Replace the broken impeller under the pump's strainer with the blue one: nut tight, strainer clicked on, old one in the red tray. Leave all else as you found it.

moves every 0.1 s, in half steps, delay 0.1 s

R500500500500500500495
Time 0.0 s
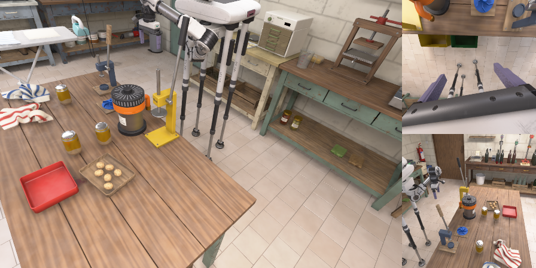C540 R435609571500600499415500553110e513584540

R494498480492496503500
R484496451480492509490
R478492428472490514500
R475492420468488516494
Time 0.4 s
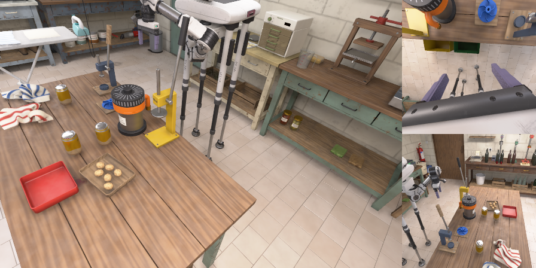C540 R432608561494599487412501548100e515583541

R474492418466486514500
R475490420465486516495
R477488418466488517500e510500501
R477488418466488517496e501516490
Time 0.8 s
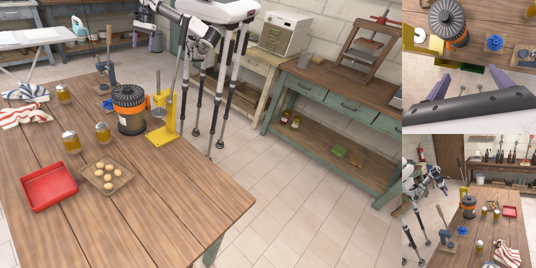C540 R428606546487593465408502540089e517582542

R475490422468488516500e499512493
R478492431470488513500e503502500
R487492453479492510500
R494496480
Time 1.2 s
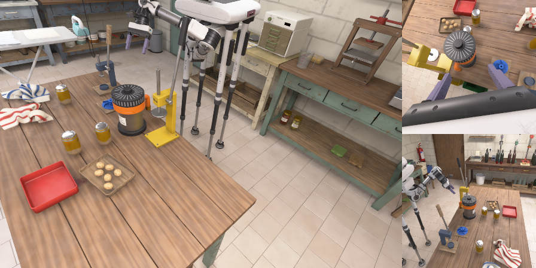C540 R423604530482580443405500531085e517583541

hold
R500500500
hold
B500499501
B500496503
B501491506
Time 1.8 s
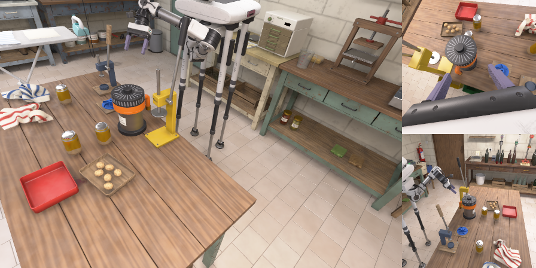C540 R423604529481580442405500531085e518583542

B502486509
B502482512
B502478515
B503474518
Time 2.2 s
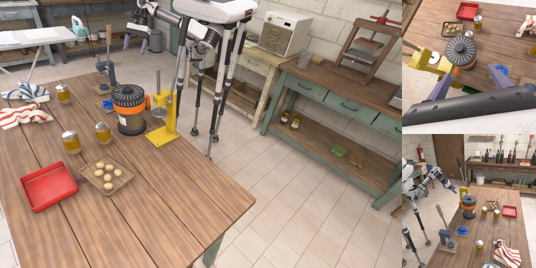C540 R421604528483580442404500528085e516583543

B504471521
B504468523
B504465525
B504462526
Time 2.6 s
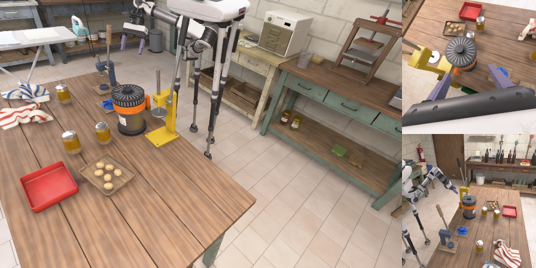C540 R419604527486580441403500522085e512583548

B505460528
B505459529
B506458530
B506457530
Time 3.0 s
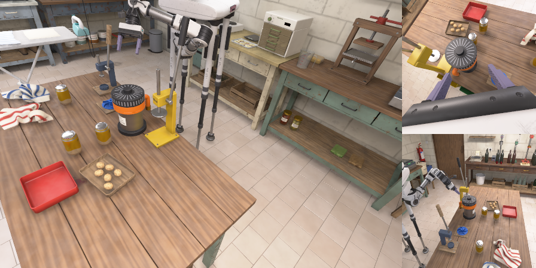C540 R415604525492580440401500513085e505583555

B506456530
B505456530
B505457530
B505459529
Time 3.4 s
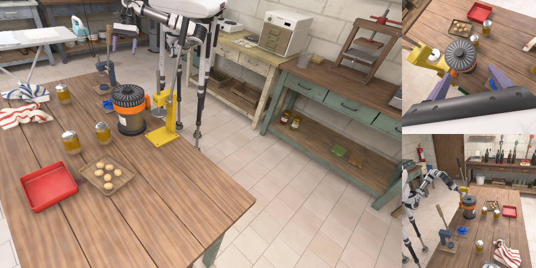C540 R411604522497580440400500504085e498583560

B505461528
B505462527
B504464525
B504467522
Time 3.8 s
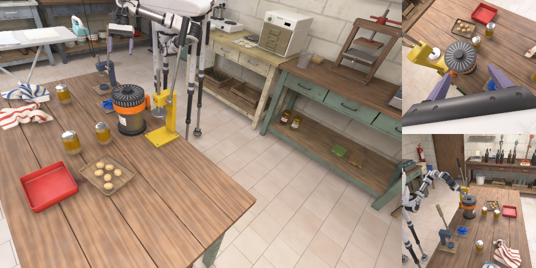C540 R408604519502580440400500496085e493583563

B503471520
B503475518
B503478516
B502482513
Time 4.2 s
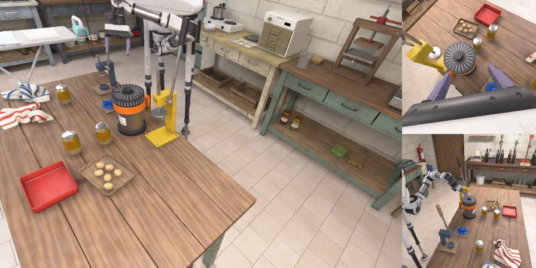C540 R406604517506580440400500490085e488583566

B501486510
B501491506
B501495503
hold
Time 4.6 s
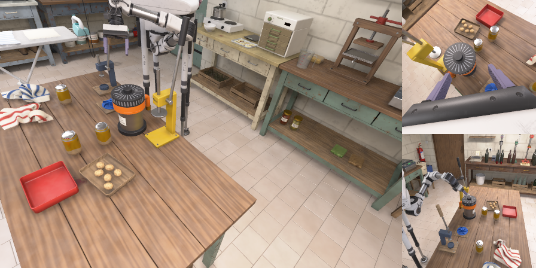C540 R405604516508580440401500487085e485583568

hold
hold
R514516483511482503492
R528532463526462505481
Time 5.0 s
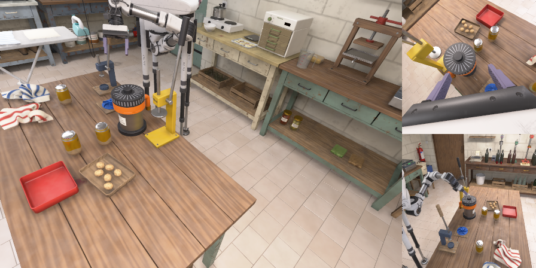C540 R405604516508580440401500487085e485583568

R535542453533450510500
R536546452534444514483
R538548450536442518500
R533548449534442522500
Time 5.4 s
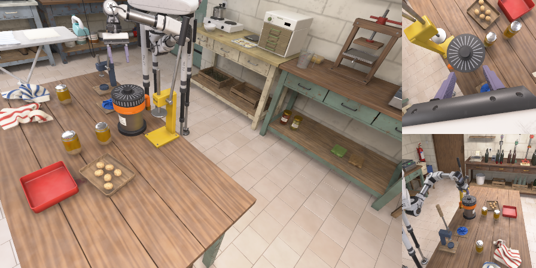C540 R412612507518591464411499454062e480585563

R531548449529444525500
R528548452524446527500
R522544460520452525500
R514538472514462520500
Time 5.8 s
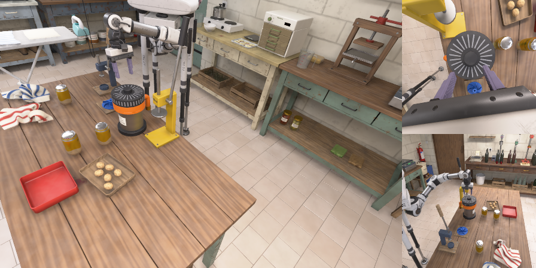C540 R419623496509599492439500421062e477593557

R507522484506480511500
R503506494501494504500
R500498500
hold
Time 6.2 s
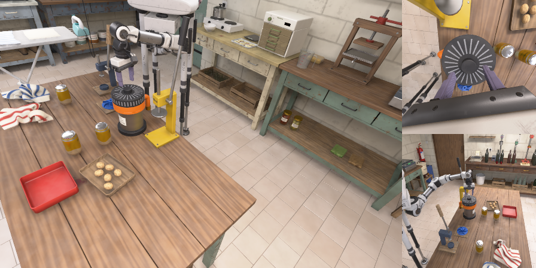C540 R421628492500600500454500411062e478598555

R500502500
R500516500
R499530501
R499538501
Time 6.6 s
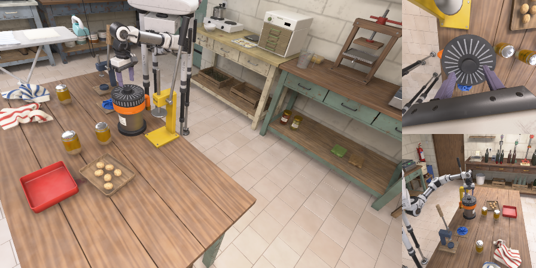C540 R421630492500600500454500411062e479600555

R501540501
R501538501
R500532500
R499520501
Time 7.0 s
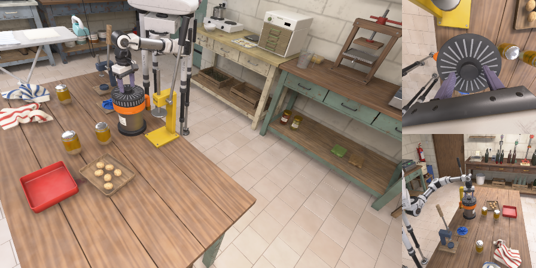C540 R421638492500600500454500411062e481603554

hold
R500500500
R500498500500500500460
R500500500500500500460
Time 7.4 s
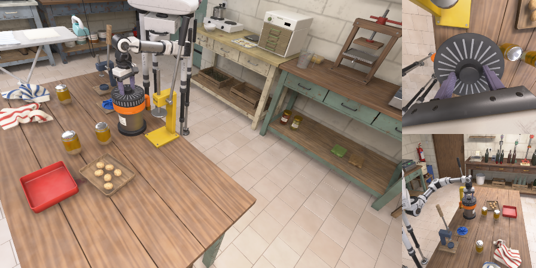C540 R421640492500600500454500411062e482604554

R500500500500500500460
R500500500500500500460
R500500500500500500460
R500500500500500500490
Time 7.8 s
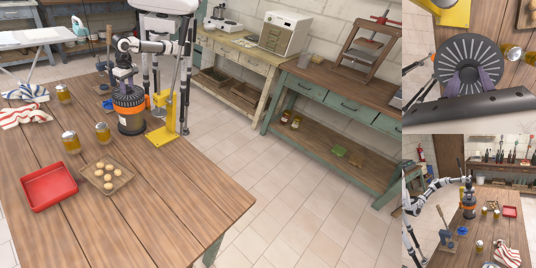C540 R421640492500600500454500411040e482604554

R500500500500500500490
R500500500500500500490
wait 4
R500492500
R500486500
R500480500
R500472500
R500466500
R500478500
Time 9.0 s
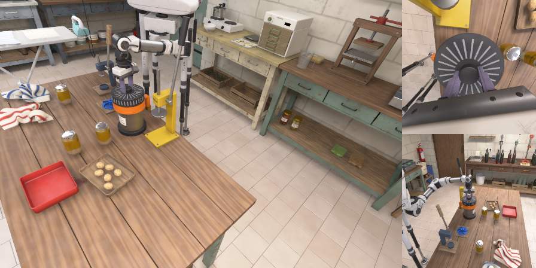C540 R421637492500600500454500411040e481603555

hold
R500496500
hold
hold
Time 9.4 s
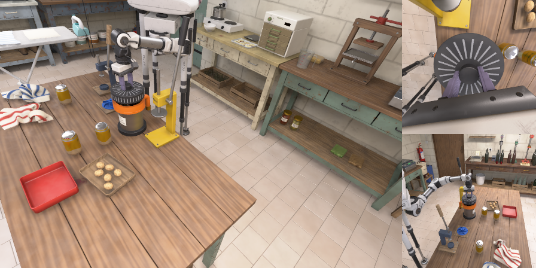C540 R421634492500600500454500411040e480601555

R491478497
R479456496
R443454492
R412468487
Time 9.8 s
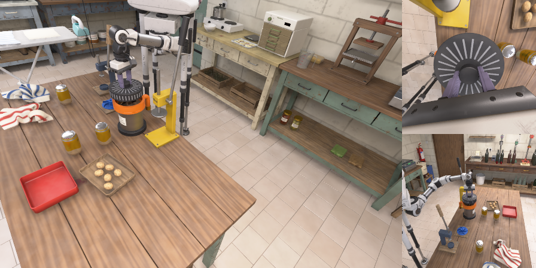C540 R417629492500600500454500411040e474598553

R397484483
R394498483
R395514484
R398530484
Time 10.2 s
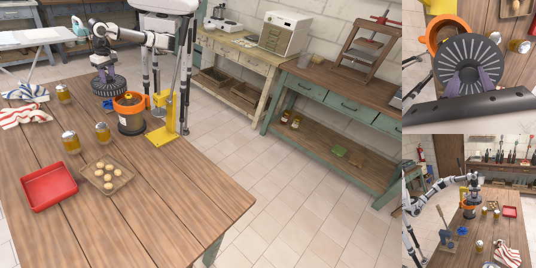C540 R395626488500600500454500411040e453597547

R405546485
R412558487
R424572489
R436584491
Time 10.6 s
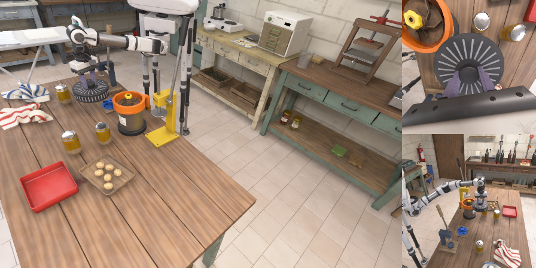C540 R377635485500600500454500411040e440601544

R450594493
R460600495
R470602496
R479604499
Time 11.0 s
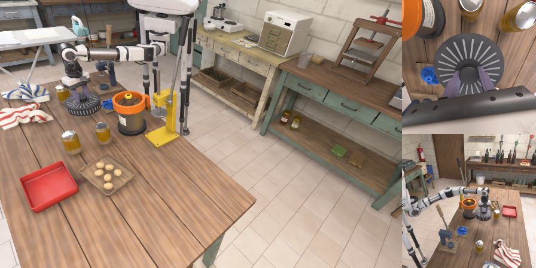C540 R365655483500600500454500411040e432611542

R487598499
R493590499
R497566500
R500546500
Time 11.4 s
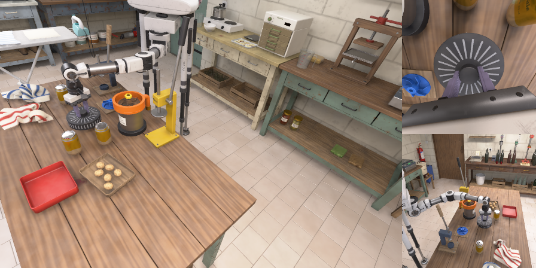C540 R362679483500600500454500411040e431624540

R501532501
R501528501
R500516500
hold
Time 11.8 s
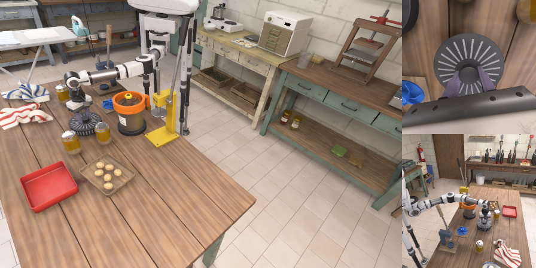C540 R362686483500600500454500411040e432626539

hold
R500500500
R500500500500500500518
hold
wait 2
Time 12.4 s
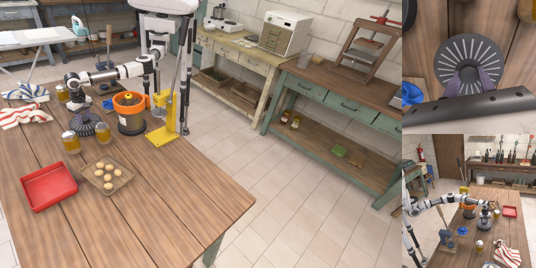C540 R362686483500600500454500411046e432626539

hold
hold
R500494500
R500472500500502500500
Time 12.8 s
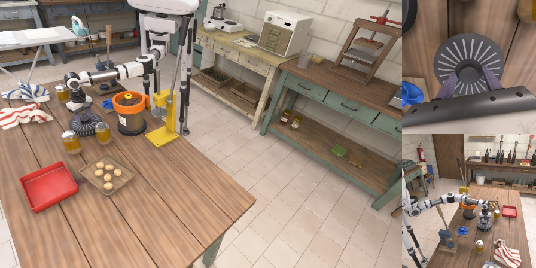C540 R362685483500600500454500411058e432626540

R503444500500508500496
R513420501500522500500
R525406503500536500493
R544406507500546500500
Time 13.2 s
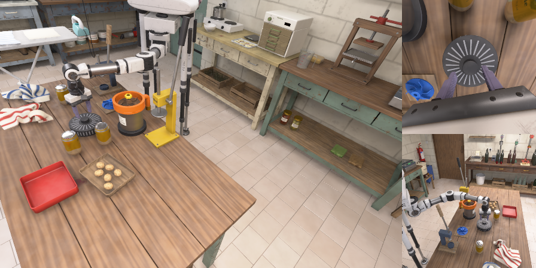C540 R364672483500600500444500417058e433621540

R561410509500548500500
R574420511501548499500
R581428512501548499495
R588436513500548500500
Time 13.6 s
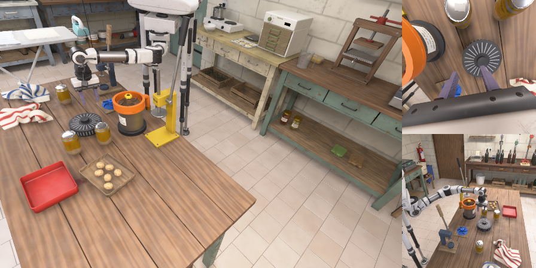C540 R379652486500600499416500446046e448610542

R593442513500546500500
R598448515503546500500
R599454516503548500500
R602462516500548500500
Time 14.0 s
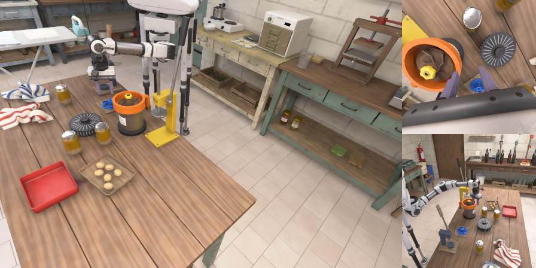C540 R398641488500600500403499475046e461606546

R601470515500546500500
R586488512501540499500
R565504511501532499500e548490528
R535508507500518500500e528486520
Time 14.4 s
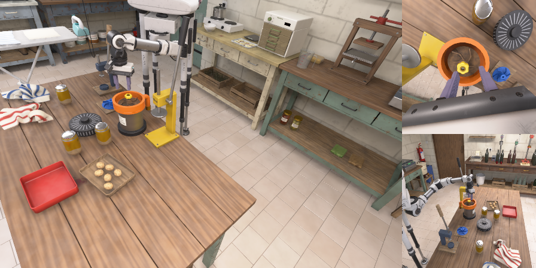C540 R419637492500600500400500509046e480604554

R511502503500506500500
hold
hold
hold
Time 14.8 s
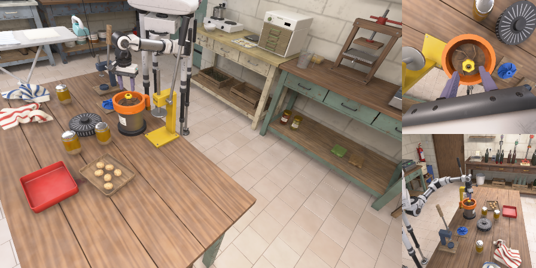C540 R420638492500600500401500512046e481603555

hold
R501524499500518500500
R501546499500534500500
R500554500500524500500
R500544503500508500460
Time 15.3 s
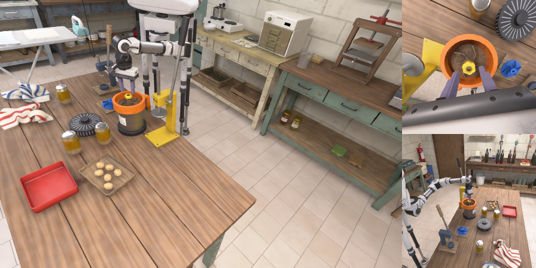C540 R421642492500600500403500524046e482606554

R501526501500502500460
R500510500500500500460
R500500500500500500461
hold
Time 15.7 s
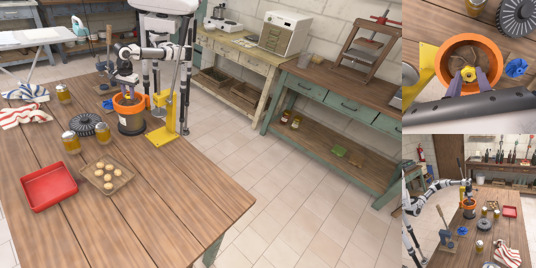C540 R421649492500600500404500528029e484609554

hold
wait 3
R500498500500456500500
R500498500500414500500
R500498500500398500500
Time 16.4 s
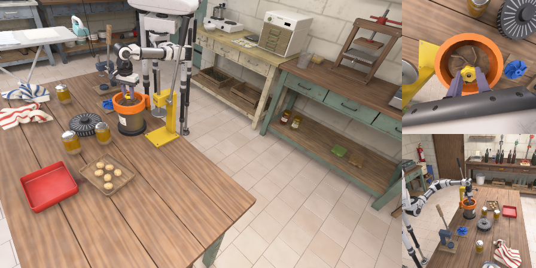C540 R421649492500600500401500516029e484609554

R500498500501396499500
R500498500501396499500
R500498500501396499500
R500498500501396499500
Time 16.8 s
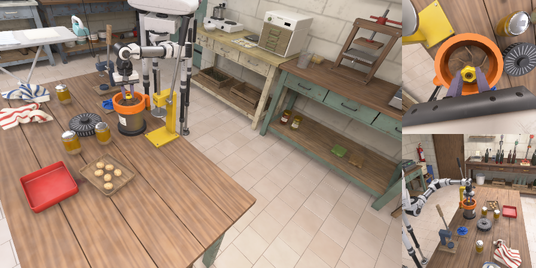C540 R421649492500600499418500443029e484605555

R501498501501396499500
R501498501501396499500
R501498501503396500500
R501496501503396500500
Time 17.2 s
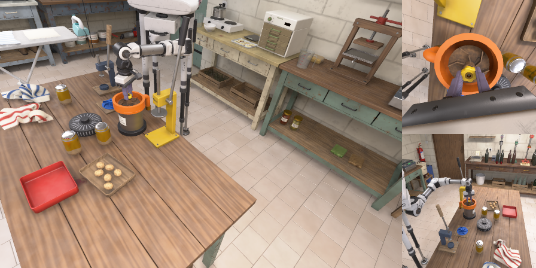C540 R421649492500600499491499400029e483600557

R501496501503398500500e497494500
R501496501503398500500
R501496501503396500500
R501496501503396500500e500508497
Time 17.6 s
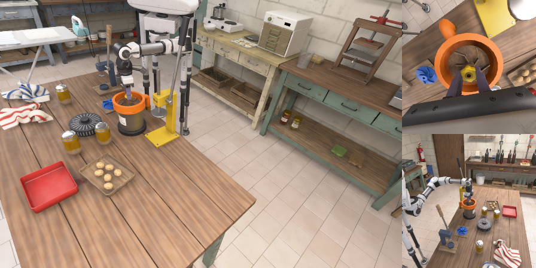C540 R421648492500600499563499422029e482597558

R501496501503396500500
R501496501503396500500
R501496501501396501500e501504499
R501496501501396501500e503510497
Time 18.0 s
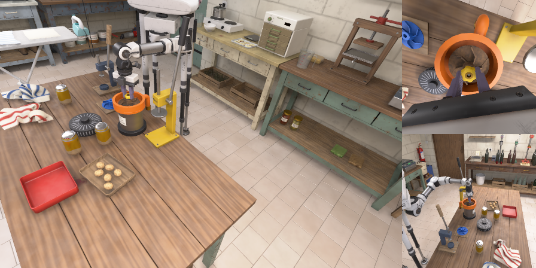C540 R421648492500600499598499480029e482597557

R501496501501396501500
R500494503501396501500e499500499
R500494503501396501500e500504497
R500494503501396501500
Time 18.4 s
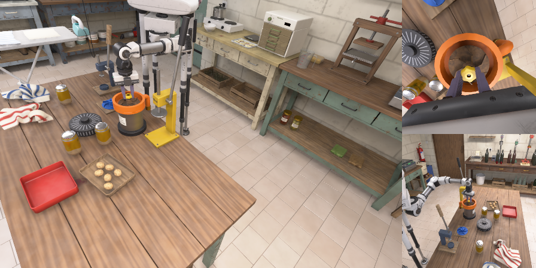C540 R421648492500600500584500554029e482598557

R500494503501396501500e500504497
R501494501501396501500e501508496
R499494501500398500500
R499494501500396500500
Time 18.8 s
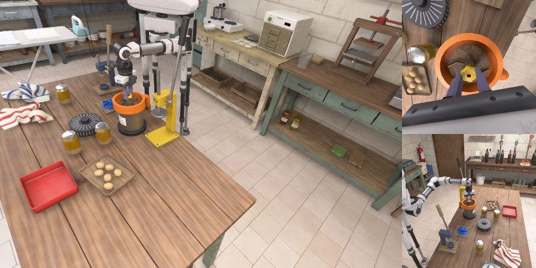C540 R421648492500600500513500599029e482597558

R500494500501402501500
R500494500501440501500
R500494500500478500500
hold
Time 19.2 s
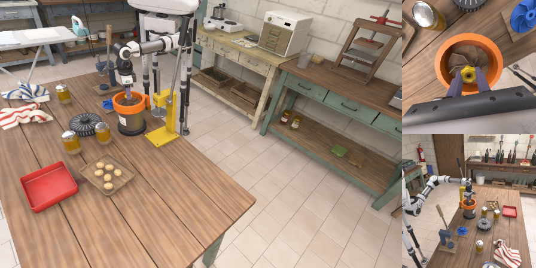C540 R421648492500600500459500591029e481594559

hold
R500494500501502501513
hold
R500494500500500500500
hold
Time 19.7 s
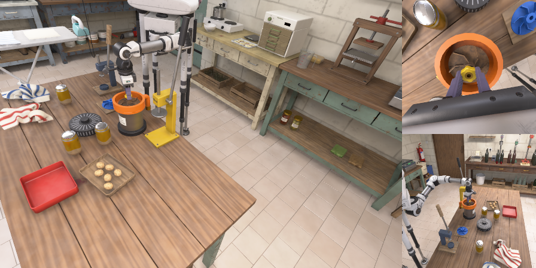C540 R421648492500600500458500591029e481594559

hold
hold
R500502500501508501500
R500502500500544500500
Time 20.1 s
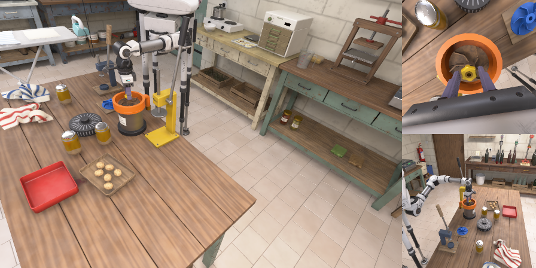C540 R421647492500600500458500591042e481594559

R501500501500584500500
R499500501500604500500
R500502500500608500500
R500502500500608500500e504530490
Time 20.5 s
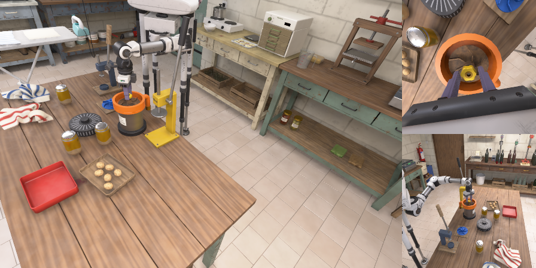C540 R421647492500600500509500600042e482597558

R500500500500608500500
R500500500500608500500
R500500500500608500500
R500500500500606500500
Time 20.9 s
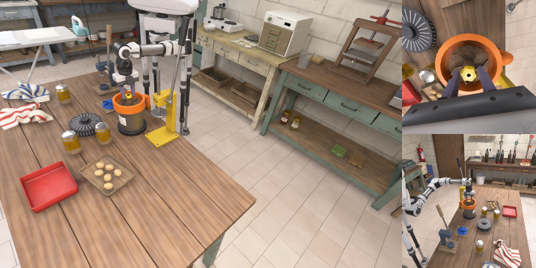C540 R421648492500600500584500554042e483603555

R500500500500606503500
R500502500500608503500
R500502500500608500500
R497500500500608500500
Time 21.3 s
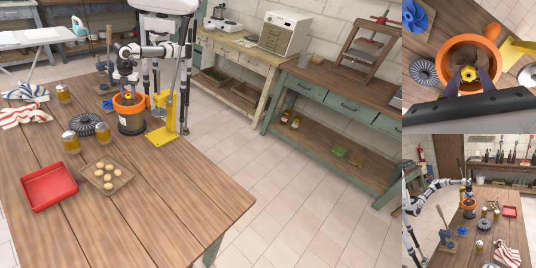C540 R421648492500600500597500477042e483607554

R500500500500608500500
R500500500500608500500e500500500
R500500500499606501500e501494501
R500500500499606501500
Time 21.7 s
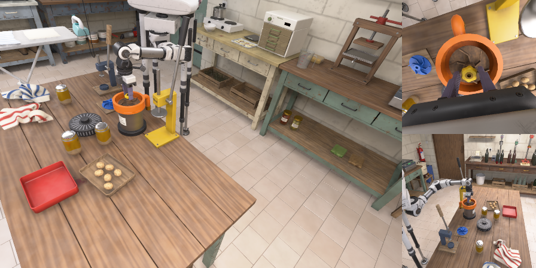C540 R421648492500600500551500414042e483608554

R500500500500608500500
R500502500500608500500
R500502500500608500500e500490503
R500500500500608500500
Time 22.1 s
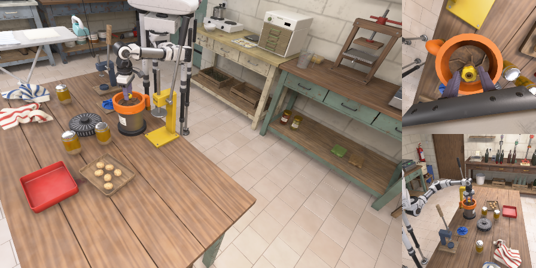C540 R421648492500600500483500401042e484610553

R500498500500606500500
R500502500500606500500
R500502500500608500500e500492503
R500500500501608501500e500482506
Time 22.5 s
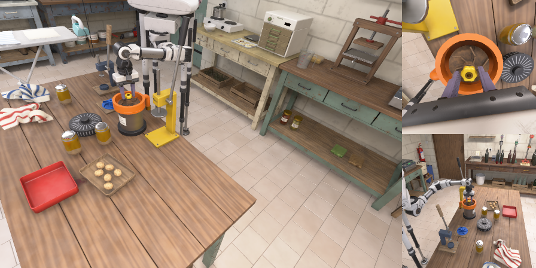C540 R421648492500600500412500452042e484610554

R500498500500600500500
R500500500500562500500
R500502500500524500500
R500500500500504500500
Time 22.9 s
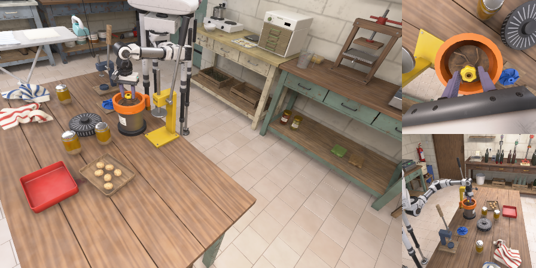C540 R421648492500600500400500508042e484609554

R500500500500500500460
R500500500500498500460
R500500500500498500460
R500500500500500500500
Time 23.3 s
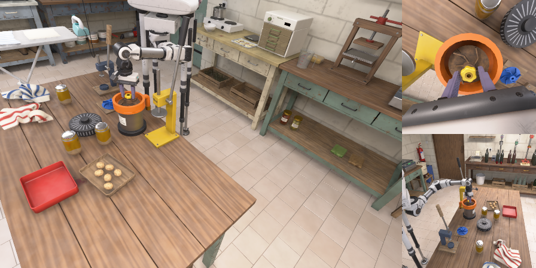C540 R421648492500600500400500509036e484609554

R500500500500500500464
hold
R500500500500492500500
R500500500500456500500
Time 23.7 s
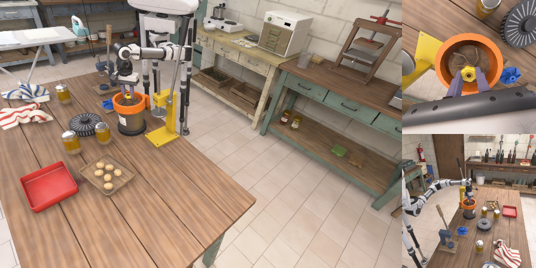C540 R421648492500600500400500508029e484609554

R500498500500416500500
R500498500500396500500
R500498500500392500500
R500498500500392500500
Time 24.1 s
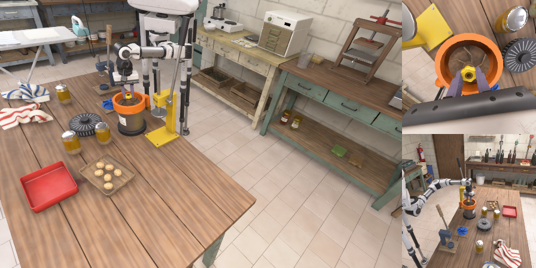C540 R421648492500600500420500440029e484606555

R500498500501392499500
R500498500501392499500
R500498500501392499500
R501498501501394499500
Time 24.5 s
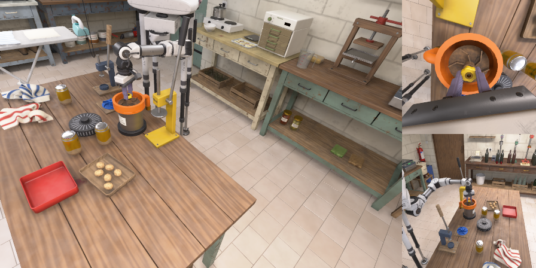C540 R421648492500600499478499403029e483603556

R501498501501394499500
R501498501501392499500
R501496501501392499500e497496500
R501496501503392500500
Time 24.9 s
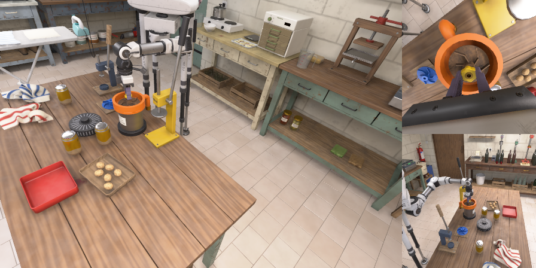C540 R421648492500600499563499422029e483599557

R501496501503392500500e496492501
R501496501503392500500e497504497
R501496501503392500500
R501496501503392500500e497494500
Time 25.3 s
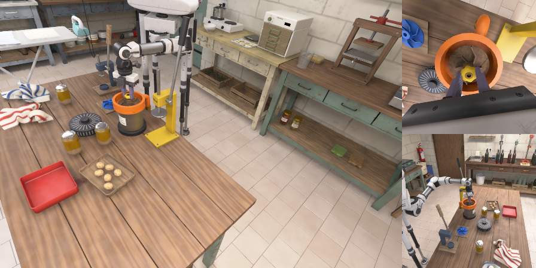C540 R421648492500600499600500491029e482598557

R500496503503392500500e500506497
R500496503503392500500
R500496503503392500500e499504499
R500494503501392501500e501508496
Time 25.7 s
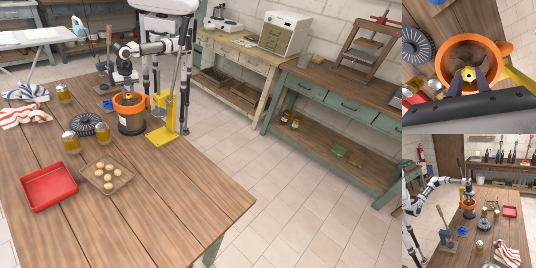C540 R421648492501600499575500566029e482598557

R499494501501394501500
R499494501501394501500e497496500
R499494501501392501500e500506497
R500494500501392501500
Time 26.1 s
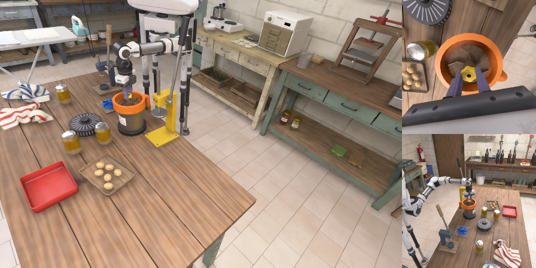C540 R421648492501600500505500600029e482598557

R500494500501400501500
R500494500501436501500
hold
hold
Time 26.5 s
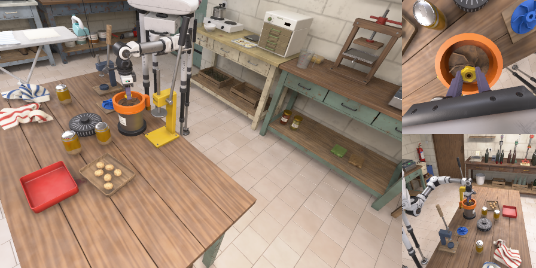C540 R421648492500600500458500591029e482596558

hold
R500494500501500501513
hold
hold
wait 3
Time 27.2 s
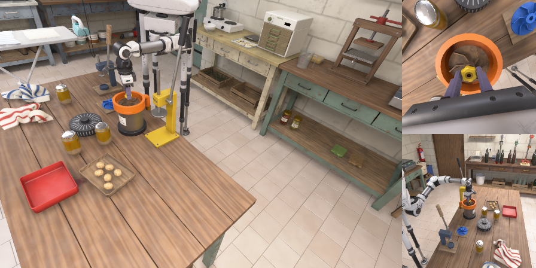C540 R421647492500600500457500590042e482595558

R500502500500524500500
R500502500500568500500
R500502500500598500500
R499502501500606500500
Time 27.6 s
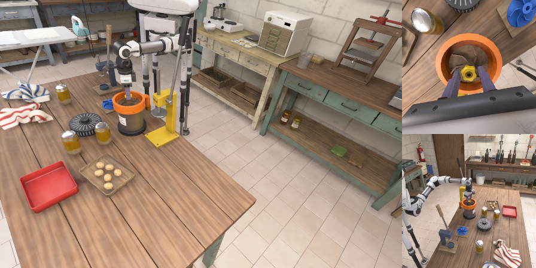C540 R421647492500600500489500599042e482598557

R500500500500606500500
R500500500500608503500
R500500500500608500500
R500500500500608500500e503528491
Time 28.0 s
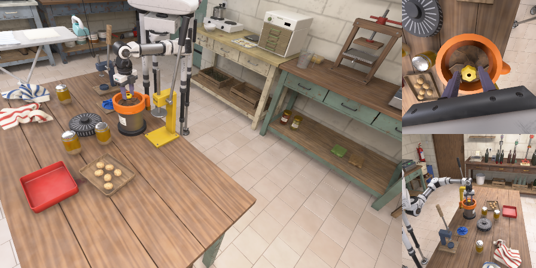C540 R421647492500600500556500583042e483602556

R500500500500608500500
R500502500499608501500
R500500500499608501500
R500500500500606500500
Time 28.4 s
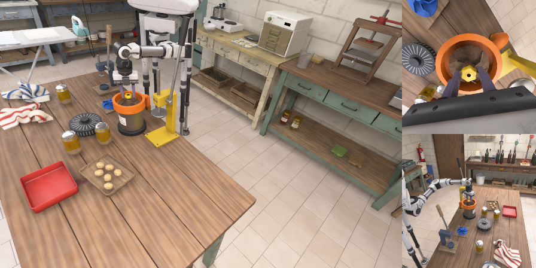C540 R421648492500600500600500507042e484607554

R500500500500606500500
R500502500500608500500e499502499
R500502500500608500500e500492503
R500500500500608500500
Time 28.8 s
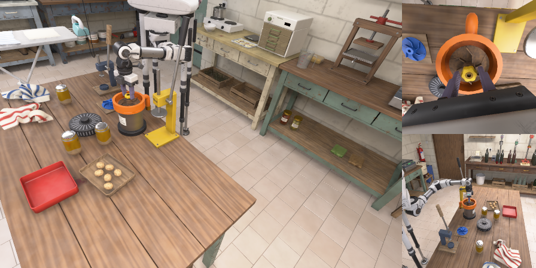C540 R421648492500600500581500441042e483609554

R500498500500608500500
R500500500500606500500
R500502500500606500500e500492503
R499502501501608501500
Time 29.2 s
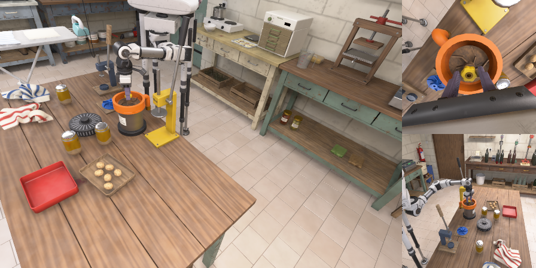C540 R421648492500600500504500400042e483609554

R500500500500608500500e500500500
R499500499500608500500
R500500500500608500500e500500500
R500500500501608501500e501490504
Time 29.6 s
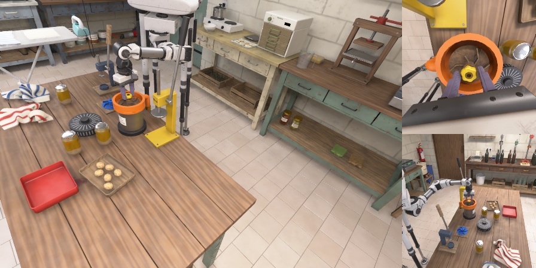C540 R421648492500600500438500422042e483609553

R500500500500606500500
R500500500500606500500
R500502500500584500500
R501500499500542500500
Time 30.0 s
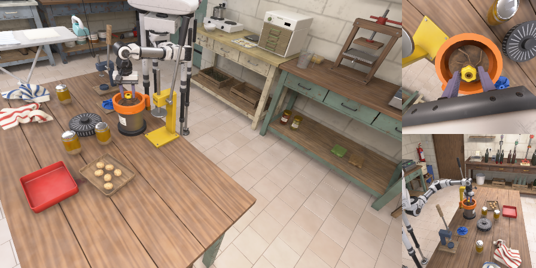C540 R421648492500600500400500499042e483610553

R500500500
hold
R499500501500498500460
R500500500500500500460
R500500500500500500460
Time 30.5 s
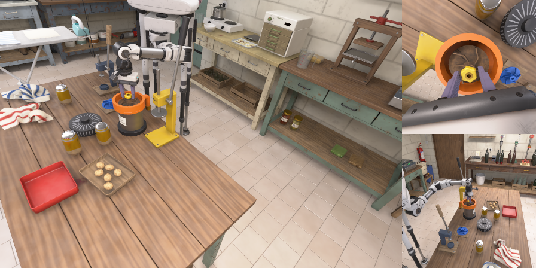C540 R421648492500600500400500509042e483610553

hold
R500500500500500500461
hold
R500500500500476500500
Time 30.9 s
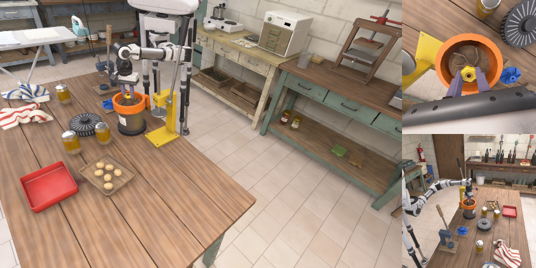C540 R421648492500600500400500509029e483610553

R500500500500432500500
R500500500500402500500
R500498500500394500500
R500498500500394500500
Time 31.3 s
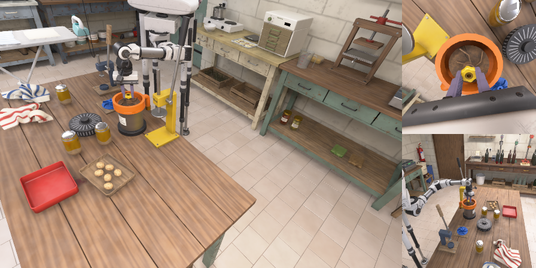C540 R421648492500600500409500457029e483608554

R500498500500392500500
R500498500500392500500
R500498500500392500500
R500498500501392499500
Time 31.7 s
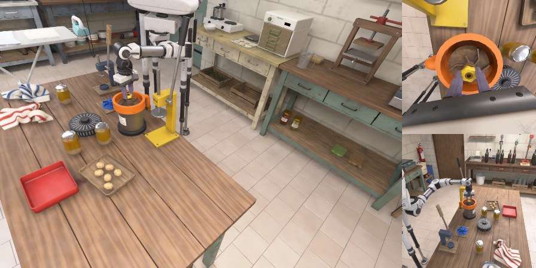C540 R421648492500600500458500409029e483605555

R500498500501392499500
R500498500501392499500
R500498500501392499500
R500498500501392499500
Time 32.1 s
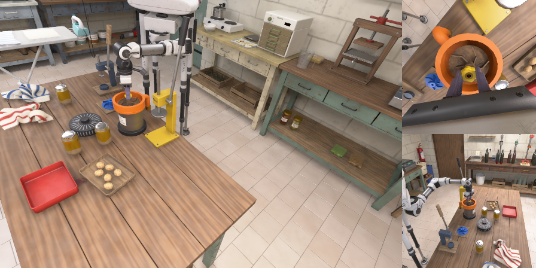C540 R421648492500600499546500411029e483599557

R500496500501394499500e496492501
R500496500501394499500
R500496500501392499500e497498500
R500496500501392499500e499508496
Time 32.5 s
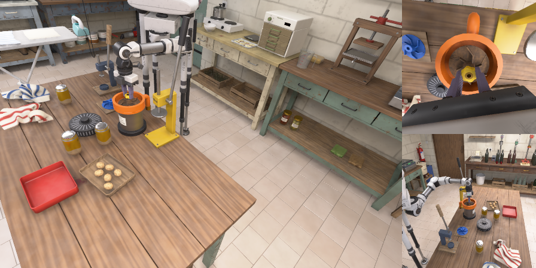C540 R421648492500600499592500462029e482598557

R500496500503392500500
R500496500503392500500e496492501
R500496500503392500500e497504497
R500496500503392500500
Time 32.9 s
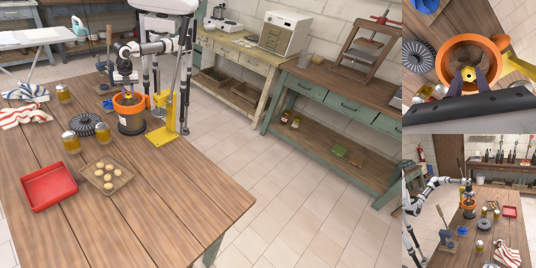C540 R421648492500600499591500540029e482597557

R500496500503392500500e497502497
R500496500503392500500e500506497
R500494500503392500500
R500494500501392501500
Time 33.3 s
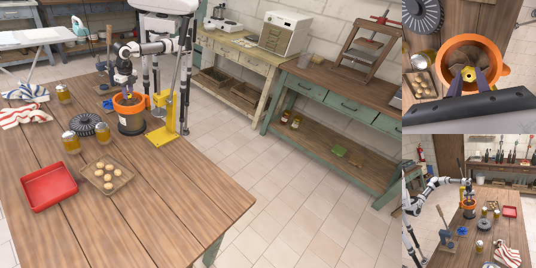C540 R421648492500600499534501594029e482598557

R500494500501392501500
R500494500501416501500
R500494500501460501500
hold
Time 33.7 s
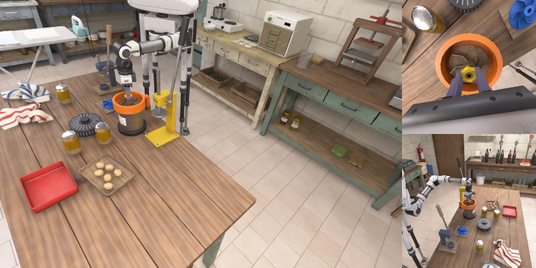C540 R421648492500600499462501592029e481593559

hold
R500494500501500501513
hold
hold
hold
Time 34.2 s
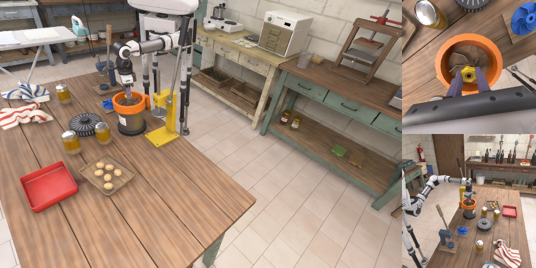C540 R421648492500600500457501591029e481593559

hold
hold
R501502501500508500500
R501502501500544500500
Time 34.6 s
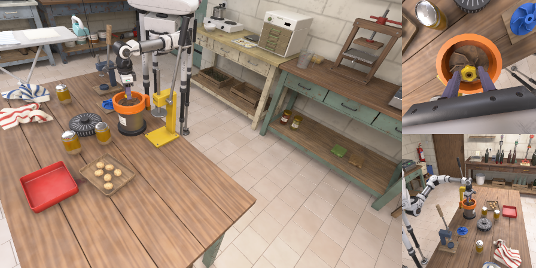C540 R421647492500600500460500592042e481593559

R500502500500584500500e507528490
R499502499500604500500
R500500500500608500500
R499498501500608500500
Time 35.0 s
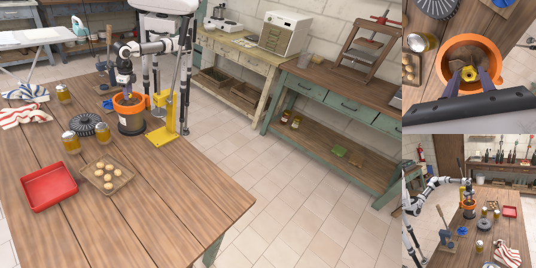C540 R421647492500600500519500598042e482597557

R500500500500608500500
R500502500500608500500
R500502500499608501500
R500500500499608501500
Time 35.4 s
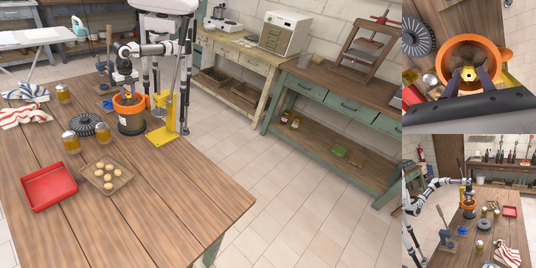C540 R421647492500600500584500554042e483602556

R500500500500606500500
R500500500500606500500
R500500500500608500500
R500500500500608500500
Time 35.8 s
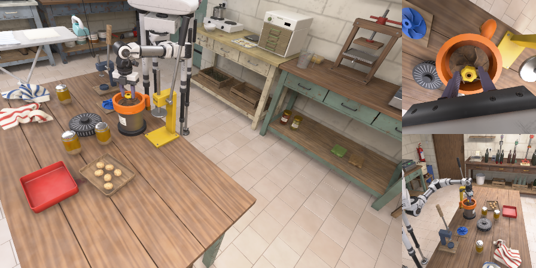C540 R421647492500600500595500467042e483607554

R499500499500608500500
R500502500500608500500
R500502500500606500500e501498501
R500500500500606500500
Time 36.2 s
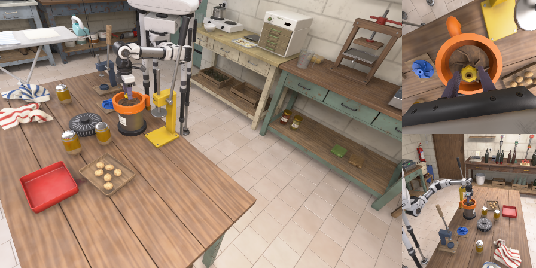C540 R421648492500600500542500409042e483609554

R500498500500608500500
R500502500501608501500
R500502500501608501500e500490503
R500500500500608500500
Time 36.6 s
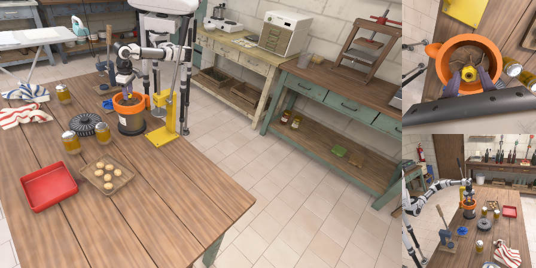C540 R421648492500600500464500407042e483609554

R500498500499608501500
R500502500500608500500
R500502500500606500500e500492503
R499500501500606500500e500482506
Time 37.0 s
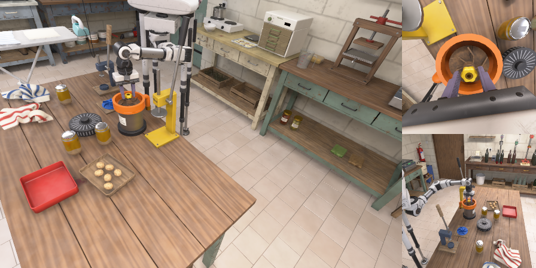C540 R421648492500600500408500462042e483609554

R500498500500600500500
R500500500500564500500
hold
hold
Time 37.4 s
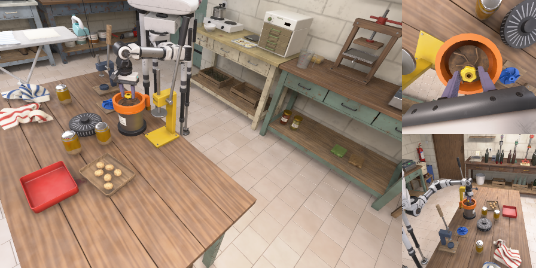C540 R421648492500600500400500509042e483609554

R500500500500500500460
R500500500500500500460
R500500500500500500460
hold
R500500500500500500471
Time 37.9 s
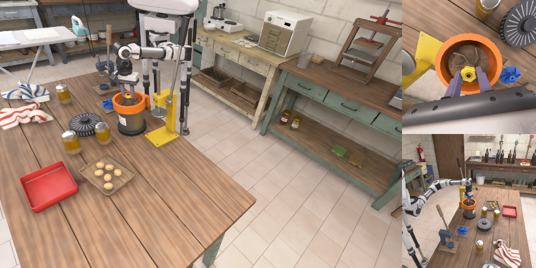C540 R421648492500600500400500509029e483609554

hold
R500500500500492500500
R500500500500454500500
R500500500500414500500
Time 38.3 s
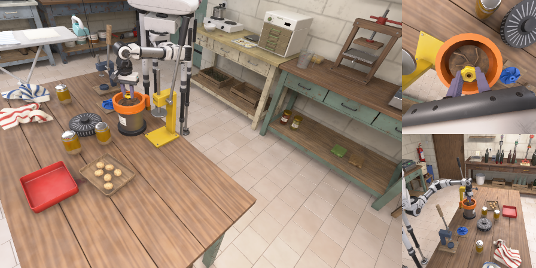C540 R421648492500600500400500502029e483608554

R500500500500396500500
R500500500500394500500
R500498500500394500500
R500498500501392499500
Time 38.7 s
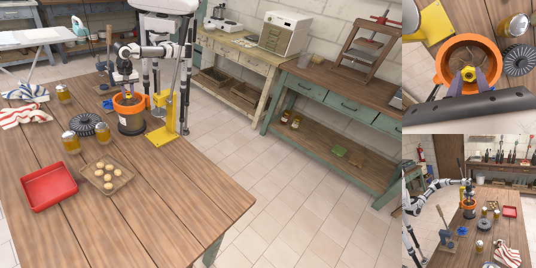C540 R421648492500600500420500440029e483606555

R500498500501392499500
R500498500501392499500
R500498500501392499500
R501498501501392499500e493470510
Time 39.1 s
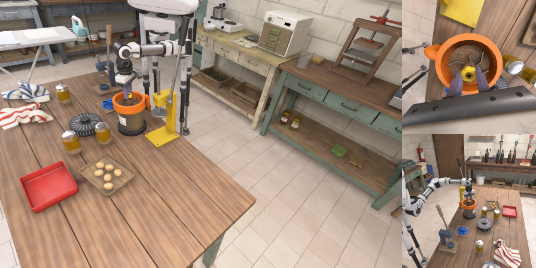C540 R421648492500600500487499401029e483602556

R501498501501392499500
R501498501501392499500e499500499
R501498501501392499500
R501498501503394500500e497494500
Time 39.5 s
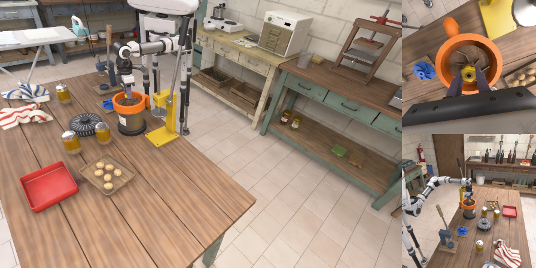C540 R421648492500600499570499429029e482598557

R501496501503392500500e497504497
R501496501503392500500
R501496501503392500500e497502497
R501496501503392500500e500508494
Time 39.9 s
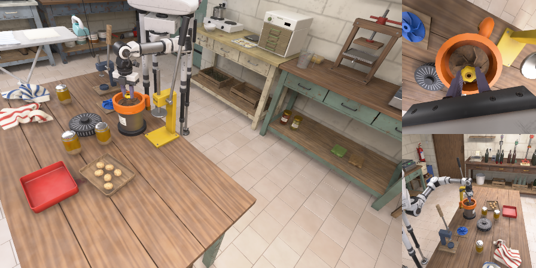C540 R421648492500600499600500501029e482598557

R500496500503392500500
R499496501503392500500e497498500
R499496501501392501500e499504499
R500496500501394501500
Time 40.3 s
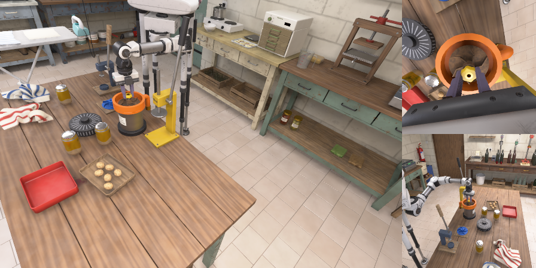C540 R421647492500600499575500566029e482598557

R500496500501392501500e500506497
R500494500501392501500
R500494500501392501500e499492501
R500494500500400500500
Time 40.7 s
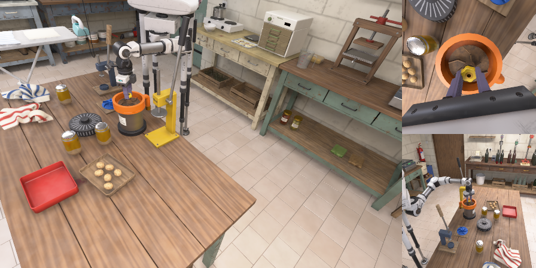C540 R421647492500600500495500600029e482597557

R500494500500438500500
R500494500501476501500
hold
hold
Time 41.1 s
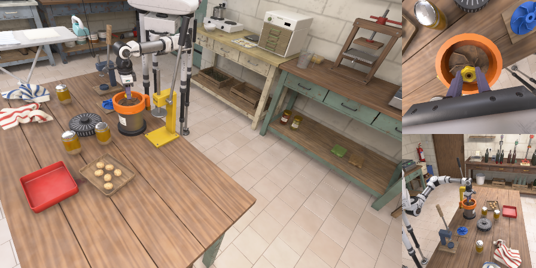C540 R421647492500600500458500591029e482595558

R500494500500502500513
hold
hold
hold
hold
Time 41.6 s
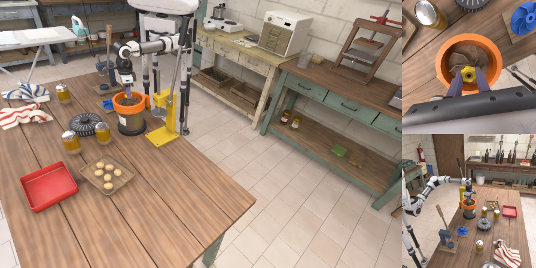C540 R421647492500600500458500591035e482595558

hold
R500504500501508501500
R500502500501544501500
R500500500500584500500
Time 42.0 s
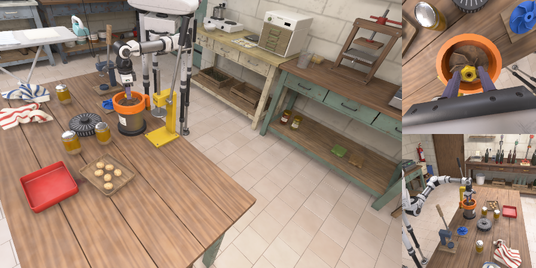C540 R421647492500600500464500593042e482595558

R500500500500604500500
R499502501500608500500
R500502500499608501500
R500500500499608501500
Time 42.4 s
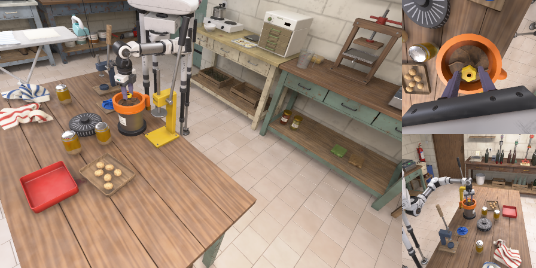C540 R421647492500600500548500588042e483601556

R500500500500606500500
R500500500500606500500
R500500500500608500500
R500500500500608500500
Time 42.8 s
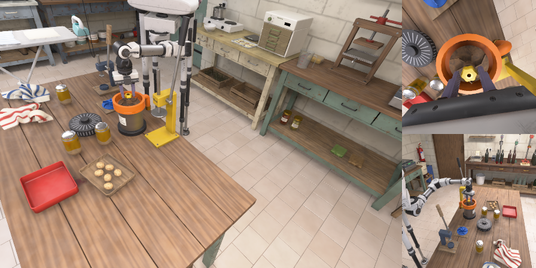C540 R421647492500600500593500537042e483604555

R500502500500608500500
R500502500499608501500
R500500500499608501500e501524493
R500500500500606500500e499504499
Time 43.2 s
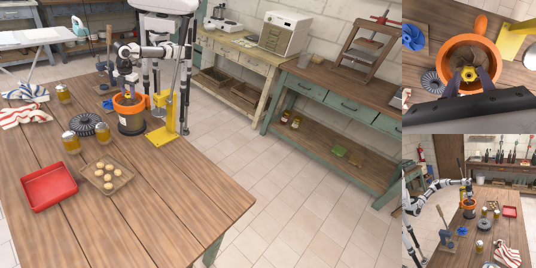C540 R421647492500600500586500449042e483609554

R500500500500606500500e499490501
R500500500500608500500
R500500500501608501500
R500502500500608500500e499504499
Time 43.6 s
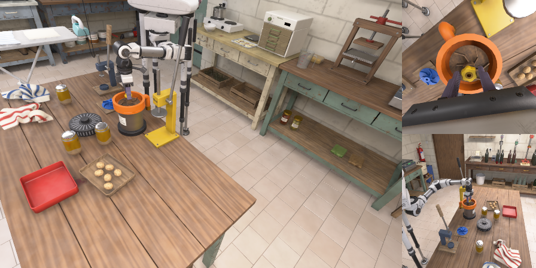C540 R421647492500600500533500405042e483608554

R500500500500608500500e500486506
R500500500500608500500
R500500500500606500500
R500502500501606501500
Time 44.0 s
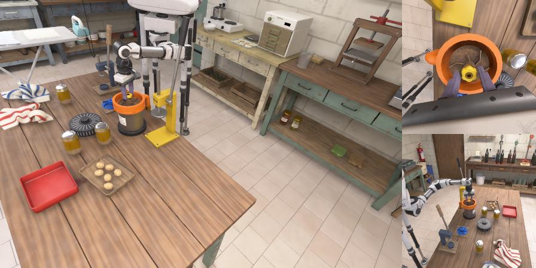C540 R421647492500600500454500411042e483608554

R500500500500608500500e500490503
R500500500499608501500
R500500500499608501500
R500502500500600500500
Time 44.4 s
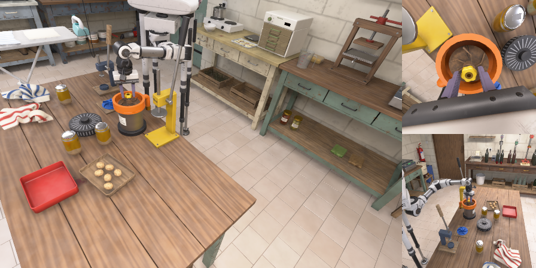C540 R421647492500600500402499481042e484609554

R500500500500562500500
R499500501500522500500
R500500500
R500500500500500500460
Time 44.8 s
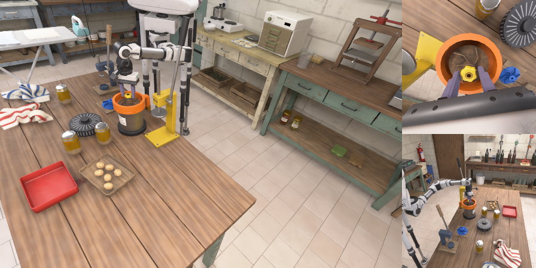C540 R421648492500600500400500509042e483611553

R500500500500500500460
R500500500500500500460
R500500500500500500464
hold
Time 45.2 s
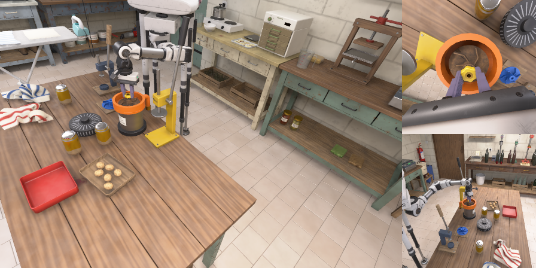C540 R421648492500600500400500509029e483611553

hold
R500500500500492500500
R500500500501454499500
R500500500501414499500
R500500500500396500500
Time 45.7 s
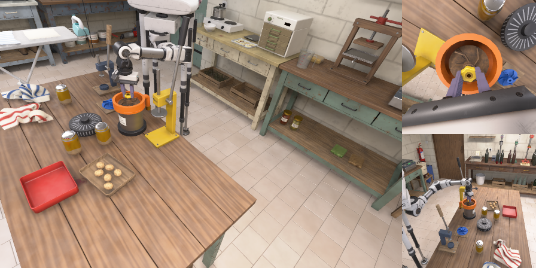C540 R421648492500600500400500495029e483610553

R500500500501394499500e499476507
R500500500501394499500
R500498500501392499500
R500498500501392499500
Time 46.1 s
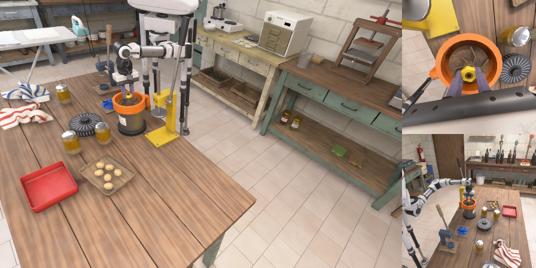C540 R421647492500600499433500426029e483606555

R500498500501392499500
R500498500501392499500
R500498500501392499500
R501498501501392499500
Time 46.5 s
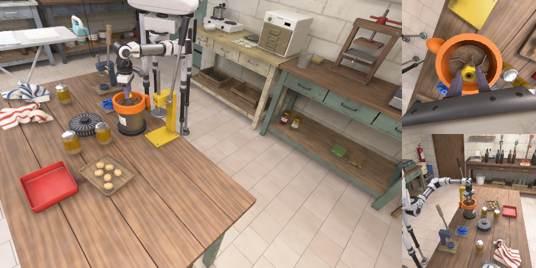C540 R421647492500600499517499402029e483600556

R501498501503392500500
R501498501503392500500e497496500
R500498500503392500500e499502499
R500498500503392500500
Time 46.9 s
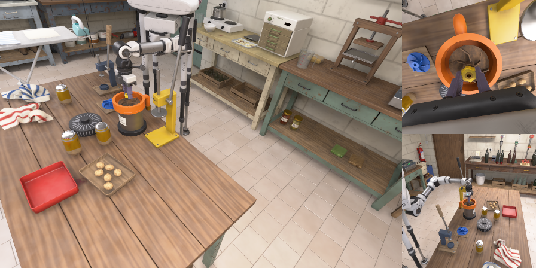C540 R421647492500600499583499445029e482598557

R500496500503394500500e499504499
R501496501501394501500
R501496501501392501500e500498500
R500496500503392500500e500506497
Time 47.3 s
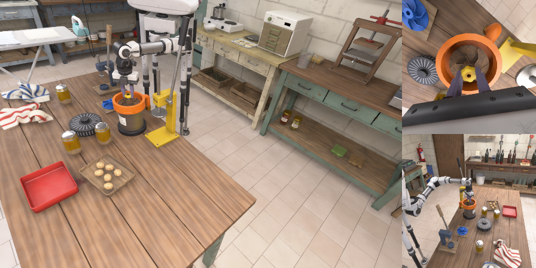C540 R421647492500600499598500521029e482597557

R500496500501392501500e500504497
R500496500501392501500e499496501
R500496500501392501500e500504497
R501498501501392499500
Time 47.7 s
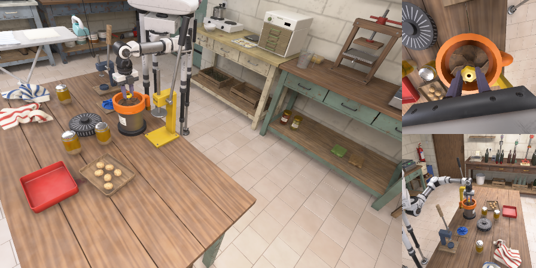C540 R421647492500600500552500585029e482598557

R500500500501392499500
R499500501500392500500e494480506
R500498500499400499500
R501500501501438499500
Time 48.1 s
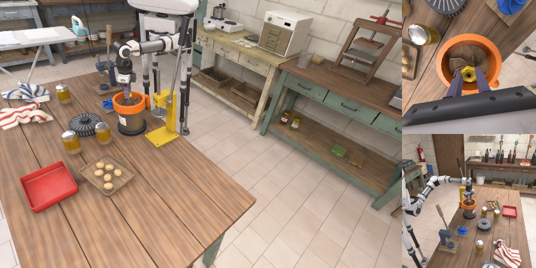C540 R421647492500600500484500599029e481595558

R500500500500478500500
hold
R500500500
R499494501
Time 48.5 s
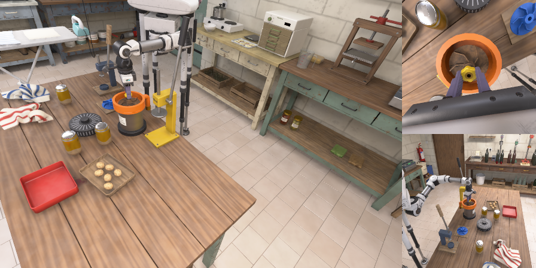C540 R421647492500600500458500591029e481593559

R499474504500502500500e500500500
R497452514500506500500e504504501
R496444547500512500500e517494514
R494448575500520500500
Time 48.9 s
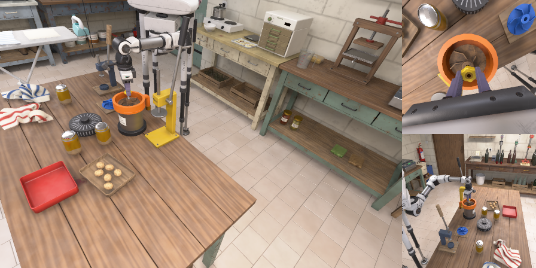C540 R420640495500600500460500592029e483593560

R491460595500524500500
R491474603503524500500
R490498605503524500500
R490522599503524500500
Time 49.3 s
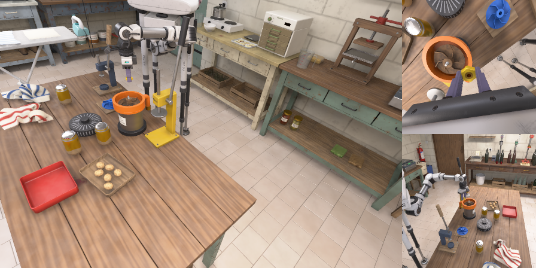C540 R418632515500600499477501597029e491588569

R491554584501524501500e536524515
R492580565501524501500e533538504
R495598545501524501500e525546494
R496604530500524500500e517546489
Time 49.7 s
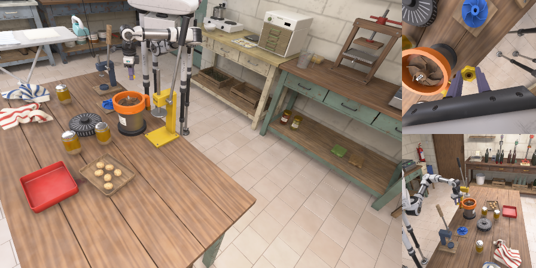C540 R416643530500600500492500600029e496592571

R497606520500524500500e513550484
R499606513500524500500e510554482
R499606507501524501500
R499604507501524501500
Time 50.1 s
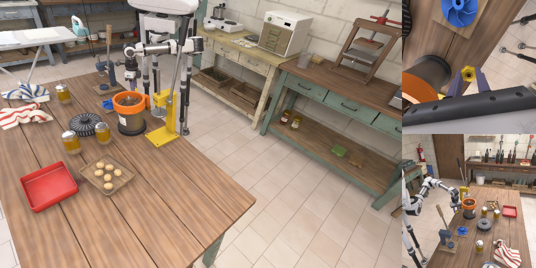C540 R416669535500600500513500599029e500606567

R499600504500522500500e497532486
R500592503497520500500
R501570501499514501500
R499546501500508500500
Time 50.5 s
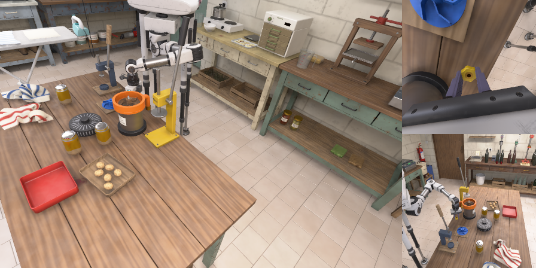C540 R416690536500600500528500596029e499613564

R500532500
R500524500
R500514500
hold
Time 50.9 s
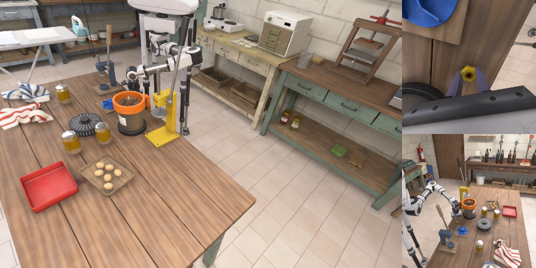C540 R416697536500600500530500595029e499616563

R500504500
hold
hold
R500502500
R500500500501500501517
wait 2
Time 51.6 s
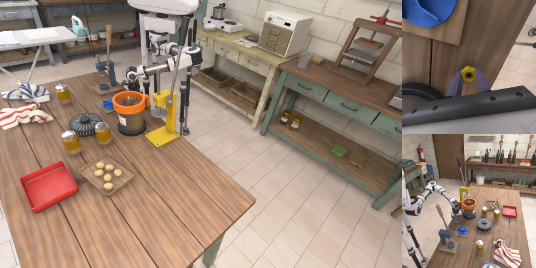C540 R416697536500600500530500595029e499616563

hold
hold
hold
R500496500
R500474500
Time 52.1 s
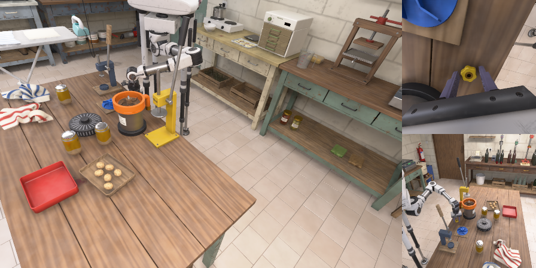C540 R416697536500600500530500595046e499616563

R501448499
R500426497
R500412494
R503404491
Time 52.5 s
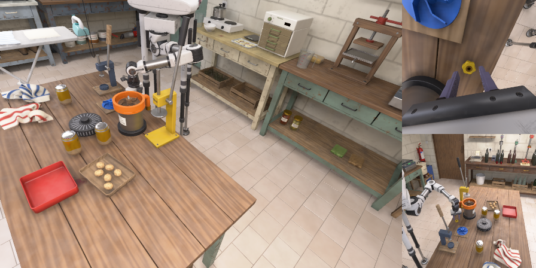C540 R416684535500600500530500595046e499608566

R503400489500498500503
R501400482e494462511
R503402475e490466507
R504406465e486474500
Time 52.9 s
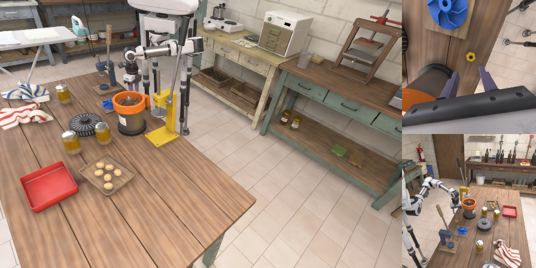C540 R416662532500600500530500595049e499599569

R504410456e481498485
R505418443e477504478
R508428432e470490479
R508444418499500499500e463488475
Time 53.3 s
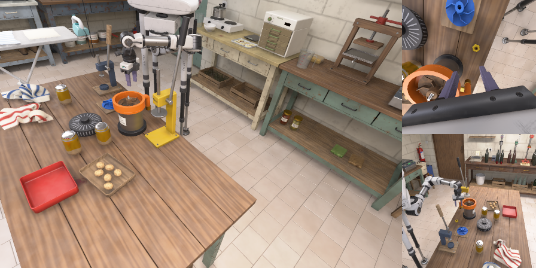C540 R417645524499600500530500596049e496599567

R509464408
R509488402
R510506404499498499500
R508522421
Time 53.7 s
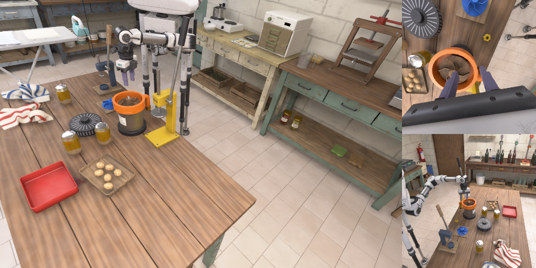C540 R420636502500600501530500596049e485598559

R507528442
R503522469
hold
hold
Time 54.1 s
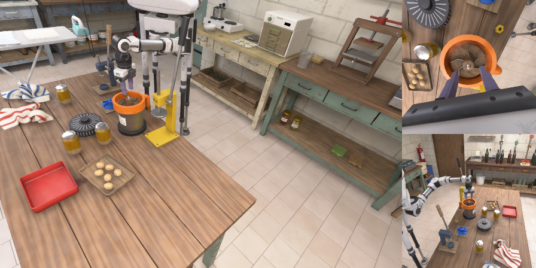C540 R421641492500600501529499596049e482600556

R500500500
R501504499
R500522500
R500544500500502500500
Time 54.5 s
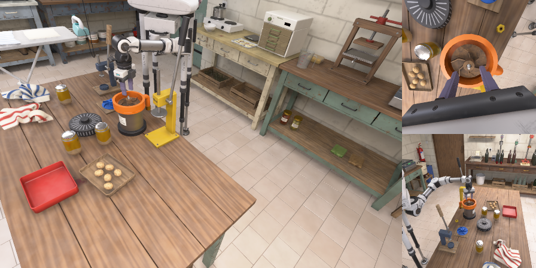C540 R421641492500600500529500596049e482601556

R500552500
R501546499
R501528501
hold
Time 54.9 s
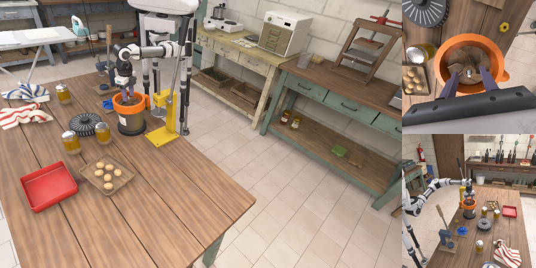C540 R421651492500600500530500595049e483605555

hold
R500500500500502500460
R500500500500502500460
R500500500500500500460
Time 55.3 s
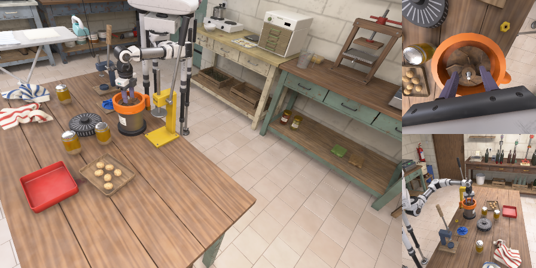C540 R421652492500600500530500595049e484605555

R500500500500500500460
R500500500500500500470
hold
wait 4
R500476500
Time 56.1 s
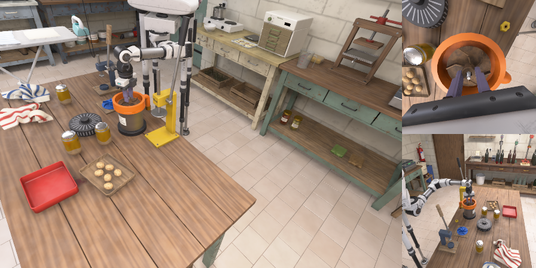C540 R421652492500600500530500595028e484605555

R500452500
R500442500
R496444501
R477456506
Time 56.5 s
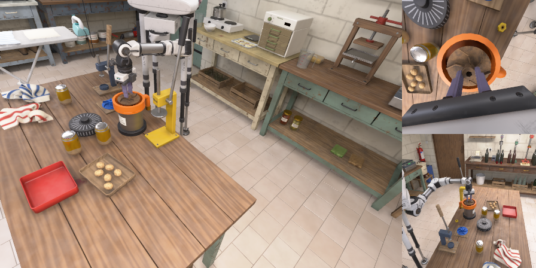C540 R421642492500600500530500595028e482600556

R452470515500504500500
R427486523500506500500
R408500531500508500500e455500478
R400510534500508500500e449506475
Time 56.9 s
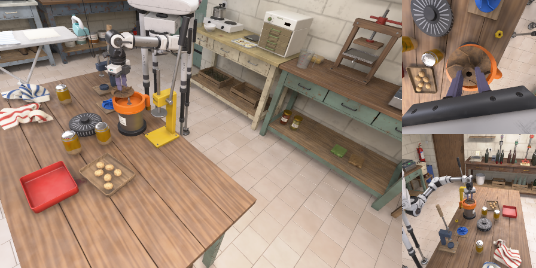C540 R409637496500600500533500594028e474598553

R400514534501508501500
R400518534501508501500
R401524532500508500500
R404530532500508500500
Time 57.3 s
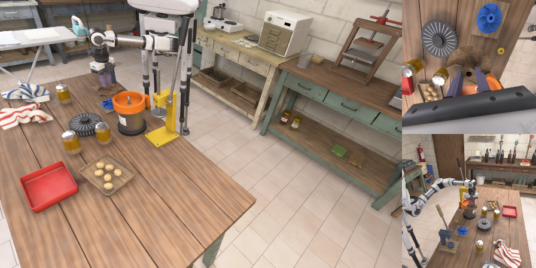C540 R387641503500600500539500592028e461599548

R404534532500508500500
R407538532499508501500
R410544529499508501500
R413552529500508500500
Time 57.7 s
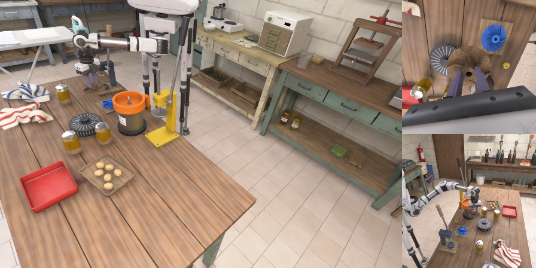C540 R369647509500600500544500590028e450601545

R417560528500508500500
R424568526499508501500
R432574523500508503500
R445584519500508500500
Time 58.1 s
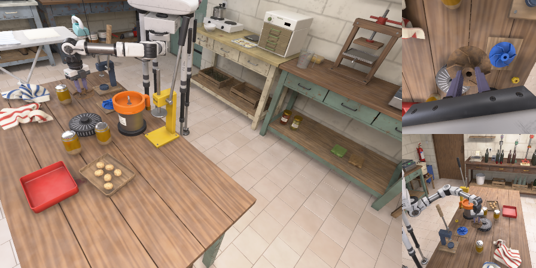C540 R350660515500600500549500587028e436607542

R455592515500508500500e460554492
R469592512500508500500
R482584507500506500500
R492562503499504501500
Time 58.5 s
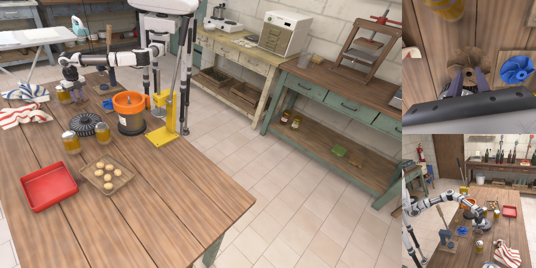C540 R340680518501600500554499584028e427617541

R499544501
R501532501
R500528500
R500516500
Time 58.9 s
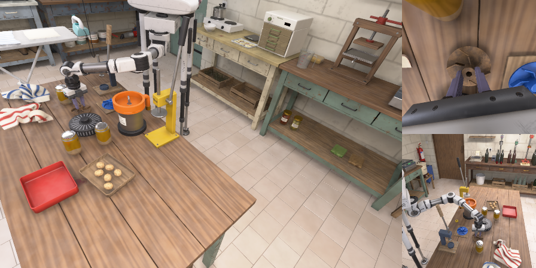C540 R339692518500600500556500583028e426624540

hold
hold
R501502499
R501500499500500500520
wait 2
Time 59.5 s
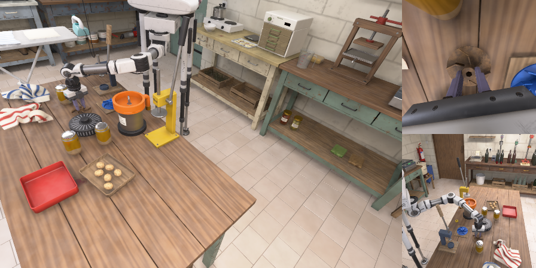C540 R339692518500600500556500583028e426624540

hold
hold
hold
R500494500
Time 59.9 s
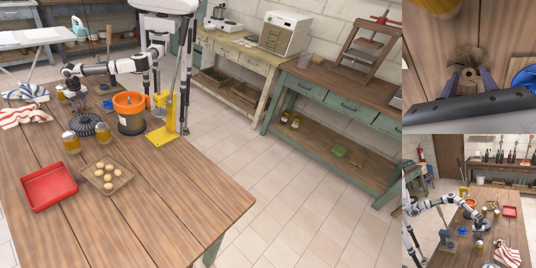C540 R339692518500600500556500583048e426624540

R500474500
R501452501500502500500
R511444508500508500500
R528450517500518500500
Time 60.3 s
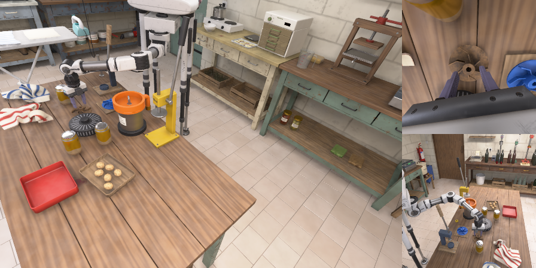C540 R340685519500600500557500582048e426621541

R554464531500530500500
R577476545503542500503
R588484553503548500500
R590490554500548500500
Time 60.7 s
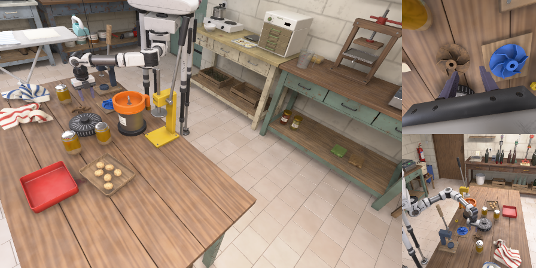C540 R353678526500600500576500565048e439616540

R588494553500548500500
R587498551501548499503
R573504543503540500500e575512515
R554510533501530501500
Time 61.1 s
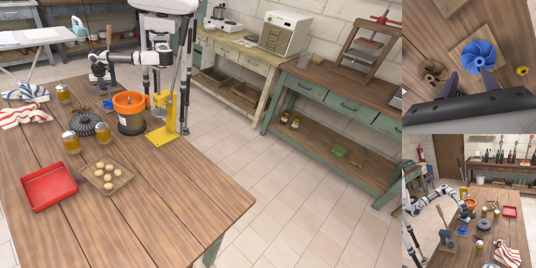C540 R373678538500600500595500532051e463614544

R530510518501518499500
R510502507501506499500
hold
hold
R499526496500498500500
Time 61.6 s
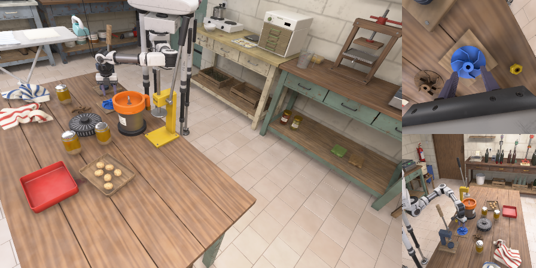C540 R377679541500600500597500525051e467615545

R497550492500496500500
R497556494
R499546499
R500526500
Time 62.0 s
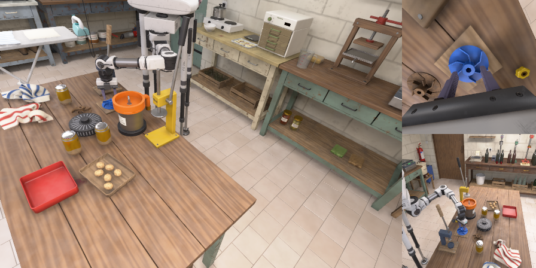C540 R376687540500600500596500527051e466619544

hold
R500500500
R500500500500500500460
R500500500500500500460
R500500500500500500460
hold
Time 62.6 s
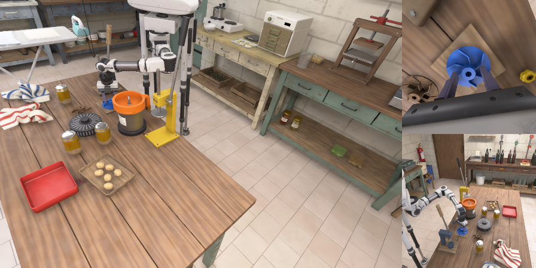C540 R376690540500600500596500527051e466621544

R500500500500500500460
R500500500500500500466
hold
hold
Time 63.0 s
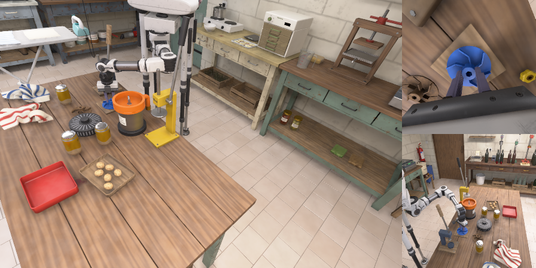C540 R376690540500600500596500527028e466621544

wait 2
R500474500
R499446499
R501424496
R506412491
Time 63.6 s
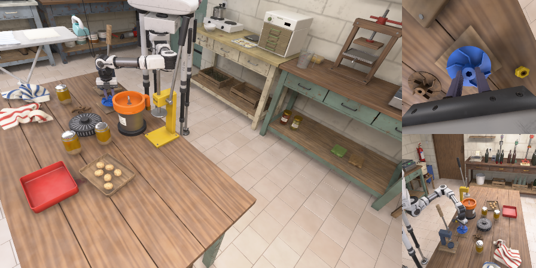C540 R376680539500600500596500527028e466616544

R515404484500502500500
R524404476
R529408467e520466517
R535414459e521476515
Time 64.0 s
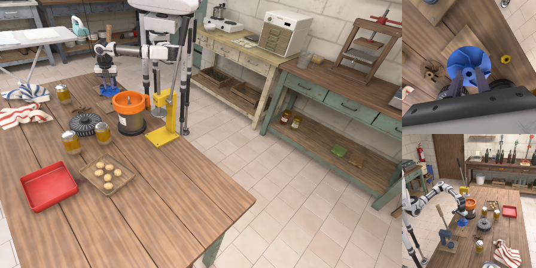C540 R380662536500600500597500526028e469608547

R543422450500502500500e524476518
R550428443e524476518
R555436439
R557446436499502499500
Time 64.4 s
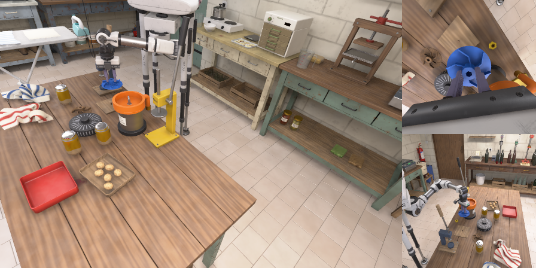C540 R392644523500600500597500525028e476602552

R560456433
R564462429
R567468426
R567476426500502500500
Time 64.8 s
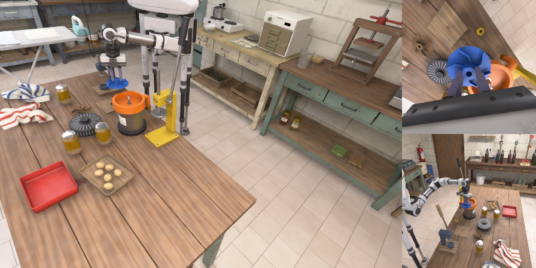C540 R404636510500600500597500524028e478600554

R567488426
R564500429
R549516447
R529528467
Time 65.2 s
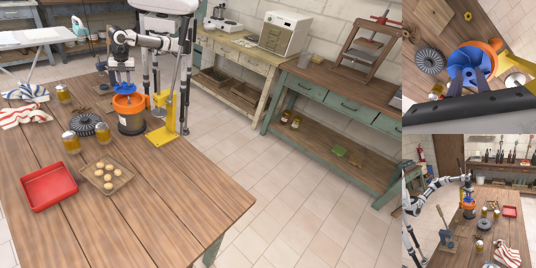C540 R418634495500600501597500523028e480601554

R513522484
hold
hold
hold
R500510503500502500500
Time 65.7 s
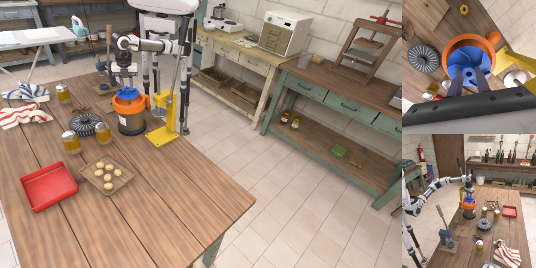C540 R421637492500600500597500523028e481603554

R500520503
R500524500500502500500
R499522499
R500520500
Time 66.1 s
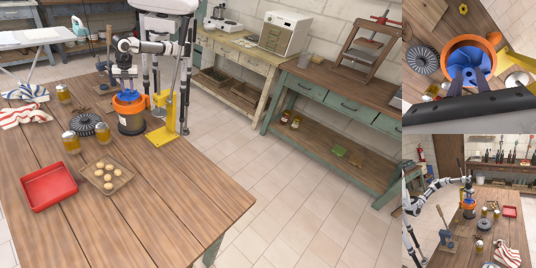C540 R421641492500600500598500522028e482605554

R500520500
R500520500
R499520501
R499512501
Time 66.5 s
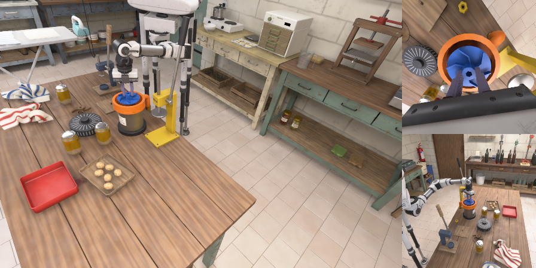C540 R421645492500600500598500521028e483607554

R500504500
hold
hold
R500510500
R500522500
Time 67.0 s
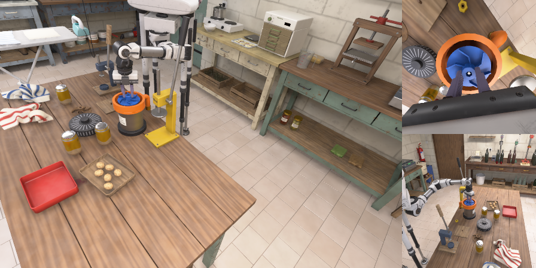C540 R421647492500600500598500522028e483608554

R500526500
R500524500
R500514500
hold
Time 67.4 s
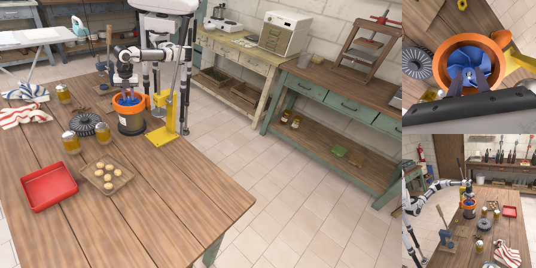C540 R421652492500600500598500522028e484610554

hold
R500502500
R500500500500500500520
hold
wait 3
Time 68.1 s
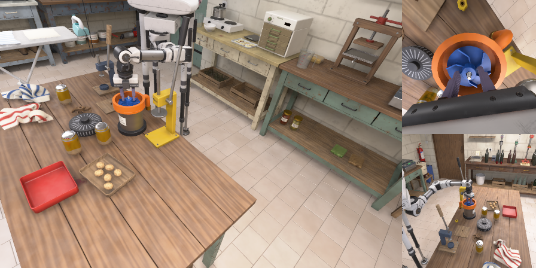C540 R421652492500600500598500522048e484610554

hold
R500496500
R500472500e496496499
R500448506500502500500e493482501
R497444525500512500500
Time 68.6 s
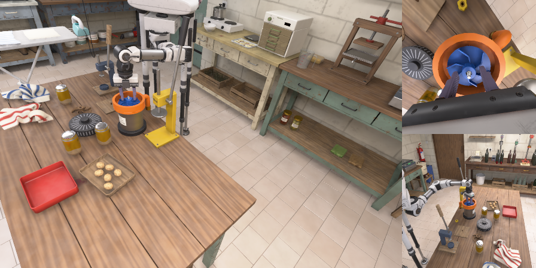C540 R421648492500600500598500521048e483608554

R495454551500526500500
R492478579500536500500
R490504599500542500500e544478538
R490528602500544500500e546490536
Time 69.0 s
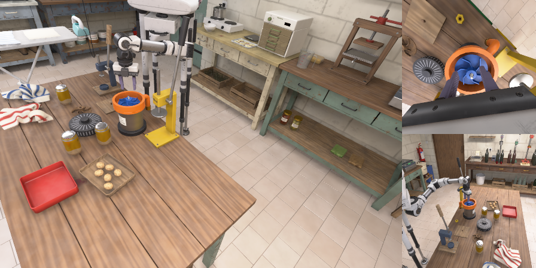C540 R420641502500600500600500505048e487606557

R491546598501544501500e541514526
R491564586501544501500e536538515
R491578575503544500500e530544510
R492590562503544500500e526552505
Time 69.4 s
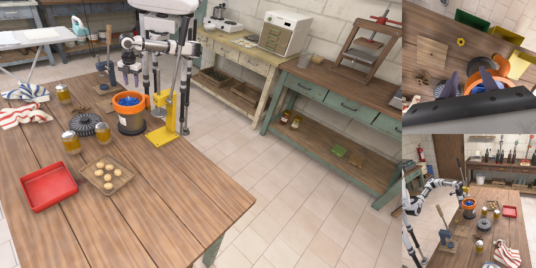C540 R417652525500600499595499468048e498610564

R495596551501544501500
R495600537501544501500
R496602524500542500500
R497588514500536500500
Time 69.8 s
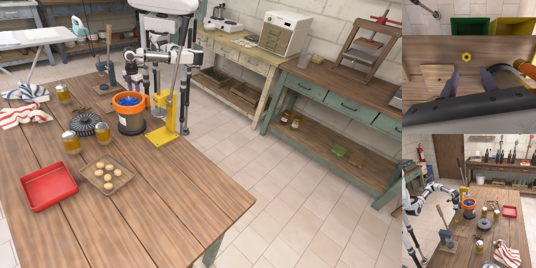C540 R416673534500600500579500439048e501622564

R499568507501528501500
R500538503500516500500
hold
hold
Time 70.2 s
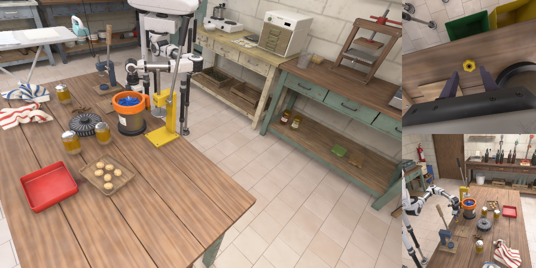C540 R416686536500600500567500426048e501627564

hold
hold
hold
R500522500500498500500
R500544500501496501500
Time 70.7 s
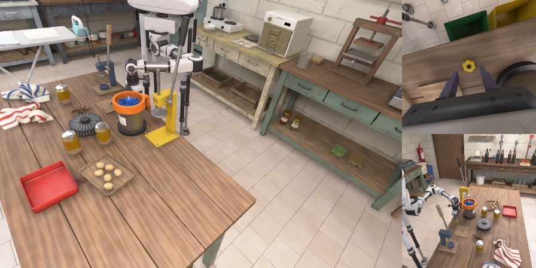C540 R416686536501600500567499426048e501627564

R500552500501496501500
R500548500500496500500
R500528500
hold
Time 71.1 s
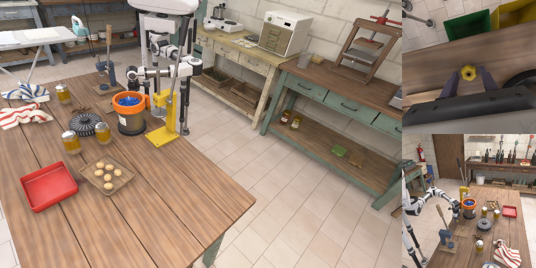C540 R416697536500600500570500428048e501632563

R500500500
R500500500500500500460
R500500500500500500460
R500500500500500500460
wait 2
R500500500500500500466
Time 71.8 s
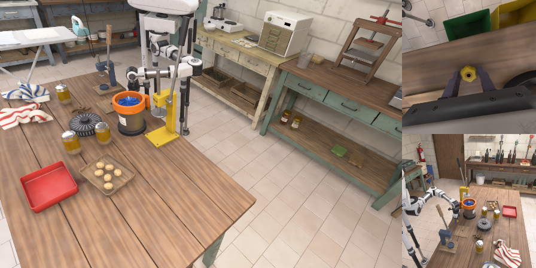C540 R416697536500600500570500428029e501632563

hold
hold
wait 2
R500470500500486500500e503494500
R500440500500470500500
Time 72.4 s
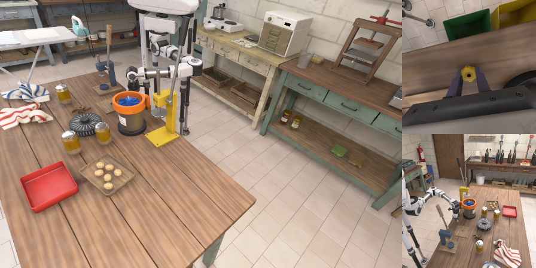C540 R416694536500600500572500431029e501632564

R500420497500448500500
R501412493500430500500
R501410490501420499500
R501412487501418499500
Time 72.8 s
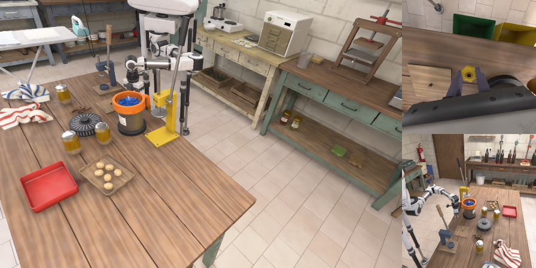C540 R416676535500600500596500472029e501622564

R503412483501418499500
R504412479500420500500
R503414472500420500500e487444504
R504418465499418499500
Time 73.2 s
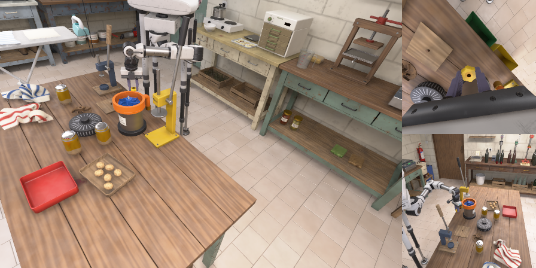C540 R417659531500600500597500525029e500612565

R504422456500418497500
R505426449501418499500
R506436439500418500500
R508446429500418500500
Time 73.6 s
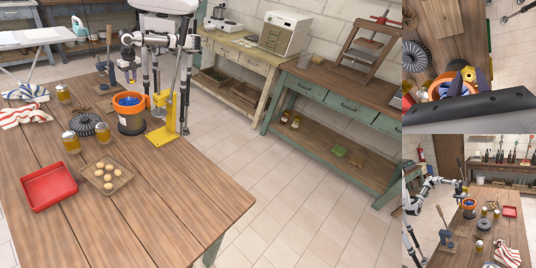C540 R418640519500600501558500581029e493596566

R508460421499420499500e462472485
R508476415499420499500e463504469
R509498411499420499500e461516465
R510518415499422499500e463512469
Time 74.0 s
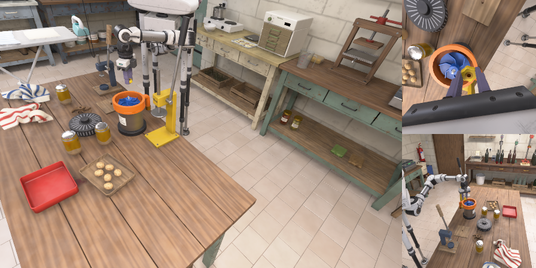C540 R419634504500600501509499600029e487593563

R506534439499436499500
R504542465499456499500
R503532483500478500500
R501512496500492500500
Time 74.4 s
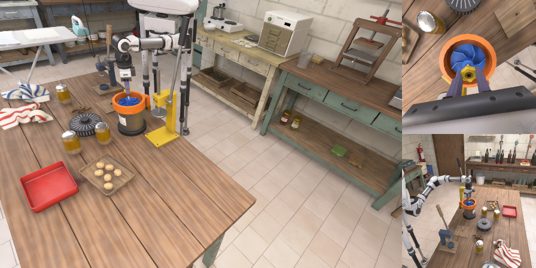C540 R421641492500600500467500594029e481596557

hold
hold
R500510500
R500518500
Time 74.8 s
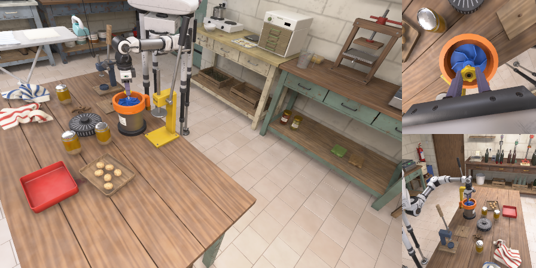C540 R421642492500600500466500594029e481596557

R500520500
R500518500
hold
hold
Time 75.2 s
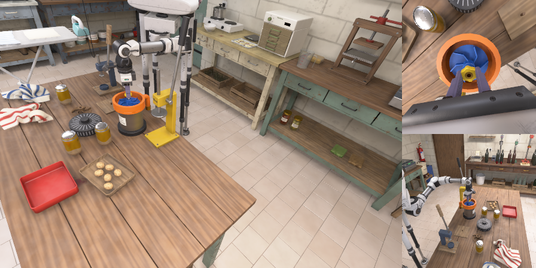C540 R421646492500600500466500594029e482598557

hold
R499506501499508501500
R499514501499522501500
R500510500500554500500
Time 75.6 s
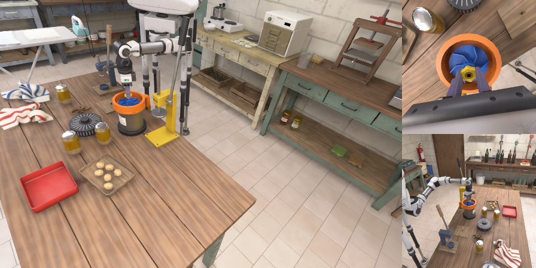C540 R421647492500600499470501595029e482599557

R499508501503588500500
R499508501501604501500
R499508501500608500500
R499506501501608499500
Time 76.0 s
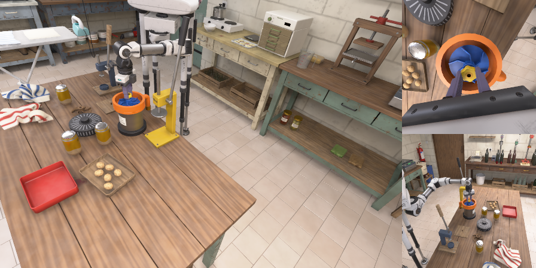C540 R421647492500600499532501595029e483602556

R499506501500608500500
R499506501500608500500
R499506501500608500500
R499506501500608500500
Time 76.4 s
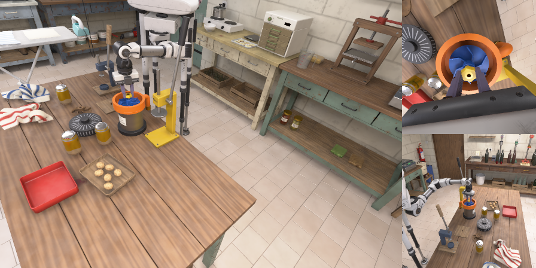C540 R421647492500600500590500543029e483606555

R499506501500608500500
R499506501500608500500
R499506501500608500500e501500501
R499506501500608500500
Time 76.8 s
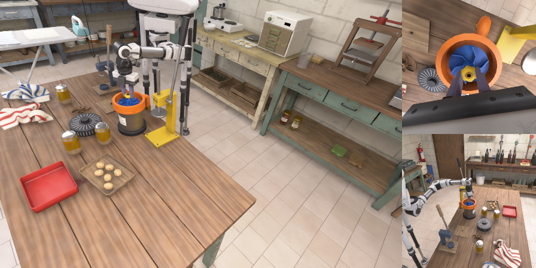C540 R421647492500600500590500456029e483608554

R499506501500608500500
R499506501500608500500
R499506501501608501500e501500501
R500506500501608501500e503490506
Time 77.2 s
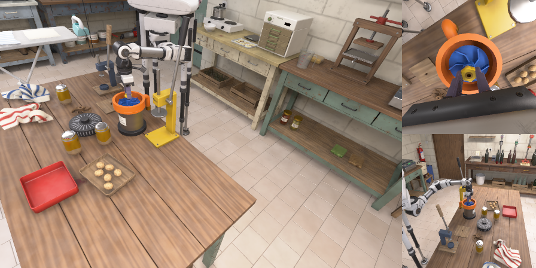C540 R421647492500600500531500405029e483609553

R500506500500608500500
R500506500501608501500
R500506500501608501500e501508499
R500506500501608501500e503494503
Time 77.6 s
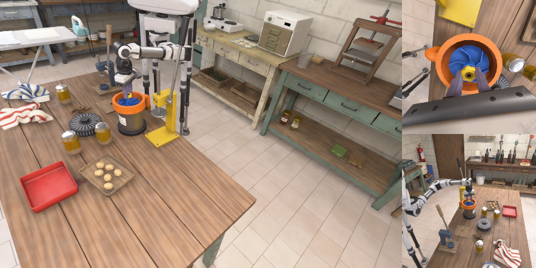C540 R421647492500600500454500411029e483609554

R500506500501608501500
R500506500501608501500
R500506500501608501500
R500506500501608501500e500494503
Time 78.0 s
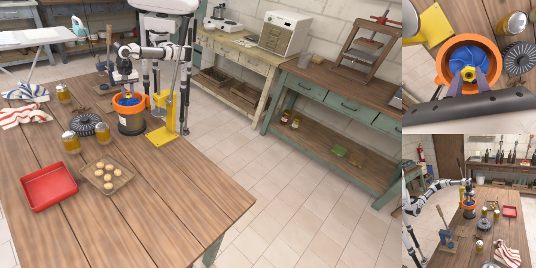C540 R421647492500600499404500471029e483610553

R500506500501608501500e500484506
R500506500501608501500
R500506500501600501500
R500506500501564501500
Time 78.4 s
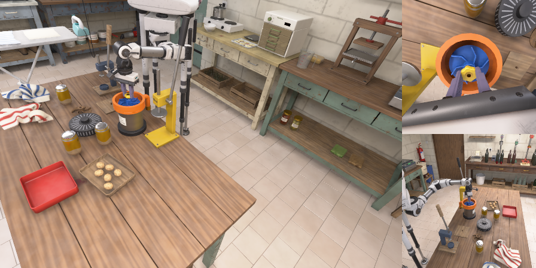C540 R421647492500600499408500539029e483608554

hold
hold
hold
R499506501503500500513
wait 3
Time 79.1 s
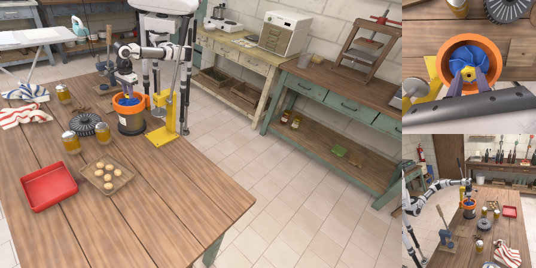C540 R421647492500600499417500555029e483609554

hold
hold
R500498500500476500500
R500498500500434500500
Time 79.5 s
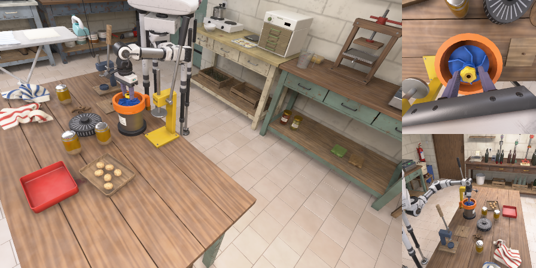C540 R421648492500600500416500554042e483610554

R500500500500404500500
R500500500500394500500
R500500500500392500500
R501500499500392500500
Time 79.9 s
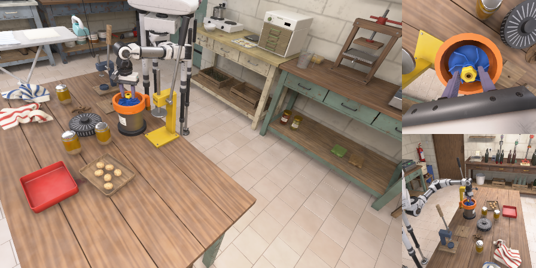C540 R421648492500600500400500497042e483607554

R500500500501392499500
R500500500501392499500
R500500500500392500500
R500498500500394500500
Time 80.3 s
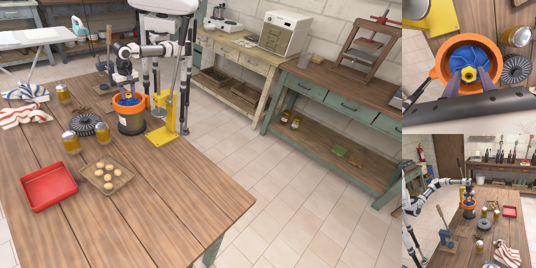C540 R420648492500600500441500419042e483602556

R500500500500394500500
R500500500500392500500
R501500501500392500500
R500498500500392500500e500498500
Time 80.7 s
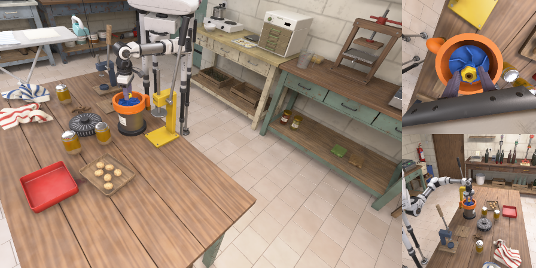C540 R421648492500600500518500402042e482598557

R500500500501392499500
R500502500501394499500e500506497
R500500500499394499500e501506499
R500500500500392500500
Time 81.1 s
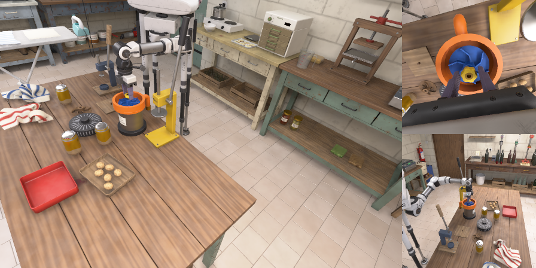C540 R421648492500600500577500436042e482598557

R500500500500392500500e500500500
R500500500501392499500e500504497
R500500500501392499500
R500500500499392499500e500500500
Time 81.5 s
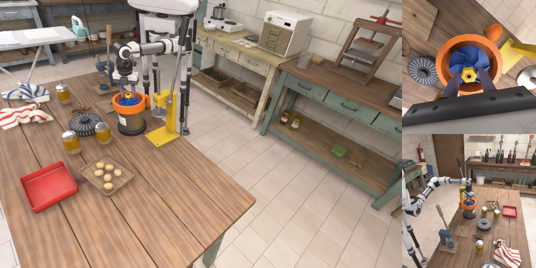C540 R421648492500600500599500512042e482598557

R500500500499394499500e503506500
R501500499500394500500
R500498500500392500500e501504499
R500498500500392500500
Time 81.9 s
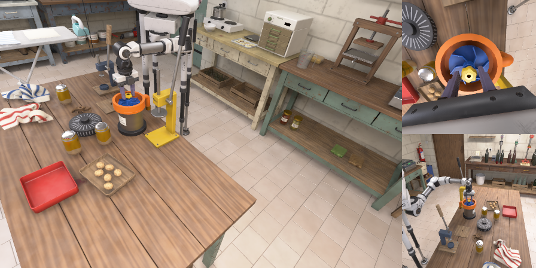C540 R421648492500600500561500579042e482597557

R500502500501416499500
R500500500501460499500
R499500501500490500500
hold
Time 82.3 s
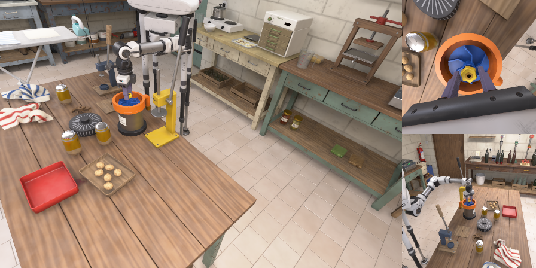C540 R421648492500600500507500600042e482597557

R501500499500500500460
R500498500500500500460
R500500500500500500460
R500500500500500500465
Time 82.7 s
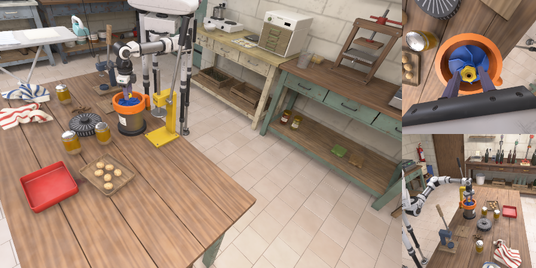C540 R421648492500600500506500600029e482597557

hold
hold
R500500500500526500500
R500500500500568500500
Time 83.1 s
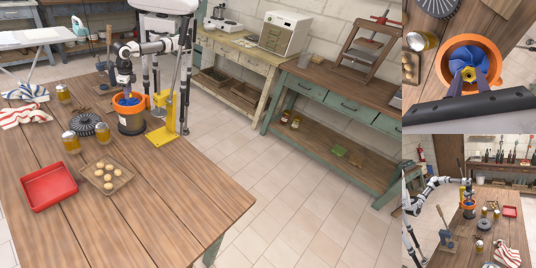C540 R421648492500600500514500599029e482597557

R500500500500598500500
R500500500500608503500e507530490
R500500500500608503500
R500500500501608501500
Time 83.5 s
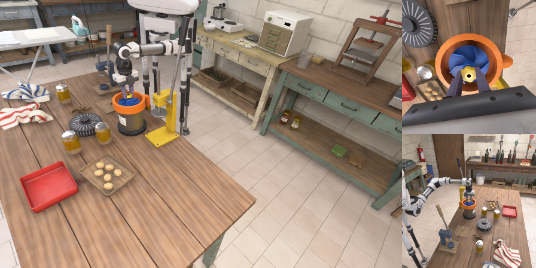C540 R421648492500600500572500570029e483601556

R500500500501608501500
R500500500500608503500
R500500500501608501500
R500500500501608501500
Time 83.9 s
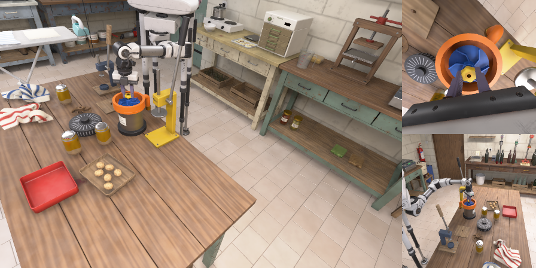C540 R421648492501600500599499486029e483606554

R500500500501610501500
R500500500501610501500
R500500500501608501500
R500500500501608501500e500494503
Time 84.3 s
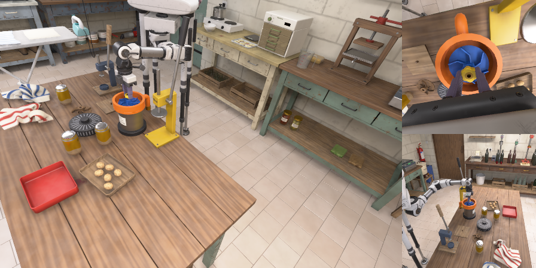C540 R421648492501600499558499418029e483609554

R500500500501608501500
R500500500501608501500
R500500500501608501500
R500500500503610500500e499492501
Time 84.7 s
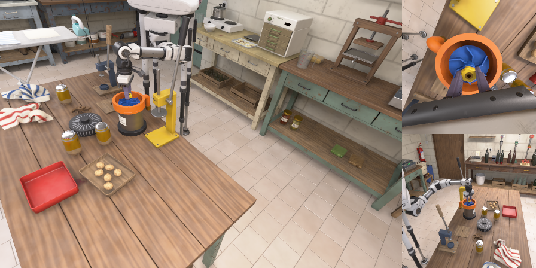C540 R421648492500600499481499402029e484610554

R500500500503610500500
R500500500503608500500
R500500500501608499500
R500500500500608500500e499492501
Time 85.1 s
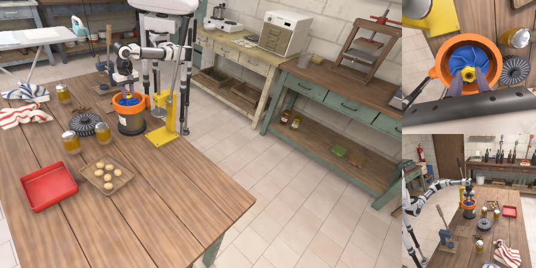C540 R421648492500600499415499447029e484610553

R500500500501608499500e499484504
R500500500501610499500
R500500500500610500500
R500502500500608500500
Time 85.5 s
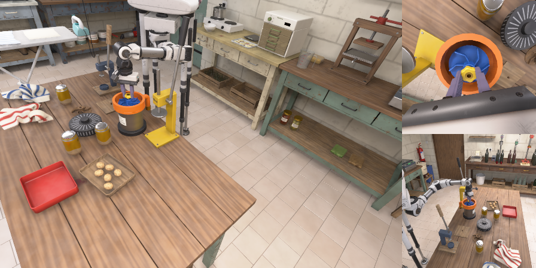C540 R421648492500600500401500515029e484609554

R500502500500584500500
R500500500500542500500
hold
hold
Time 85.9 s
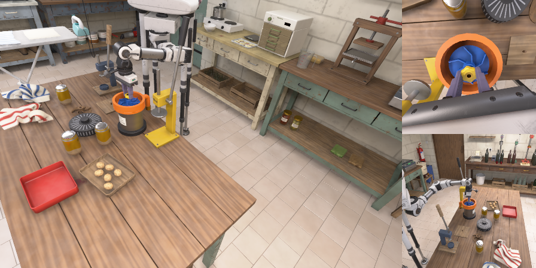C540 R421648492500600500420500559029e483611553

R500500500500500500513
hold
hold
hold
R500500500500492500500
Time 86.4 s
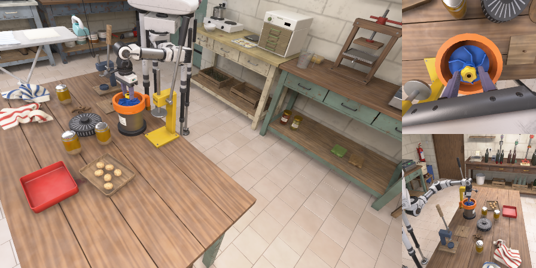C540 R421648492500600500420500559042e483611553

R500500500500456500500
R500500500500416500500
R500500500501396499500
R500500500500392500500
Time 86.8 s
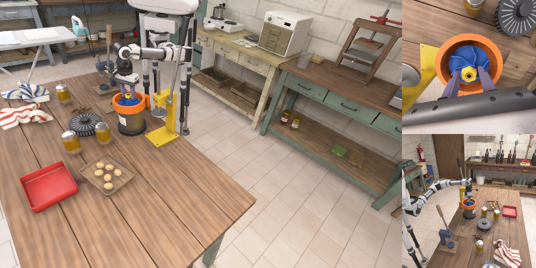C540 R421648492500600500402500521042e484610553

R500500500500392500500
R500500500500392500500
R500500500500392500500
R500500500500392500500
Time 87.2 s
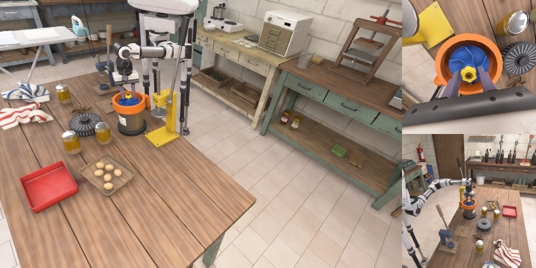C540 R421648492500600500417500444042e483607554

R500500500500392500500e497474509
R500500500500394500500
R501500501500394500500
R500500500500392500500
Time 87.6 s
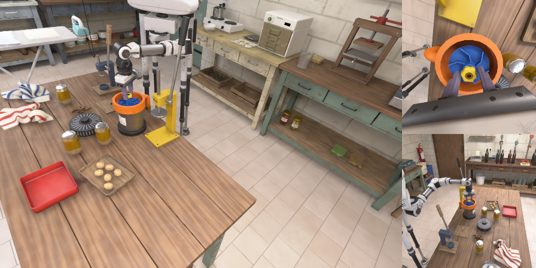C540 R421648492500600499493499400042e483601556

R500500500500392500500
R500500500500392500500
R500498500500392500500e500500500
R500500500500394500500
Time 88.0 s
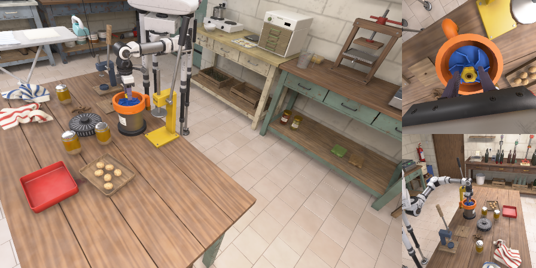C540 R421648492500600500567499426042e482598557

R500500500500394500500e500506497
R500500500501392499500e500508497
R500500500500392500500
R500500500500392500500e500498500
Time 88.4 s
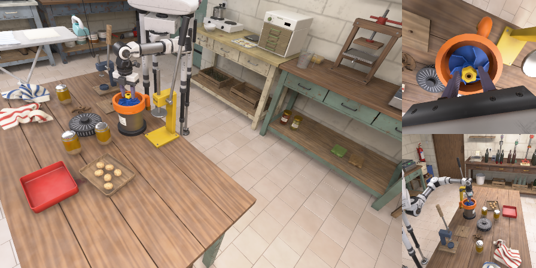C540 R421648492500600500600500497042e482598557

R500500500500392500500e503508497
R500502500500392500500
R500500500501394499500e499496501
R500498500501394499500e499502499
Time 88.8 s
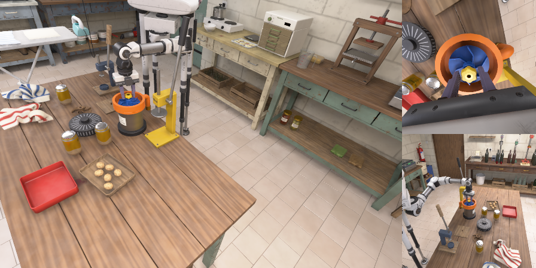C540 R421648492500600500578500563042e482598557

R500500500500392500500
R500500500500400500500e501506499
R500500500500438500500
R500502500500478500500e501510496
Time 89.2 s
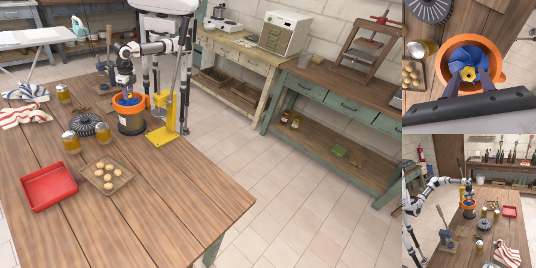C540 R421648492499600500516500599042e482598557

hold
R500498500500500500460
R500498500500500500460
R500500500500500500460
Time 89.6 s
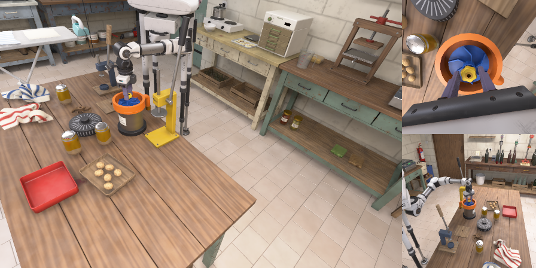C540 R421648492500600500511500599042e483599557

hold
R500500500500500500465
hold
R500500500500508500500
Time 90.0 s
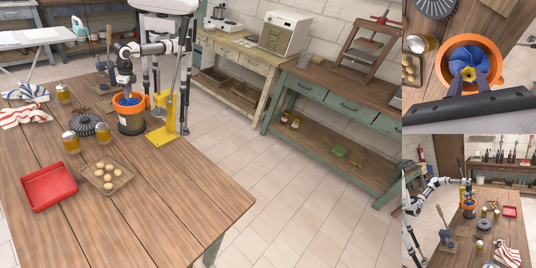C540 R421648492500600500511500599029e483599557

R500500500500544500500
R499500501500584500500
R499500501500604500500
R499500501500608500500
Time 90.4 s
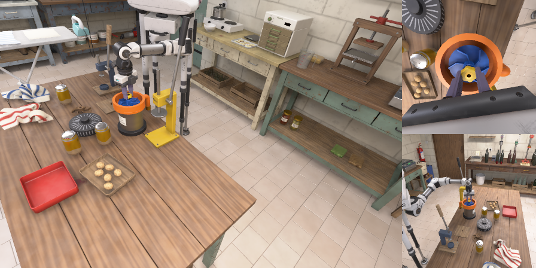C540 R421648492500600500551500586029e483601556

R499500501500608500500
R499500501500608500500
R499500501500608500500
R499500501501608501500
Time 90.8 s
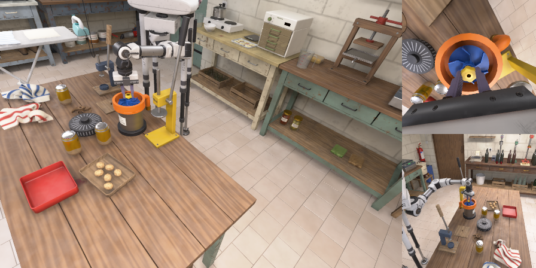C540 R421648492501600500599499513029e483606554

R499500501501608501500
R499500501500608503500
R499500501500608503500
R500500500501608501500e501498501
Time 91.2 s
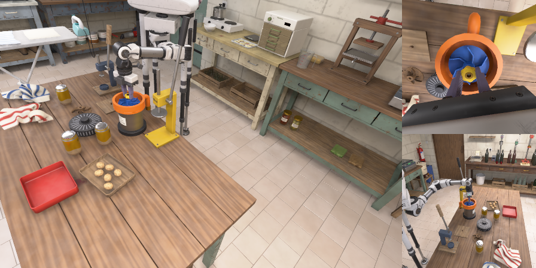C540 R421648492501600500578499437029e483609554

R500500500501608501500
R500500500501606501500
R500500500501608501500
R500500500501608501500e501492504
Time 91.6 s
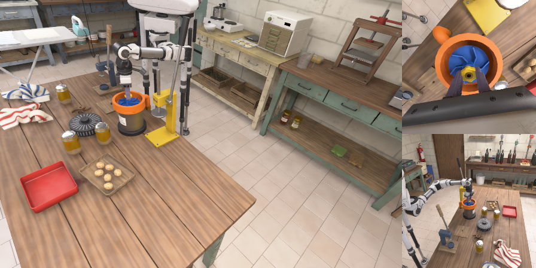C540 R421648492501600499509499400029e483610553

R500500500501608501500
R500500500501608501500
R500500500501608501500
R500500500501606501500e499502499
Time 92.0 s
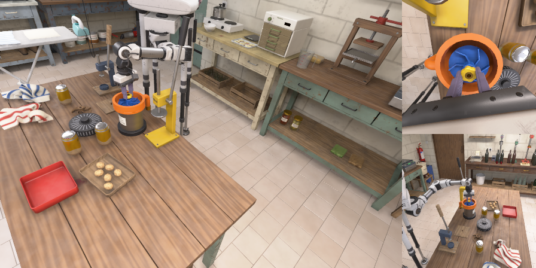C540 R421648492500600499442499419029e484609554

R500500500503606500500e499484504
R500500500503608500500
R500500500503608500500
R500500500503608500500
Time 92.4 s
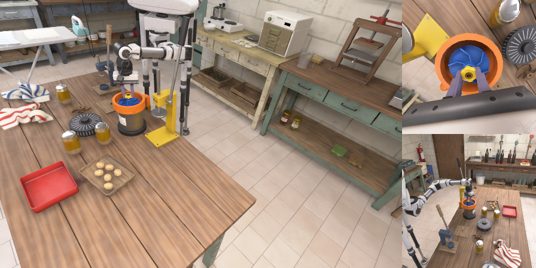C540 R421648492500600499400500495029e484610554

R500500500503608500500
R500500500501600499500
R500500500501562499500
R499500499501524499500
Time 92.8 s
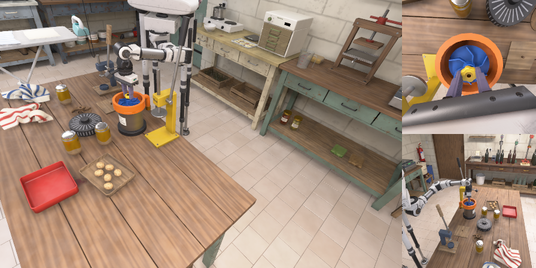C540 R421648492500600499418500558029e484612553

hold
hold
R500500500501498499513
hold
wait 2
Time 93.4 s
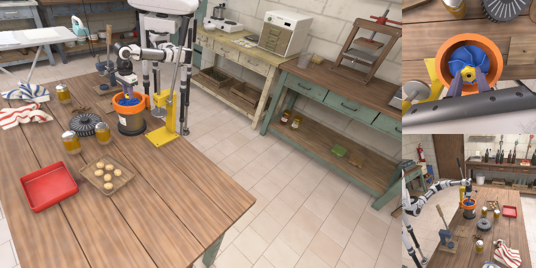C540 R421648492500600499420500559031e484612553

hold
hold
R500500500500494500500
R500500500500456500500
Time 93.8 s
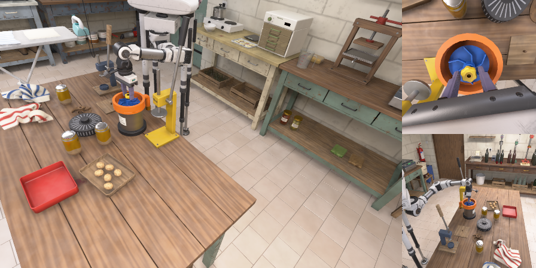C540 R421648492500600500419500559042e483612553

R500500500500414500500
R500500500500396500500
R500500500500394500500
R500500500500392500500
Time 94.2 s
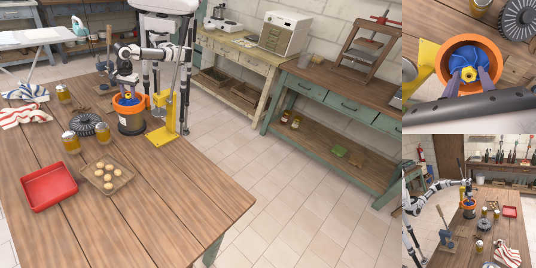C540 R421648492500600500401500511042e483610553

R500500500500392500500
R500500500501392499500
R500500500500392500500
R500500500500392500500
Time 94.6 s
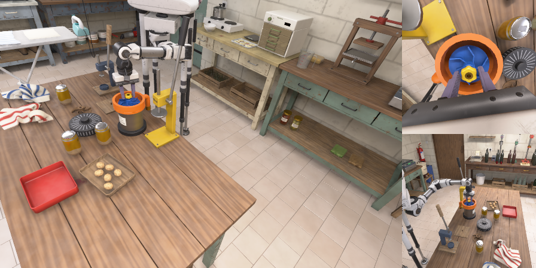C540 R421648492500600500423500436042e483607554

R501500501500394500500
R500500500500394500500
R500500500500392500500
R500498500500392500500e496472510
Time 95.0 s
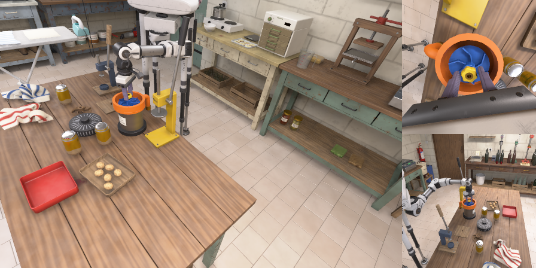C540 R421648492500600500503500400042e483602556

R501500499500392500500
R500500500500392500500
R500500500500394500500e501502499
R500500500501394499500
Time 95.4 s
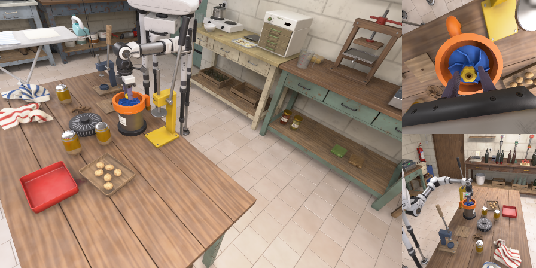C540 R421648492500600500567500426042e482598557

R500500500501392499500e499496501
R500500500500392500500e501504499
R500500500500392500500
R500500500500392500500e499494501
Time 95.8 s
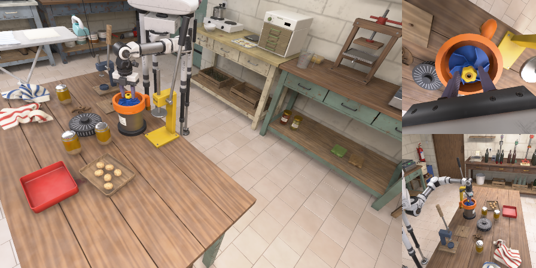C540 R421648492500600500600500507042e482598557

R500500500499392499500e501506499
R500500500501394499500
R500500500501394499500e499502499
R500498500500392500500e501504499
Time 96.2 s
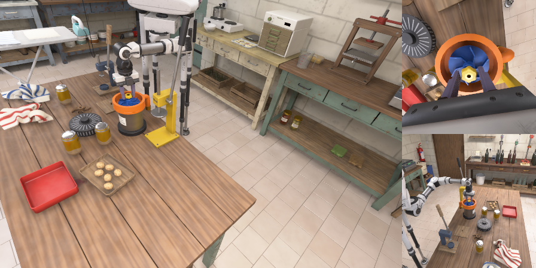C540 R421648492500600500571500570042e482598557

R500500500500400500500
R500500500500438500500
R499500501500478500500
R500500500500496500500
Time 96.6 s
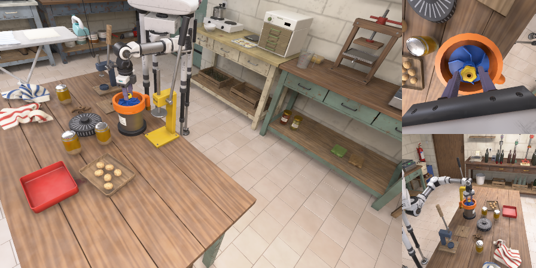C540 R421648492500600500512500599042e482597558

R500500500500500500460
R500500500500500500460
R500500500500500500460
hold
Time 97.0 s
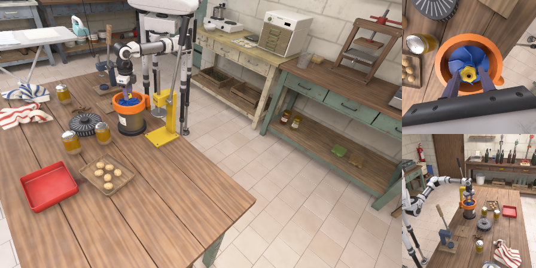C540 R421648492500600500511500599042e482597558

R500500500500500500470
hold
R500500500500508500500
R500500500500546500500
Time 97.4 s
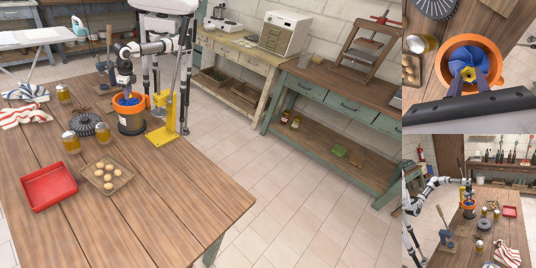C540 R421648492500600500511500599029e482597558

R500500500500586500500
R500500500500604500500
R500500500500606500500
R500500500500606500500
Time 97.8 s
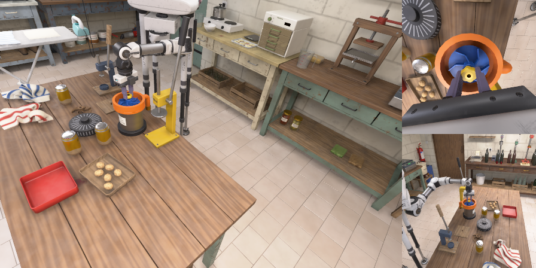C540 R421648492500600500560500580029e483600556

R500500500500608500500
R500500500499608501500
R500500500499608501500e504526493
R500500500499608501500
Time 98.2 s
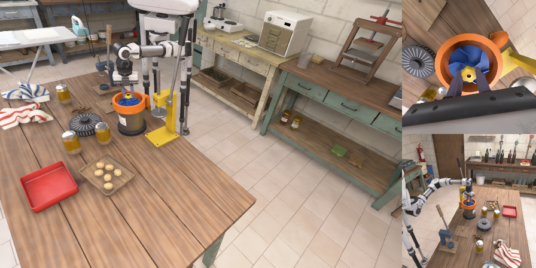C540 R421648492501600500600499503029e483606555

R500500500500608503500
R500500500500608503500
R500500500500608503500
R500500500501608501500e501500501
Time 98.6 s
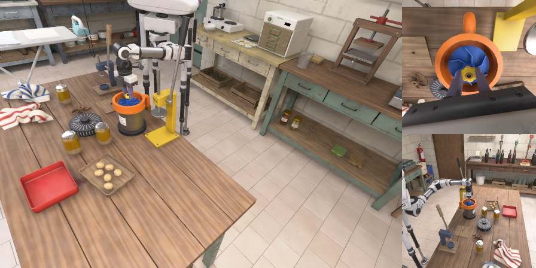C540 R421648492501600500571499430029e483609553

R500500500501606501500e501492504
R500500500501606501500
R500500500501608501500
R500500500501608501500e500508497
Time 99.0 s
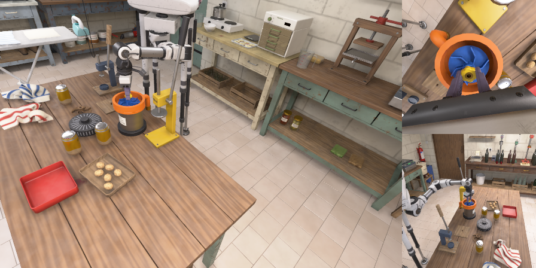C540 R421648492501600499499499400029e483610554

R500500500501608501500e500488503
R500500500501608501500
R500500500501608501500
R500500500503608500500
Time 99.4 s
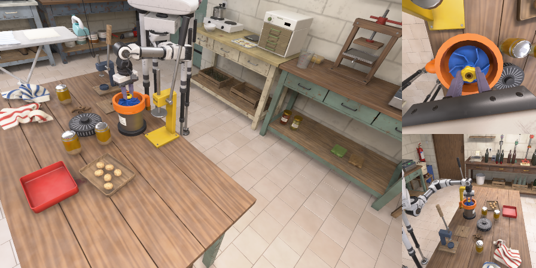C540 R421648492500600499434499425029e484609554

R500500500503608500500e497496500
R500500500503608500500e497486503
R500500500503606500500
R500500500503606500500
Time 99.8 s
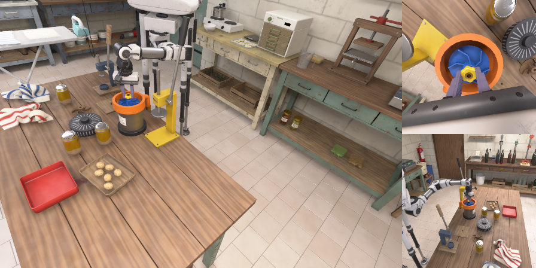C540 R421648492500600499400500505029e484609554

R500500500501600499500
R500500500501564499500
R500500500501524499500
hold
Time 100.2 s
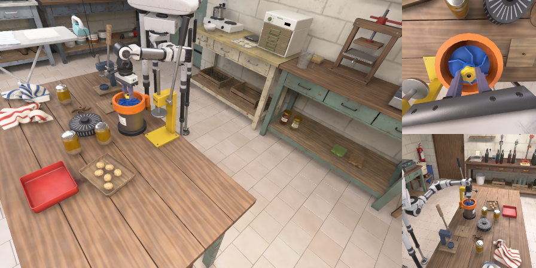C540 R421648492500600499418500558029e484611553

hold
R500500500501500499513
hold
hold
hold
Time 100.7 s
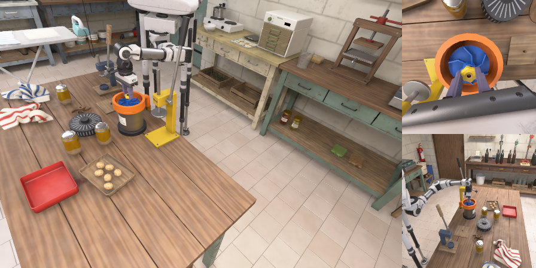C540 R421648492500600499420500560037e484611553

hold
hold
R500500500500492500500
R500500500500454500500
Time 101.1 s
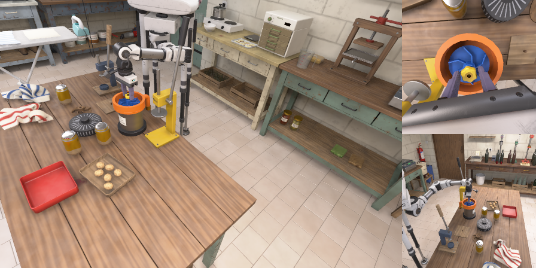C540 R421649492500600500418500558042e483611553

R500500500500416500500
R499500501500398500500
R500500500500392500500
R501500499501392499500
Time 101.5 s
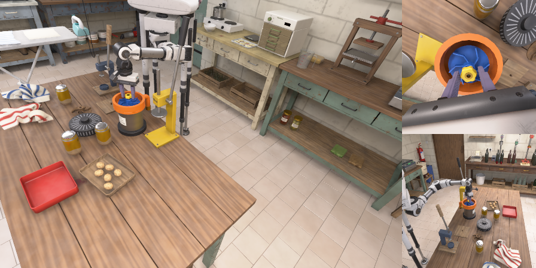C540 R421649492500600500400500501042e484609554

R500500500500392500500
R500500500500392500500
R501500501500392500500
R500500500500392500500
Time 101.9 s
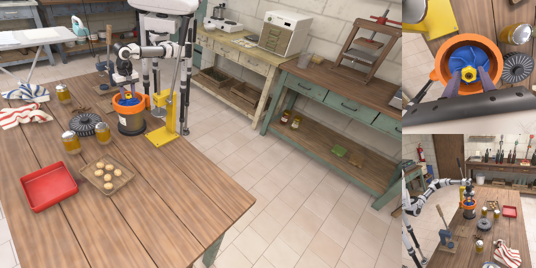C540 R421648492500600500430500428042e483605555

R500500500500394500500
R500500500500394500500
R500500500500392500500e496470510
R500500500500392500500
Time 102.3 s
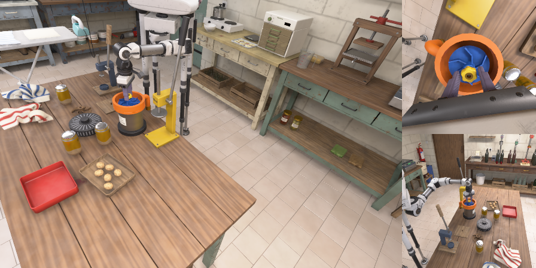C540 R421649492500600500513500401042e483599557

R500500500500392500500e500498500
R500500500500392500500
R500500500500392500500e499494501
R500498500501394499500e500508497
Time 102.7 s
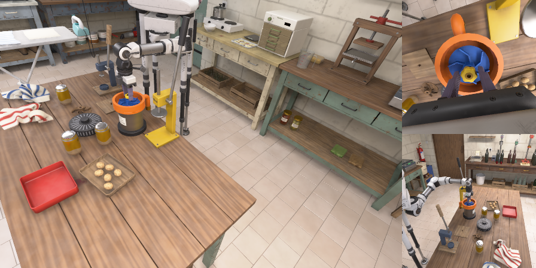C540 R421649492500600500574500433042e482598557

R500500500500394500500
R500502500500392500500
R501498501501392499500e500502500
R500498500501392499500
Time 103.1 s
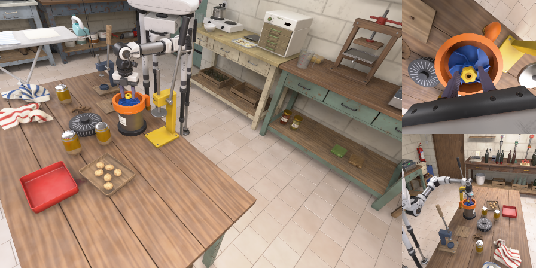C540 R421648492500600500599500517042e482598557

R499502499500392500500e500500500
R500500500499394499500e503508497
R500500500500394500500
R500502500501392499500e499496501
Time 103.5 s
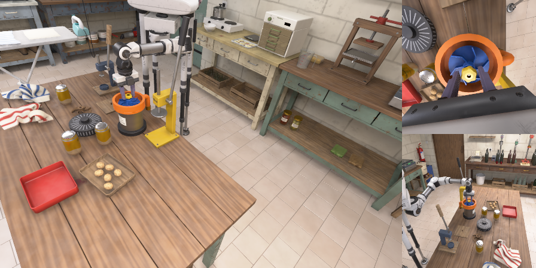C540 R421648492500600500556500583042e482598557

R500500500501400499500e501506499
R500500500500438500500
R501500499500476500500
hold
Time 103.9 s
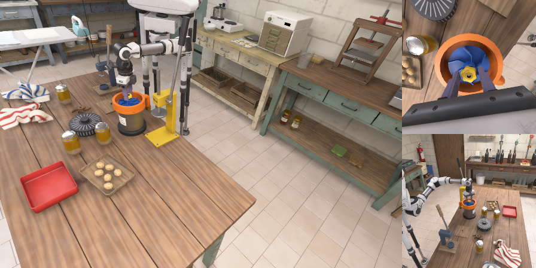C540 R421649492500600500512500599042e483599557

R499500501500500500460
R500500500500502500460
R500500500500502500460
hold
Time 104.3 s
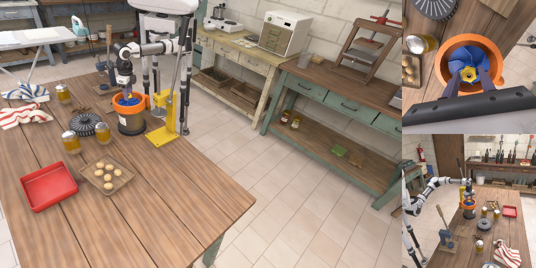C540 R421648492500600500511500599042e482599557

hold
R500500500500500500468
R500500500500506500500
R500500500500542500500
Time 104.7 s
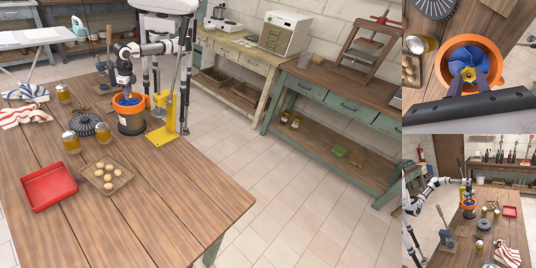C540 R421648492500600500512500599029e482599557

R500500500500582500500
R500500500500600500500
R500500500499602501500
R500500500499602501500
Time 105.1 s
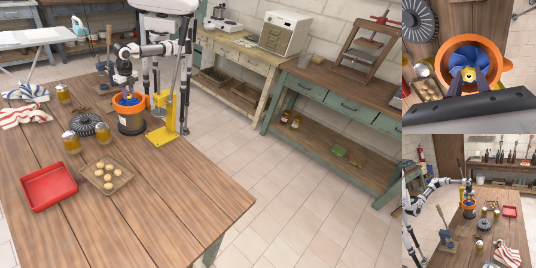C540 R421649492500600500565500576029e483602556

R500500500499602501500e504526493
R500500500499602501500
R500500500500604503500
R500500500500604503500
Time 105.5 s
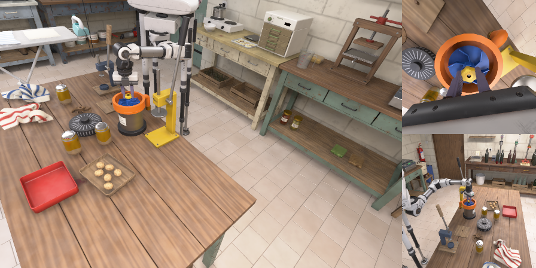C540 R421649492501600500600499509029e483606554

R500500500500602503500
R500500500500602503500
R500500500500602503500
R500500500501604501500e500492503
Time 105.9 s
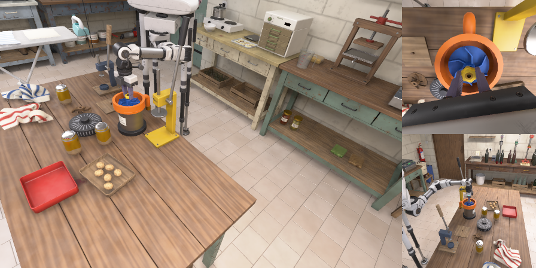C540 R421649492501600500578499437029e483609554

R500500500501604501500
R500500500501602501500
R500500500501602501500
R499500501501602501500e500498500
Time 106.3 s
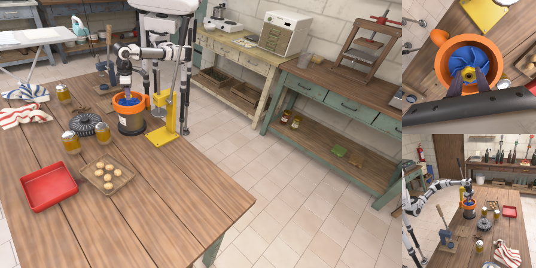C540 R421649492501600499512499401029e484609554

R499500501501602501500e500488503
R499500501503604500500
R500500500503602500500
R500500500503586500500
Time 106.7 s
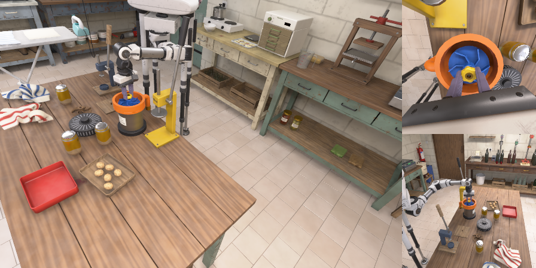C540 R421649492500600499440499420029e484609554

R499500501503570500500
R499500501503564500500e496488501
R499500501503566500500e497478506
R500500500503566500500
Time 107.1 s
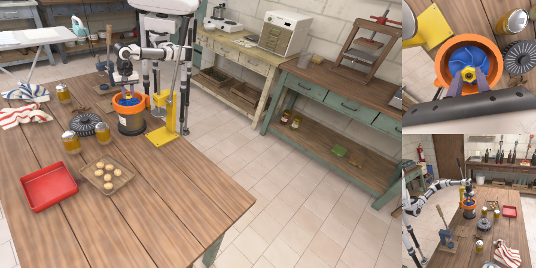C540 R421649492500600499408499460029e484610554

R500500500501562499500
R499500501500542500500
hold
R499500501500512500500
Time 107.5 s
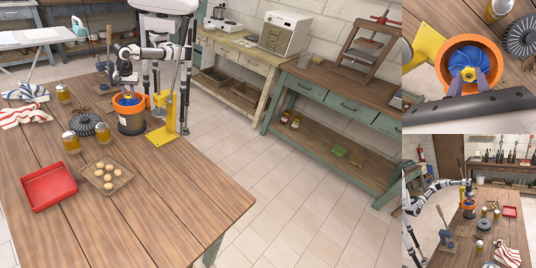C540 R421649492500600500400500490029e484609554

hold
hold
R500500500500504500500
R500500500500500500517
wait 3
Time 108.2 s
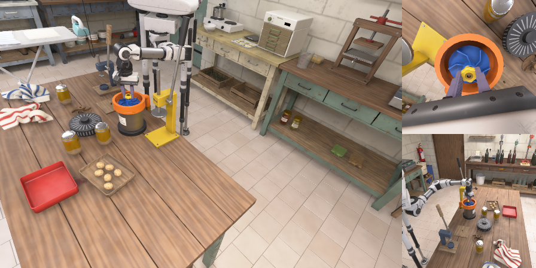C540 R421649492500600500400500491029e483609554

hold
hold
R500496500
R500474500
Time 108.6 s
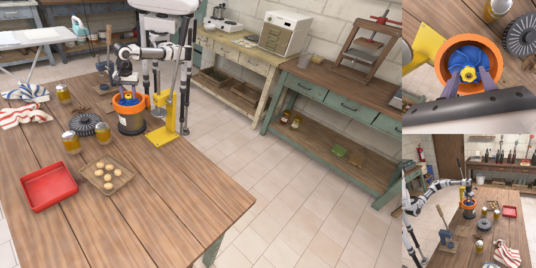C540 R421649492500600500400500492046e483609554

R493452499500500500505
R460458495
R425476488500500500505
R404498484
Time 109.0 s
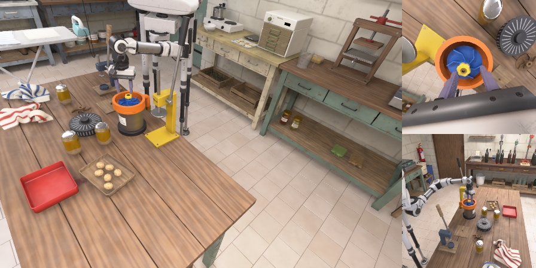C540 R415641491500600500400500492056e479605553

R398512484500500500505
R398524484
R399532485
R402540485
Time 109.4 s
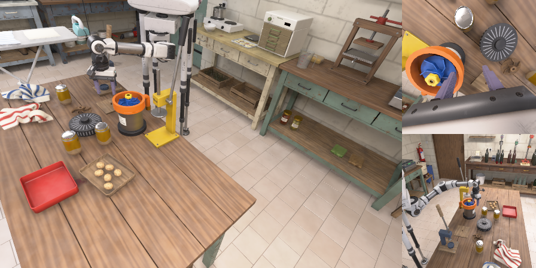C540 R390645487500600501400500492061e457607544

R405546485
R409556487
R416566488
R429576489
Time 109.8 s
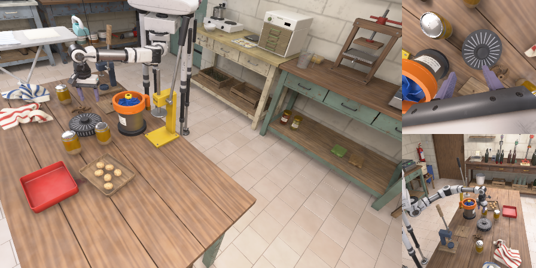C540 R373655485500600500400500492061e443611541

R443584492
R465578493
R482562496
R493534499
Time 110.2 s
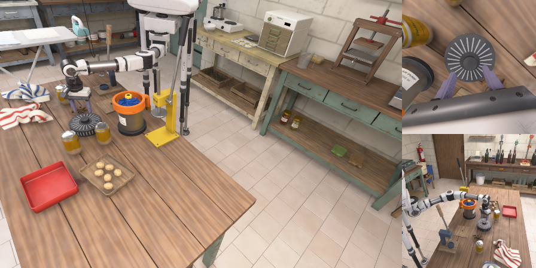C540 R362672483500600500400500492061e432619540

R500512500
hold
hold
R500522500
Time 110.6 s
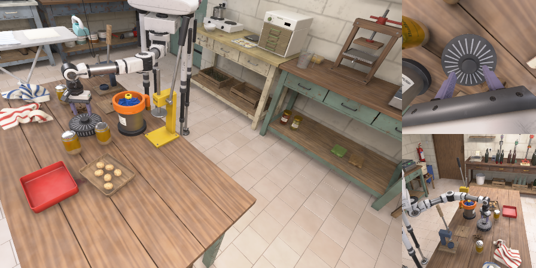C540 R362675483500600500400500492061e431622540

R500544500
R500554500
R499548499
R499528499
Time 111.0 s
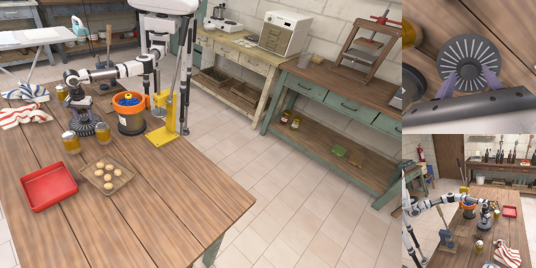C540 R362684482500600500400500492061e432625540

R499510501
hold
R500500500500500500460
R500500500500500500460
R500500500500500500460
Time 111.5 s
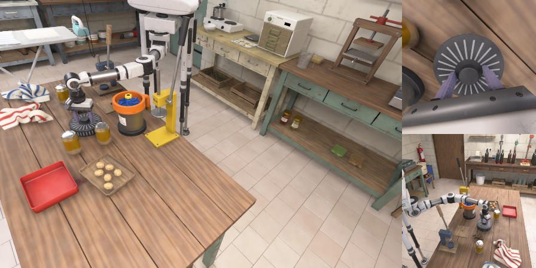C540 R362686482500600500400500492061e432627539

hold
R500498500500500500460
R500500500500500500460
R500500500500500500490
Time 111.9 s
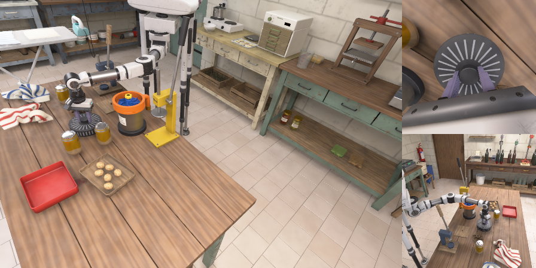C540 R362686482500600500400500492040e432627539

R500500500500500500490
R500498500500500500490
hold
hold
hold
R500500500
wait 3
R500474500
R500446500
R503420500
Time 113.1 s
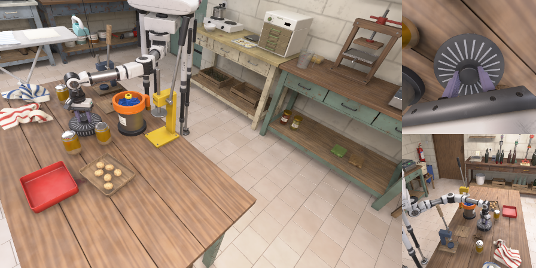C540 R362682482500600500400500492040e431625540

R508408500
R516402501
R523402503
R533404504
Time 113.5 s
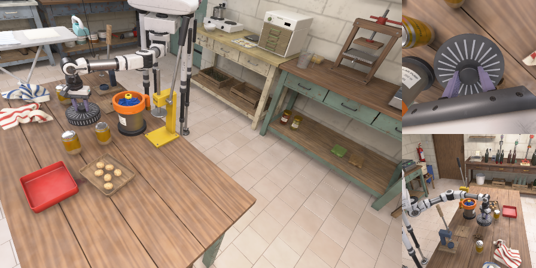C540 R363665483500600500400500492040e432617540

R541408507
R551414508
R558420509
R568428511
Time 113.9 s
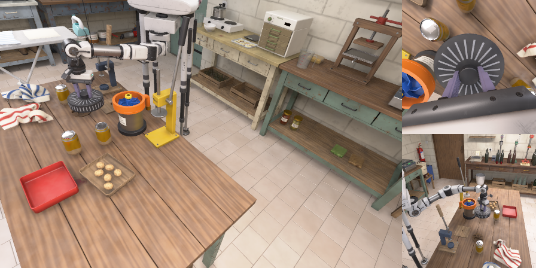C540 R372645484499600500400499492040e438607542

R578436512
R584446512
R589456515
R593466513
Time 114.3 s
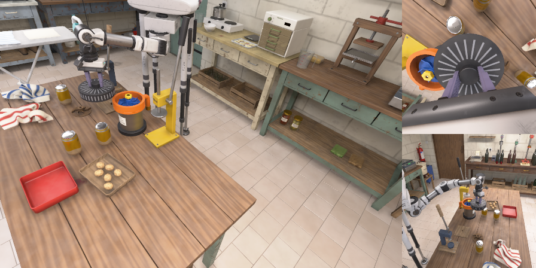C540 R388631487499600500400499492040e451600546

R598476515
R598488515
R593500516
R572516512
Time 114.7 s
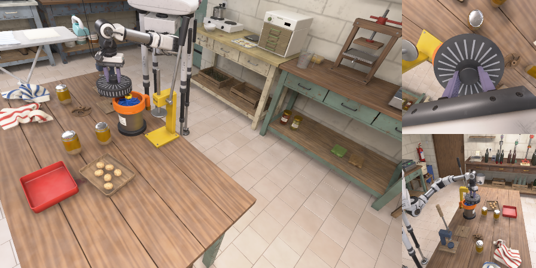C540 R409626490500600500400500492040e469598551

R548526508
R523520503
R507508501
hold
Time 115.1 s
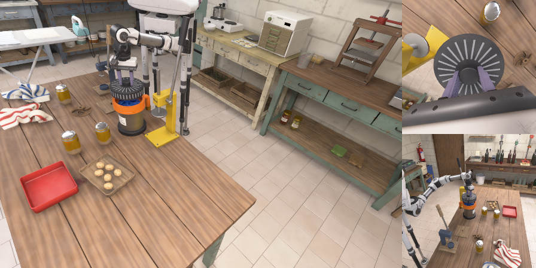C540 R421630492500600500400500492040e479600554

hold
R500518500
R500536500
R501536499
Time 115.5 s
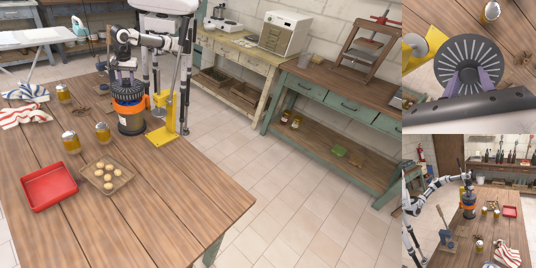C540 R421633492500600500400500492040e480602554

R500526500
R500522500
R500520500
R500512500
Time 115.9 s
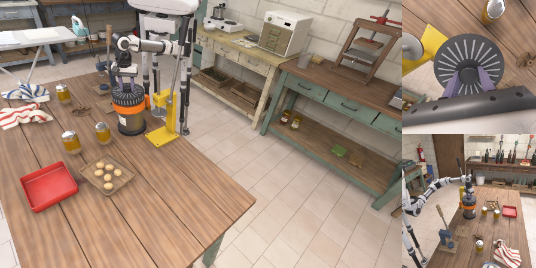C540 R421639492500600500400500492040e482605554

hold
hold
R500510500
R500518500
R500526500
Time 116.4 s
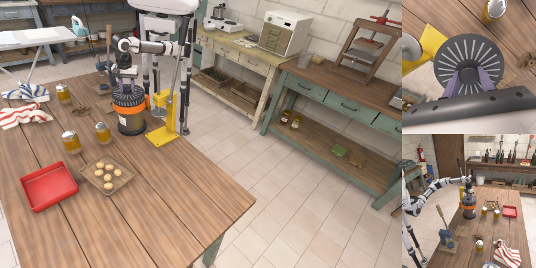C540 R421640492500600500400500492040e482605554

R500532500
R500534500
R500532500
R500524500
R500514500
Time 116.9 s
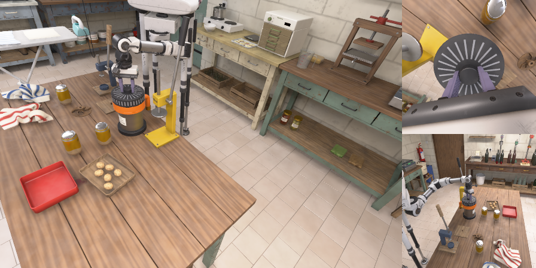C540 R421640492500600499400500492040e482605554

R500506500
R500498500
R500496500
hold
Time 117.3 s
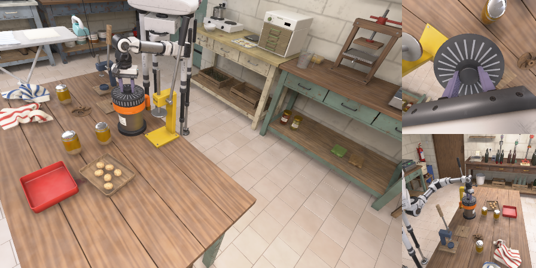C540 R421640492500600500400500492040e482605554

hold
hold
R500508500
R500516500
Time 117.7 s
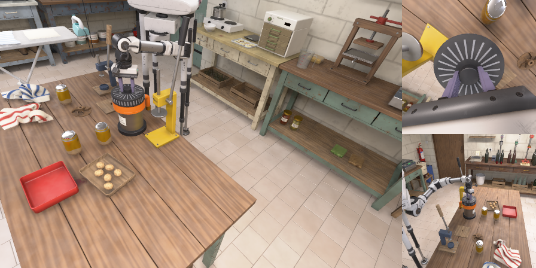C540 R421640492500600500400500492040e482605554

R500520500
R500528500
R500538500
R500544500
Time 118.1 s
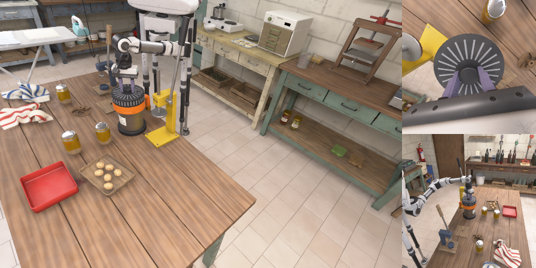C540 R421640492500600499400500492040e482605554

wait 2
R500532500
R500518500
R500506500
R500496500
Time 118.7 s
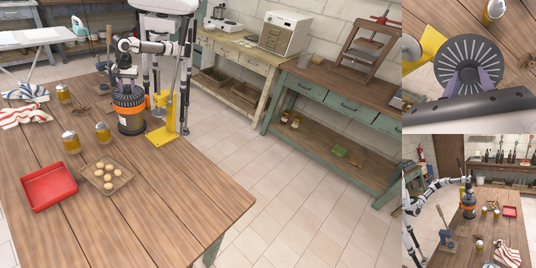C540 R421640492500600499400500492040e482605554

R500494500
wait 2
R500496500
R500498500503498500518
hold
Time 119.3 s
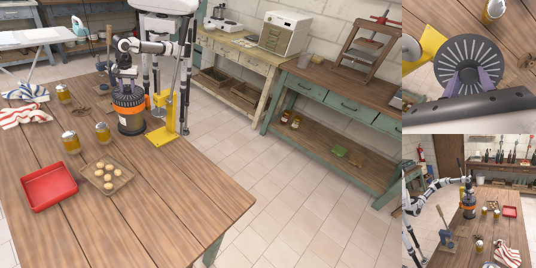C540 R421640492500600499400500492040e482605554

hold
hold
hold
hold
R500498500500500500500
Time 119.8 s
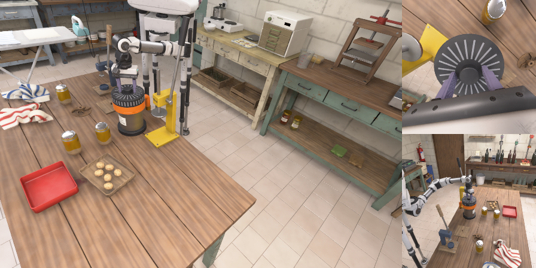C540 R421640492500600500400500491058e482605554

R500476500
R494456503
R463460515500502500500
R430478523500504500496
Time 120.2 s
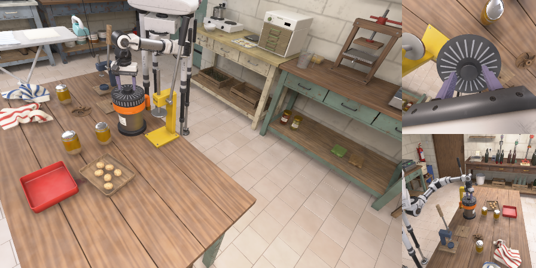C540 R420635492500600500400500491058e480603554

R410498529
R404510532500504500493
R403518533500504500500
R404524532500504500500
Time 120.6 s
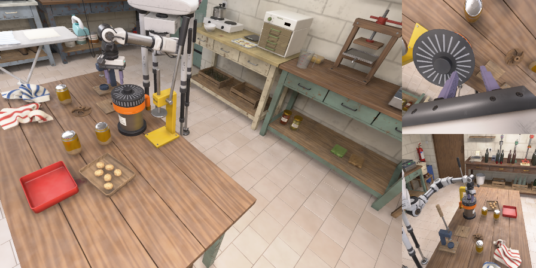C540 R400634499500600500400500495051e468601549

R406528531500504500500
R406532531500506500497
R407536532
R408540531500504500500
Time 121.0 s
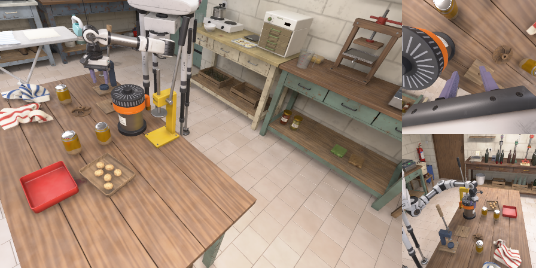C540 R379640505500600500400500498048e455603545

R410544529501504501500
R413548529500504500500
R417554528499504501500
R421560526499506501500
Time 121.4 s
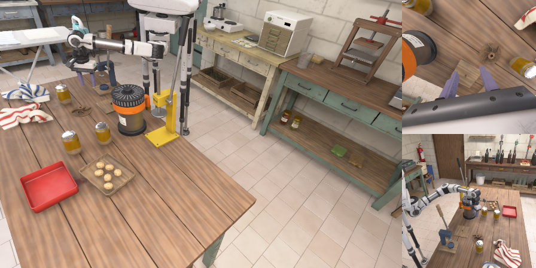C540 R360650512500600500400500501048e441607542

R428568525
R434576525500504500500
R445584519500504500500
R455588515501504501500
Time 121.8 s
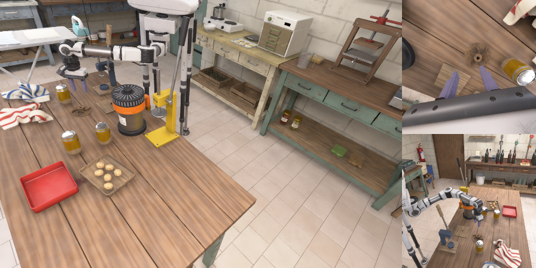C540 R344665517500600500400500504048e429615541

R473578510501504501500
R487562504
R496534501499502501500
hold
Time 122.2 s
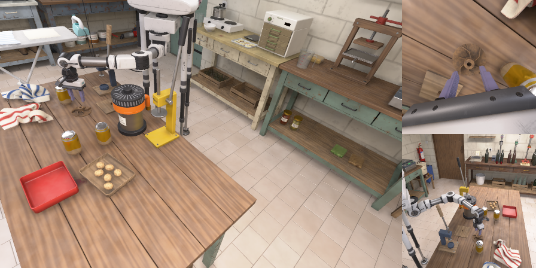C540 R339681518500600500400500506048e426622540

hold
hold
R500500500
R500504500
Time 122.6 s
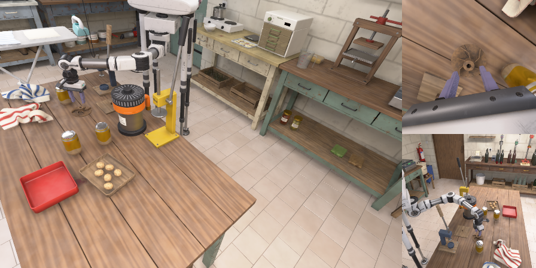C540 R339681518500600500400500507048e427622540

R500522500
R500544500
R500552500500502500500
R500548500
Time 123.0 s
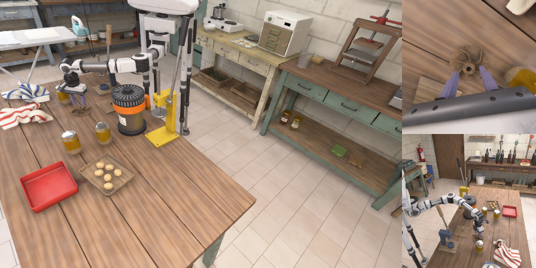C540 R339689518500600500400500507048e426626540

R500528500
hold
hold
R500500500500500500460
R500500500500500500460
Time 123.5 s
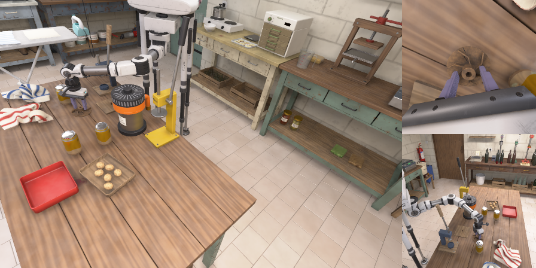C540 R339693518500600500400500508048e426628540

R500500500500500500460
R500500500500500500460
hold
hold
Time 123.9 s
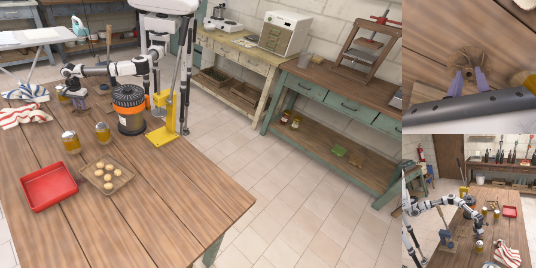C540 R339693518500600500400500508028e426628540

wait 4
R500466500
R500430500
R504408501
R509402503
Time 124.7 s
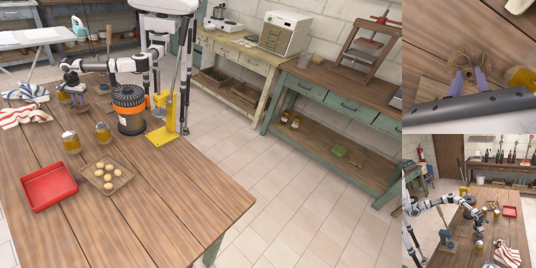C540 R339683518500600500400500508028e427624540

R516400507
R526402514
R541408521
R553414526
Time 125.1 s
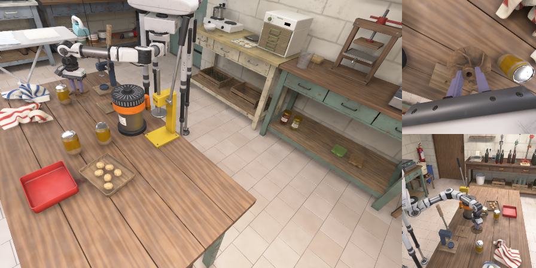C540 R344662521499600500400500508028e430613541

R565422530
R575432537
R582442542
R588450544
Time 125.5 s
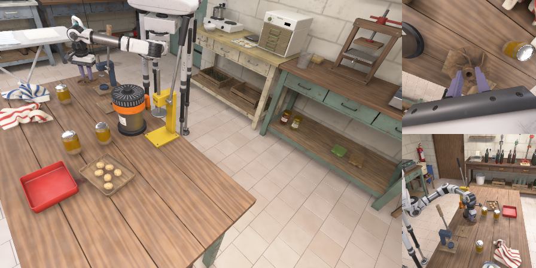C540 R358645528499600499400499508028e444604543

R590454546
R590456546
R590456546
R590454546
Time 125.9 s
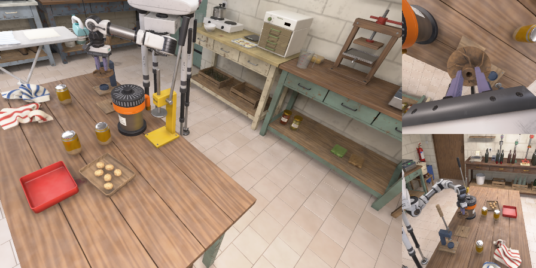C540 R380634540500600499400500508028e467598550

R588454544
R587456543
R572464537
R554474528
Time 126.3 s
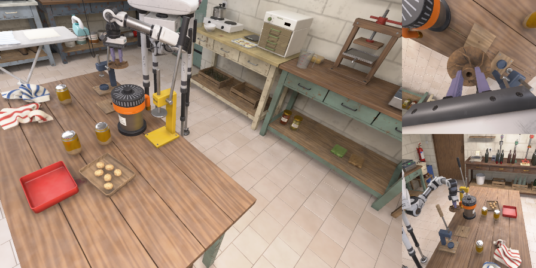C540 R396626548500600499400500508028e479597556

R528486514
R510496504
hold
hold
B500500501
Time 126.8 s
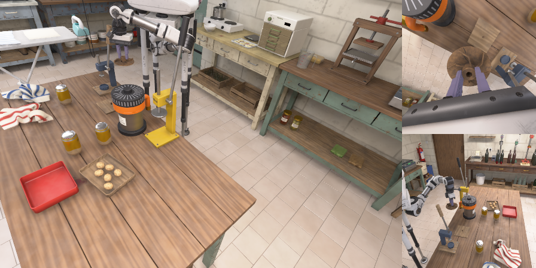C540 R401623551500600500400500508028e485597560

B501503506
B503509517
B504516529
B505522541
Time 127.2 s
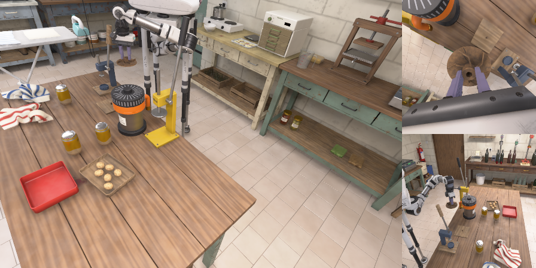C540 R408623548500600500400500505028e489597560

B506527551
B508531559
B508535565
B509538571
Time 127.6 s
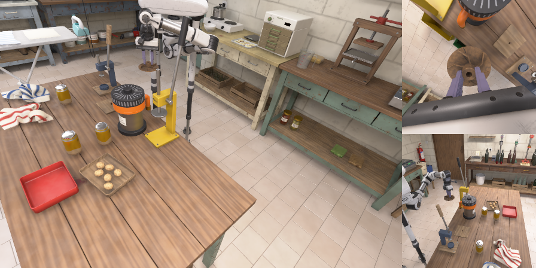C540 R449623539500600500401500486028e529597566

B509540574
B509540575
B508539573
B508537570
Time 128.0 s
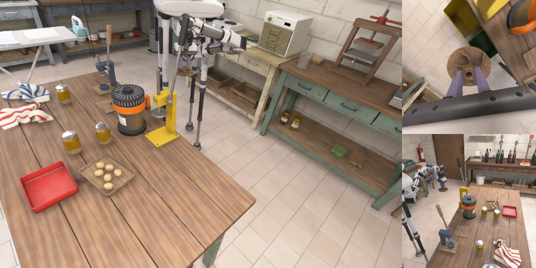C540 R500623538500600500407500464028e571597583

B507535564
B507531557
B506526548
B505520538
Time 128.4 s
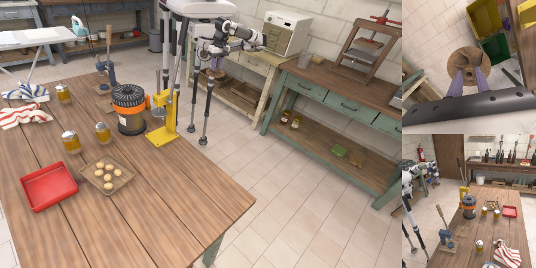C540 R539623546500600500414500448028e601597603

B504514527
B502507515
B502502505
B505501499
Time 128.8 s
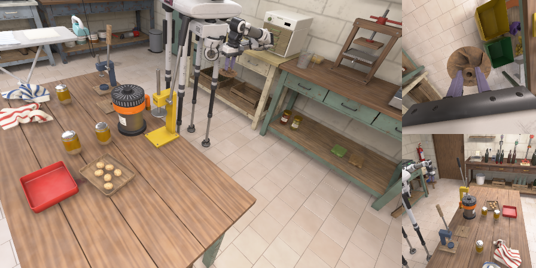C540 R550623550500600500417500444028e610597609

B510503497
B516505495
B522506494
B528508493
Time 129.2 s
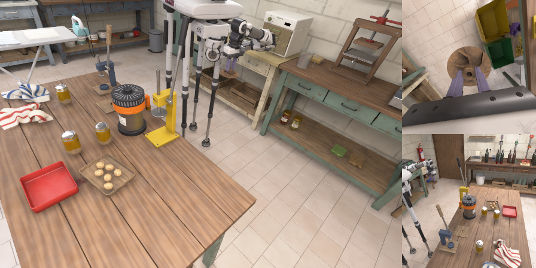C540 R552623546500600500417500445028e612597606

B533510492
B538511491
B543512490
B548513488
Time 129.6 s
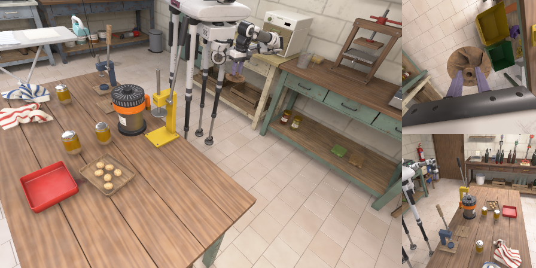C540 R561623532500600500415500447028e624597589

B552514487
B555515486
B559516485
B562517484
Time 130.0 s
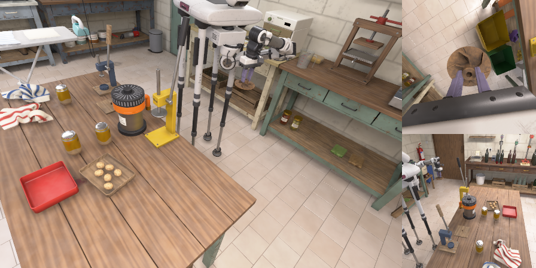C540 R573623512500600500413500451028e637597567

B565518484
B567518483
B568518483
B570519483
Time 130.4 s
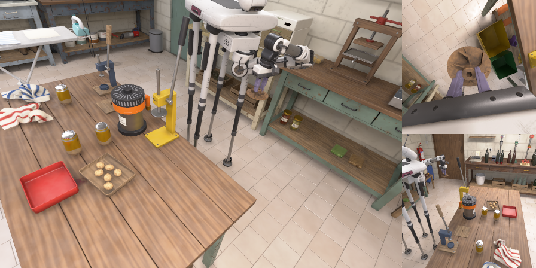C540 R584623491500600500411500455028e649597546

B571519482
B571519482
B571519482
B570519482
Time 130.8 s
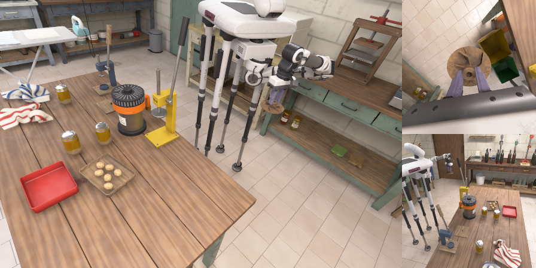C540 R597623465500600500409500460028e664597516

B569519482
B568519483
B566518484
B563517485
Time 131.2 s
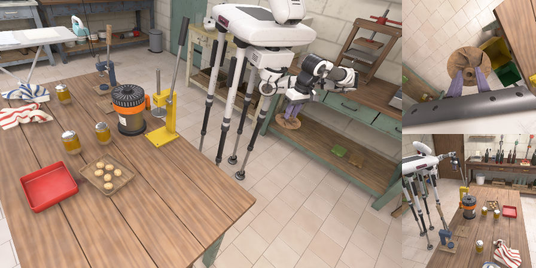C540 R609623435500600500406500465028e681597479

B560516485
B557515485
B553515486
B549514488
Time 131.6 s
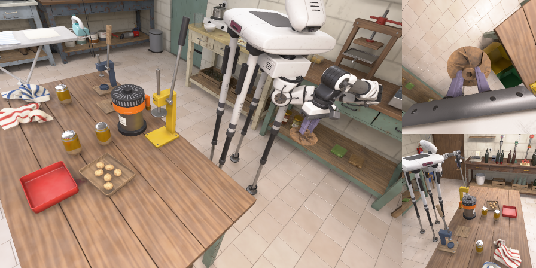C540 R617623413500600500405500469028e691597453

B544512489
B539511490
B535510491
B530508493
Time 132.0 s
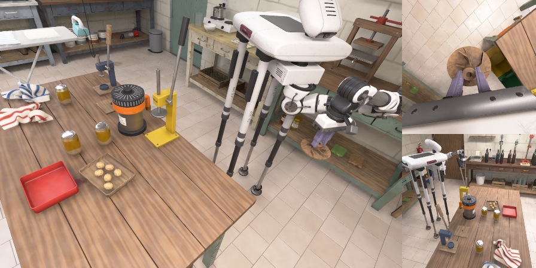C540 R622623397500600500404500472028e697597435

B524507494
B518505495
B513504497
B507502498
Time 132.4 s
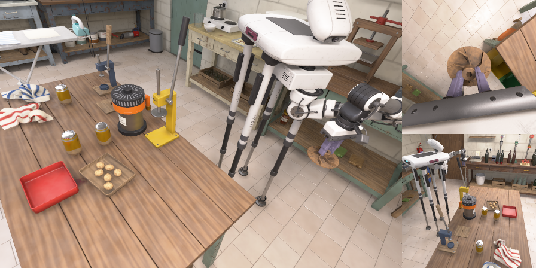C540 R624623390500600500404500474028e699597427

hold
B500500500
B501500500
B503501500
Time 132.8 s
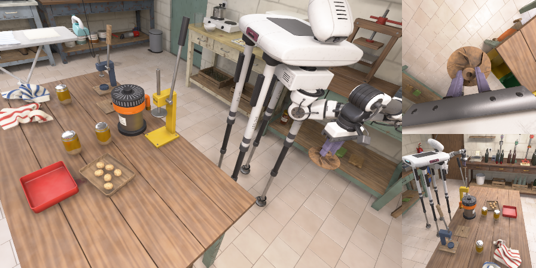C540 R624623389500600500404500474028e700597426

B504501499
B505501499
B505501499
B506502498
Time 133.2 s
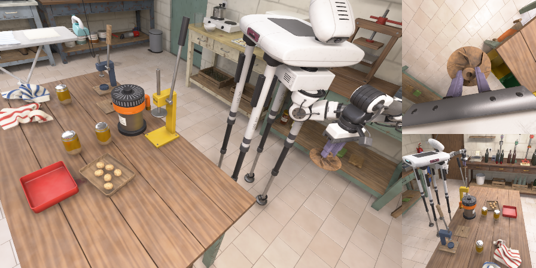C540 R624623387500600500403500474028e700597423

B507502498
B508502498
B508502498
B508503498
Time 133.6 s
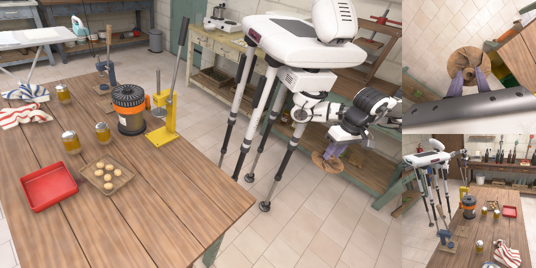C540 R625623384500600500403500475028e701597421

B509503498
B509503498
B510503497
B510503497
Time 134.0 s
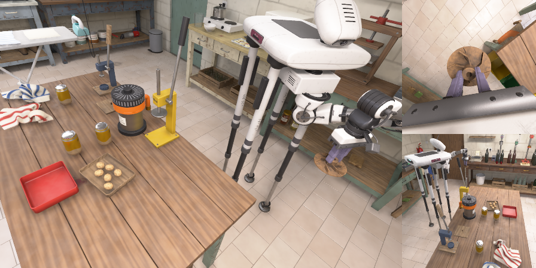C540 R626623380500600500403500475028e703597416

B510503498
B510503498
B511503497
B511503497
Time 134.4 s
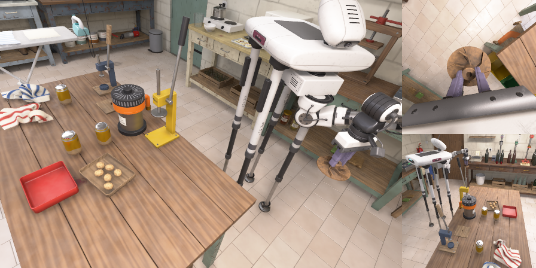C540 R627623377500600500403500476028e704597412

B510502497
B510502498
B510503498
B509503498
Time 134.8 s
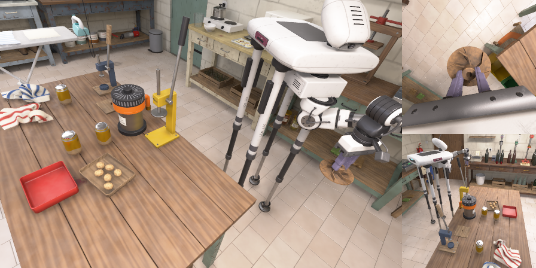C540 R628623372500600500403500477028e705597406

B509503497
B508502498
B508502498
B507502498
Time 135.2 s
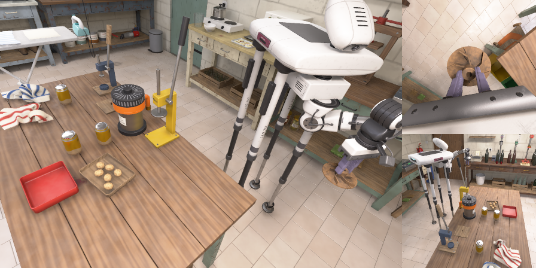C540 R629623369500600500403500477028e706597403

B507502498
B506502499
B505502499
B504501499
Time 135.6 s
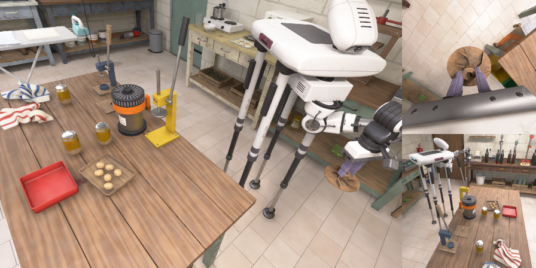C540 R630623366500600500402500478028e707597400

B503501499
B502501499
B502500499
hold
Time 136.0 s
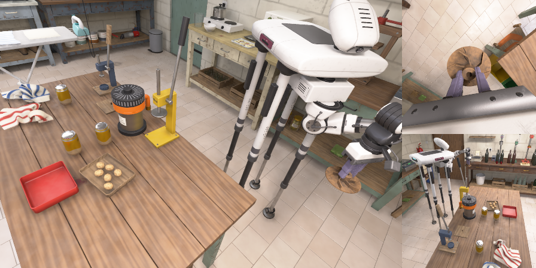C540 R630623365500600500402500478028e707597399

hold
hold
hold
hold
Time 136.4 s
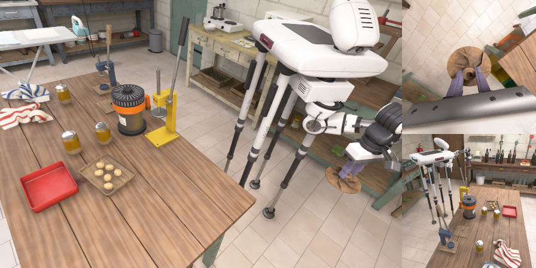C540 R630623365500600500402500478028e707597398

hold
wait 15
B501501498
B504503495
B508506490
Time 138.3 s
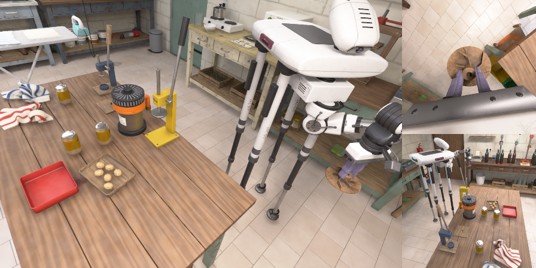C540 R629623365500600500402500479028e707597397

B512510485
B515513481
B518515477
B522517472
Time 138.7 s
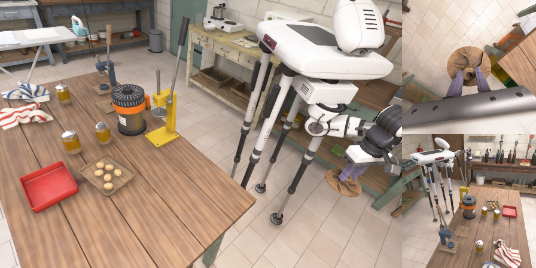C540 R628623361500600500402500482028e707597391

B525520468
B528522464
B531525460
B535527456
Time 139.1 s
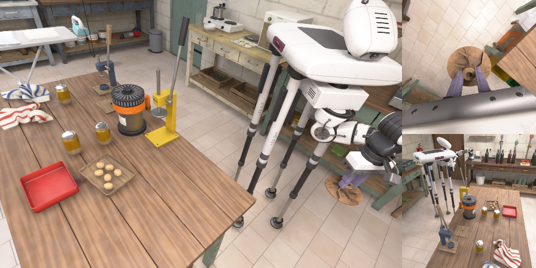C540 R624623353500600500400500492028e705597376

B538529453
B540530450
B542532447
B545534444
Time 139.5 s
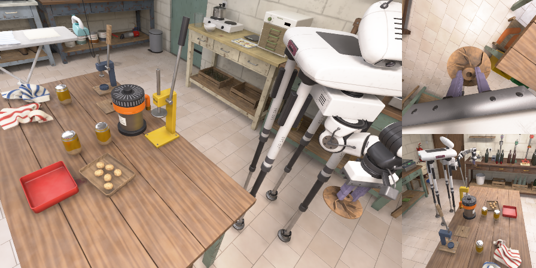C540 R617623342500600500400500506028e700597352

B547536441
B549537438
B551538436
B553539435
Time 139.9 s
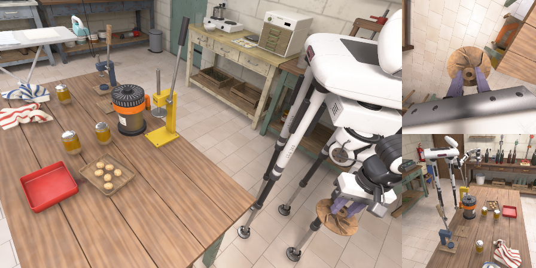C540 R604623328500600500403500526028e686597318

B554540434
B555541432
B556541430
B556541430
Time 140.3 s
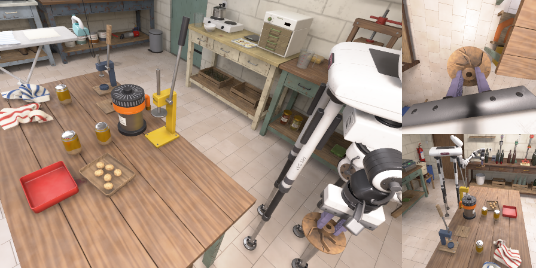C540 R588623316500600500411500545028e666597290

B557542430
B557542429
B557542429
B556542430
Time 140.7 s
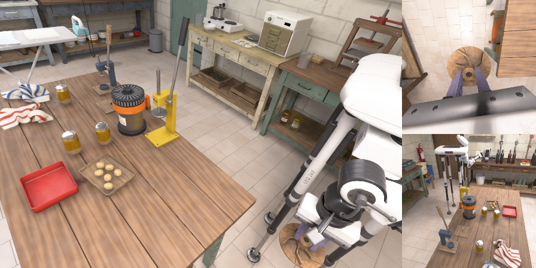C540 R569623308500600500422500563028e639597266

B556541431
B555540432
B554540433
B552539435
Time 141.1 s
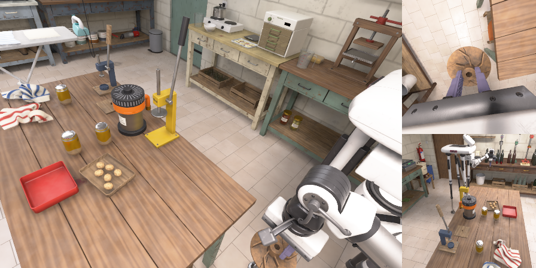C540 R549623304500600500437500578028e610597248

B550538437
B549537439
B547535441
B545534444
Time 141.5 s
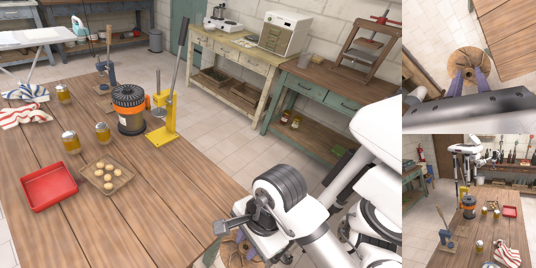C540 R531623305500600500453500588028e580597238

B542532447
B540530450
B537528453
B534527457
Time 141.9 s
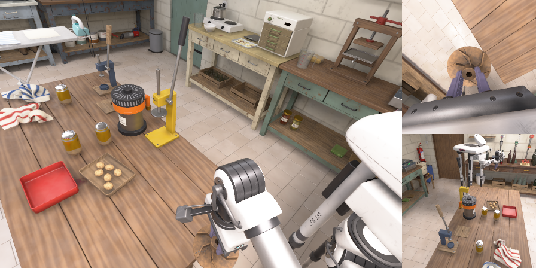C540 R516623307500600500468500595028e555597234

B531525461
B528522465
B524519468
B521517472
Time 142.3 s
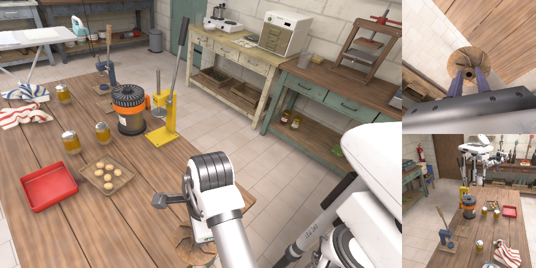C540 R507623310500600500478500597028e540597233

B518515477
B514512482
B511509486
B507506490
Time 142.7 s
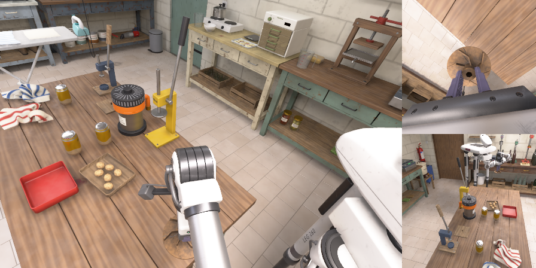C540 R500623313500600500485500599028e527597234

B504503495
B503502497
B507505492
B514511482
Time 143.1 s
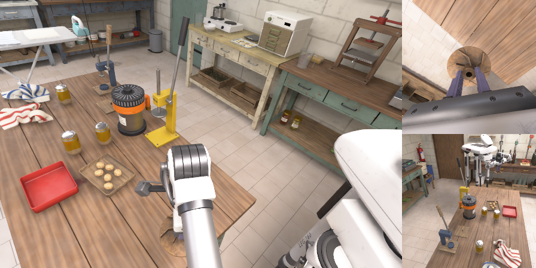C540 R499623314500600500487500599028e525597234

B523517471
B531522462
B537526455
B543530448
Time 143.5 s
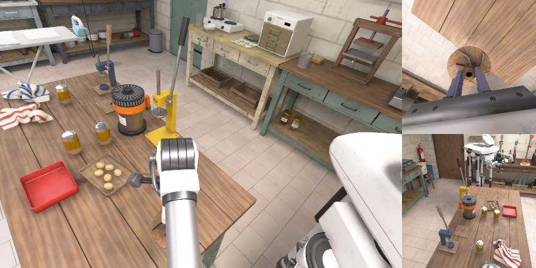C540 R490623319500600500496500600028e506597237

B548533442
B552536437
B555537434
B556538431
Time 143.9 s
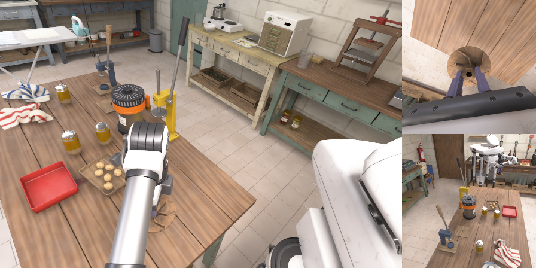C540 R478623328500600500512500599028e483597244

B557538431
B556538432
B554536435
B551534438
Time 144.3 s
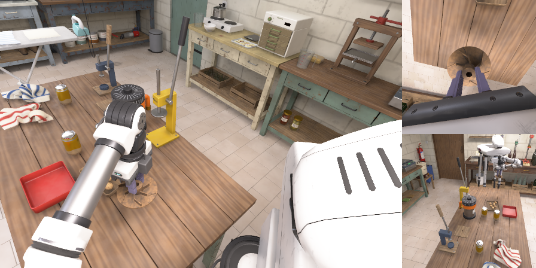C540 R462623346500600500534500594028e445597265

B547532443
B541529449
B535525456
B528520465
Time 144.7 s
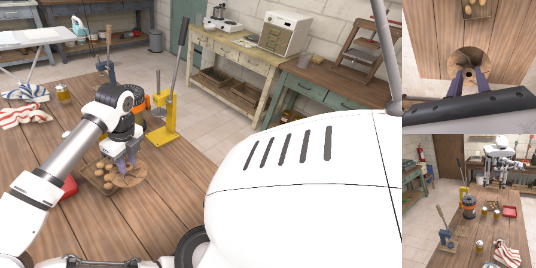C540 R454623359500600500548500588028e428597279

B521515474
B513510483
B506504492
hold
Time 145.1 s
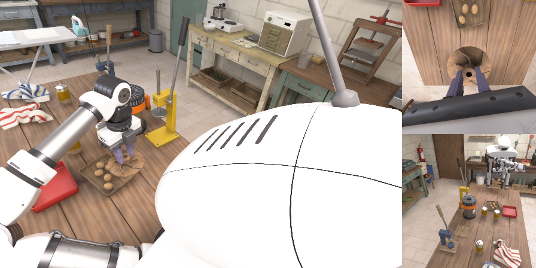C540 R451623367500600500555500583028e418597290

hold
hold
hold
hold
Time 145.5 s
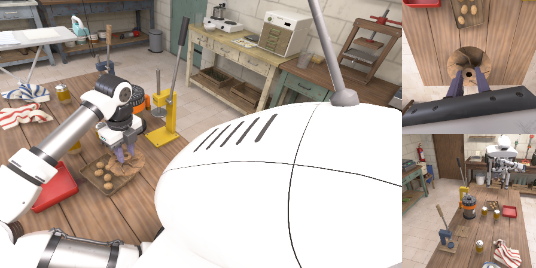C540 R451623368500600500556500583028e418597290

hold
R469518506
R438536512e497512483
R418550518e498508476
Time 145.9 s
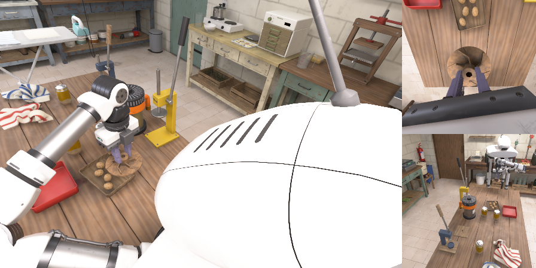C540 R445627369500600500556500583028e417599289

R410552521e496516484
R407554521
R404556521
R404558521e497508500
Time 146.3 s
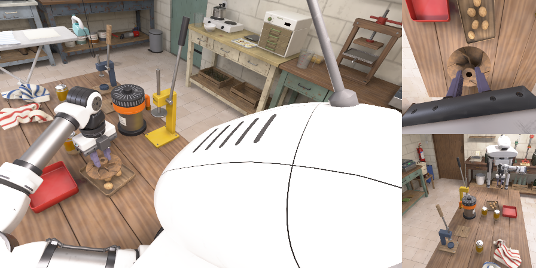C540 R425639373500600500556500583028e416605287

R407558521e499504501
R405554519e493520510
R404556521
R405558522
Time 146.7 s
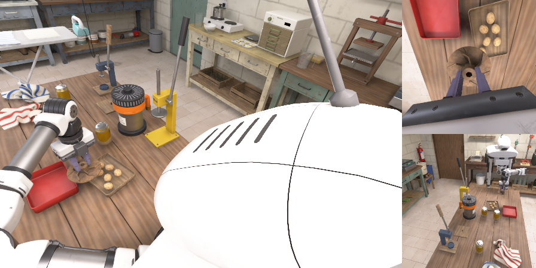C540 R407650377500600500556500583028e415606288

R405558522
R405558522
R405558522
R408560522
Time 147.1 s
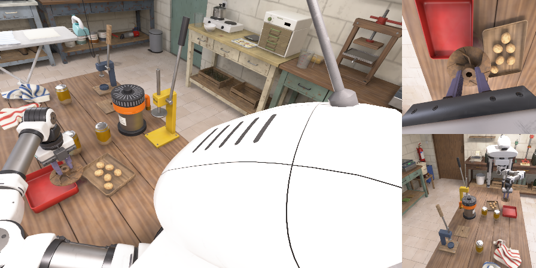C540 R383664381501600500555500583028e412616297

R411560522
R425554516
R444542515
R469524509
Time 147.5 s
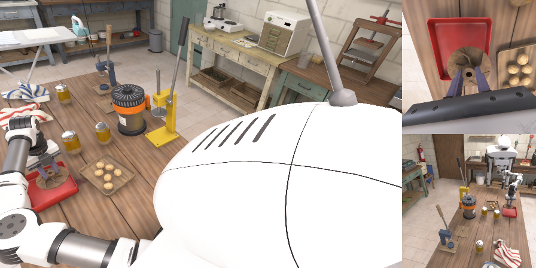C540 R367675385501600500555500583028e412623307

hold
hold
hold
hold
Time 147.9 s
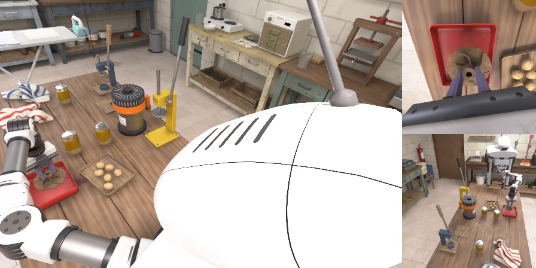C540 R366676385500600500555500583028e412623308

hold
R486518500
R473536502
R479548502
R492548500
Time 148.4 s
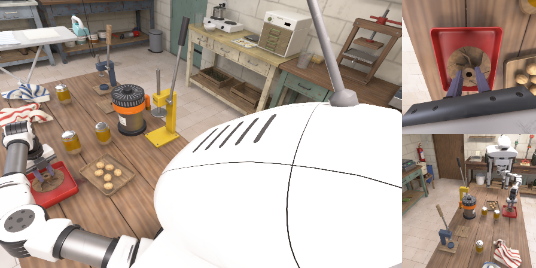C540 R362682385500600500555500583028e412625310

R497542500
R499532499
R500524500
R500518500
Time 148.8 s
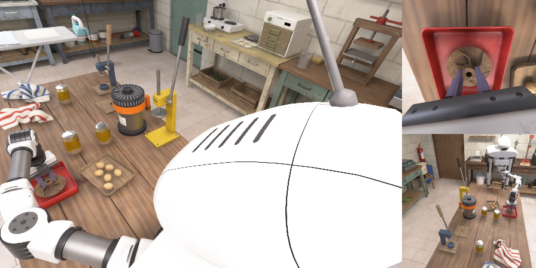C540 R362691385500600500555500583028e412630311

hold
R500502500
hold
hold
R500502500500500500528
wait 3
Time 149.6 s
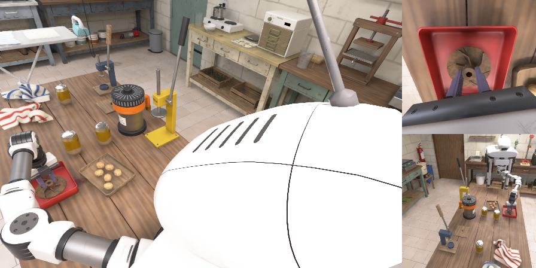C540 R362692385500600500556500583029e412631311

hold
hold
R501482499
R501452499
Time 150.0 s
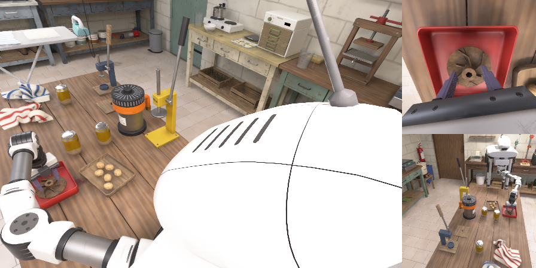C540 R362692385500600500556500583056e412630310

R510428493
R528418483
R544418473
R552422467
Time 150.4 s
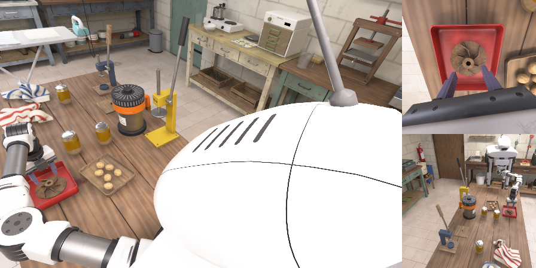C540 R365678383500600500556500583056e412624307

R549432467
R542446471
R530466481
R513486493
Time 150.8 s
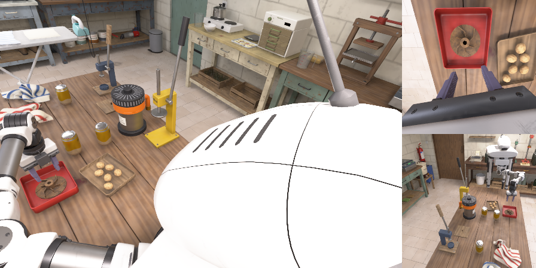C540 R376663376499600500556500583056e413615294

hold
hold
hold
hold
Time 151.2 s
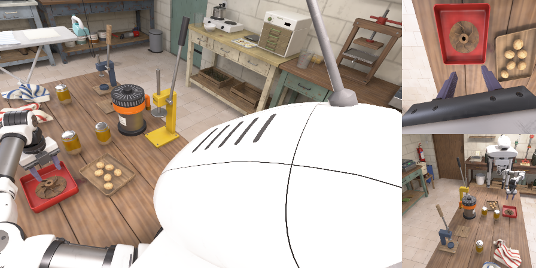C540 R377662376500600500556500583056e413615294

hold
hold
hold
hold
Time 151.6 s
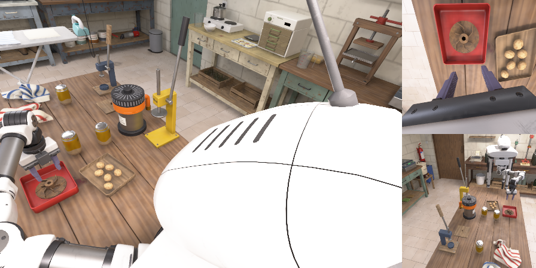C540 R377662376500600500556500583056e413615294

hold
hold
hold
hold
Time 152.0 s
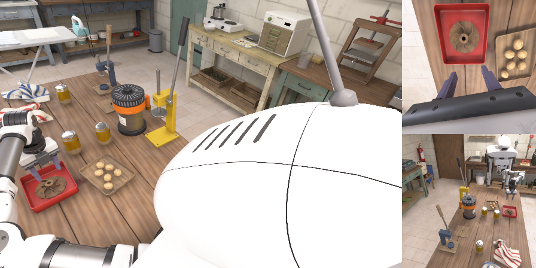C540 R377662376500600500556500583056e413615294

done
